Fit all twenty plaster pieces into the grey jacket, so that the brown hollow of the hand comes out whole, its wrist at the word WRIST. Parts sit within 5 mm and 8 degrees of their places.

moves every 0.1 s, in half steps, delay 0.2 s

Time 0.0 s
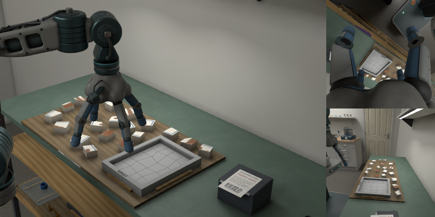C527 R466641498500600500447500585160t500407658i593500658m500593658r407500658e395585489

hold
B505500502
B516500508
B531500517
B544501524
B551501528
B554502528
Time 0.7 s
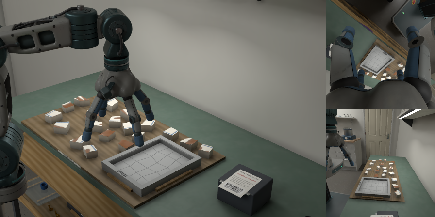C527 R476641510500600500444500583160t500407658i593500658m500593658r407500658e405585498

R499498502 B552501527
B545501522
B534501517
R497498495 B519500510
R498500496
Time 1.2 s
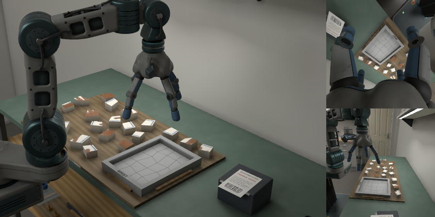C527 R495641537500600500436500577160t500407658i593500658m500593658r407500658e424585516

hold
hold
hold
hold
hold
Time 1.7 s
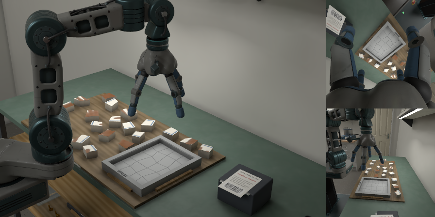C527 R496641539500600500436500577160t500407658i593500658m500593658r407500658e428585520

Ri502500499r498500499
Ri509500496r491500496
Ri515500492r485500492
Ri521500488r479500488
Ri517500489r483500489
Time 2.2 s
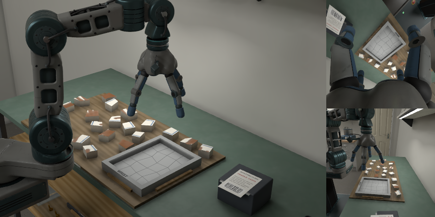C527 R496641539500600500436500576160t500407658i598500656m500593658r402500656e428585520

Ri514500490r486500490
Ri511500491r489500491
hold
Ri505500496r495500496
R503502503t500511500m500490500
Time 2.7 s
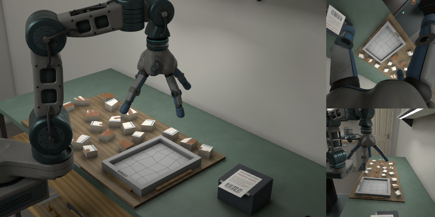C527 R496641539500600500436500576160t500407658i621500641m500593658r379500641e427585520

R506508508t500512500m500488500e502500513
R513524522500498500500t500511500m500489500e510500522
R524546545500496500500t500510499m500490499
R538566563500494500500t500511500m500489500
R545578574500492500500t500511500m500489500
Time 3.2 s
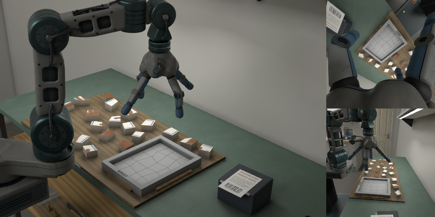C527 R498645543500600500435500576143t500419658i624500638m500581658r376500638e429585522

R548582579498492499500t500512500m500489500
R549584580500492497500t500511500m500489500
R549586580501492498500t500511500m500489500
R547586580501492498500t500512500m500489500
R548582579501492498500t500512500m500489500
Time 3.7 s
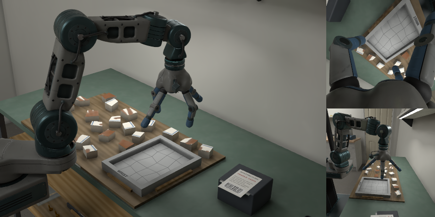C527 R510666562499600499430500571109t500437658i624500638m500565658r376500638e443588534

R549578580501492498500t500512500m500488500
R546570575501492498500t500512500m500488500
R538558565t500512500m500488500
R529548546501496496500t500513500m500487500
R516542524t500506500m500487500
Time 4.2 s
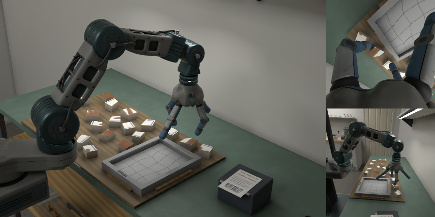C527 R522687582498600499425499566074t500456658i624500638m500549658r376500638e461599549

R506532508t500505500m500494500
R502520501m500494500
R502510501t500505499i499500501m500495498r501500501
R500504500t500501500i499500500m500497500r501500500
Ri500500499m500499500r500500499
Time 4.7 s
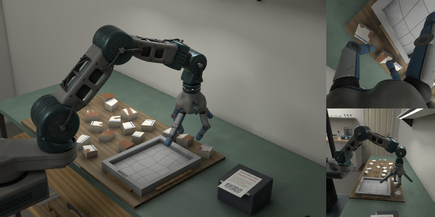C527 R526695587500600500424500565050t500466658i624500638m500536658r376500638e466605555

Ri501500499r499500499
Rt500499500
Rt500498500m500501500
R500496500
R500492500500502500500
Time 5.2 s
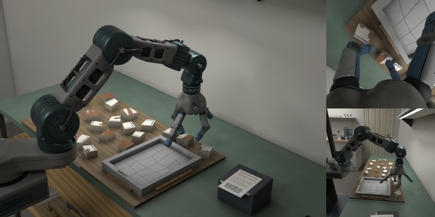C527 R526696587500600500424500565048t500467658i625500637m500534658r375500637e466605555

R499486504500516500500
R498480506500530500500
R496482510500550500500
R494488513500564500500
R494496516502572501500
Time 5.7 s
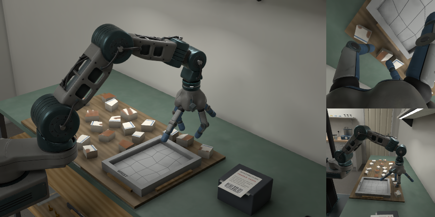C527 R525692588500600500435500576050t500465658i625500638m500535658r375500638e465604555

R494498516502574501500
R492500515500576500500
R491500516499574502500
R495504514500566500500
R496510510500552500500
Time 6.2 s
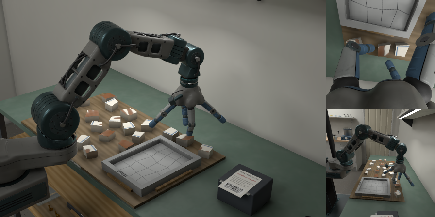C527 R523691592500600500497500600050t500465658i625500638m500535658r375500638e463603559

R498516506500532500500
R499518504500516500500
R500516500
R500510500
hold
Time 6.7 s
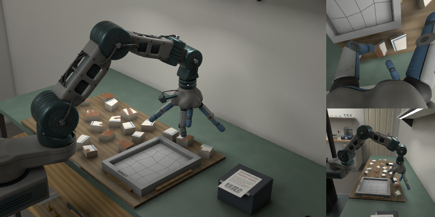C527 R523695594500600500531500595050t500465658i625500638m500535658r375500638e463604562

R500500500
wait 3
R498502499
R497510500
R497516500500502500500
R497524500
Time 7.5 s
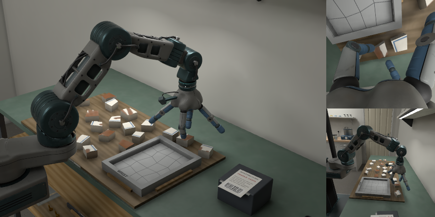C527 R523696594500600500530500595050t500465658i625500638m500535658r375500638e464604562

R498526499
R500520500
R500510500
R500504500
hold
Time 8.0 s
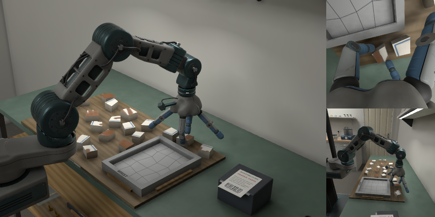C527 R522701594500600500531500595050t500465658i625500638m500535658r375500638e465605563

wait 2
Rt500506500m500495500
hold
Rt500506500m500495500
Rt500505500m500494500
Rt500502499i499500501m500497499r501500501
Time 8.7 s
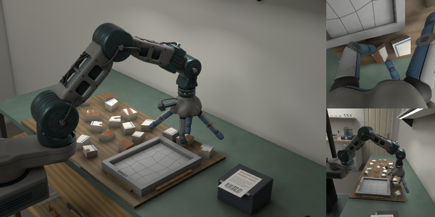C527 R522702594500600500531500595043t500470658i625500638m500532658r375500638e465606563

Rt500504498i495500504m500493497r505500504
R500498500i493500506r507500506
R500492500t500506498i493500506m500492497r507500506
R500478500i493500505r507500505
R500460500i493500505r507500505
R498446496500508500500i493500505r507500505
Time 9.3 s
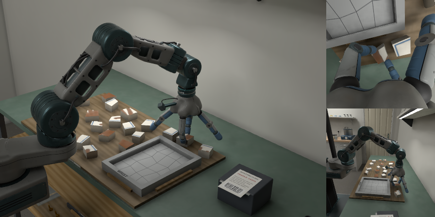C527 R522701594500600500531500595039t500472657i619500643m500530657r381500643e465605563

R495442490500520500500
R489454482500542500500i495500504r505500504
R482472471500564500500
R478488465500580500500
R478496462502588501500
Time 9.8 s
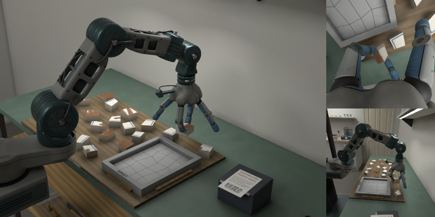C527 R521689592500600500546500589039t500472657i610500649m500530658r390500649e460600560

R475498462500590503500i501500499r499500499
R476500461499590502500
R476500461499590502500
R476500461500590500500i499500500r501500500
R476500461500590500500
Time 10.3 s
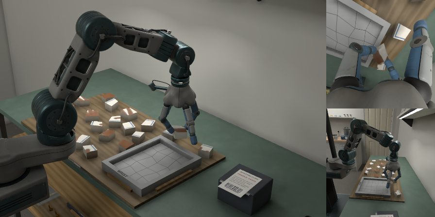C527 R515687582500600500595500530039t500472657i609500650m500530658r391500650e453595556

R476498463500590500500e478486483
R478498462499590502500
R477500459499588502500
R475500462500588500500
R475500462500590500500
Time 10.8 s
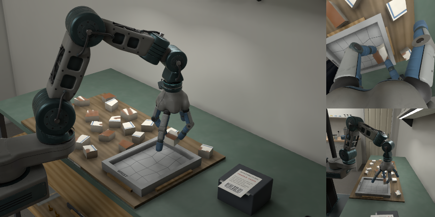C527 R509687572500600500586500450039t500472657i607500650m500530658r392500650e447591552

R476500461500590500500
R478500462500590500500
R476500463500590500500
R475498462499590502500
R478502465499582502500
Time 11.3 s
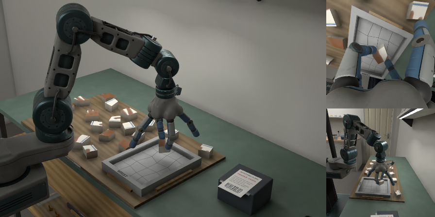C527 R503687562500600500522500402039t500472657i607500650m500530658r393500650e440588550

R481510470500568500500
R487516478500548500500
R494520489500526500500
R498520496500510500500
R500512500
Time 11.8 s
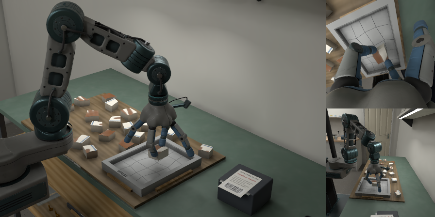C527 R497689553500600500456500410039t500472657i607500650m500530658r393500650e435587550

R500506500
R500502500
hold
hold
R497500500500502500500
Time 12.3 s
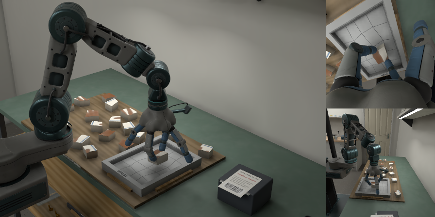C527 R497692553500600500452500412039t500472657i607500650m500530658r393500650e437587550

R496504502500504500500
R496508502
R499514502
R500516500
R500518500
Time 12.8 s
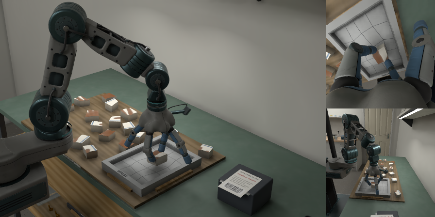C527 R496694553500600500450500413039t500472657i607500650m500530658r393500650e437587550

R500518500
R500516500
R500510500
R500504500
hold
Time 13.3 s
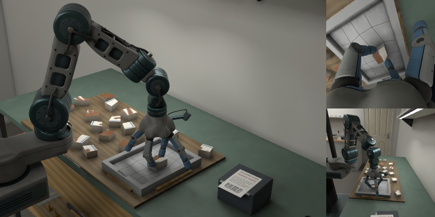C527 R497698553500600500450500413039t500472657i607500650m500530658r393500650e439588550

R500500500
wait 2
R500500500t500502500m500496499
R500502500t500499500m500499500
Rt500498500m500502500
R500498500t500496500m500504500
R500494500m500504500
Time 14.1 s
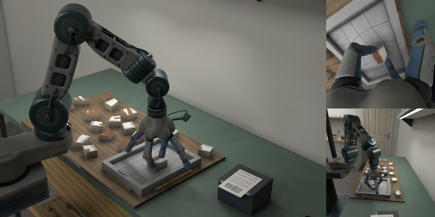C527 R496699553500600500450500413040t500471658i607500650m500530658r393500650e440588550

R500490500t500497500i503500498r497500498
R500480503500498500500i510500494m500501500r491500494
R502470510500492500500i512500491r488500491
R511470533500476500500t500499500i511500492r488500491
R517476560500456500500i507500494
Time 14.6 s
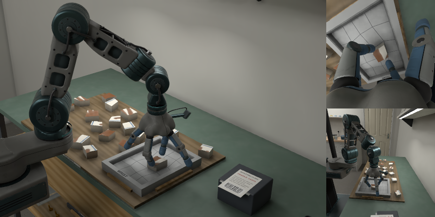C527 R497695553500600500451500413048t500467658i613500647m500534658r388500647e438588550

R524488585499436502500i505500496
R528496599500424500500i503500497r497500497
R531500607500418500500i502500498
R531500610500416500500
R531500610501418498500
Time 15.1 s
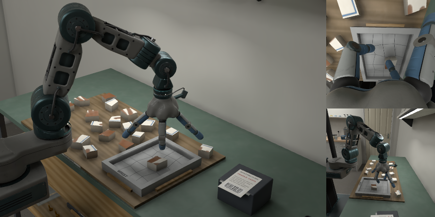C527 R502691573500600500501500400049t500466658i623500639m500534658r378500639e441589556

R530502606501420498500r500500501
R525506590501430498500
R521512574500444500500r499500500
R514516544503466500500
R507518519503486500500
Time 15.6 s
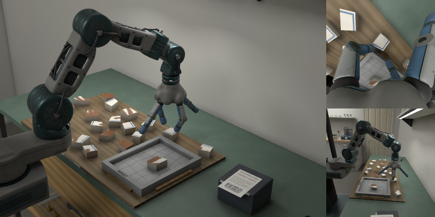C527 R509692600500600499566499425049t500466658i624500639m500534658r376500638e450596568

R502512504501496498500
R500508500
hold
hold
hold
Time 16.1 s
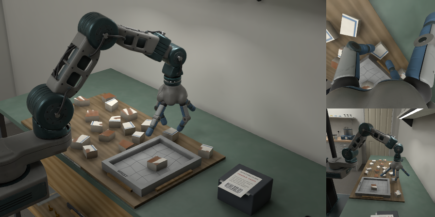C527 R511696604500600500574500433049t500466658i624500639m500534658r376500638e454600572

hold
R497500500
R497502500
R497508500
R497514500
R497522500
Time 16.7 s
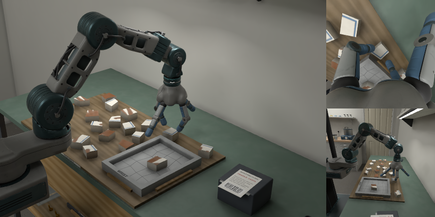C527 R511696604500600500574500433049t500466658i624500639m500534658r376500638e453600572

R499524502
R500518500
R500510500
R500504500
hold
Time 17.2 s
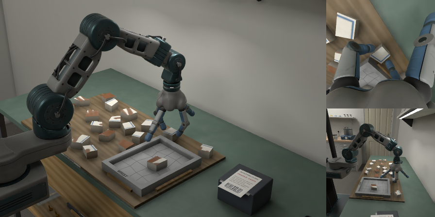C527 R510701604500600500574500433049t500466658i624500639m500534658r376500638e455601573

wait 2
Rt500506500m500494500
hold
Rt500506500m500494500
Rt500506500m500494500
Rt500503499m500496498r501500501
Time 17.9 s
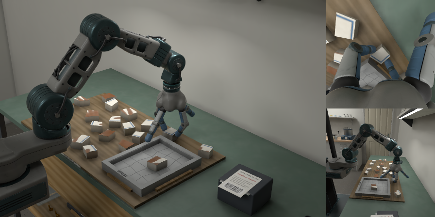C527 R510701604500600500574500433040t500471658i624500639m500530658r376500638e455601573

Rt500504498i497500502m500493497r504500503
R500498500i495500505r506500505
R500492500t500506498i493500506m500491497r507500506
R500478500i493500505r507500505
R500460500i494500505r507500505
R500446497500494500500i494500504r507500505
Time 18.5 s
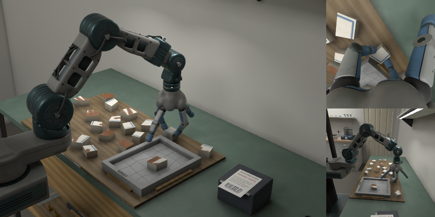C527 R510700604500600500574500433036t500473658i618500643m500528658r382500643e455601573

R497442495500480500500i494500504r506500504
R495454490500460500500i497500502r505500504
R492472485499436502500i496500502r504500503
R490488481499422502500
R490496481500414500500i497500502
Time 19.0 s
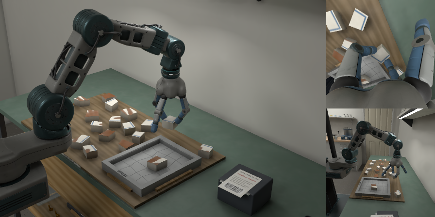C527 R509688603501600500587500450036t500473658i611500649m500529658r391500650e451597570

R489500479500412500500
R489500479500412500500
R489500479499412502500
R489498479499412502500
R489500479500412500500
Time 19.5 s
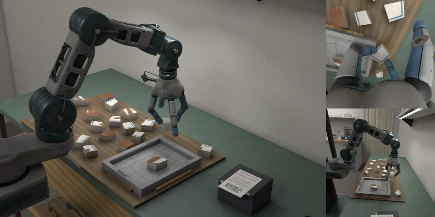C527 R507687597500600500596500527036t500473658i607500651m500529658r392500651e449594564

R490500478500412500500e498494469
R487500478500412500500
R489498479499412502500
R490498481500412500500
R489500479500412500500
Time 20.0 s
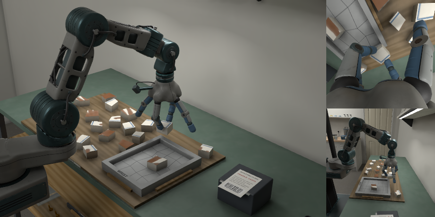C527 R503687592500600500547500588036t500473658i607500651m500529658r392500651e448592557

R489500477500412500500
R489500479500412500500
R489504482499420502500
R492510485499432502500
R494516489500452500500
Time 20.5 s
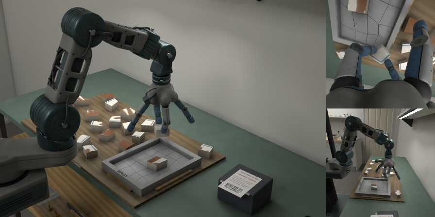C527 R501687586500600500468500595036t500473658i607500651m500529658r393500651e446591550

R497520495500474500500
R498518499
R500512500500498500500
R500506500
hold
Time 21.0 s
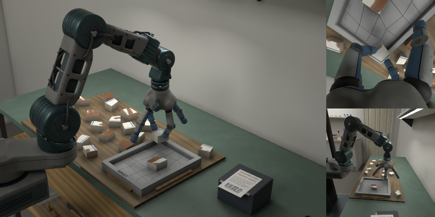C527 R500691584500600500442500581036t500473658i607500651m500529658r393500651e447591549

hold
hold
R500500497
R500502494
R500508497
R500512500
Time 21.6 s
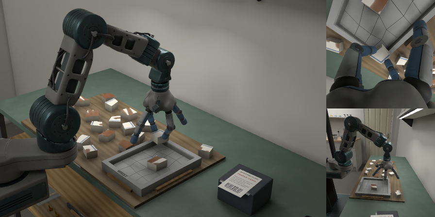C527 R499692584500600500441500581036t500473658i607500651m500529658r393500651e448591549

R500516500
R500518500
R500518500
R500516500
R500510500
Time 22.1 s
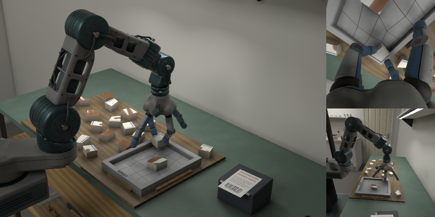C527 R499696584500600500441500581036t500473658i607500651m500529658r393500651e449592549

hold
hold
R500500500
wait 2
R500500500t500503499m500495498
R500502500t500501500m500499500
R500500500t500498500m500502500
Rt500496500m500504500
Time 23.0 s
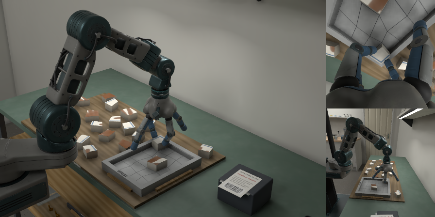C527 R500698584500600500441500581037t500473658i607500651m500529658r393500651e450593550

R500494500t500495500m500505500
R499490502t500496500i502500499m500503500r498500499
R499480504500498500500i509500494r491500494
R497472513500494500500i512500491m500500499r489500492
R491474535500484500500i511500491m500499499r488500491
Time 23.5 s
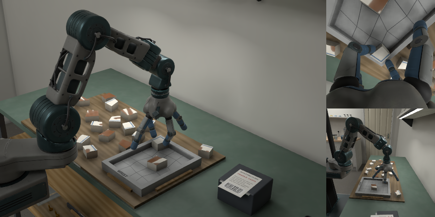C527 R500697584500600500441500581047t500468658i608500651m500533658r392500651e449592550

R486482559500474500500i509500493r493500494
R481490582500464500500i506500495r494500495
R478496595500458500500
R476500601500456500500r497500497
R477502597500458500500
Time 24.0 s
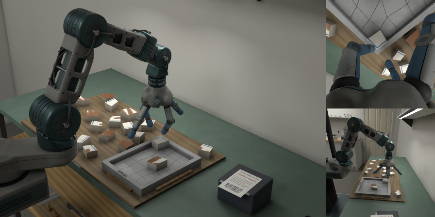C527 R497692596500600500428500569047t500467658i622500640m500533657r379500641e448593555

R480506584500464500500
R483512568501472498500
R490516542501482498500
R495518517
R500512503502498501500
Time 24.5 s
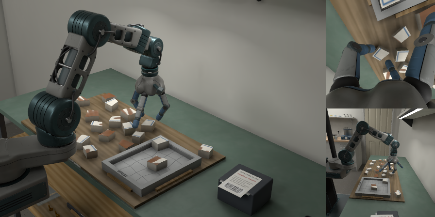C527 R491693619500600499408500540047t500467658i624500638m500533657r376500638e448597570

R500508500
hold
hold
hold
hold
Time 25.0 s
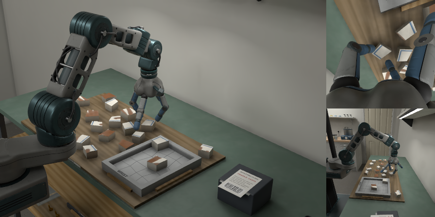C527 R491696621500600500407500536047t500467658i624500638m500533657r376500638e449599572

R500502500
R500508500
R498516499
R500522500
R500524500
R500518500
R500510500
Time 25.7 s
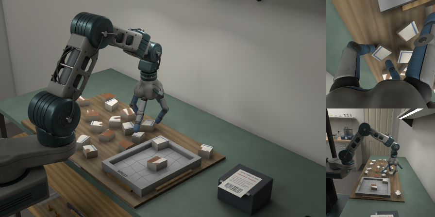C527 R491699621500600500407500537047t500467658i624500638m500533657r376500638e449600572

hold
hold
hold
Rt500506499m500490500
hold
Rt500506500m500495500
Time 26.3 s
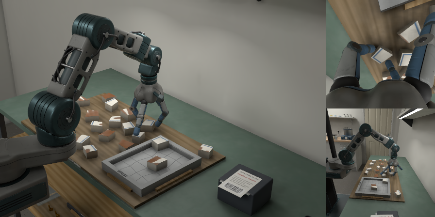C527 R491701621500600500407500537046t500467658i624500638m500533657r376500638e450601573

Rt500501500m500498500
Rt500503499i499500501m500495498r501500501
Rt500503498i496500504m500493497r504500504
R500498500t500505498i494500505m500492497r506500505
R500492500i494500505r506500506
R500478500i495500504r505500504
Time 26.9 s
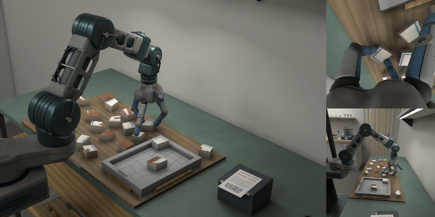C527 R491701621500600500407500537035t500472657i622500640m500526657r378500640e450601573

R500460497501502498500i494500505r506500504
R499446489500508500500t500504499i494500505r503500502
R498442472500520500500r502500502
R498454445500538500500i499500500r505500503
R494472413500558500500i502500498
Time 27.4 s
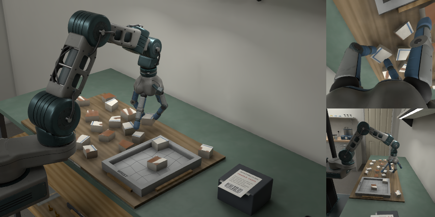C527 R490692620500600500409500541034t500473657i613500647m500526657r386500646e448598570

R493486390499572502500r502500502
R492496384499578502500r504500502
R492500381499582502500
R493500380499582502500r501500500
R492500381499582502500r501500501
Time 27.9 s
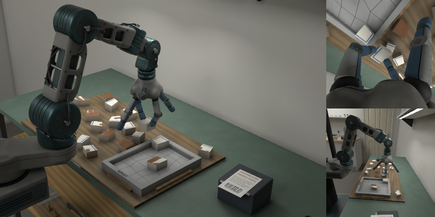C527 R489687594501600500447500585034t500472657i614500646m500526657r391500650e441589553

R492500381499580502500
R492500381499580502500
R492498381499582502500e466494441
R492500381499582502500
R492500381500580500500r499500499
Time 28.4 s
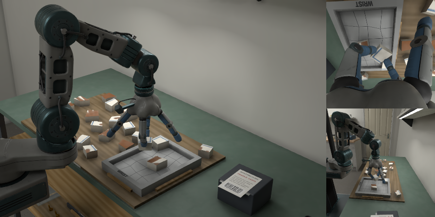C527 R487687563500600500520500598034t500472657i615500646m500525657r393500651e432586536

R493504390500574500500
R492510408499562502500
R496516435499544502500r501500500
R499520467499522502500
R499518489497508500500
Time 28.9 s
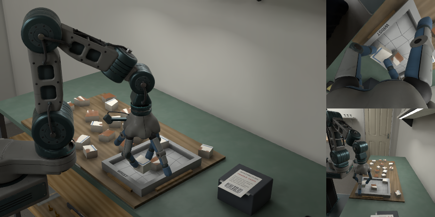C527 R485688535500600501576500565034t500472657i615500646m500525657r392500650e424585525

R501512498498502499500
hold
R500502500
hold
hold
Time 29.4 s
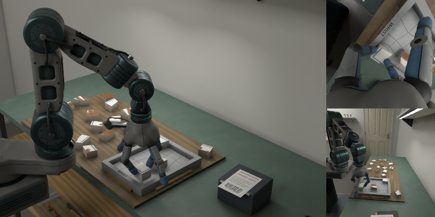C527 R485692532500600500580500560034t500472657i615500646m500525657r394500651e426585525

hold
R499500502
R500502503
R500508503
R500514500
R498516499
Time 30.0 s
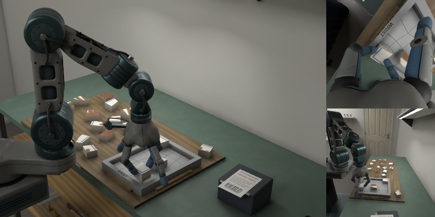C527 R485692532500600500580500560034t500472657i615500646m500525657r394500651e426585525

R498516499
R500516500
R500516500
R500510500
R500504500
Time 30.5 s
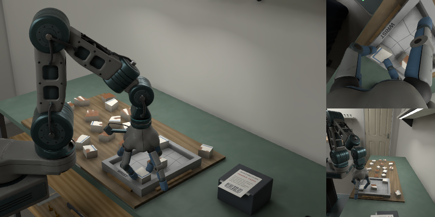C527 R485697532500600500580500560034t500472657i615500646m500525657r394500651e429585525

hold
R500500500
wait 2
R500502500t500502499m500497499
Rt500501500m500501500
Rt500498500m500502500
R500498500t500495500m500504500
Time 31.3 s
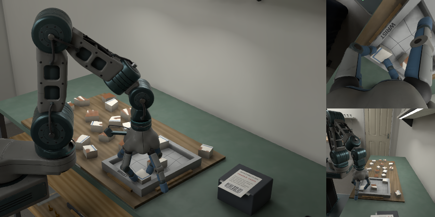C527 R485698532500600500580500560035t500472657i615500646m500526658r394500651e431585526

R500494500t500492500i503500498m500508500r495500497
R500490500500498500500t500495500i506500495m500507500r490500493
R498480506500494500500i507500494r489500492
R492472515500488500500i506500495m500501500r490500493
R479474543500468500500i505500496
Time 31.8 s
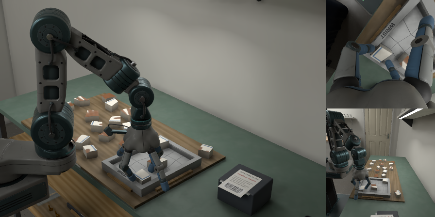C527 R485697532500600500579500561049t500465658i618500644m500534658r388500647e430585525

R465480570500446500500r495500496
R455490594499428502500r496500496
R452496604499420502500
R449500610502416501500i501500499r497500498
R446500610502414501500
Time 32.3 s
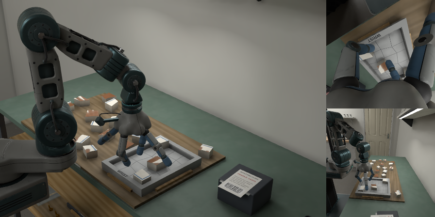C527 R477691549500600499546500589050t500465658i623500639m500534658r378500640e422585527

R446500610500414500500
R448500611500414500500
R448500611502416501500
R448500608502416501500
R448500608502416501500
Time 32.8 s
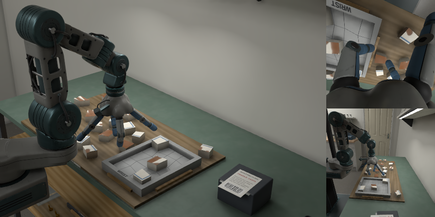C527 R463691578501600499468501595050t500465658i624500638m500534658r376500638e422585534

R448500608502414501500
R449500610502414501500
R449500607501418498500
R455506594501430498500
R465510573503444500500
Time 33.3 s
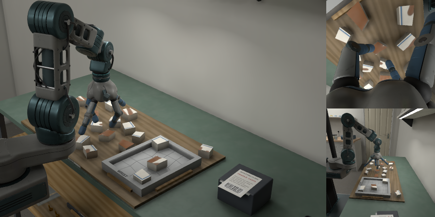C527 R449691607500600499410500544050t500465658i624500638m500534658r376500638e425586551

R480516544502466501500
R491518519502484501500
R499514504
R500506500
hold
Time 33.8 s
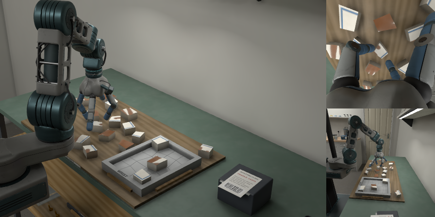C527 R442695621500600499400500509050t500465658i624500638m500534658r376500638e425588565

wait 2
R500502500
R500510500
R497516500500498500500
R498522499
R500524500
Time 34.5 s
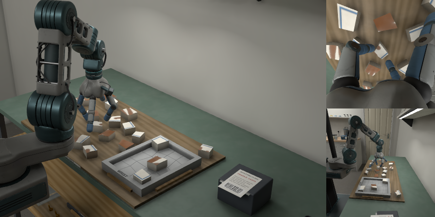C527 R442697621500600500400500509050t500465658i624500638m500534658r376500638e426588566

R500518500
R500510500
R500504500
hold
hold
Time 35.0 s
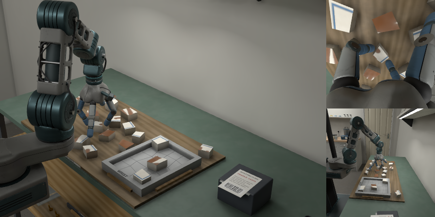C527 R442701621500600500400500509050t500465658i624500638m500534658r376500638e427589568

hold
Rt500510500m500494500
hold
Rt500505500m500494500
Rt500501499m500498499
Rt500503498i499500501m500493497r502500502
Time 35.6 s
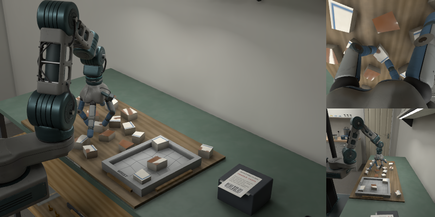C527 R442701621500600500400500509039t500473658i624500638m500531658r376500638e427589568

Rt500505498i495500504m500493497r505500504
R500498500i494500506r507500506
R500492500i493500506r507500506
R500478500i493500505r507500505
R500460500i495500503r507500505
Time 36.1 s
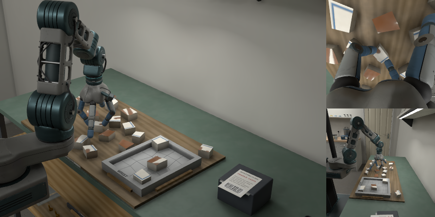C527 R442701621500600500400500509038t500473657i619500642m500529657r381500642e427589568

R508446494500508500500i497500503r504500503
R520444486498522499500i494500504r506500504
R541454472498542499500i493500504
R561472458500564500500i497500502r503500502
R576488447500582500500i497500502r503500501
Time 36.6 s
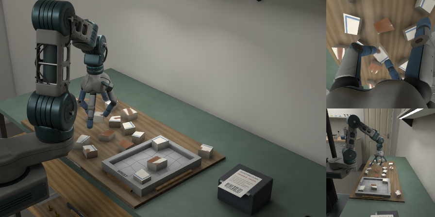C527 R445689619500600500402500519037t500473657i611500648m500529657r389500649e425587561

R583496442500588500500
R585500442500590500500
R587500440500590500500
R585500442500590500500
R584500440500590500500
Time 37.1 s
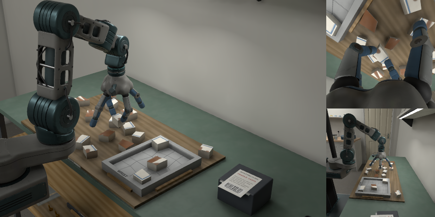C527 R466687605500600500443500582037t500473657i607500651m500529657r393500650e428586554

R584500440500590500500
R585500442500590500500
R585500442498590499500
R584500440498588499500
R577502445500582500500
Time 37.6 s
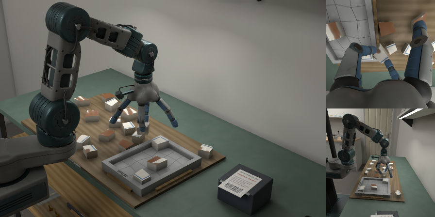C527 R488687589500600500523500597037t500473657i607500651m500529657r393500650e436587551

R566504454500570500500
R546508469498548499500
R523512486498524499500
R507510495501510498500
R501506498
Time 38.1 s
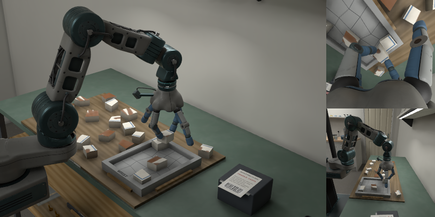C527 R505688577499600500574501567037t500473657i607500651m500529657r393500650e446590551

hold
hold
hold
R500500500498498499500
R498502499
R498506499500498500500
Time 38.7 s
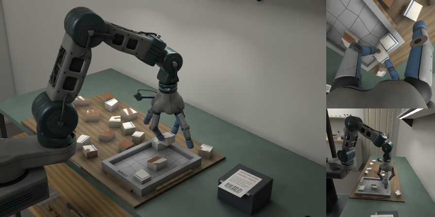C527 R506690577500600500576500565037t500473657i607500651m500529657r393500650e447591550

R500508497
R500514497
R498520499
R499522502
R500520503
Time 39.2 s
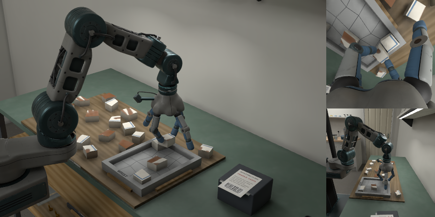C527 R505692576500600500575500566037t500473657i607500651m500529657r393500650e448591551

R500518500
R500518500
R500512500
R500506500
hold
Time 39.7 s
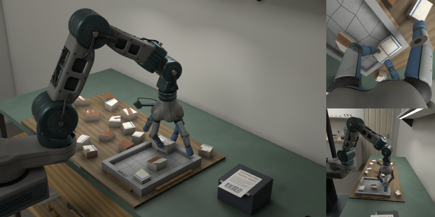C527 R505697577500600500575500566037t500473657i607500651m500529657r393500650e450592552

R500500500
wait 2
R500500500t500502500m500497499
R500502500t500499500m500499500
R500500500t500498500m500502500
R500498500t500496500m500504500
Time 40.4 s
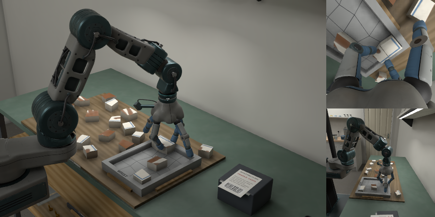C527 R505698577500600500575500566038t500473657i607500651m500529657r393500650e451592552

R500494500t500496500m500505500
R499490502t500496500i504500497m500503500r496500498
R497480503500498500500i510500493r491500494
R491472508500490500500i513500490r490500493
R469474526500472500500i512500491r490500493
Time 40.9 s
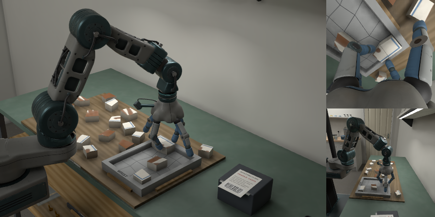C527 R505697577500600500575500566047t500468658i607500651m500534658r393500650e450592552

R447480549500450500500i508500493r493500495
R424488569499430502500i505500496r495500496
R410496578499418502500r495500496
R405500584500414500500
R404500586500412500500i501500499
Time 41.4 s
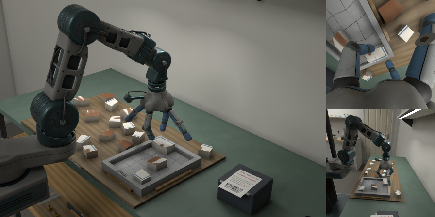C527 R495691586500600500549500587049t500466658i622500640m500534658r380500642e442589553

R404500586500412500500r499500499
R405500584502412501500
R405500584502412501500
R405500584499412502500
R405500584500412500500
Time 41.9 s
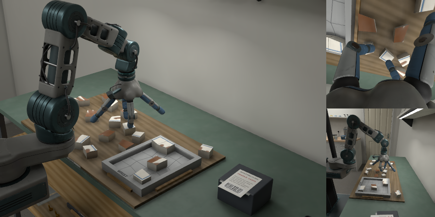C527 R470691609501600500470500595049t500466658i624500638m500534658r376500638e432588560

R407500586500414500500
R405500584502414501500
R404500586502412501500
R405500584500412500500
R405500584500412500500
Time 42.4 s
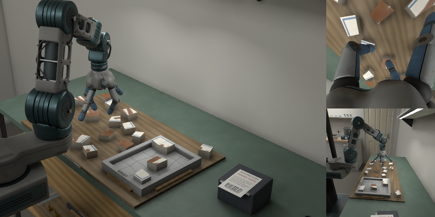C527 R444691631500600500410500544049t500466658i624500638m500534658r376500638e425589572

R405500584502412501500
R409500583502414501500
R420506571503426500500
R436512558503442500500
R463516534500464500500
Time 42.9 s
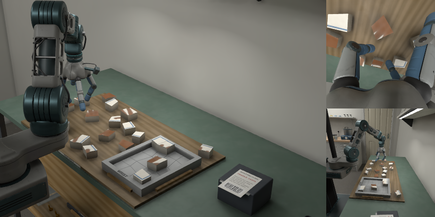C527 R419691653500600499406500465049t500466658i624500638m500534658r376500638e416594589

R484518515500484500500
R497514503
R500506500
hold
hold
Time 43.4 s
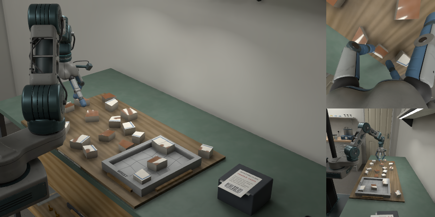C527 R410695662500600500421500438049t500466658i624500638m500534658r376500638e411598597

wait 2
R500500500
R499502502
R497510500
R497516500
R498524499
R500526500
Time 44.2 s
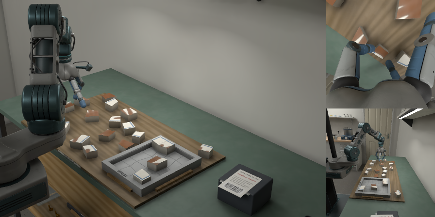C527 R409696662500600500421500439049t500466658i624500638m500534658r376500638e411598598

R500520500
R500510500
R500504500
hold
hold
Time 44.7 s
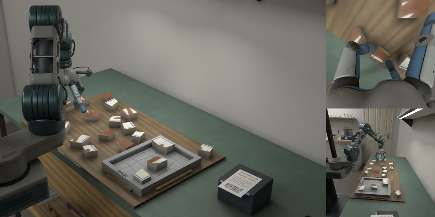C527 R409702662500600500421500439049t500466658i624500638m500534658r376500638e411600600

hold
Rt500505500m500495500
hold
Rt500505500m500495500
Rt500505500m500495500
Rt500505500m500498500
Rt500503499i499500501m500495498r502500501
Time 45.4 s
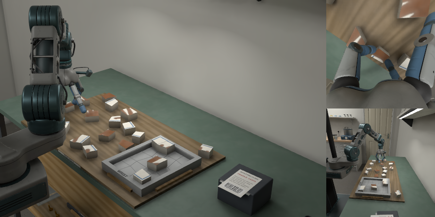C527 R409702662500600500421500439040t500471658i624500638m500530658r376500638e411600600

Rt500503498i496500504m500492497r506500506
Rt500505498i494500505m500490497r507500506
R500498500i493500506r507500505
R500492500r507500505
R501478498i494500505r507500505
R501460498
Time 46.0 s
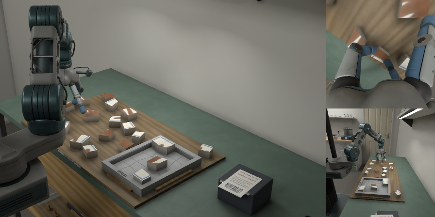C527 R409701662500600500421500439037t500473658i618500644m500528658r384500644e411600600

R506446490500508500500i498500502r505500504
R515444473500520500500r505500503
R530454447500538500500
R547470416500560500500
R560486395499574502500
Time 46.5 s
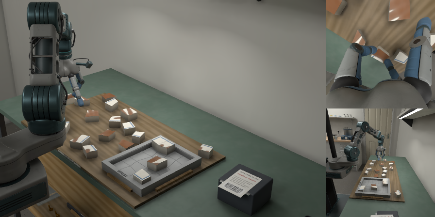C527 R411690658500600500415500447037t500473658i614500647m500528658r392500650e412596594

R565496387499580502500
R565500387499584502500
R563500385497584500500
R564500384497584500500
R566500385498584499500
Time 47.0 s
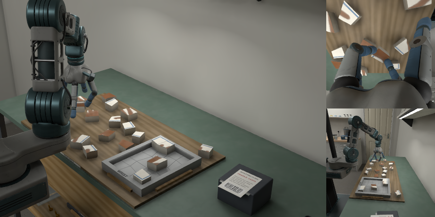C527 R427687630500600501401500515037t500473658i614500647m500528658r393500651e418587570

R567500383499582502500e511494406
R566500385499582502500
R566500385497584500500
R565500387497584500500
R565500387499582502500e501502423
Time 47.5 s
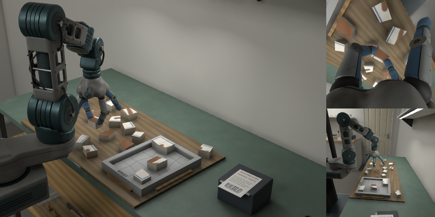C527 R445687600500600501439499580037t500473658i614500647m500528658r393500651e421585544

R566500385500582500500e513500421
R566498385498582499500e514500427
R565498387497582500500e506498439
R565500387499584502500e500500455
R566500385500584500500
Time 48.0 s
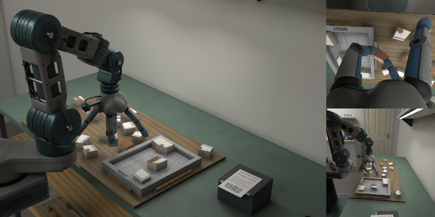C527 R462687569500600500512500599037t500473658i614500647m500528658r393500651e421585524

R560502395498576499500
R548506412498564499500
R536510438498544499500
R520510467498522499500
R506510490498508499500
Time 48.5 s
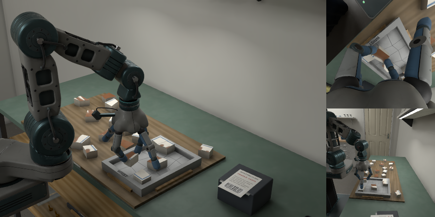C527 R477688542500600500572500570037t500473658i614500647m500528658r393500651e421585516

R501506498
R500502500
hold
hold
R499500502500500500500
hold
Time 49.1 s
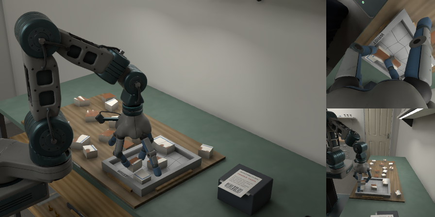C527 R479690540500600500576500565037t500473658i614500647m500528658r393500651e423585516

R499504502
R499508502
R497514500
R498518499
R500522500
R501522498
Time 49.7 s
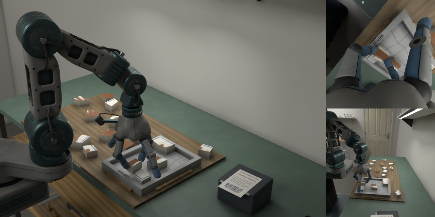C527 R478692540500600500576500565037t500473658i614500647m500528658r393500651e424585517

R501518498
R500516497
R500512500
hold
R500502500
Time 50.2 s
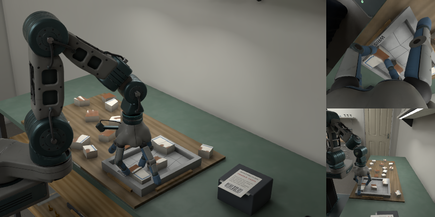C527 R479697540500600500576500565037t500473658i614500647m500528658r393500651e428585518

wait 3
Rt500503499m500496498
R500500500t500500501m500501500
Rt500498500m500502500
Rt500496500m500504500
R500496500t500493499i503500498m500506500r495500497
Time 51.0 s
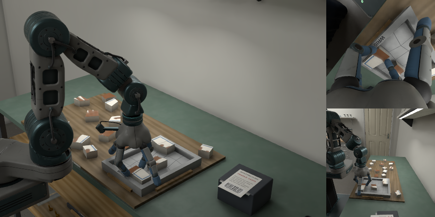C527 R479698540500600500576500565039t500472659i614500647m500530658r393500651e428585519

R499490502t500495499i506500495m500504499r489500493
R497480503i506500495r487500491
R491472508500494500500i506500495r488500491
R475474526500478500500i506500495m500499500
R456480544500460500500r495500496e477498480
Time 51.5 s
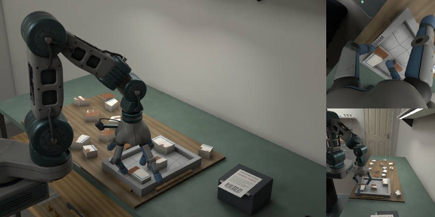C527 R478695540500600500576500565050t500466657i619500643m500535658r383500644e427585518

R438490562499446502500e485500474
R425496570500436503500r498500498e494500479
R420500579502432501500i501500499e501500490
R419500581502430501500e507498501
R420500579502430501500e511500515
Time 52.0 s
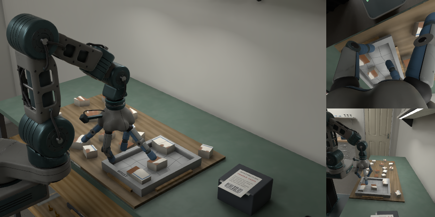C527 R464692554501600499540500592049t500466657i623500639m500534658r377500639e421585513

R423500576502432501500e510502525
R432506568500442503500
R447512555502454501500
R468516533502472501500
R485518514502486501500
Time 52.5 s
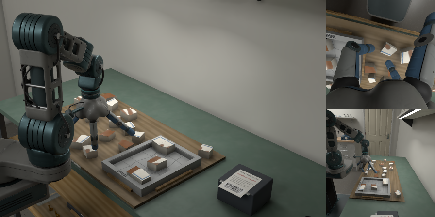C527 R444692574500600499483501598049t500466657i624500638m500534658r376500638e424585518

R496514502
R500508500
hold
hold
hold
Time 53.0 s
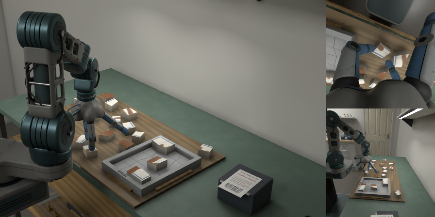C527 R441696577500600500473500596049t500466657i624500638m500534658r376500638e425585523

R500500500
R499502502
R497508500
R497514500
R498522499
R500524500
R500518500e502508510
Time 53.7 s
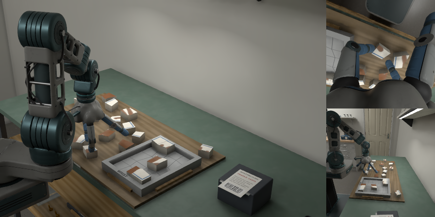C527 R441698577500600500473500596049t500466657i624500638m500534658r376500638e425585524

R500510500
hold
hold
Rt500505500m500495500
Rt500510500
Rm500495500
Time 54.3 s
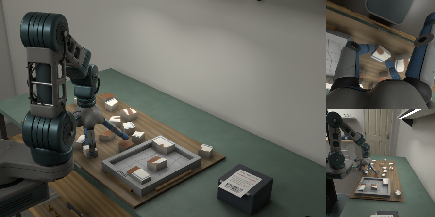C527 R441701577500600500473500596049t500466657i624500638m500534658r376500638e426587526

Rt500505500m500495500
Rt500500499m500496498
Rt500503498i497500502m500492497r503500502
Ri495500505r505500505
R500496500t500505499i493500506r507500506
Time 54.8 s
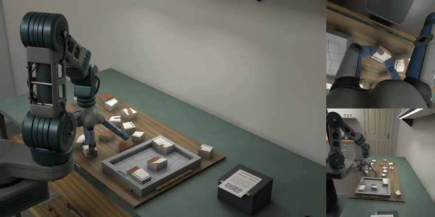C527 R441701577500600500473500596038t500472658i624500638m500529658r376500638e426587526

R500486500i493500505r507500505
R500468500i494500505r506500505
R504454498500504500500i494500504m500493498r506500505
R518446492500512500500t500504498i493500505r507500505
R538446480500524500500i497500502r502500501
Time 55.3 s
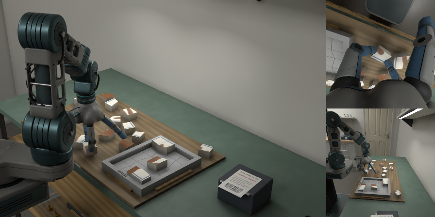C527 R441697577500600500473500596037t500473658i615500646m500529657r385500646e425586524

R570462466500544500500i496500502r499500499
R596480451497560500500i497500502r501500500
R612494444497568500500i497500502r503500502
R617498443500572500500
R616500440501574498500r503500502e537508503
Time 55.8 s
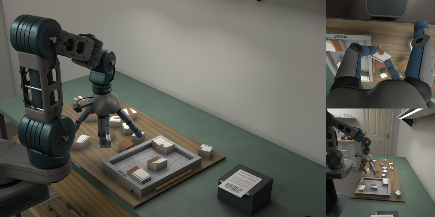C527 R457687569500600500510500600037t500473657i608500650m500529658r389500648e423586516

R616500440500574497500
R616502440498572499500
R614502446498570499500
R599506451500562497500
R580508461500550497500
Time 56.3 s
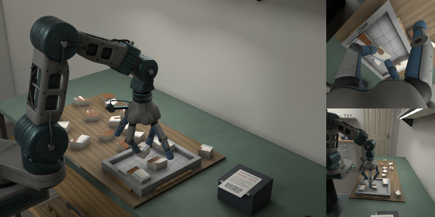C527 R488687553499600500570501572037t500473657i607500651m500529658r392500651e433588518

R548510478500530497500
R522512493500512497500
R504508498
R500504500
R499502502500500500500
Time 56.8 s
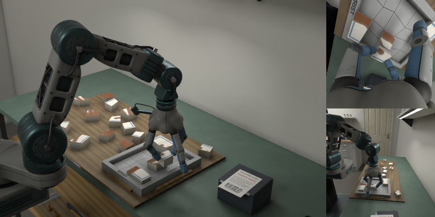C527 R503689545500600500588500547037t500473657i607500651m500529658r392500651e444591519

hold
hold
R500498500
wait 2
R498500499
R498504499
R498508499
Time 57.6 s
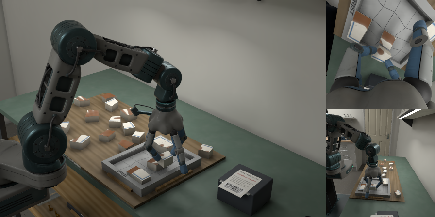C527 R503690545500600500588500547037t500473657i607500651m500529658r392500651e444591519

R500514500
R500518500
R500520500
R499522502
R499522502
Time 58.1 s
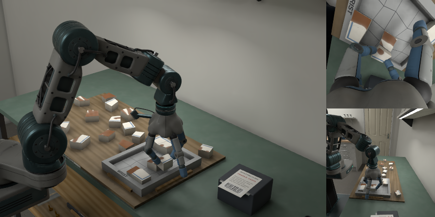C527 R503693545500600500588500547037t500473657i607500651m500529658r392500651e445592520

R500520500
R500514500
R500508500
hold
R500500500
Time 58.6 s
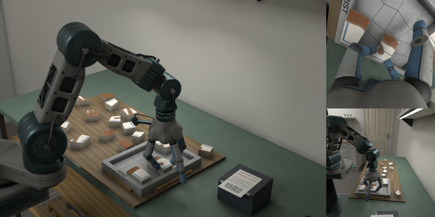C527 R502698545500600500588500547037t500473657i607500651m500529658r392500651e447593521

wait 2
R500502500t500502500m500496499
Rt500501500m500501500
Rt500498500m500502500
R500498500t500496500m500504500
R500496500t500496500m500504500
R500490500t500497500i502500499m500502500r498500499
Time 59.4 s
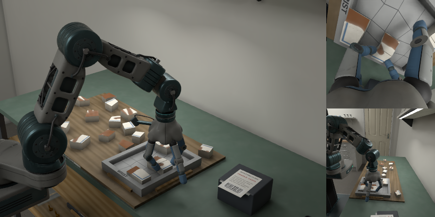C527 R502698545500600500588500547039t500472658i607500651m500530658r392500651e447593521

R496480505500502500500t500498500i509500494r491500494
R489470512500508500500i512500491r488500491
R473472534500520500500i511500492r489500491
R451478559500532500500i509500493r491500493
R432488581499542502500i506500495
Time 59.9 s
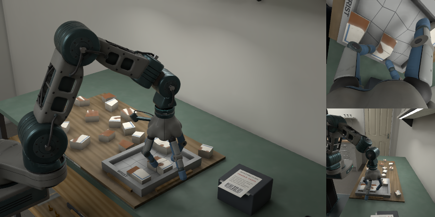C527 R502694546500600500590500544047t500468658i614500647m500533658r386500646e445592521

R420496595499550502500r497500497e469492529
R417500601500554500500i502500498
R416500599502554501500r499500499
R416500602502554501500i501500499
R417500601502554501500
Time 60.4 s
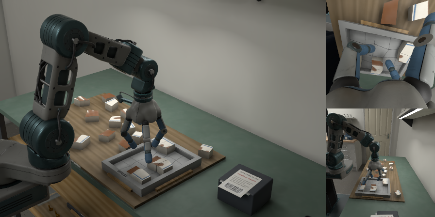C527 R484691567501600499600499506047t500467658i623500639m500533658r376500639e437589527

R417500601502556501500
R419502596502554501500
R429506584500546500500
R444510568500536500500
R467516540502522501500
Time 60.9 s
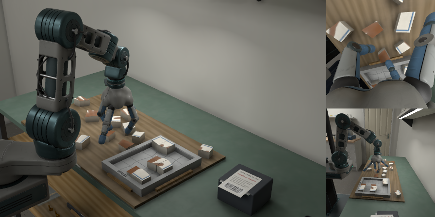C527 R462692594500600500591500458047t500467658i624500638m500533658r376500638e432588540

R487518518502510501500
R497514503502504501500
R500508500
hold
hold
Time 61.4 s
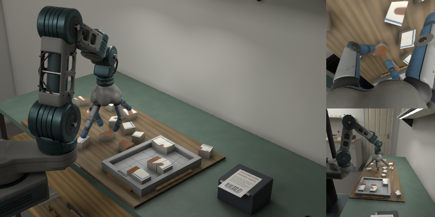C527 R454695604500600500581500442047t500467658i624500638m500533658r376500638e431589549

hold
hold
R499500502t500502499m500496498
R497502500t500505498i497500502m500492497r503500502
R497508500t500502499i500500499m500497499r500500499
R498516499t500503500i498500502m500495499r503500502
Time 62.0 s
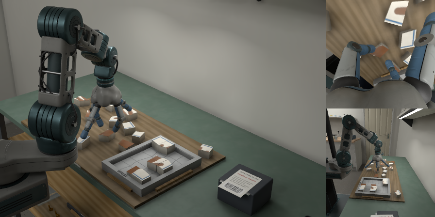C527 R454696604500600500581500442044t500468657i624500638m500532657r376500638e431589549

R498524499t500502500i495500504r505500504
R500526500r504500503
R500520500t500500501i502500498m500501501r497500498
R500510500t500498501i505500496m500504502
R500504500
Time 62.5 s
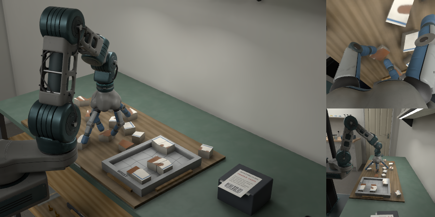C527 R453701604500600500581500442034t500472656i618500643m500526656r381500642e432590552

hold
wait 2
Rt500506500m500495500
Rt500510500
Rt500505500m500495500
Rt500505500m500495500
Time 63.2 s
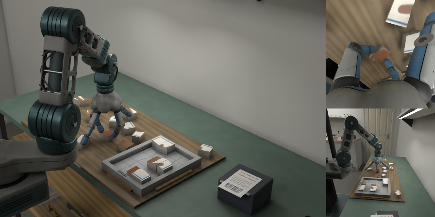C527 R453702604500600500581500442039t500471657i624500638m500529658r376500638e433590553

Rt500502499m500496498
Rt500504498i497500503m500493497r503500503
Ri494500505r506500505
R500496500t500505498i493500506m500492497r507500506
R500486500i494500505r506500505
R500468500i493500505r507500505
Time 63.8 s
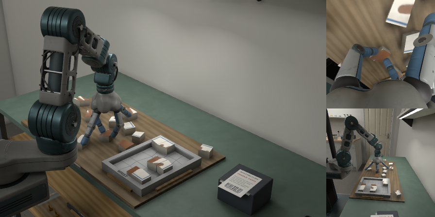C527 R453702604500600500581500442028t500478657i622500640m500525658r378500640e433590553

R501452498500496500500
R506444490500484500500i495500503r505500504
R513448476500470500500i495500503r506500504
R524464460500446500500i495500503
R533480444500424500500r501500500
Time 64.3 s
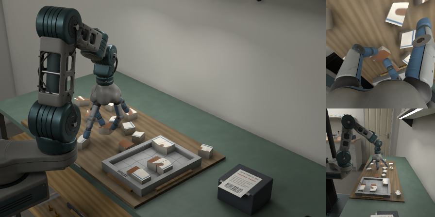C527 R454693603500600500584500446028t500478657i612500647m500525658r387500647e430588547

R538492435499412502500r501500500
R539498434498410499500r501500501
R539500434498408499500
R538500435498408499500
R539500434500408500500e507502458
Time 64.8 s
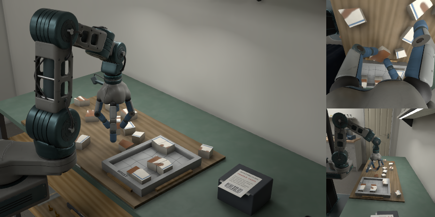C527 R462687589500600500600500509028t500478657i608500650m500525658r392500650e430587534

R539500434500408500500r499500499
R539500431498408499500
R538500435498408499500
R538500435498408499500r501500500
R541500432500408500500
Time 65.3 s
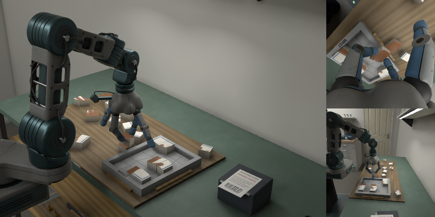C527 R473687571500600500559500581028t500478657i608500650m500525658r392500650e431587524

R539500434500406500500
R540500436498410499500
R533502444498422499500
R525506456498436499500
R515510473498460499500
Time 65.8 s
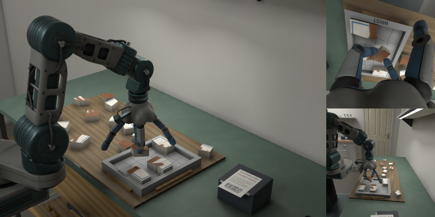C527 R483687553500600500479500598028t500478657i608500650m500525658r393500651e432588516

R508512488498484499500
R503510497500496500500
hold
hold
R499500502
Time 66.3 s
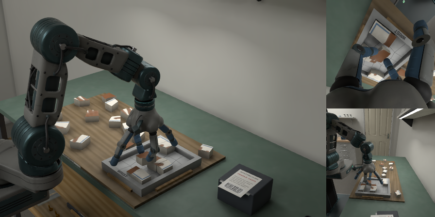C527 R487690547500600500449500586028t500478657i608500650m500525658r393500651e434588515

hold
hold
hold
R501500498
R500502497
R500506497
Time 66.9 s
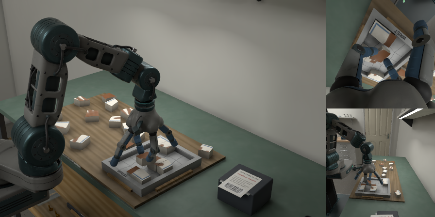C527 R487690547500600500449500586028t500478657i608500650m500525658r393500651e434588515

R500510497
R500516500
R500520500
R500520500
R500520500
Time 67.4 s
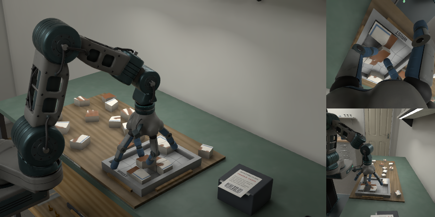C527 R487693546500600500449500586028t500478657i608500650m500525658r393500651e435589515

R499520502
R499518502500498500500
R499512502
R500506500
hold
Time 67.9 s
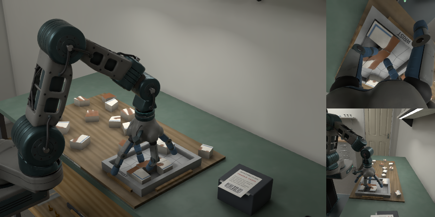C527 R487698546500600500449500586028t500478657i608500650m500525658r393500651e437590517

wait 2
R500500500t500502499m500496498
Rt500501500m500501500
Rt500498500m500502500
R500498500t500496500m500504500
R500496500t500493500i505500497m500505500r495500497
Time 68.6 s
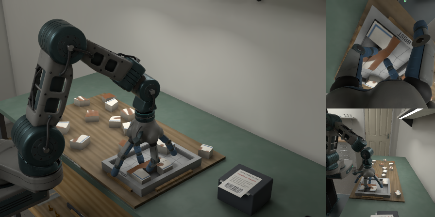C527 R487699546500600500448500586030t500477658i608500650m500526658r393500651e438590517

R500490500i510500493m500503500r490500493
R499478504i511500492r489500492
R499470513500496500500i510500492r490500493
R496472539500488500500i507500494r493500495
R492478567500480500500i505500496r494500495
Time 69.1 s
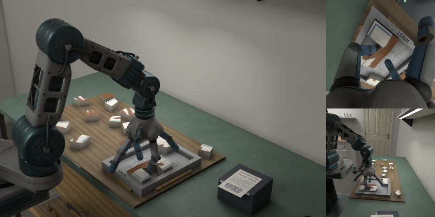C527 R487695547500600500448500586041t500470658i617500644m500530658r384500644e436589517

R489488591500472500500
R487496606500466500500i502500499
R488498611500464500500i502500499e521514558
R486500613500464500500r499500499
R488500611500464500500
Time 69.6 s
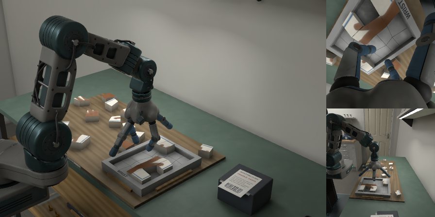C527 R485691568500600500430500571041t500470658i623500639m500530658r377500639e437590525

R488502611500466500500
R490506597501470498500
R491512574503476500500
R496516544503486500500
R499518520501494498500
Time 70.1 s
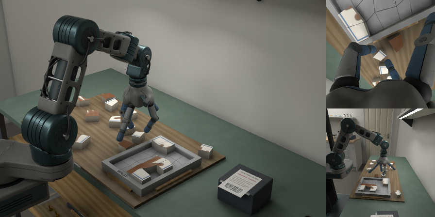C527 R481692596500600500412500547041t500470658i624500638m500530658r376500638e442594543

R499514504
R498508499500500500500
hold
hold
hold
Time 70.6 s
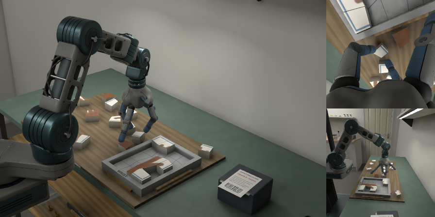C527 R481696600500600500410500543041t500470658i624500638m500530658r376500638e444596548

hold
R500502500
R498508499
R498516499
R498522499
R500522500
R500518500
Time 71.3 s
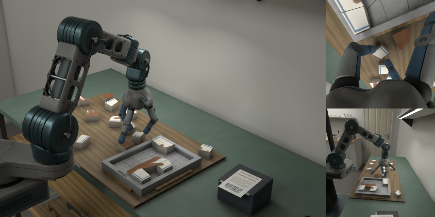C527 R481697600500600500410500543041t500470658i624500638m500530658r376500638e444596549

R500512500
hold
hold
hold
Rt500505500m500494500
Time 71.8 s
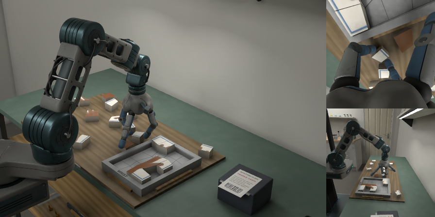C527 R481701600500600500410500543041t500470658i624500638m500530658r376500638e445598550

hold
Rt500505500m500494500
Rt500505500m500494500
Rt500503500m500497500
Rt500503498i499500501m500494497r502500502
Rt500504497i495500504m500493496r506500505
Rt500506498i493500506m500491496r507500506
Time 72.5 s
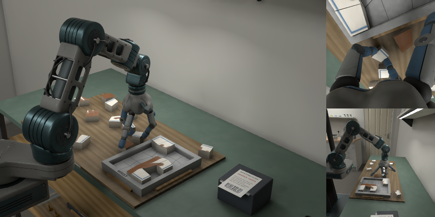C527 R481701600500600500410500543029t500476658i624500638m500524659r376500638e445597550

R500496500i493500506r507500505
R500492500i493500505r507500505
R500478500i493500505r507500505
R500460500
R500446494500508500500i493500505r504500503
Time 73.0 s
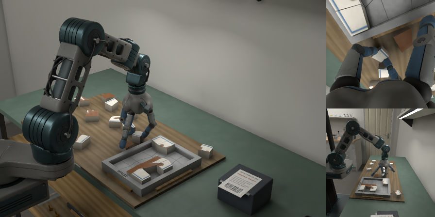C527 R481701600500600500410500543028t500477658i617500644m500524658r384500645e445597550

R498444487500520500500r504500503
R495454475500540500500r504500503
R493472459500562500500
R491488447499578502500
R489496443499586502500
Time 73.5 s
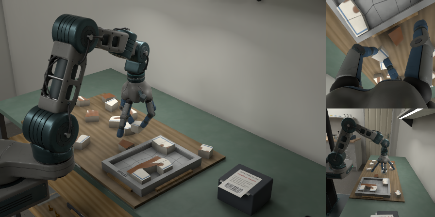C527 R480688597501600500417500556028t500477658i608500651m500524658r391500650e441593544

R489498443500588500500
R489500443500588500500e483492453
R489500443502588501500
R489500443500586503500
R489500443499586502500
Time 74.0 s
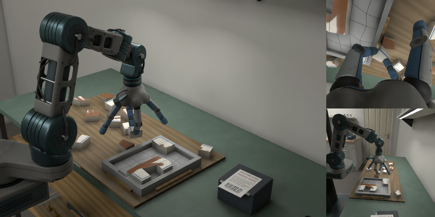C527 R477687583501600500480500598028t500477658i607500651m500524658r393500651e436589532

R491500444499588502500
R491502447500580500500
R491504455500568500500
R495508469499548502500
R498512485499524502500
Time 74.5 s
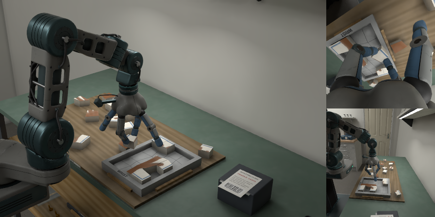C527 R475687567500600500555500583028t500477658i607500651m500524658r393500651e430587522

R500510494500508500500
R498506499
hold
R500502500
hold
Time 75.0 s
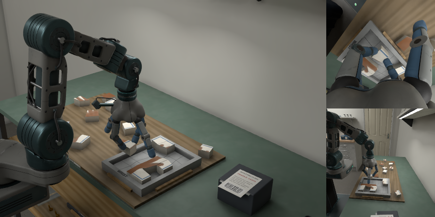C527 R474689563500600500573500568028t500477658i607500651m500524658r393500651e429587520

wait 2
Rt500505498i501500499m500493498
R500500500500502500500t500504498r499500499
R500506500i503500498m500494498r497500498
R500512500i504500498r496500497
R502516501i504500497r496500497
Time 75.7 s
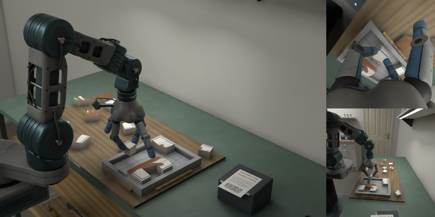C527 R474690563500600500573500568028t500477658i608500651m500524658r393500651e429587520

R500518500t500503499i503500498m500494498r496500498
R499520502i505500496r497500498
R499522502i506500495r498500498
R500520500r497500498
R500518500
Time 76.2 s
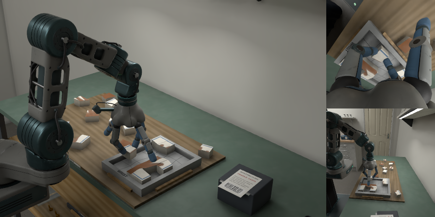C527 R474694563500600500573500568029t500477658i613500647m500524658r387500647e431587522

R500512500i500500499r499500499
R500506500i499500501r499500499
Ri498500502r498500498
Rr500500499
Ri500500499r501500500
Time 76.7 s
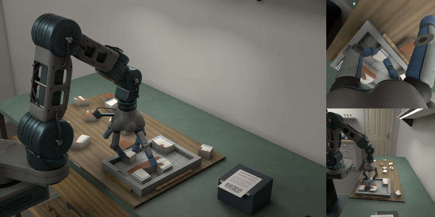C527 R474698563500600500573500568029t500477658i617500644m500524658r385500645e433588524

Ri503500498r501500501
hold
R500500500t500502499i501500499m500497499
R500502500t500501500i498500501m500501500
Rt500498500i498500502m500502500
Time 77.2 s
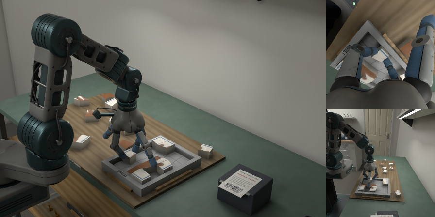C527 R474698563500600500573500568029t500477658i619500643m500524658r384500645e433588524

R500500500t500495500m500504500
R500496500t500491499i502500499m500508499r498500498
R500492500t500493500i504500496m500507499r495500496
R500486503i505500495m500504499r494500495
R498476509t500499500i505500496r494500495
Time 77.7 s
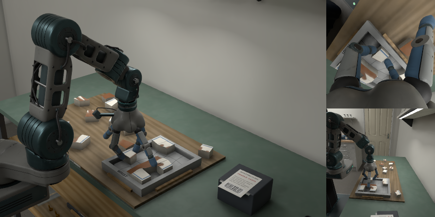C527 R474698563500600500573500568041t500470657i618500644m500530658r383500644e433588524

R495470530500498500500m500499500
R490474563500494500500i502500498
R487488587499492502500
R486502592499492502500i501500499r499500499
R488512572i501500499
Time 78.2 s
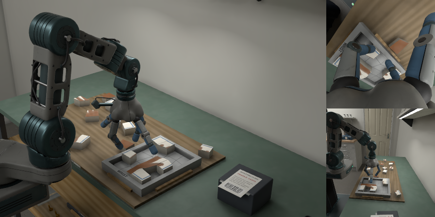C527 R472692572500600500572500570045t500468657i623500639m500532658r377500639e432587525

R493518539501498498500
R498516514
R499512502
hold
hold
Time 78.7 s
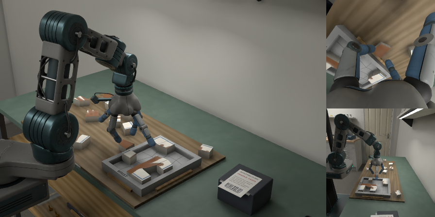C527 R470695585500600499569500572045t500468657i624500638m500532658r376500638e435589537

hold
R500500500
R499502502500498500500
R496508502
R496516502
R497524500
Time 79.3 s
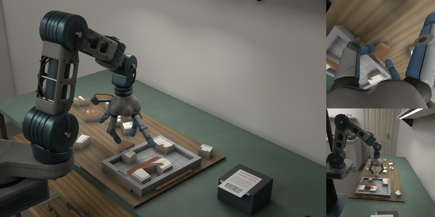C527 R470696585500600500569500573045t500468657i624500638m500532658r376500638e436589537

R498526499
R500520500
R500510500
R500504500
hold
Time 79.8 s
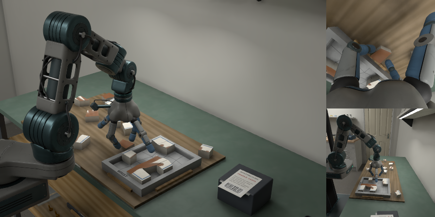C527 R470701585500600500569500573045t500468657i624500638m500532658r376500638e437590540

hold
Rt500506500m500494500
Rt500510500
Rt500505500m500494500
Rt500505500m500494500
Rt500502499m500496498
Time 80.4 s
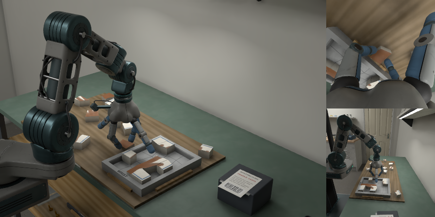C527 R470702585500600500569500573034t500474658i624500638m500527658r376500638e437590540

Rt500504498i497500503m500493497r505500505
Ri495500505r507500506
R500496500t500505498i493500506m500492497
R500486500i494500505r506500505
R500468500r507500505
R501452498i496500503
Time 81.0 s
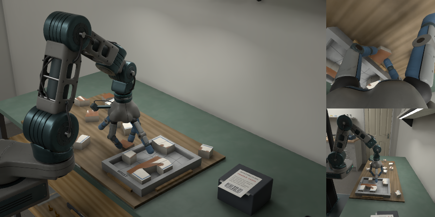C527 R470701585500600500569500573032t500475657i619500643m500526658r382500644e437590539

R506444484500504500500
R512448468500506500500i497500502r504500503
R520464443500512500500i497500502r504500503
R529480422500516500500i496500502e491498444
R534492410499518502500i496500502r501500500
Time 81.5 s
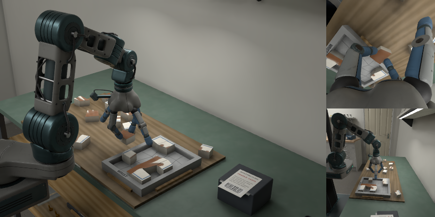C527 R471690582501600500570500571032t500475657i614500647m500526658r389500648e433588532

R533498407499518502500i496500503r499500499
R529504422500516500500
R523508435500514500500i497500502r501500501
R514510459500510500500i499500500r502500501
R506512484
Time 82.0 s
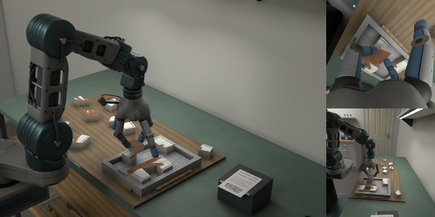C527 R479688560500600500580500559032t500475657i609500650m500526658r391500650e431587519

R503510497
hold
hold
R499500502
hold
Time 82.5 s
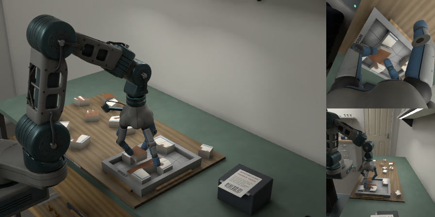C527 R481690555500600500583500556032t500475657i608500650m500526658r393500651e431587518

hold
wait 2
R499502502
R499506502
R499510502
R500516500500502500500
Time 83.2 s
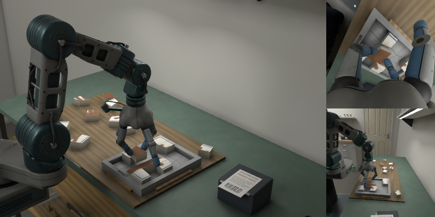C527 R481690555500600500583500556032t500475657i608500650m500526658r393500651e431587518

R500520500
R500520500500500500500
R498520499
R498520499
R498518499
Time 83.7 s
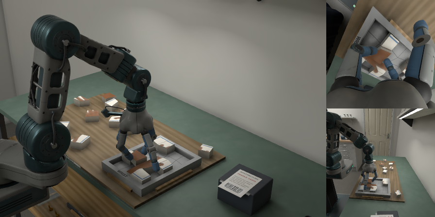C527 R481695555500600500583500556032t500475657i608500650m500526658r393500651e433588520

R500512500
R500506500
R500502500500498500500
hold
hold
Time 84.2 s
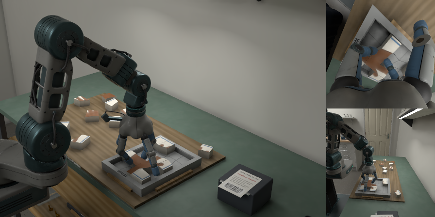C527 R480699555500600500583500556032t500475657i608500650m500526658r393500651e435588521

Rt500503499i499500501m500494498
R500502500t500501500i499500500m500498500
R500500500t500499500i500500499m500501500
R500498500t500497500i501500500m500503500
R500496500t500495500i501500500m500505500
R500490500t500490500i507500496m500509500r492500495
R497480503t500492500i511500492m500507500r488500492
R489470509500498500500i513500490r487500491
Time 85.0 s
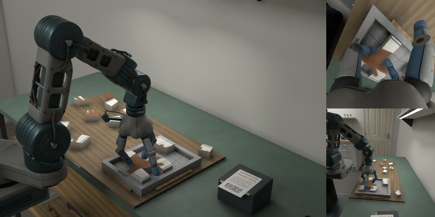C527 R480698555500600500583500556038t500472657i608500650m500529658r393500651e435588521

R471470527500490500500t500499500i510500492r490500492
R448476547500482500500i507500495r493500494
R428488567500474500500
R417496576500470500500
R413500581500468500500i501500499
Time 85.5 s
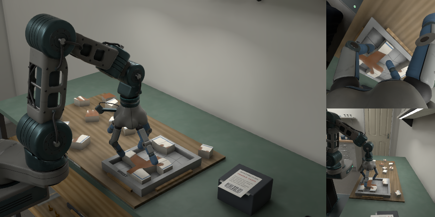C527 R474692560500600500579500562052t500465657i622500640m500536658r379500641e430587520

R412500582499468502500r499500499
R410500581499468502500
R412500582502470501500
R412500582502470501500
R412500582502468501500
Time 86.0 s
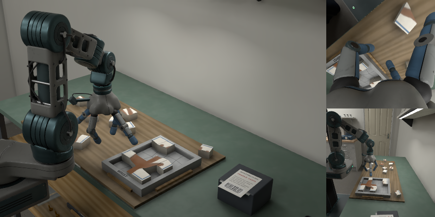C527 R452691581501600499558500581052t500465657i624500638m500536658r376500638e427586527

R412500582502468501500
R412500580502468501500
R412500580500468500500
R415502579500470500500e482514572
R425506570502474501500
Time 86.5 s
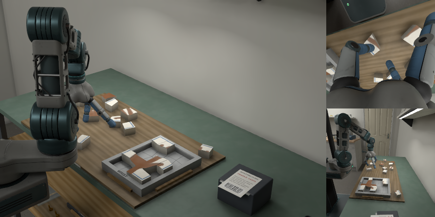C527 R428691603500600500532500595052t500465657i624500638m500536658r376500638e425587543

R441510552502480501500
R465516534502488501500
R486518517502494501500
R497514503
hold
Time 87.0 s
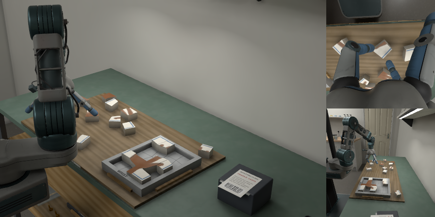C527 R410694619501600500512500599052t500465657i624500638m500536658r376500638e420590559

R500504500
hold
hold
hold
hold
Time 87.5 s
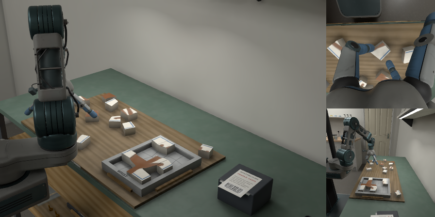C527 R410696620500600500511500599052t500465657i624500638m500536658r376500638e420590560

R498500499
R497508500
R496516502
R499522502
R500524500500502500500
R501520498
R500512500
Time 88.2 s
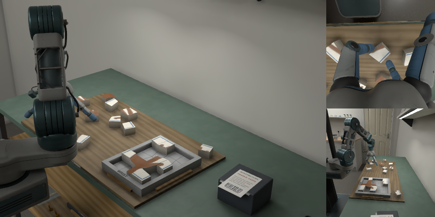C527 R409699620500600500511500599052t500465657i624500638m500536658r376500638e419591562

hold
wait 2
Rt500510500m500494499
hold
Rt500505500m500494500
Rt500501500m500499500
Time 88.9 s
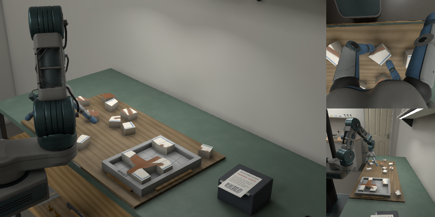C527 R409702620500600500512500599049t500467658i624500638m500535658r376500638e419592564

Rt500503498i499500501m500494498r501500501
Rt500505498i496500504m500494497r504500504
R500498500t500506498i494500506m500493497r506500505
R500492500i493500506r506500506
R500478500r505500504
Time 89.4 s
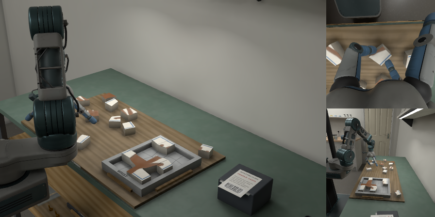C527 R409702620500600500512500599040t500472657i622500640m500531657r378500640e419592564

R500460500t500504499i496500503m500493498r506500504
R508448491500506500500r503500502
R523444477500518500500i497500502r502500502
R547454456500538500500i496500503r505500503
R572470433499560502500
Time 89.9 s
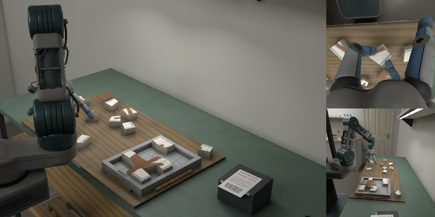C527 R411693619500600500515500599039t500473658i615500646m500531657r386500646e420590559

R588486415499574502500i496500503r502500502
R596496406498580499500i498500501r504500502
R597500404498582499500
R599500405500584500500r501500500
R599500405500584500500i498500501r501500501
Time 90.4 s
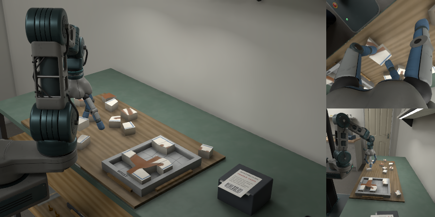C527 R431687598500600500569500573039t500473658i610500649m500531657r391500650e425586538

R599500405497582500500i497500502
R596500406497582500500
R597500407498582499500
R599498405498582499500r500500499
R599498405498582499500e513504476
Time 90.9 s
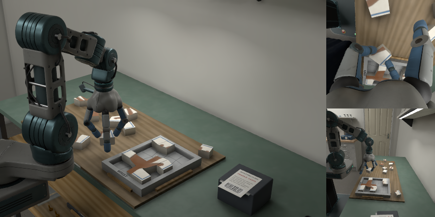C527 R458687573499600500600501504039t500473658i608500651m500531657r393500651e425586521

R597500407498580499500
R596500406498580499500
R591502415498574499500
R577506427500564497500
R553508448500546497500
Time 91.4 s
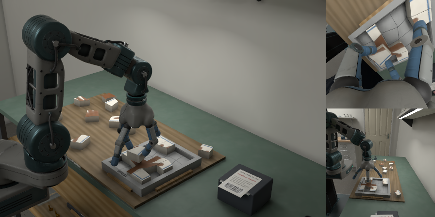C527 R483687548499600500575501434039t500473658i607500651m500531657r393500650e429587516

R527510476500522497500
R508510494498506499500
R500508500
hold
hold
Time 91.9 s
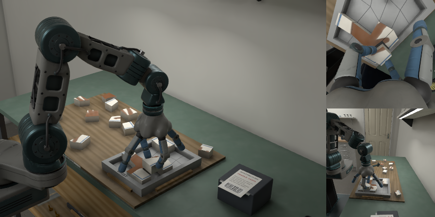C527 R493690539500600500554500416039t500473658i607500651m500531657r393500650e435588515

hold
hold
R500500503
R502502504
R502508504
R499512502
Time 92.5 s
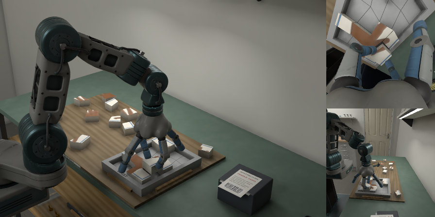C527 R493690539500600500555500416039t500473658i607500651m500531657r393500650e435588516

R497514500
R500516500
R502516501
R500514500
R500510500
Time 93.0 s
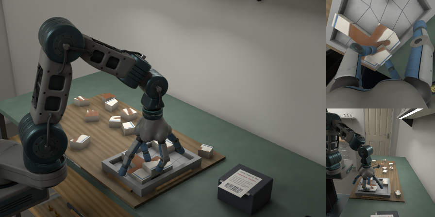C527 R493694540500600500555500416039t500473658i607500651m500531657r393500650e437589517

hold
R500502500
hold
hold
hold
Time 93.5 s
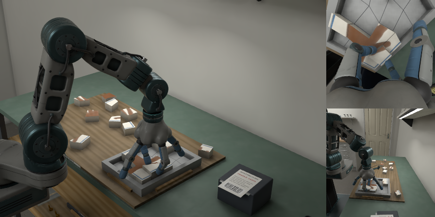C527 R493696540500600500555500416039t500473658i607500651m500531657r393500650e438589517

Rt500502499m500497499
Rt500499500m500499500
Rt500498500m500502500
Rt500496500m500504500
Rm500504500
Rt500495500i508500495m500501500r492500495
Ri512500491r490500494
Ri512500491r490500493
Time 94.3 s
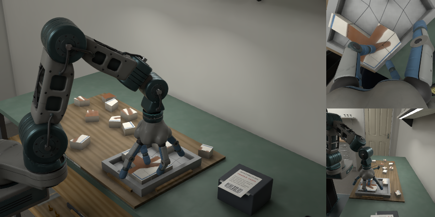C527 R493696540500600500555500416047t500469658i607500651m500535658r393500650e438589517

R500498500r491500493
R500496500i506500495r493500494
R499488502i504500496r494500495
R497478503
R488476514i502500498
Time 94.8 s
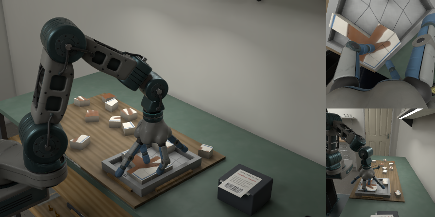C527 R493695540500600500555500416050t500466658i621500641m500534658r379500640e438589517

R471482530500498500500
R448490556500494500500
R430494577500492500500e469494508
R417498589502492501500
R413500591502492501500
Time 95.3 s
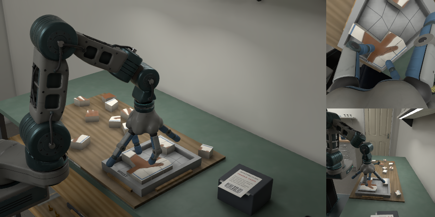C527 R485691548500600500557500418050t500466658i624500639m500534658r376500638e433587518

R413500594502492501500
R413500594499492502500
R414500592499492502500
R414502592502492501500
R413500594502492501500
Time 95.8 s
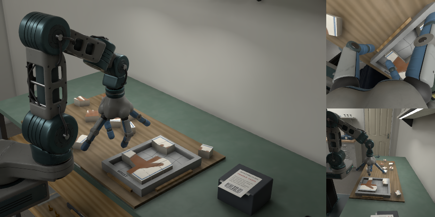C527 R462690573501600499562499422050t500466658i624500639m500534658r376500638e426586523

R413500594502492501500
R413500594502492501500
R414500592502492501500
R414500592499490502500
R414500592500490500500
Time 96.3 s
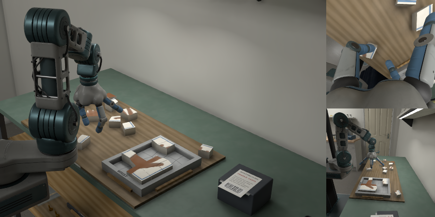C527 R437690600500600500568500427050t500466658i624500639m500534658r376500638e425586540

R413500594502492501500
R414498592502492501500
R416500594502492501500e474516584
R414500592502492501500e469518584
R422504583502492501500e466518579
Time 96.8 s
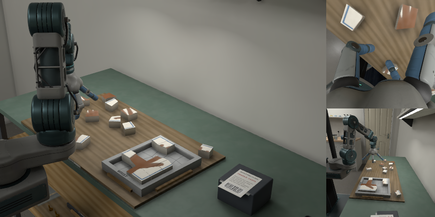C527 R416690622500600499573499432050t500466658i624500638m500534658r376500638e421588558

R433512574e468520570
R452518551503496500500
R476520524
R493518508
R502514501
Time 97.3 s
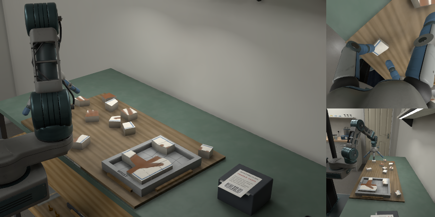C527 R399693641500600500577500436050t500466658i624500638m500534658r376500638e413593578

hold
R500502500
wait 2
R500500500
R499502502
R499508502
R497516500
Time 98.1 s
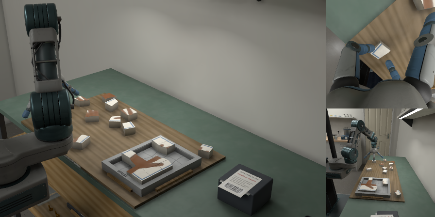C527 R398696641500600500577500436050t500466658i624500638m500534658r376500638e412594580

R497522500
R499524502
R500518500
R501510498
R501504498
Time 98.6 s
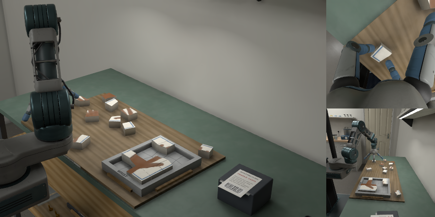C527 R398700642500600500577500436050t500466658i624500638m500534658r376500638e411595583

hold
hold
hold
Rt500512500m500489500
Rt500503499m500495499r501500501
Rt500504500m500496500r499500500
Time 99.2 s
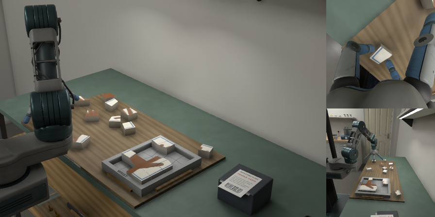C527 R398702642500600500577500436050t500466658i624500638m500534658r376500638e411595583

Rt500502500m500499500
Rt500506499i499500501m500494498r502500502
Rt500506498i496500504m500493498r505500504
R500496500i494500505r507500506
R500492500i494500505m500493498r507500506
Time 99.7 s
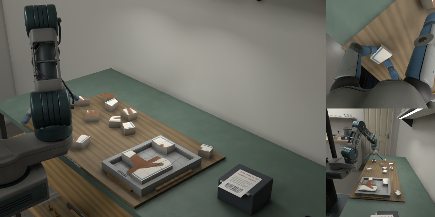C527 R398702642500600500577500436036t500473658i624500639m500528658r376500638e411595583

R500478500i495500504r507500505
R500460500i494500505m500493497r507500505
R507446492i494500505r504500503
R518444476498502499500i496500503r506500504
R538454454498504499500i500500499
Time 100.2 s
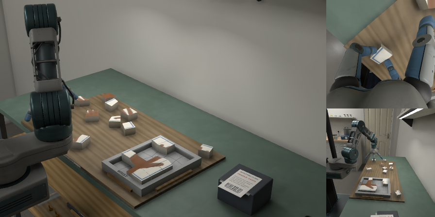C527 R398697642500600501577500436035t500474657i616500645m500528658r386500646e411594581

R558472428499506502500
R573486410499508502500
R580494400500508500500
R580500400498508499500
R580500400498508499500
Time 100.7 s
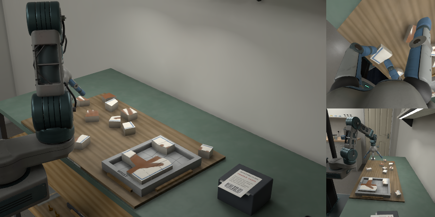C527 R409687627500600500574500433035t500474657i614500647m500527657r392500650e418589563

R580500400497508500500
R580500400499510502500
R580500400500510500500
R580500400498508499500
R580500400498508499500
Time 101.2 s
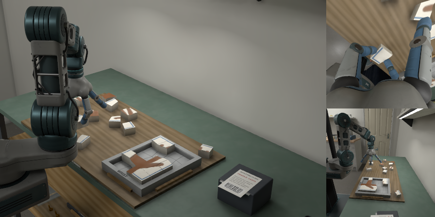C527 R431687601500600500569501427035t500474657i614500647m500527657r392500650e424586538

R578500401498508499500
R580498400498508499500
R580498400497508500500e493500454
R573502410497508500500
R561506424500508500500
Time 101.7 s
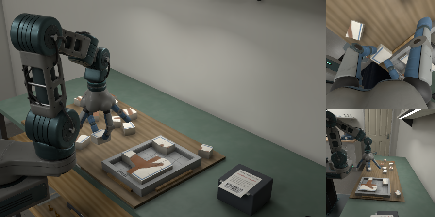C527 R452687574500600501563501423035t500474657i614500647m500527657r392500650e422586518

R543510447
R522510472
R508510491
hold
R500502500
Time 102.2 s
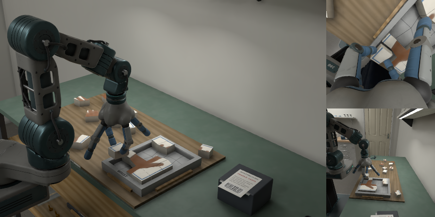C527 R466689556499600501559501419035t500474657i614500647m500527657r392500650e422586513

R500500500
hold
hold
R499500502498502499500
R499502502
R500506500500500500500
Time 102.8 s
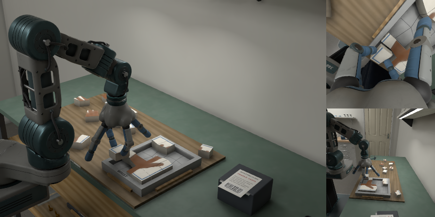C527 R466690556500600500559500419035t500474657i614500647m500527657r392500650e422586514

R500510500
R500514500
R500518500
R500520500
R500520500e516502503
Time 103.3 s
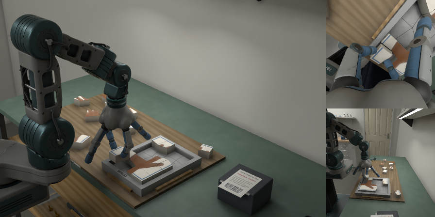C527 R466692556500600500559500419035t500474657i614500647m500527657r392500650e423586515

R500520500
R500516500
R499510502
R499506502
hold
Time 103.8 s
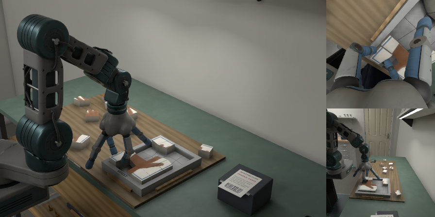C527 R466697556500600500559500419035t500474657i614500647m500527657r392500650e426586517

hold
hold
R500500500t500502500m500497499
R500502500t500501500m500501500
R500500500t500498500m500502500
Rt500496500m500504500
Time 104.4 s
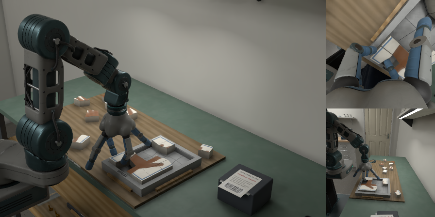C527 R466698556500600500559500419036t500473658i614500647m500528657r392500650e427587517

R500494500t500493500i503500498m500505500r496500497
R500490500i506500495m500504500r490500493
R497480503t500497500i506500495r488500491
R491472511500498500500i506500495r489500492
R470474532500492500500i505500495r493500494
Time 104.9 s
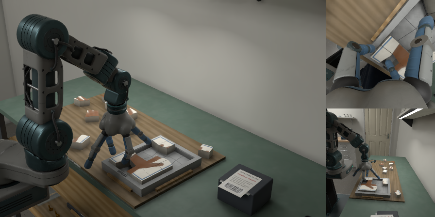C527 R466697556500600500559500419048t500467658i617500644m500533657r386500646e426586517

R446480556500484500500r495500496
R426490579500478500500
R411496592500474500500
R406500598499474502500i501500499
R407502597499474502500
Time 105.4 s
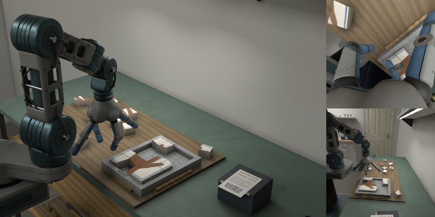C527 R453691570501600500569500427049t500466658i623500639m500534657r377500639e423586517

R421506585502476501500
R435512568502480501500
R460516540502488501500
R483518517
R497512503
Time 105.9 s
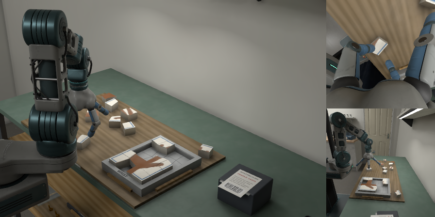C527 R432693592500600499582499443049t500466658i624500638m500534657r376500639e425586532

R500508500
hold
hold
hold
R500500500500498500500
R499502502
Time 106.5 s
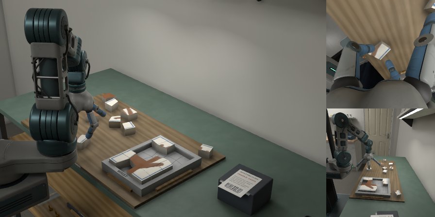C527 R431696593500600500583500444049t500466658i624500638m500534657r376500639e425586536

R499508502500498500500
R499516502
R499522502e504508514
R499526502
R501520498
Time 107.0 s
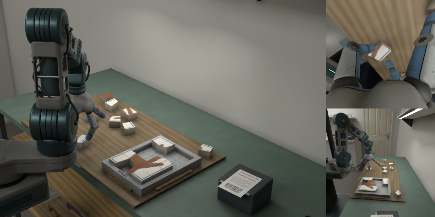C527 R431698593500600500583500445049t500466658i624500638m500534657r376500639e425586537

R502510501
R500504500
hold
hold
hold
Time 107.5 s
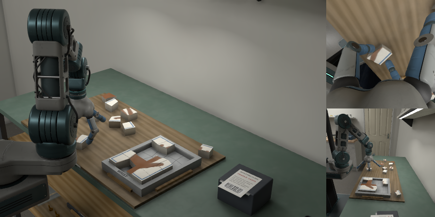C527 R431702593500600500583500445049t500466658i624500638m500534657r376500639e426588540

Rt500505500m500490500
hold
Rt500506500m500495500
Rt500503500m500499500
Rt500504498i499500500m500495498
Ri496500503m500492497r504500503
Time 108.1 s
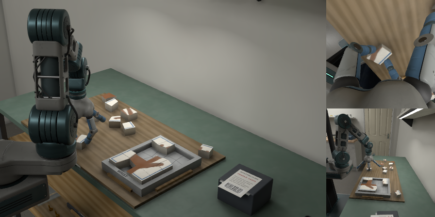C527 R431702593500600500583500445038t500471658i624500638m500528658r376500639e426588540

R500498500t500504498i493500506m500491497r506500505
R500492500i493500505r507500506
R500478500i493500505r507500505
R500460500i493500505r507500505
R505446497500492500500r506500504
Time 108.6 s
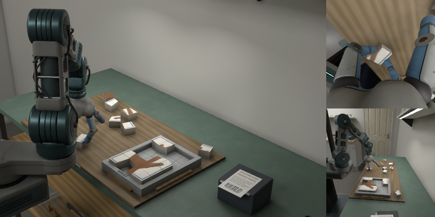C527 R431701593500600500583500445036t500471657i617500644m500526658r382500644e426588540

R514444493500478500500r507500505
R529454488500456500500i496500503
R544472480500434500500i495500503
R555488476498418499500
R559496472498410499500
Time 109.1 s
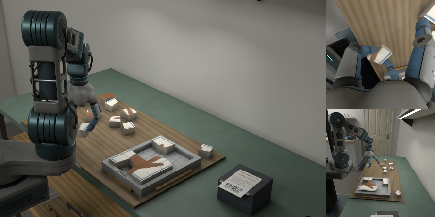C527 R435688591500600501594500466036t500471657i610500649m500526658r392500650e425586530

R561498473500406500500
R561500473500406500500
R559500472498406499500
R559500472500406497500
R559500472501408498500
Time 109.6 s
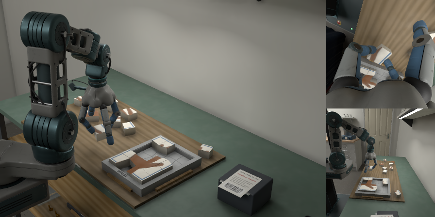C527 R451687584499600500589500546036t500471657i607500651m500526658r393500651e426586526

R559500472500408500500
R561500473498406499500
R561500473498406499500
R559500472501406498500
R559500472501408498500
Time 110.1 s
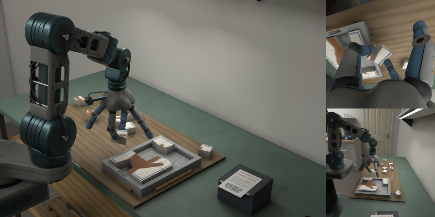C527 R467687577500600500523500597036t500471657i607500651m500526658r393500651e429587525

R555502474500416497500
R547504480500428497500
R533508486498448499500
R517510493498472499500
R505510497
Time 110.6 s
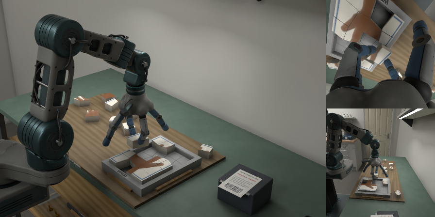C527 R481688570500600500451500587036t500471657i607500651m500526658r393500651e435589525

R501506498501498498500
R500502500
hold
hold
hold
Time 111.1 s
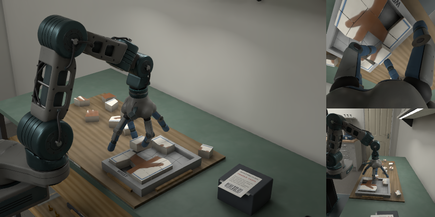C527 R482690570500600500444500583036t500471657i607500651m500526658r393500651e436590526

R499500502
R500502503t500503499i501500500m500493497r499500499
R500504503500502500500i503500499m500494498r498500498
R500508503i504500498r497500498
R499514502i504500497m500495498r496500497
R499518502t500503500i503500497r496500498
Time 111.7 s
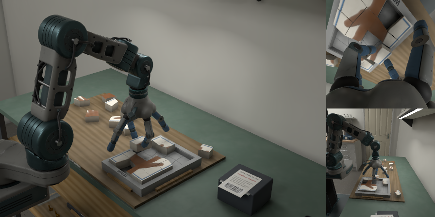C527 R482691570500600500445500583036t500471657i609500650m500526658r392500650e437590527

R500520500i503500498r496500498e510508501
R498520499i503500498r497500498
R497518497t500503499r498500498
R497516500i502500499r496500496
R499512502r495500496
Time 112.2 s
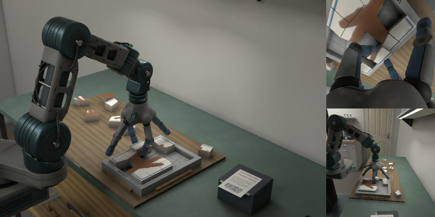C527 R482696570500600500445500583037t500471658i613500647m500526658r386500647e439591528

R500506500i501500499
R500502500i501500499m500496499
hold
hold
R500500500t500501499m500498499
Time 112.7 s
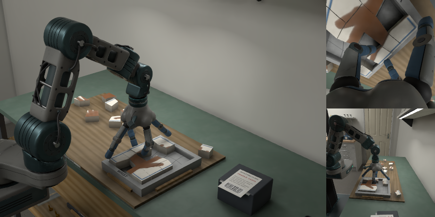C527 R482698570500600500445500583037t500471658i615500645m500526658r381500643e439592528

R500502500t500499500i499500500m500500499
R500500500t500498500m500502500
Rt500496500m500504500
R500494500t500490500i503500498m500511500r499500499
R499490502t500493500i506500496r497500497
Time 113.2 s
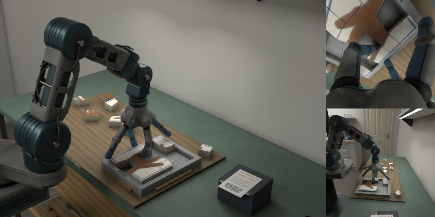C527 R482698570500600500445500583040t500469658i615500645m500528658r381500643e440592528

R497480503i507500495r496500497
R495472509i506500496m500503500r496500497
R481474531499506502500
R464480556499514502500i502500498
R449490583500520500500r499500499
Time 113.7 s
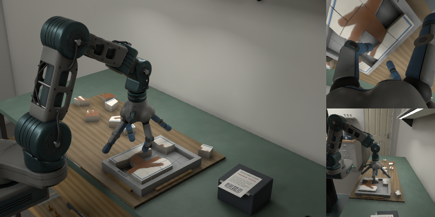C527 R481693572500600500445500584058t500461658i622500640m500538658r377500640e438591527

R439496598500524500500
R433500607500526500500
R432500608500526500500
R433500607500526500500
R433500607502526501500
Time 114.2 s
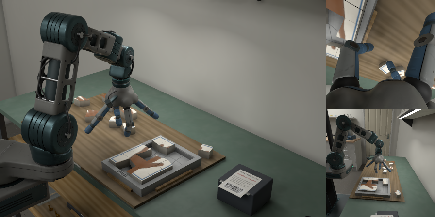C527 R466692595500600500463500593058t500461658i623500639m500538658r376500639e436590539

R432500608502526501500
R433500607502526501500e488522577
R433500607500526500500
R436502604500524500500
R444506592502522501500
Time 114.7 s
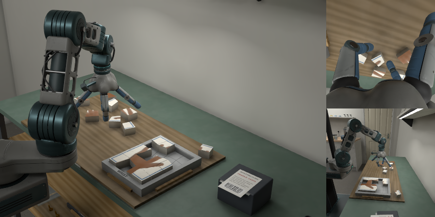C527 R448692624500600499487501599058t500461658i624500639m500538658r376500639e433594559

R455512572503518500500
R474516541503510500500
R487518518
R497512503
R500506500500500500500
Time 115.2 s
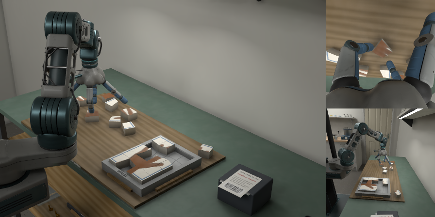C527 R436694643500600500502500600058t500461658i624500639m500538658r376500639e428599577

hold
hold
hold
R500502500
R499504502
R496508502500502500500
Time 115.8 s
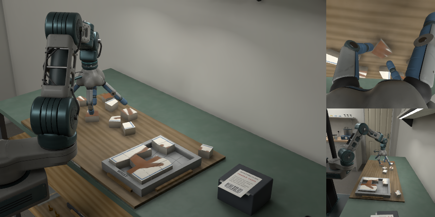C527 R436696643500600500502500600058t500461658i624500639m500538658r376500639e428600578

R496516502
R497524500
R500526500
R500518500
R500510500
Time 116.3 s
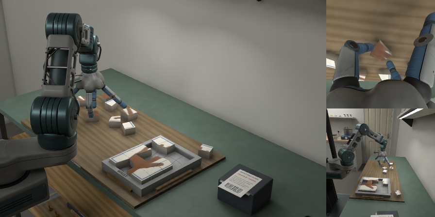C527 R436700643500600500503500600058t500461658i624500639m500538658r376500639e428601579

R500504500
hold
hold
Rt500506500m500494500
hold
Rt500506500
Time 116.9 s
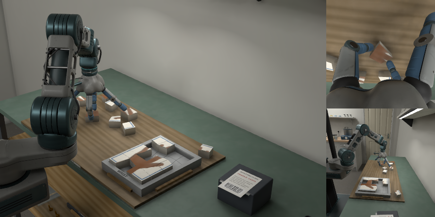C527 R436702643500600500503500600056t500463658i624500639m500537658r376500639e428602580

Rt500506500m500494500
Rt500503499m500496499
Rt500505498i498500502m500493497r502500502
Ri495500504r505500504
R500496500t500506498i494500506m500491497r507500506
R500486500i494500505r506500505
R500468500i493500505r507500505
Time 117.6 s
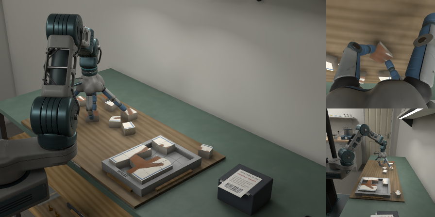C527 R436702643500600500503500600045t500469658i621500641m500533657r379500641e428602580

R503452497500502500500i496500503r506500504
R511444481500506500500i496500503r506500504
R524446463500512500500i495500504r506500504
R542462433500524500500
R561480409500532500500i498500501r504500502
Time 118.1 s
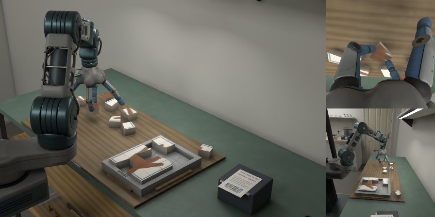C527 R437691641500600500506500600045t500469658i613500647m500533658r388500648e428598576

R569492393500536500500i503500498
R572498390499538502500
R572500390499538502500i500500499
R572500390499538502500i501500499e516492418
R570500389500538500500i499500500
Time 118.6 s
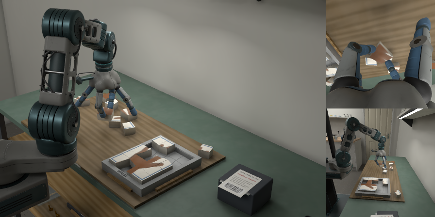C527 R454687616500600501536500593045t500469658i613500647m500533658r393500651e432592555

R570500389498538499500i496500503
R571500392498538499500
R572498390499538502500
R572498390499538502500i499500500
R569500393498538499500i501500499
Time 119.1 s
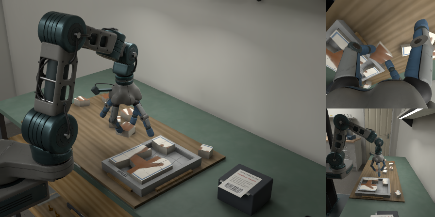C527 R473688586500600501566499575045t500469658i609500650m500533658r393500651e435589535

R559504408498532499500
R547506425498526499500i499500501
R531510455500516500500
R513512482500508500500
R503508497i500500499
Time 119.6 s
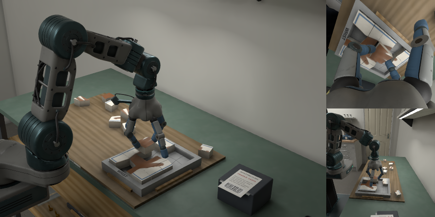C527 R489688562500600500585500553045t500469658i609500650m500533658r393500650e437589524

R500504500498500499500
hold
Ri499500501
hold
R500500500
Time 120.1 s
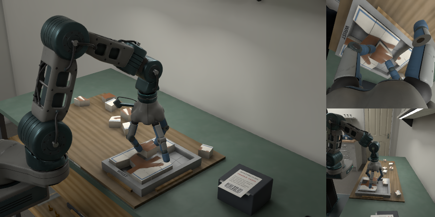C527 R489690561500600500586500551045t500469658i608500650m500533658r393500650e438589524

hold
hold
R499500502
R499504502
R499510502
R500514500
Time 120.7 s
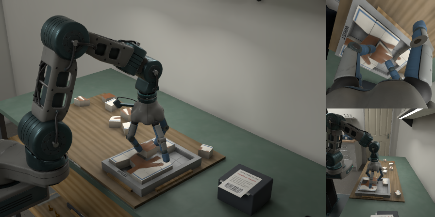C527 R489690561500600500586500551045t500469658i607500651m500533658r393500650e438589524

R500516500
R500516500
R500516500
R500512500
R498506499
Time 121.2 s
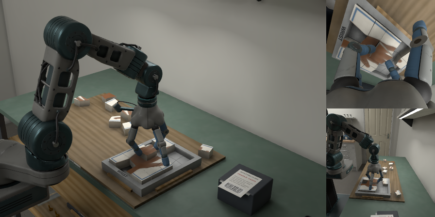C527 R489694561500600500586500551045t500469658i607500651m500533658r393500650e440590525

R500502500
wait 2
R500500500t500503499m500496499
Rt500499500m500499500
Rt500498500m500502500
Rt500496500m500504500
Rt500496500m500505500
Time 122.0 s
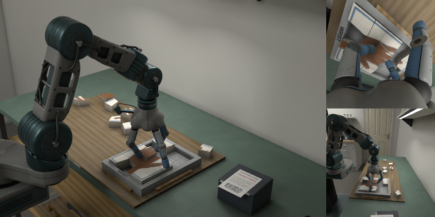C527 R489696561500600500586500551046t500468658i607500651m500533658r393500650e440590526

Rt500496500i507500495m500503500r493500496
Ri512500491r488500492
Ri513500490r487500491
R500498500i511500492r490500492
R500494500r493500494
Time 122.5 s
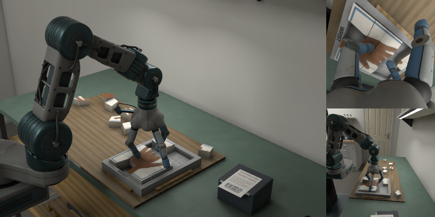C527 R489696561500600500586500551056t500463658i612500648m500537658r388500647e440590526

R500486500i504500496
R499478502t500501500r497500498
R492476512
R481480531
R466488558500498500500
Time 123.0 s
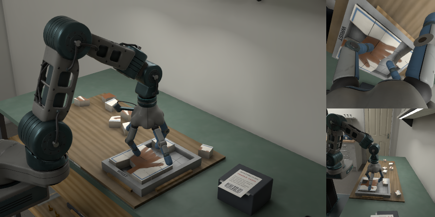C527 R489693561500600500586500551056t500462658i623500639m500537658r377500639e439590525

R452494583500496500500e493502529
R440498599499494502500
R438500605500494500500
R438502608500494500500
R436500606502494501500
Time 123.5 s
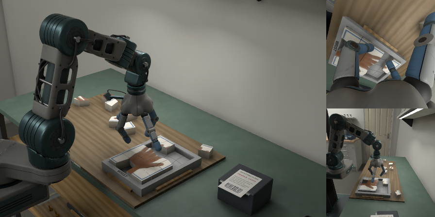C527 R479690578500600500585500553055t500463658i623500639m500537658r376500638e437590531

R438498605502496501500
R438500605502496501500
R436500606500494500500
R438500605500494500500
R438500605502494501500
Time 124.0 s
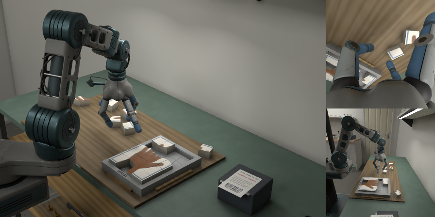C527 R462690606500600500582500557055t500463658i623500639m500537658r376500638e435591548

R439500606503494500500
R439500606
R436500606500496500500e480530581
R436500606500494500500
R438500605503494500500
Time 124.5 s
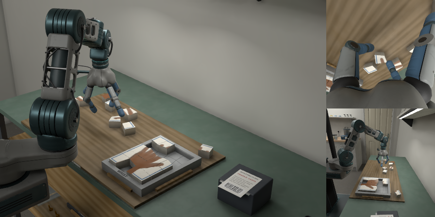C527 R446690634500600500579500561055t500463658i623500639m500537658r376500638e431595570

R438500605503494500500
R438502605
R444506597500496500500
R452512583500496500500
R467518556503496500500
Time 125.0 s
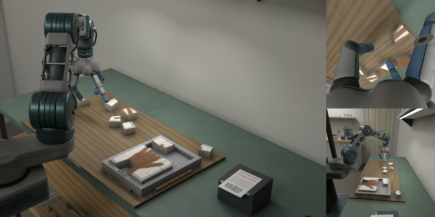C527 R429690662500600500577500564055t500463658i623500639m500537658r376500638e423605593

R483522528503498500500
R495520509
R500516503
R500508500
hold
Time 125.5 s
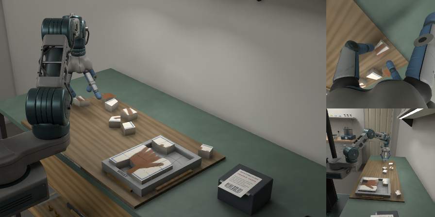C527 R421695675500600500575500566055t500463658i624500639m500537658r376500638e418612606

hold
hold
Rt500505500m500495500
R497502500t500504499m500494498r501500501
R497508500500502500500t500504500m500495500r500500499
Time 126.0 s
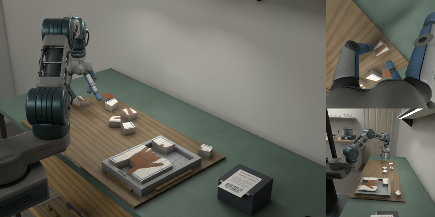C527 R421696675500600500575500566055t500463658i624500639m500537658r376500638e418612606

R494516500t500503499m500495499r501500500
R497522500t500500501m500501500r499500499
R498526499t500499500m500501500
R501520498t500499500m500501500
R500510500
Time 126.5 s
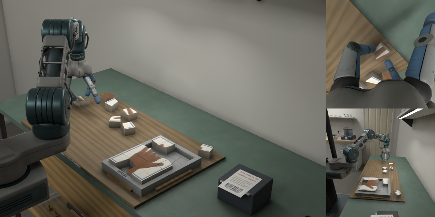C527 R420699676500600500576500566045t500468658i624500639m500532657r376500638e418613606

R500504500
hold
hold
hold
Rt500510500m500490500
Rt500503499m500496499r502500502
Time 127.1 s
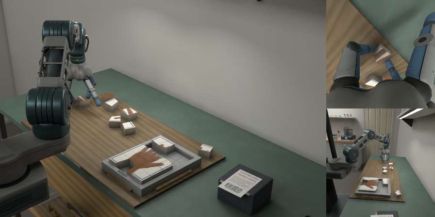C527 R420702675500600500575500566046t500468657i624500639m500532657r375500638e418614607

Rt500503500m500497500r501500500
Rt500501500m500499500
Rt500505499i499500501m500494498r503500502
Ri496500504r504500503
R500496500i494500505m500494498
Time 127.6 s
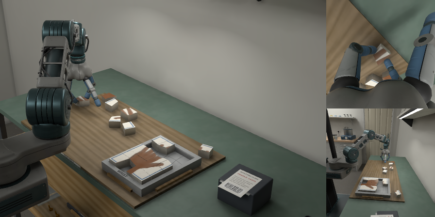C527 R420702675500600500575500566036t500473657i623500639m500527657r377500638e418614607

R500492500i494500505r503500503
R500478500i495500504r503500503
R501460498i494500505r504500503
R508446491500504500500i494500504r506500504
R515442476500510500500i496500503r506500504e511476470
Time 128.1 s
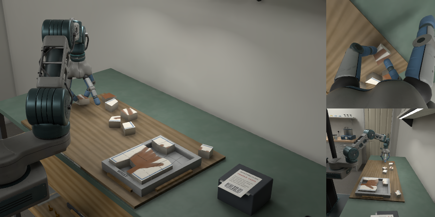C527 R420699676500600500575500566034t500474657i617500645m500526657r382500643e418613606

R534454452500518500500e523472449
R553472427500528500500i497500502r502500502
R566486409500534500500i498500501r502500502
R571494403499538502500
R571498400499538502500i498500501r504500503
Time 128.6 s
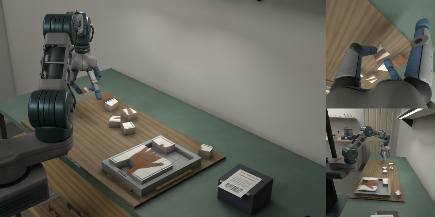C527 R429688664500600501585499552034t500474657i611500649m500526657r388500647e422606596

R573500399497538500500i497500502r505500503
R573500399498538499500
R573500402500538500500
R571498400499538502500
R573498399499538502500
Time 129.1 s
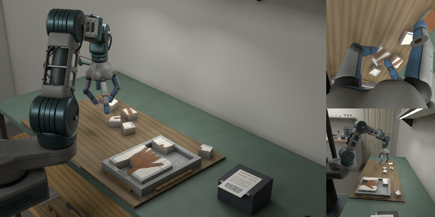C527 R448687637501600501598499520034t500474657i607500651m500526657r393500651e431596574

R573500402498538499500
R571500400498538499500
R571500400499538502500e518494434
R573498399499540502500e518498436
R574498400498538499500e516496442
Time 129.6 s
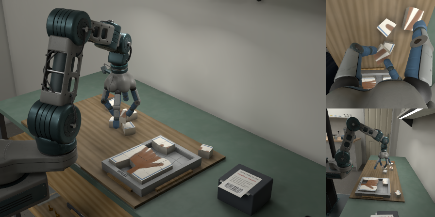C527 R467687611500600500599500485034t500474657i607500651m500526657r394500651e436592554

R573500402498538499500
R571500400500538500500
R571500400500538500500
R566502409500536500500
R556506424498530499500
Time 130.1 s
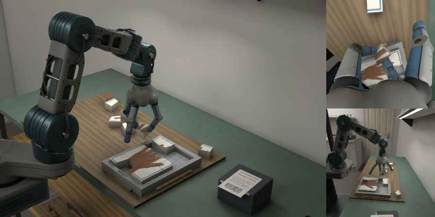C527 R487687584500600500587500451034t500474657i607500651m500526657r394500651e441591539

R540508448498520499500
R521510473498510499500
R506510490500504500500
R500506497
R500502500
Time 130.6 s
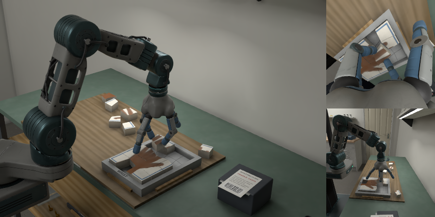C527 R498689569500600500576500435034t500474657i607500651m500526657r394500651e445591532

hold
hold
R500500500
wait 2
R500500500500498500500i501500499m500496499r498500499
R500502497500496500500t500502499i503500498m500497499r497500498
R501506498i504500497r496500498
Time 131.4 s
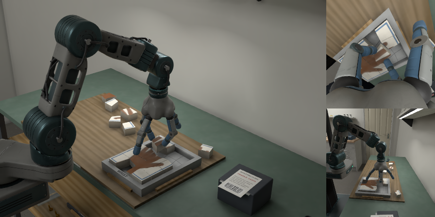C527 R498690569500600500576500435034t500474657i607500651m500526657r394500651e445591533

R501512498500498500500i504500497r496500498
R500516500i504500497m500497499r496500498
R500520500i503500498r497500498
R499522502t500501500i503500498
R499522502r498500498
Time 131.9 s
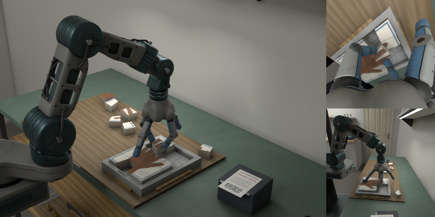C527 R498692569500600500577500436034t500474657i611500648m500527657r388500648e446592533

R499520502500502500500i502500499
R499516502t500502499r498500499
R500510500
R500506500
Rr498500498
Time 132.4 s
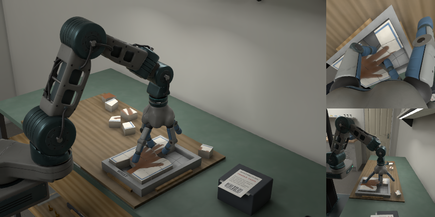C527 R498698569500600500577500436034t500473657i615500646m500527657r385500646e448593535

Ri501500499r496500497
hold
hold
Rt500501500m500499500r500500499
R500502500t500501500i499500501m500501500r502500501
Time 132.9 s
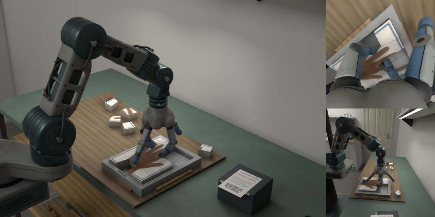C527 R498699569500600500577500436034t500474657i616500645m500527657r381500643e448593535

Rt500498500m500502500
R500498500t500495500m500504500r501500501
R500494500m500504500
R500490500i502500498r498500499
R497480503500498500500t500498500i506500495m500502500r496500497
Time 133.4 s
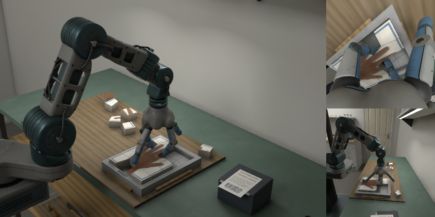C527 R498699569500600500577500436040t500470657i615500646m500529657r383500644e448593535

R495470509500494500500i507500494r495500496
R484468531500482500500i506500495m500501500r496500496
R471476554500466500500i504500496r497500497
R457486579500452500500r498500498
R450496594500444500500i502500498e491506540
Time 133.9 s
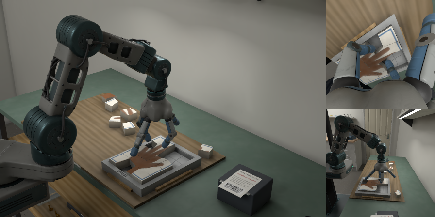C527 R495692573500600500582500443046t500468657i622500640m500532657r378500640e446592535

R446500601500440500500r499500499e493510547
R444500600500438500500
R443500602500438500500
R446502599500440500500
R455506585500448500500
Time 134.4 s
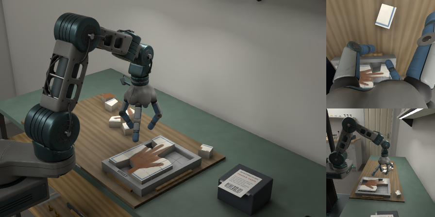C527 R482691598500600500600500493046t500468657i624500638m500533658r376500639e443593546

R464512569500458500500
R477516541502476501500
R490518518502490501500
R500512503
R500508500
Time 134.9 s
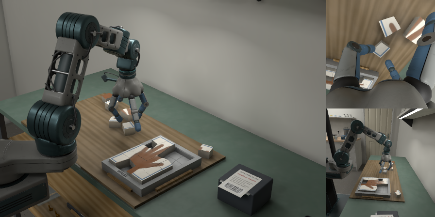C527 R472694616500600500595500530046t500468657i624500638m500533658r376500639e441596559

hold
hold
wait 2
R499502502
R497508500
R497514500
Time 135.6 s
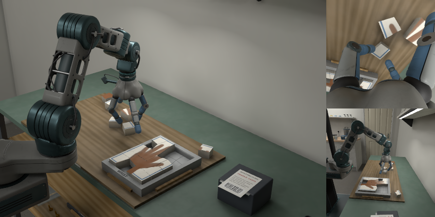C527 R472696616500600500595500530046t500468657i624500638m500533658r376500639e442596560

R498520499
R498524499
R500520500
R500510500
R500504500
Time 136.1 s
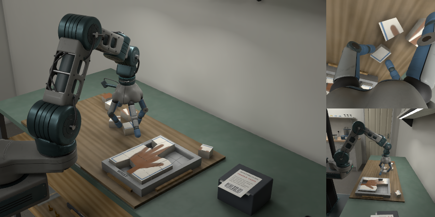C527 R471700616500600500595500530046t500468657i624500638m500533658r376500639e442597562

hold
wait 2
Rt500510500m500495500
hold
Rt500505500m500495500
Rm500499500
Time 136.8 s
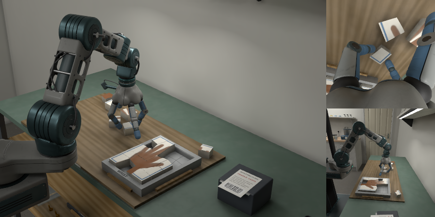C527 R471701616500600500595500530044t500469657i624500638m500532658r376500639e443598562

Rt500503498i497500503m500494497r501500501
Ri495500504m500493497r504500504
R500496500t500505498i493500506r506500505
R500492500i493500505r506500505
R500478500i494500505r505500504
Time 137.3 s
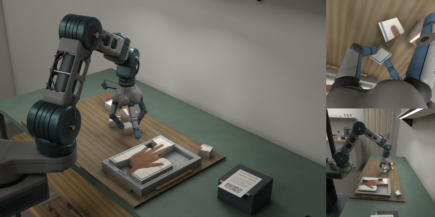C527 R471701616500600500595500530034t500475657i621500641m500528657r378500640e443598562

R501460498i494500505r506500505
R508446491500498500500i495500504r506500505
R521444476500496500500i493500505r504500503
R542454452500492500500i495500503r500500499
R564472426500488500500
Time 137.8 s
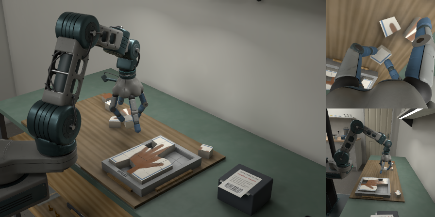C527 R473692615500600500595500531034t500475657i612500647m500528657r387500647e441596559

R580486408500484500500i497500501
R588496399498482499500e527506444
R589498398498482499500
R588500396500482500500
R588500399500484500500
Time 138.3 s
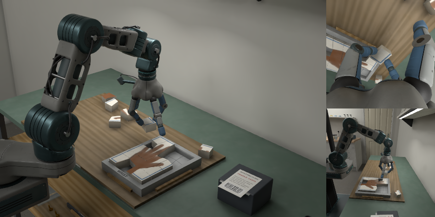C527 R492687594500600500590500543034t500475657i607500650m500528657r386500647e445594546

R588502399498484499500
R582502407498484499500
R568506419498486499500
R547508443500490500500
R525510471
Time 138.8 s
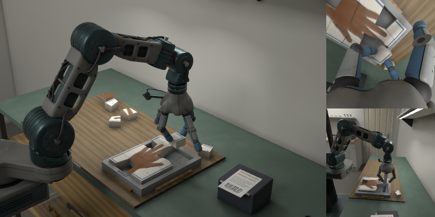C527 R514687568500600500583500557034t500475657i606500650m500528657r386500647e454597535

R509510492
R503506500
R500504500498500499500
hold
hold
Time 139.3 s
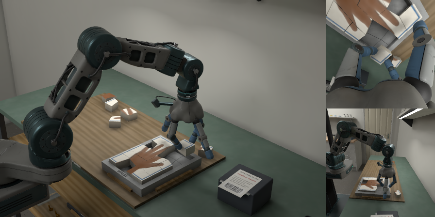C527 R519689562500600500581500559034t500475657i606500650m500528657r386500647e458599532

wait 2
R497500500t500503499i501500500m500495498r499500499
R494500500i502500499m500496499
R496504499i503500498r498500498
R498508499t500502499i504500498
R498514499i504500498r497500498
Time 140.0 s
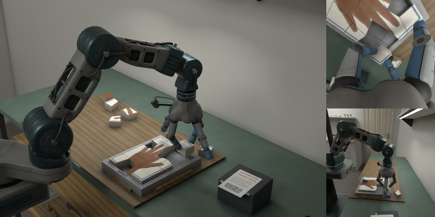C527 R519690562500600500581500559034t500475657i607500650m500528657r386500646e458599532

R500520500i504500498m500496499
R500522500t500502500i503500498r498500498
R500522500
R500518500i502500499
R500516500m500497499r499500499
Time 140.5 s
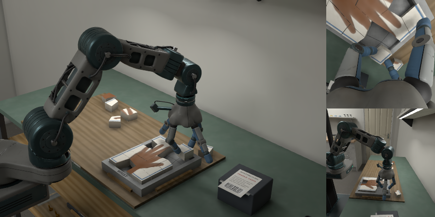C527 R519694562500600500581500559035t500475657i613500647m500529658r383500644e459600533

R500512500i501500499
R500506500i503500498r499500499
Ri504500497
R500500500
hold
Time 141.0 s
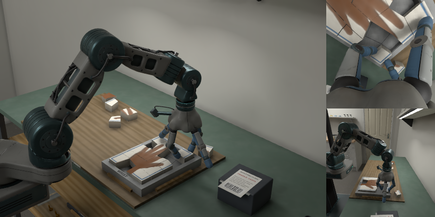C527 R518698562500600500581500559035t500475658i616500646m500529658r382500643e460601533

hold
R500500500t500502499m500498499
Rt500501500m500499500
Rt500499500m500501500
R500498500t500496500m500503500
R500494500t500495500m500504500
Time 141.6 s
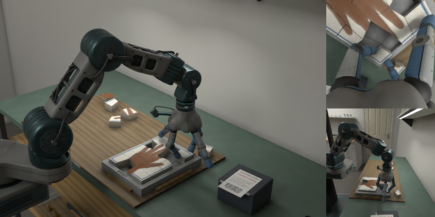C527 R518698562500600500581500559035t500475658i619500643m500529658r381500643e460601533

R500490500t500494500
R503482503500498500500i503500498m500501500r497500497
R509474505500494500500t500498500i504500496r496500496
R527472518500484500500i504500496r496500496e512512508
R545480531500474500500i503500497e528528519
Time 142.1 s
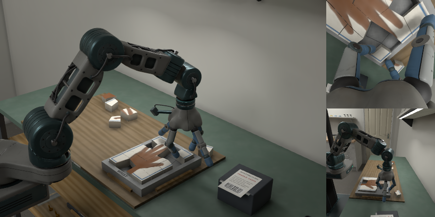C527 R519696562500600500580500560046t500468658i619500643m500533658r381500642e460600533

R561492540500466500500i502500498r498500498
R570498545500462500500
R565506541500466500500
R550512533500472500500
R531516519500482497500
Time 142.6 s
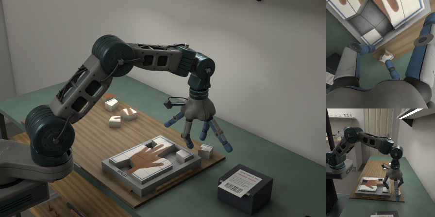C527 R531691570500600500563500577046t500468658i623500639m500533658r376500638e468608540

R513518509500492497500
R503514503
R502508501
hold
hold
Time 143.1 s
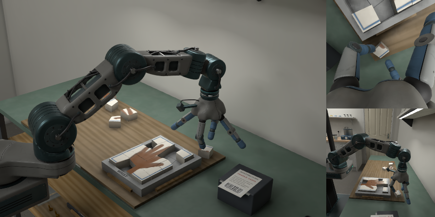C527 R539695575500600500551500586046t500468658i624500638m500533658r376500638e474616545

hold
R498500499
R498502499
R498508499
R497514500
R499520502
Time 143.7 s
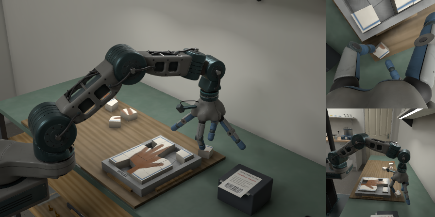C527 R538696575500600500552500586046t500468658i624500638m500533658r376500638e474616545

R500524500
R500520500
R500510500
hold
R500500500
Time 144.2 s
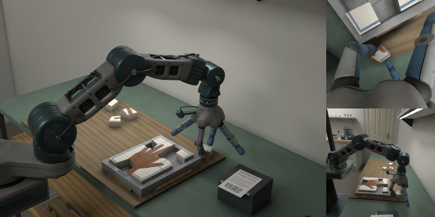C527 R538701575500600500552500586046t500468658i624500638m500533658r376500638e475617545

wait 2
R500500500t500506500m500494500
hold
Rt500506500m500494500
Rt500506500m500494500
Rt500502499m500497499
Rt500504498i498500502m500493497r502500502
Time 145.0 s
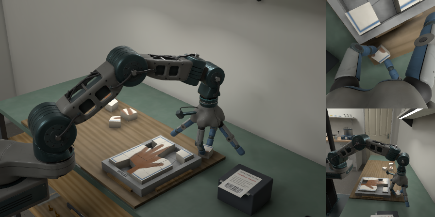C527 R538701575500600500552500586035t500473658i624500638m500528658r376500638e475617545

R500498500i495500504r505500504
R500492500t500506498i494500506m500492497r507500506
R500478500i493500506r507500506
R500460500t500505498i493500505r507500505
R489446498500504500500i496500503r506500505
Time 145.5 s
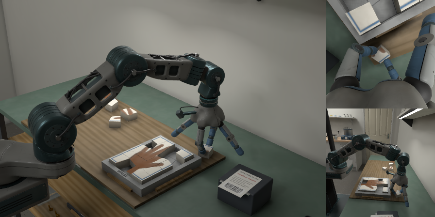C527 R538701575500600500552500586032t500475658i620500642m500526658r380500642e475617545

R470444495500510500500
R443454490500518500500i495500503r504500503
R413470485500528500500r500500499
R400488484502532501500e429442457
R407500485500530503500i496500502r501500500e438458462
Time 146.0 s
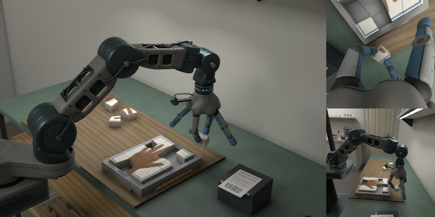C527 R532689574501600500558500582032t500475657i613500647m500526658r388500648e468608542

R433508489500522503500r505500503
R464512495500512503500
R486512498
R498508499
hold
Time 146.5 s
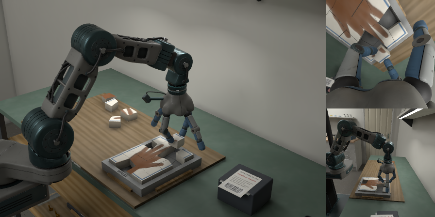C527 R512688571501600500574499567032t500475657i607500651m500526658r391500650e454598535

hold
R500500500
R498502499t500504499i502500500m500493497r499500500
R498506499t500503499i503500499m500494498r498500499
R500510500i503500498r497500498
R500516500i504500497r496500497
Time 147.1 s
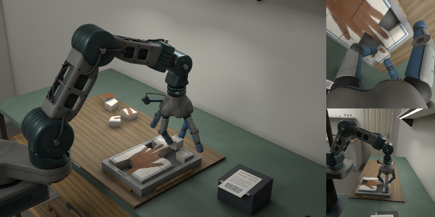C527 R512690570500600500574500567032t500475657i607500651m500526658r393500650e455598535

R500520500r496500497
R500522500t500503499i503500498m500495498r496500498
R500520500i503500498r497500498
R500518500
R501516498r498500498
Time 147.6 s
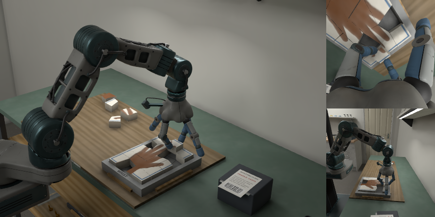C527 R512694570500600500574500567033t500475658i612500648m500526658r387500647e456599535

R501512498i502500499r496500496
R500506500
hold
Ri503500498
R500500500i504500497
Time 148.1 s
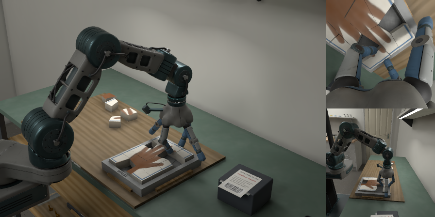C527 R512698570500600500574500567033t500475658i615500646m500526658r382500644e457600536

hold
hold
R500500500t500501500i500500499m500497499
R500502500t500501500i498500501m500501500
R500500500t500498500m500502500
R500498500t500496500i497500503m500504500
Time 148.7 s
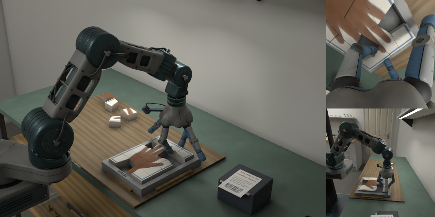C527 R512698570500600500574500567033t500475658i619500643m500526658r381500643e457600536

R500494500t500491499i499500501m500508499r499500499
R499490502i504500497m500507500r497500497
R496480505i506500495m500504500r496500496
R489472512500496500500t500499500i506500494m500501500r496500496
R468474536500484500500i504500496
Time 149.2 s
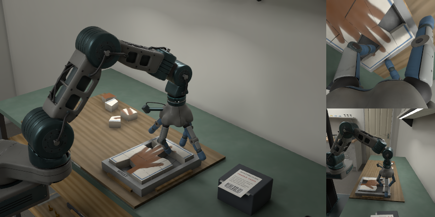C527 R512697570500600500574500567048t500467657i617500644m500533658r381500642e457600536

R446480562500472500500r498500498
R423490585498464499500i502500499
R414496595498458499500
R409498601500456500500
R409500601500454503500
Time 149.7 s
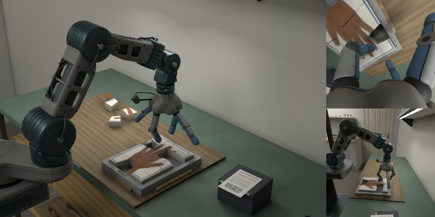C527 R501692582500600500562500579050t500466657i623500638m500534658r376500638e450597540

R409500601500454503500e476504548
R409500601500456500500e475508550
R409500601500456500500
R413502599500456500500
R424506587502462501500
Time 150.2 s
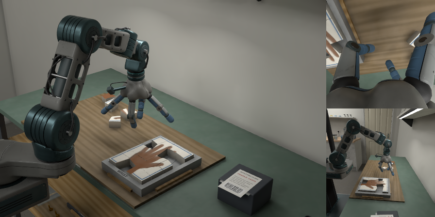C527 R477691609500600500524500597050t500466657i624500638m500534658r376500638e443596553

R439512566502470501500
R463516539502482501500
R484518518500492500500
R498512506
R500508500
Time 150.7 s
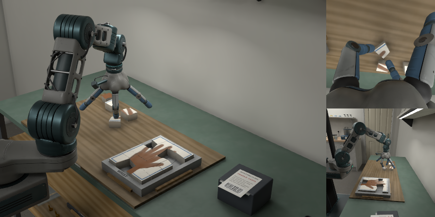C527 R459694629500600500494500600050t500466657i624500638m500534658r376500638e438599567

hold
hold
hold
hold
R500500500
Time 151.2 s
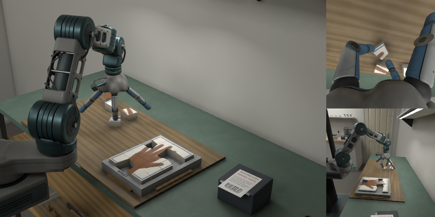C527 R459696629500600500493500600050t500466657i624500638m500534658r376500638e438599568

R499502502
R497508500
R497514500
R497520500
R500524500
R500520500
R500512500
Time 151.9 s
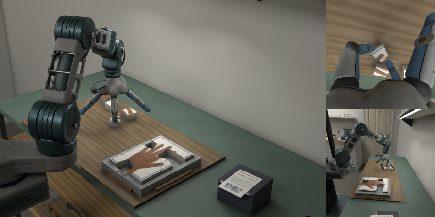C527 R458699630500600500493500600050t500466657i624500638m500534658r376500638e438600569

hold
R500500500
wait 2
Rt500510500m500494500
hold
Rt500505500
Rm500498499
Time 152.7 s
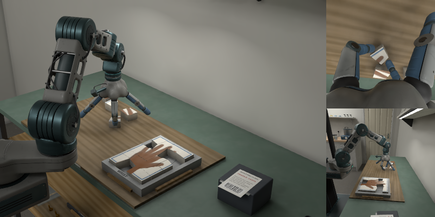C527 R458701630500600500493500600047t500468657i624500638m500533658r376500638e438601570

Rt500503498i499500501m500493497r503500503
Ri495500504m500493497r507500506
R500496500t500505499i494500506
R500492500t500504499i493500506r507500505
R500478500i493500505r507500505
R500460500i496500503r507500505
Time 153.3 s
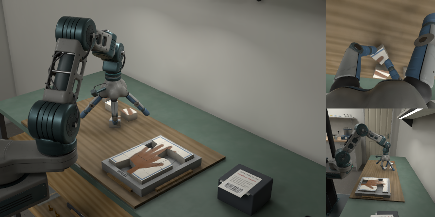C527 R458701630500600500493500600038t500473657i620500641m500530657r381500642e438601570

R504446493500508500500i497500502r506500504
R512444484500520500500i495500504r506500504
R522454466500542500500
R533472450500566500500
R540488436500582500500i502500499r502500501
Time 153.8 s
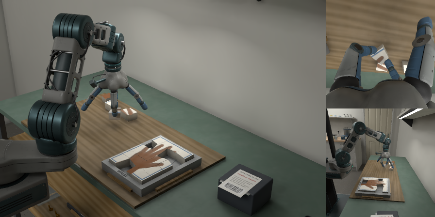C527 R459691628500600500499500600038t500473658i613500647m500530657r390500649e437597565

R544496432500588500500i504500497e509492450
R544498432500590500500
R545498430499592502500
R543500429499592502500
R543500429500590500500
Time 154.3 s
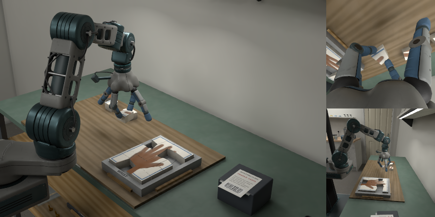C527 R470687612501600500566499575038t500473657i613500647m500530657r393500651e439594553

R543500429500590500500
R544500432500592500500
R544500432500592500500
R544500432498590499500
R541502435498582499500e511502470
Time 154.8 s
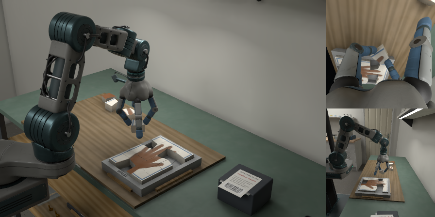C527 R481687593500600500600500501038t500473658i614500647m500530657r393500651e440591542

R535506445500570500500
R523508462500550500500
R512510484500526500500
R504510495500510500500
R503506497
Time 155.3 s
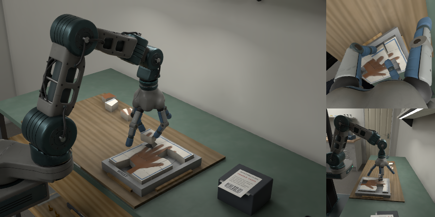C527 R491688578500600500578500437038t500473657i614500647m500530657r393500651e442591535

hold
R499500502
hold
hold
R500500500
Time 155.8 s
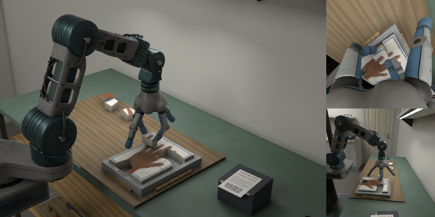C527 R492690578500600500575500434038t500473657i614500647m500530657r393500651e443592535

hold
R499502502
R499502502502500501500
R499506502
R498512499
R497516500
R499518502
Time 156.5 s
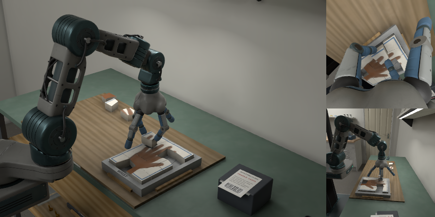C527 R491690578500600501575501434038t500473657i614500647m500530657r393500651e443592535

R500516500
R500514500
R500510500
hold
hold
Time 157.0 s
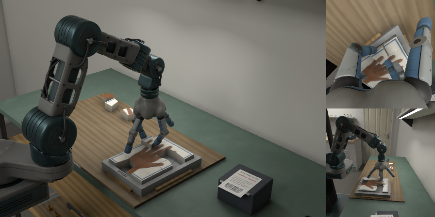C527 R491695578500600501575501434038t500473657i614500647m500530657r393500651e445593536

R500500500
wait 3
Rt500502499m500497499
Rt500501500m500501500
Rt500498500m500502500
Rt500496500m500504500
Rt500495500r499500499
Rt500495500i505500496m500501500r491500494
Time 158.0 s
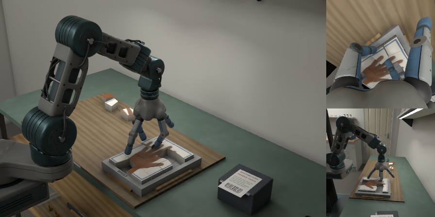C527 R491695578500600501575501434040t500472658i614500647m500531657r393500651e445593537

Ri507500495r489500493
Rt500499500r490500493
R500498500i506500495r492500494
R500494500r493500494
R500488500i503500497r494500495
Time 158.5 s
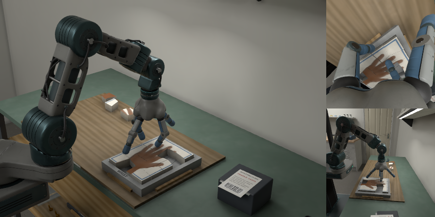C527 R491695578500600501575501434047t500467658i620500642m500533657r383500644e445593537

R499480502i502500498
R493478518
R483482541
R471490570499498502500
R461496596500496500500
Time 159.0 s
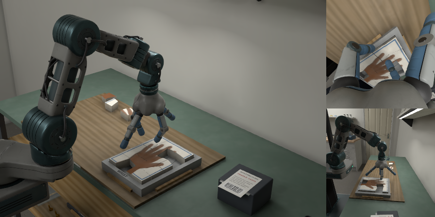C527 R490691580500600501575501434047t500467658i624500639m500533657r376500638e444592536

R455500609500496500500
R451500614500496500500
R451500614500496500500
R452500615500496500500
R452500615500496500500e494524577
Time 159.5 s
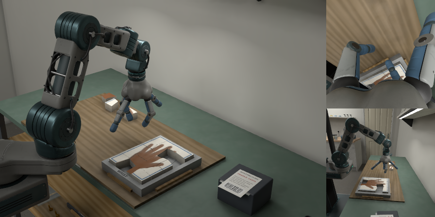C527 R479690607499600500577500436047t500467658i624500638m500533657r376500638e442593551

R452500615501496498500
R451500614501494498500
R451500614
R452500615500496500500
R454500614501496498500
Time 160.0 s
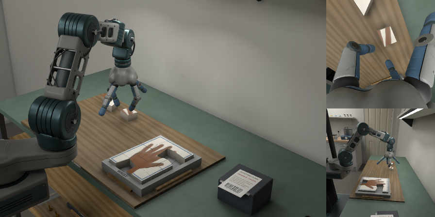C527 R466690637500600500580500439047t500467658i624500638m500533657r376500638e440599573

R456506605501496498500
R461512588501496498500
R474518560
R488522532
R496518510
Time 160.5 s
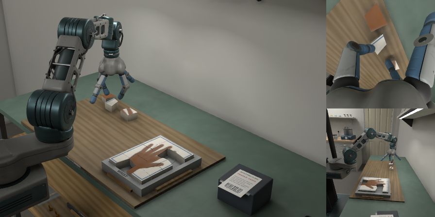C527 R454692664500600499581499442047t500467658i624500638m500533657r376500638e434609596

R499512502
R500506500
hold
hold
hold
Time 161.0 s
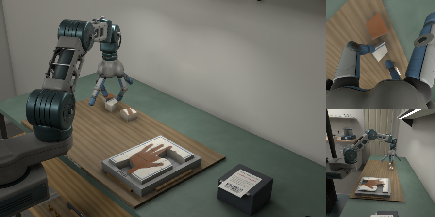C527 R454696666501600500581499442047t500467658i624500638m500533657r376500638e433612600

hold
R499500502
R497502500
R497508500500498500500
R497514500
R499522502e504514501
R500524500
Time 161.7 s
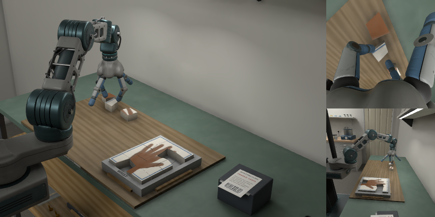C527 R453696667501600500582499442047t500467658i624500638m500533657r376500638e433612600

R501518498
R498510499
hold
R500502500
hold
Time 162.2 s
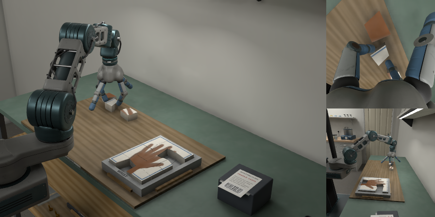C527 R453701667501600500582499443047t500467658i624500638m500533657r376500638e434614600

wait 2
Rt500510500m500490500
Rt500503499i499500501m500495499r501500501
Rt500504500i500500499m500496500r499500500
Rt500501500
Rt500505499i498500501m500494498r502500502
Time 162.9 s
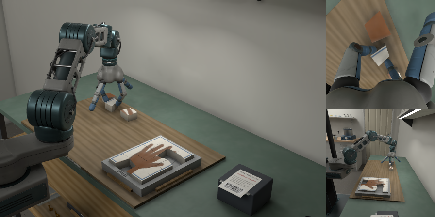C527 R453701667501600500582499443036t500472658i624500638m500528657r376500638e434614600

Rt500505498i496500504r505500505
R500498500i496500503r506500505
R500492500t500503499i496500504r505500505
R500478500i493500505r504500503
R501458498i495500504r505500504
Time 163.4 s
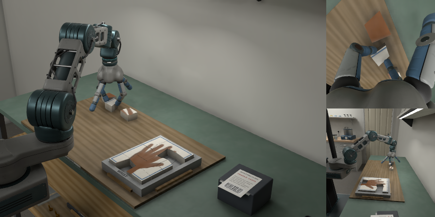C527 R453701667500600500582499443034t500474657i621500641m500527657r380500642e434614600

R505446488500492500500i493500505
R514442472500478500500t500504499i495500504m500494498r504500503
R529454446499458502500i495500504
R545472415499436502500i495500503
R557486393500420500500r502500501
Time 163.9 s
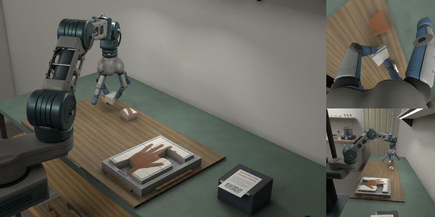C527 R454691664501600500586500449034t500474657i613500647m500527657r386500647e434610596

R560494383500412500500
R559498381499410502500i499500501r503500502
R560500383499410502500r504500502
R560500383500408500500e522486411
R560500383498408499500
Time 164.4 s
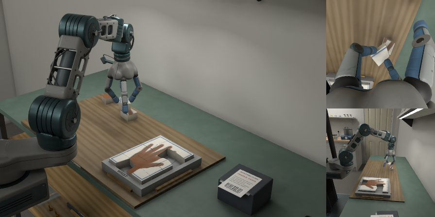C527 R468687637500600500598500517034t500474657i608500650m500527657r389500648e440600574

R561498381498410499500
R562498384497410500500
R560500383497408500500
R560500383500408500500
R560500383500410500500
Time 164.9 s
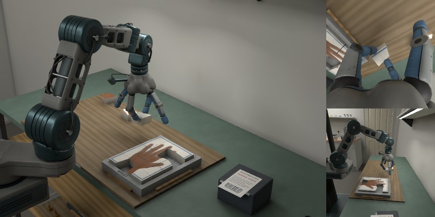C527 R485687606500600501553499585034t500474657i607500651m500527657r393500650e445596551

R560498383498410499500
R560500385498408499500
R560500383498408499500
R555502391498416499500
R548504409498430499500e515512455
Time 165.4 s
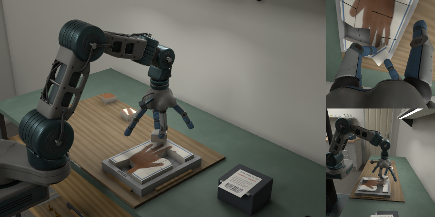C527 R501687575500600501472499596034t500474657i607500651m500527657r393500650e448595533

R533508438498450499500
R516512466498474499500
R505510491500490500500
R500506500
R500502500
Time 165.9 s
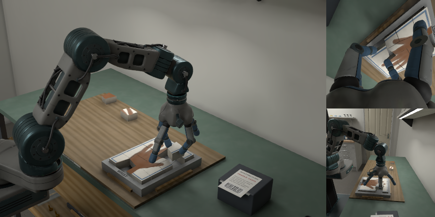C527 R511689554500600500426500568034t500474657i607500651m500527657r393500650e451597523

hold
hold
R500500500t500503499m500495498
R500502497t500502499i501500499r499500499
R500506497498498499500i503500498m500496499r497500499
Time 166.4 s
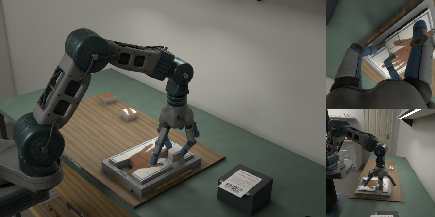C527 R511690554500600500426500567034t500474657i607500651m500527657r393500650e452598523

R500510497i504500497r496500498
R500514500i504500497m500497499r496500498
R500518500i504500497r497500498
R500522500t500502500r497500498
R500522500500502500500i503500498
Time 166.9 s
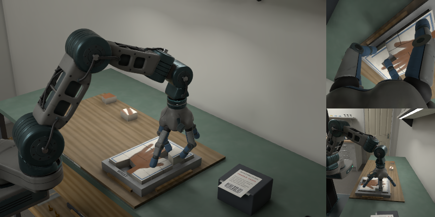C527 R511692553500600500425500566035t500474657i611500648m500527657r389500648e452598523

R500518500r498500498
R500516500
R500512500r498500499
R500506500i501500499
hold
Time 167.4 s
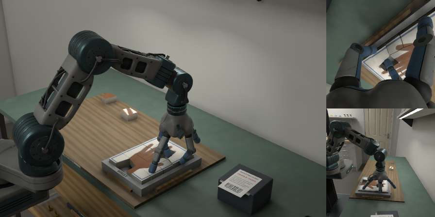C527 R511697553500600500426500567035t500474658i614500646m500527657r386500646e454599524

Rr498500499
R500500500r496500497
hold
hold
R500500500t500501499m500498499r501500500
Rt500499500m500499500r502500502
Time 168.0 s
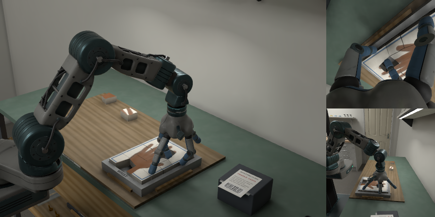C527 R511698553500600500426500567035t500474658i615500645m500527657r382500643e454600524

Rt500498500m500502500
R500498500t500496500m500505500
R500496500t500489500i502500498m500511500r498500499
R500490500t500488500i505500496m500511500r496500496
R496480505500502500500i506500496r495500495
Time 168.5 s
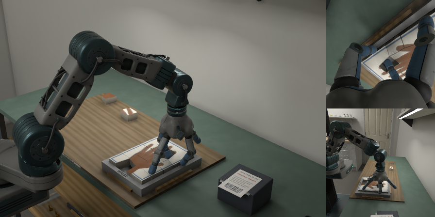C527 R511698553500600500426500567039t500471658i615500645m500529658r383500644e454600524

R494472513i506500495r495500496
R483474541500504500500t500499500
R471480570502506501500i502500498r498500498
R458490596500510500500i501500499
R453496608500512500500i501500499r499500499
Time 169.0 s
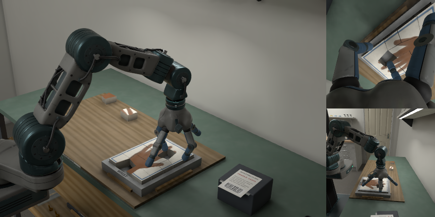C527 R510693557500600500427500568061t500459658i623500639m500540658r378500640e452598525

R450498615500512500500r499500499
R450500615500512500500
R450500615500510500500e494514564
R450500615502510501500
R451500614502512501500
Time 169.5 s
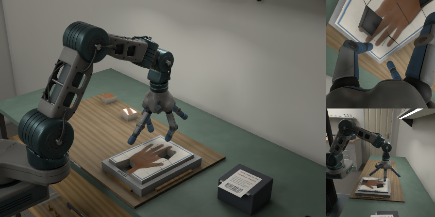C527 R498691585501600500434500575062t500459658i624500638m500540658r376500638e449597540

R452500615500512500500
R451502617500512500500
R450500615500510500500
R451500614502510501500
R452502612503512500500
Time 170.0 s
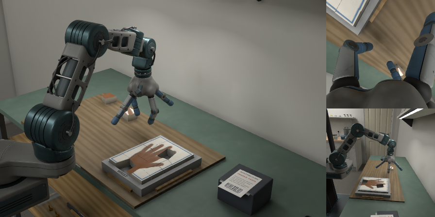C527 R484691616500600500443500582062t500459658i624500638m500540658r376500638e447601559

R458506596501510498500
R465510576500508500500e491530559
R480516547
R493518520
R499514504
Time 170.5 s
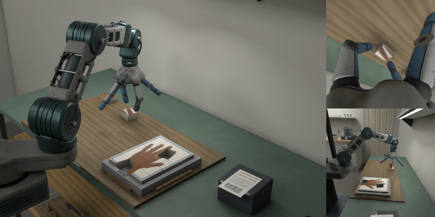C527 R472693643500600499451501587062t500459658i624500638m500540658r376500638e444608579

R500508500
hold
hold
hold
R497500500
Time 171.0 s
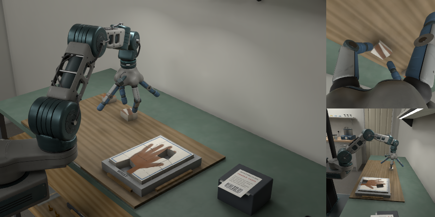C527 R472696645500600500451500587062t500459658i624500638m500540658r376500638e444610582

R497502500
R497508500
R497516500
R498522499
R498524499
R500520500
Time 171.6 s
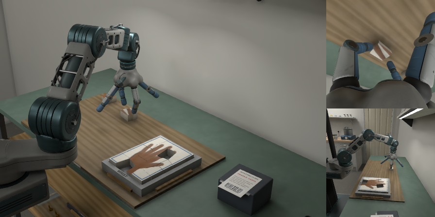C527 R471697645500600500451500587062t500459658i624500638m500540658r376500638e444611582

R500512500
hold
hold
hold
Rt500506500m500495500
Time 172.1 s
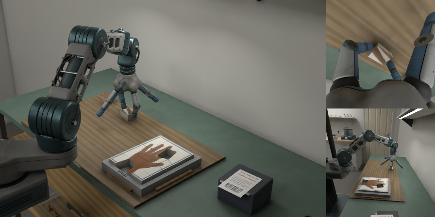C527 R471702645500600500451500587062t500459658i624500638m500540658r376500638e445612583

hold
Rt500506500m500495500
Rt500506500m500495500
Rt500502500m500495500
Rt500503499m500496499
Rt500505498i497500503m500493497r503500503
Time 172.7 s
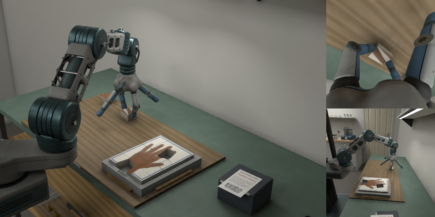C527 R471702645500600500451500587050t500466658i624500638m500535658r376500638e445612583

Ri494500505r506500505
R500498500t500506498i493500506m500492497r507500506
R500492500i494500505r506500505
R500478500i493500505m500492498r507500505
R500458500
R505446491500504500500i495500504r505500503
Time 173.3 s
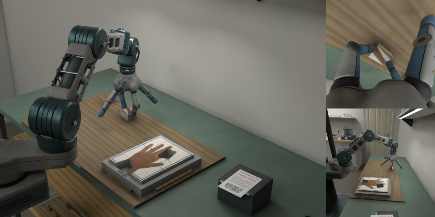C527 R471701645500600500451500587049t500467658i618500644m500535657r383500644e445612582

R511444475500512500500i494500504r505500503
R522454447500524500500i496500503r505500503
R533470417500534500500i499500500
R540486397500542500500i499500500
R544496389500548500500
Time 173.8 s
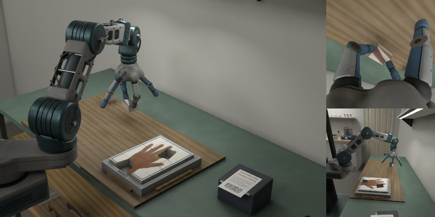C527 R473689640500600500459500591049t500467658i609500650m500535658r391500649e444606576

R544500389499548502500i498500501r501500501
R545500388499548502500e509484423
R545498388499548502500e506486423
R545498388500548500500e505486427
R545500391500546500500e504486432
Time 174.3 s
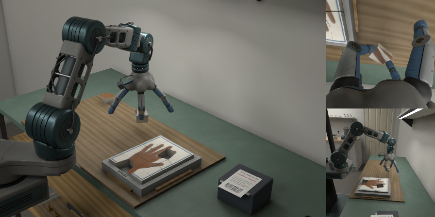C527 R485687611500600500500500600049t500467658i608500650m500535658r393500651e446598555

R545500388499546502500e504490437
R545500388499548502500e503492439
R544500389498548499500
R541500398498544499500
R535504414499538502500
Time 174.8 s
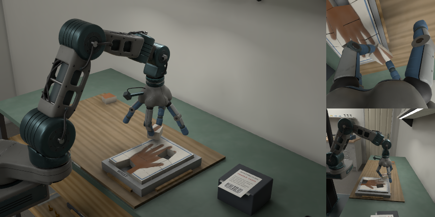C527 R497687582500600500543500590049t500467658i608500650m500535658r393500651e447595536

R526508440500526500500
R512512468500512500500
R504510490498504499500
R501506498
R500502503
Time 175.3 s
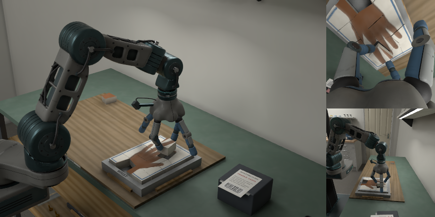C527 R505689562500600501567500574049t500467658i608500650m500535658r393500651e448594527

R500500500
hold
hold
hold
R498502499500502500500
R498506499
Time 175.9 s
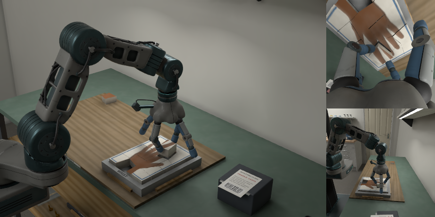C527 R505690562500600500567500574049t500467658i608500650m500535658r393500651e448595528

R500510500
R500514500
R500516500
R500516500
R500514500
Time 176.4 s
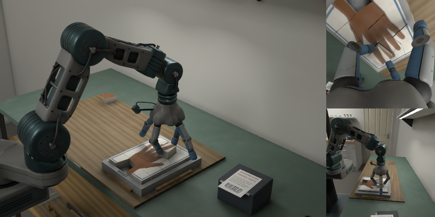C527 R505693562500600500568500573049t500467658i608500650m500535658r393500651e449595528

R498508499
R500504500
hold
hold
hold
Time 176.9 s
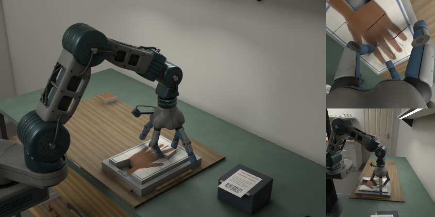C527 R505695562500600500568500573049t500467658i608500650m500535658r393500651e450596528

hold
Rt500502500m500495499
Rt500499500m500499500
Rt500498500m500502500
Rt500496500m500504500
Rt500496500m500505500
Rt500496500i507500496m500503500r493500495
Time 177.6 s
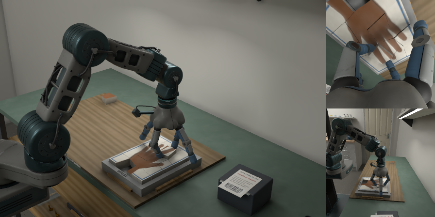C527 R505695562500600500568500573052t500465658i608500650m500536658r393500651e450596529

Ri511500492r488500492
Ri513500491r487500490
R498498499m500499500r490500492
R498494499i506500495r494500494
R499488502i504500496r496500496
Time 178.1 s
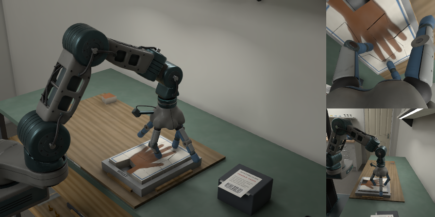C527 R505695562500600500568500573060t500461658i619500643m500540658r381500643e450596529

R500478503500498500500
R494476513500490500500
R484482534500476500500
R472490563500458500500
R459494589499440502500
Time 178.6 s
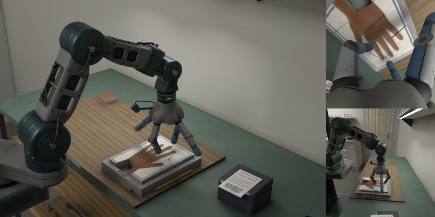C527 R504691563501600500564500577059t500461658i623500639m500539658r377500638e448595528

R450498605499428502500
R449500613500422500500
R448500614500422500500
R447500613500422500500e496516563
R448500614500422500500e496522563
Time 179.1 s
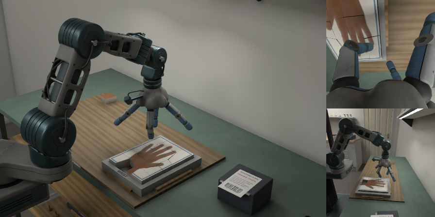C527 R492690589500600500509500600059t500461658i624500639m500539658r376500638e446595539

R448500611502422501500e495520567
R448500611502422501500
R449500613501424498500
R449500613501424498500
R449500613500422500500
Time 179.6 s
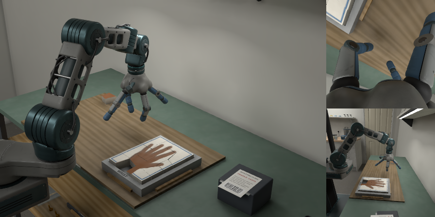C527 R478690619500600499441500581059t500461658i624500639m500539658r376500638e445600558

R448502614500422500500
R448502611503424500500
R448500611503424500500
R449500613501422498500
R448500614500422500500e475554595
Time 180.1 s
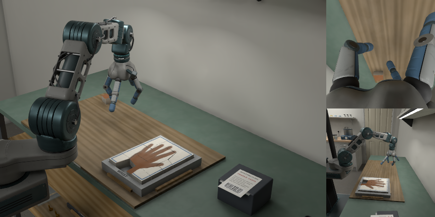C527 R464690649500600500402500522059t500461658i624500639m500539658r376500638e441607580

R448500611500422500500e471560594
R454506601501430498500
R459514589503440500500
R472520563503458500500
R488524532501478498500
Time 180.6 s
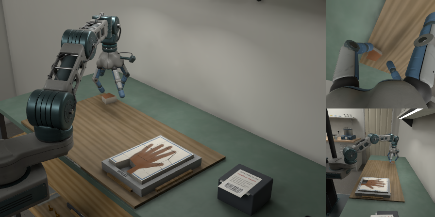C527 R451691677500600499411499455059t500461658i624500639m500539658r376500638e434621605

R496520510501492498500
R500514503
R501506498
R501502498
hold
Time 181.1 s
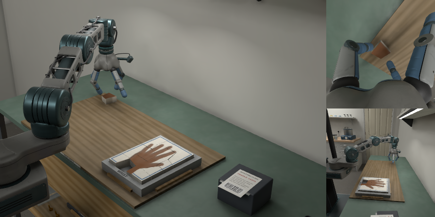C527 R448696683500600500419500442059t500461658i624500639m500539658r376500638e430628614

hold
Rt500502499m500498499
R497502500t500505498i499500501m500493498r502500502
R497508500500502500500t500501500i501500499m500499500r499500500
R496516499t500503500i499500501m500495499r501500501
R498524499t500503500i496500503m500495499r506500505
R500526500t500501500i501500499m500501500r499500499
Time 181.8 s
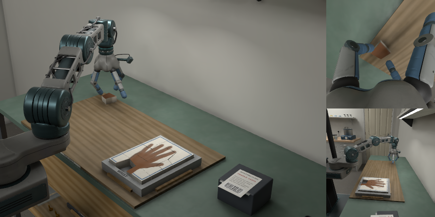C527 R448696683500600500418500442052t500464657i623500639m500535657r377500639e430628613

R500520500m500503501r498500498
R500512500t500498500
Ri501500499
Rt500499500
hold
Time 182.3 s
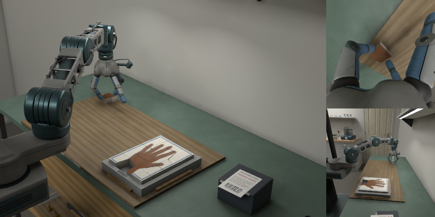C527 R448702683500600500418500442052t500465657i624500638m500535657r377500639e431630614

hold
Rt500510500m500495500
hold
Rt500504500m500495500
Rm500499500
Rt500502499i498500502m500494498r502500502
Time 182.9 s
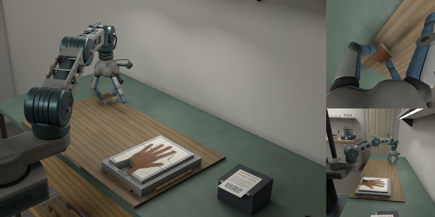C527 R448702683500600500418500443043t500471657i624500638m500533658r376500638e431630614

Rt500505498i493500506m500494497r505500505
R500498500m500494498r507500506
R500492500i493500505r507500505
R500478500t500504499i493500505r507500505
R501460498i493500505m500494498r507500505
R503446487500508500500i494500504
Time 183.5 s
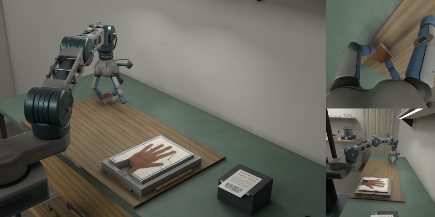C527 R448701683500600500418500443042t500471657i617500644m500532657r382500644e431630614

R505442470500520500500t500503499i494500504r505500504
R510452440500540500500r505500503
R518470407500560500500
R522486384499576502500e525436392
R523494374500584503500e525442384
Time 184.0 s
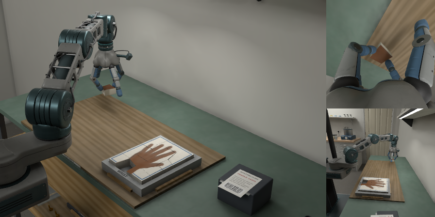C527 R449689677501600500410501456042t500471657i609500650m500532657r390500649e432621607

R521498372499586502500e516446384
R522500371499586502500
R524500372499584502500
R524500372499584502500
R522500371499586502500
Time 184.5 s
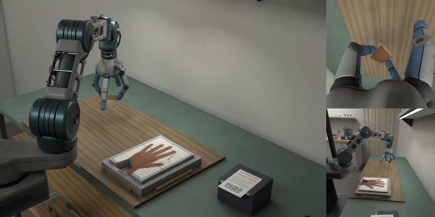C527 R455687645501600501404501529042t500471657i608500650m500532657r393500651e436605577

R522500371499586502500
R524498372499584502500
R523498374499584502500
R523500374499586502500
R524500372499586502500
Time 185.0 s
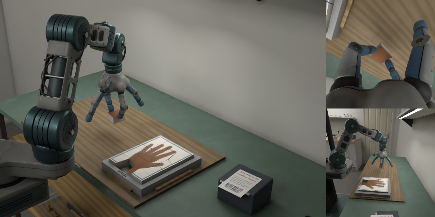C527 R461687611501600501453500588042t500471657i608500650m500532657r393500651e436594549

R524498372499586502500
R523498374499584502500
R523500374499584502500
R523500374499584502500
R522502384499578502500
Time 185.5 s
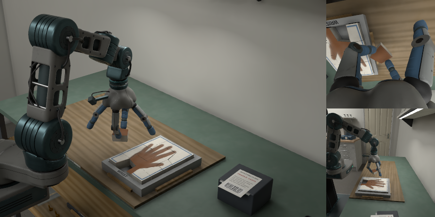C527 R467687577500600501529499596042t500471657i608500650m500532657r393500651e430588524

R519506402499566502500
R512510431497546500500
R508510464498524499500
R502508489500510500500
R501506498
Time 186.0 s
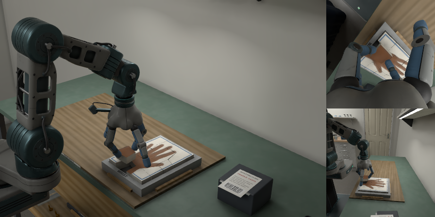C527 R473689549500600500581500559042t500471657i608500650m500532657r393500651e424587510

hold
R500502500498498499500
R500500500
hold
hold
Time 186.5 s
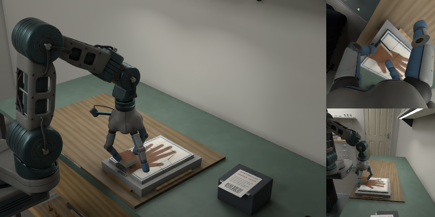C527 R473690548500600500583500555042t500471657i608500650m500532657r393500651e425587510

R497500500
R496502499500498500500
R497506497e502506494
R498512499
R498516499
R500516503
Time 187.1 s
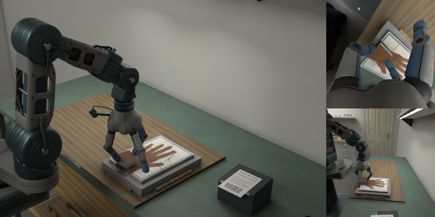C527 R473691547500600500583500556042t500471657i608500650m500532657r393500651e425587509

R500516500
R500514497
R500510500
hold
hold
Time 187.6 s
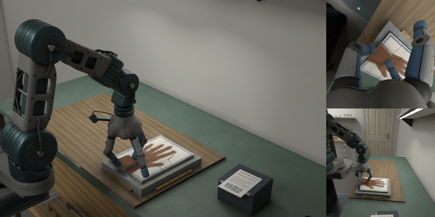C527 R472695547500600500583500556042t500471657i608500650m500532657r393500651e426588510

R500500500
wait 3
Rt500502499m500497499
Rt500501500m500501500
Rt500498500m500502500
Rt500496500m500504500
Rt500487500i505500497m500511500r494500497
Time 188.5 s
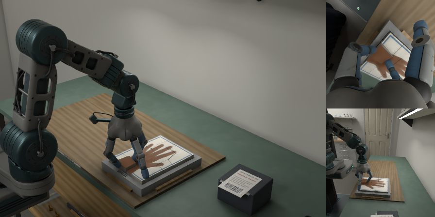C527 R472696547500600500583500556043t500471657i608500650m500533657r393500651e427588511

Rt500486500i511500493r490500493
Ri512500491m500508500r487500491
Ri511500492r490500492
Ri507500494r492500494
Rr496500496
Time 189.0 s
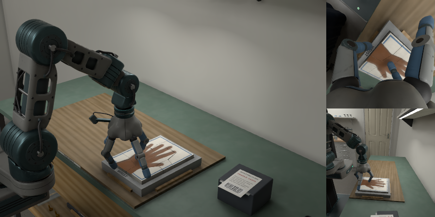C527 R472696547500600500583500556068t500456657i618500644m500543657r382500644e427588511

R500494500
R500484500i502500498r498500498
R494456498
R481420494i501500499
R460394489
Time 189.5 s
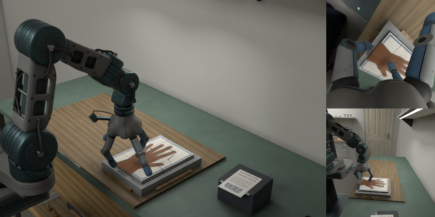C527 R472693547500600500583500556070t500456657i623500639m500544657r377500639e426588510

R438384483
R436404482
R454440486
R477474493
R491492498
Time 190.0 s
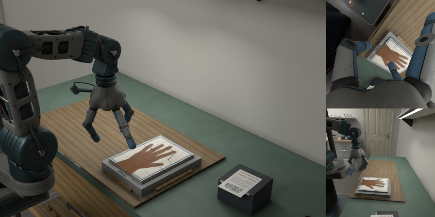C527 R460668544501600500583499556070t500456657i624500638m500544657r376500638e409586496

R497498500
hold
hold
hold
hold
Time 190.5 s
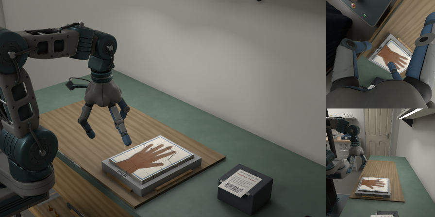C527 R458666543500600500583500556070t500456657i624500638m500544657r376500638e407586494

hold
hold
hold
hold
hold
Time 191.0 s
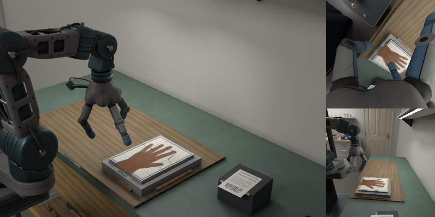C527 R458666543500600500583500556070t500456657i624500638m500544657r376500638e407586494

hold
hold
hold
hold
hold
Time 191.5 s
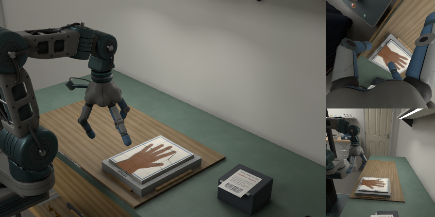C527 R458666543500600500583500556070t500456657i624500638m500544657r376500638e407586494

done
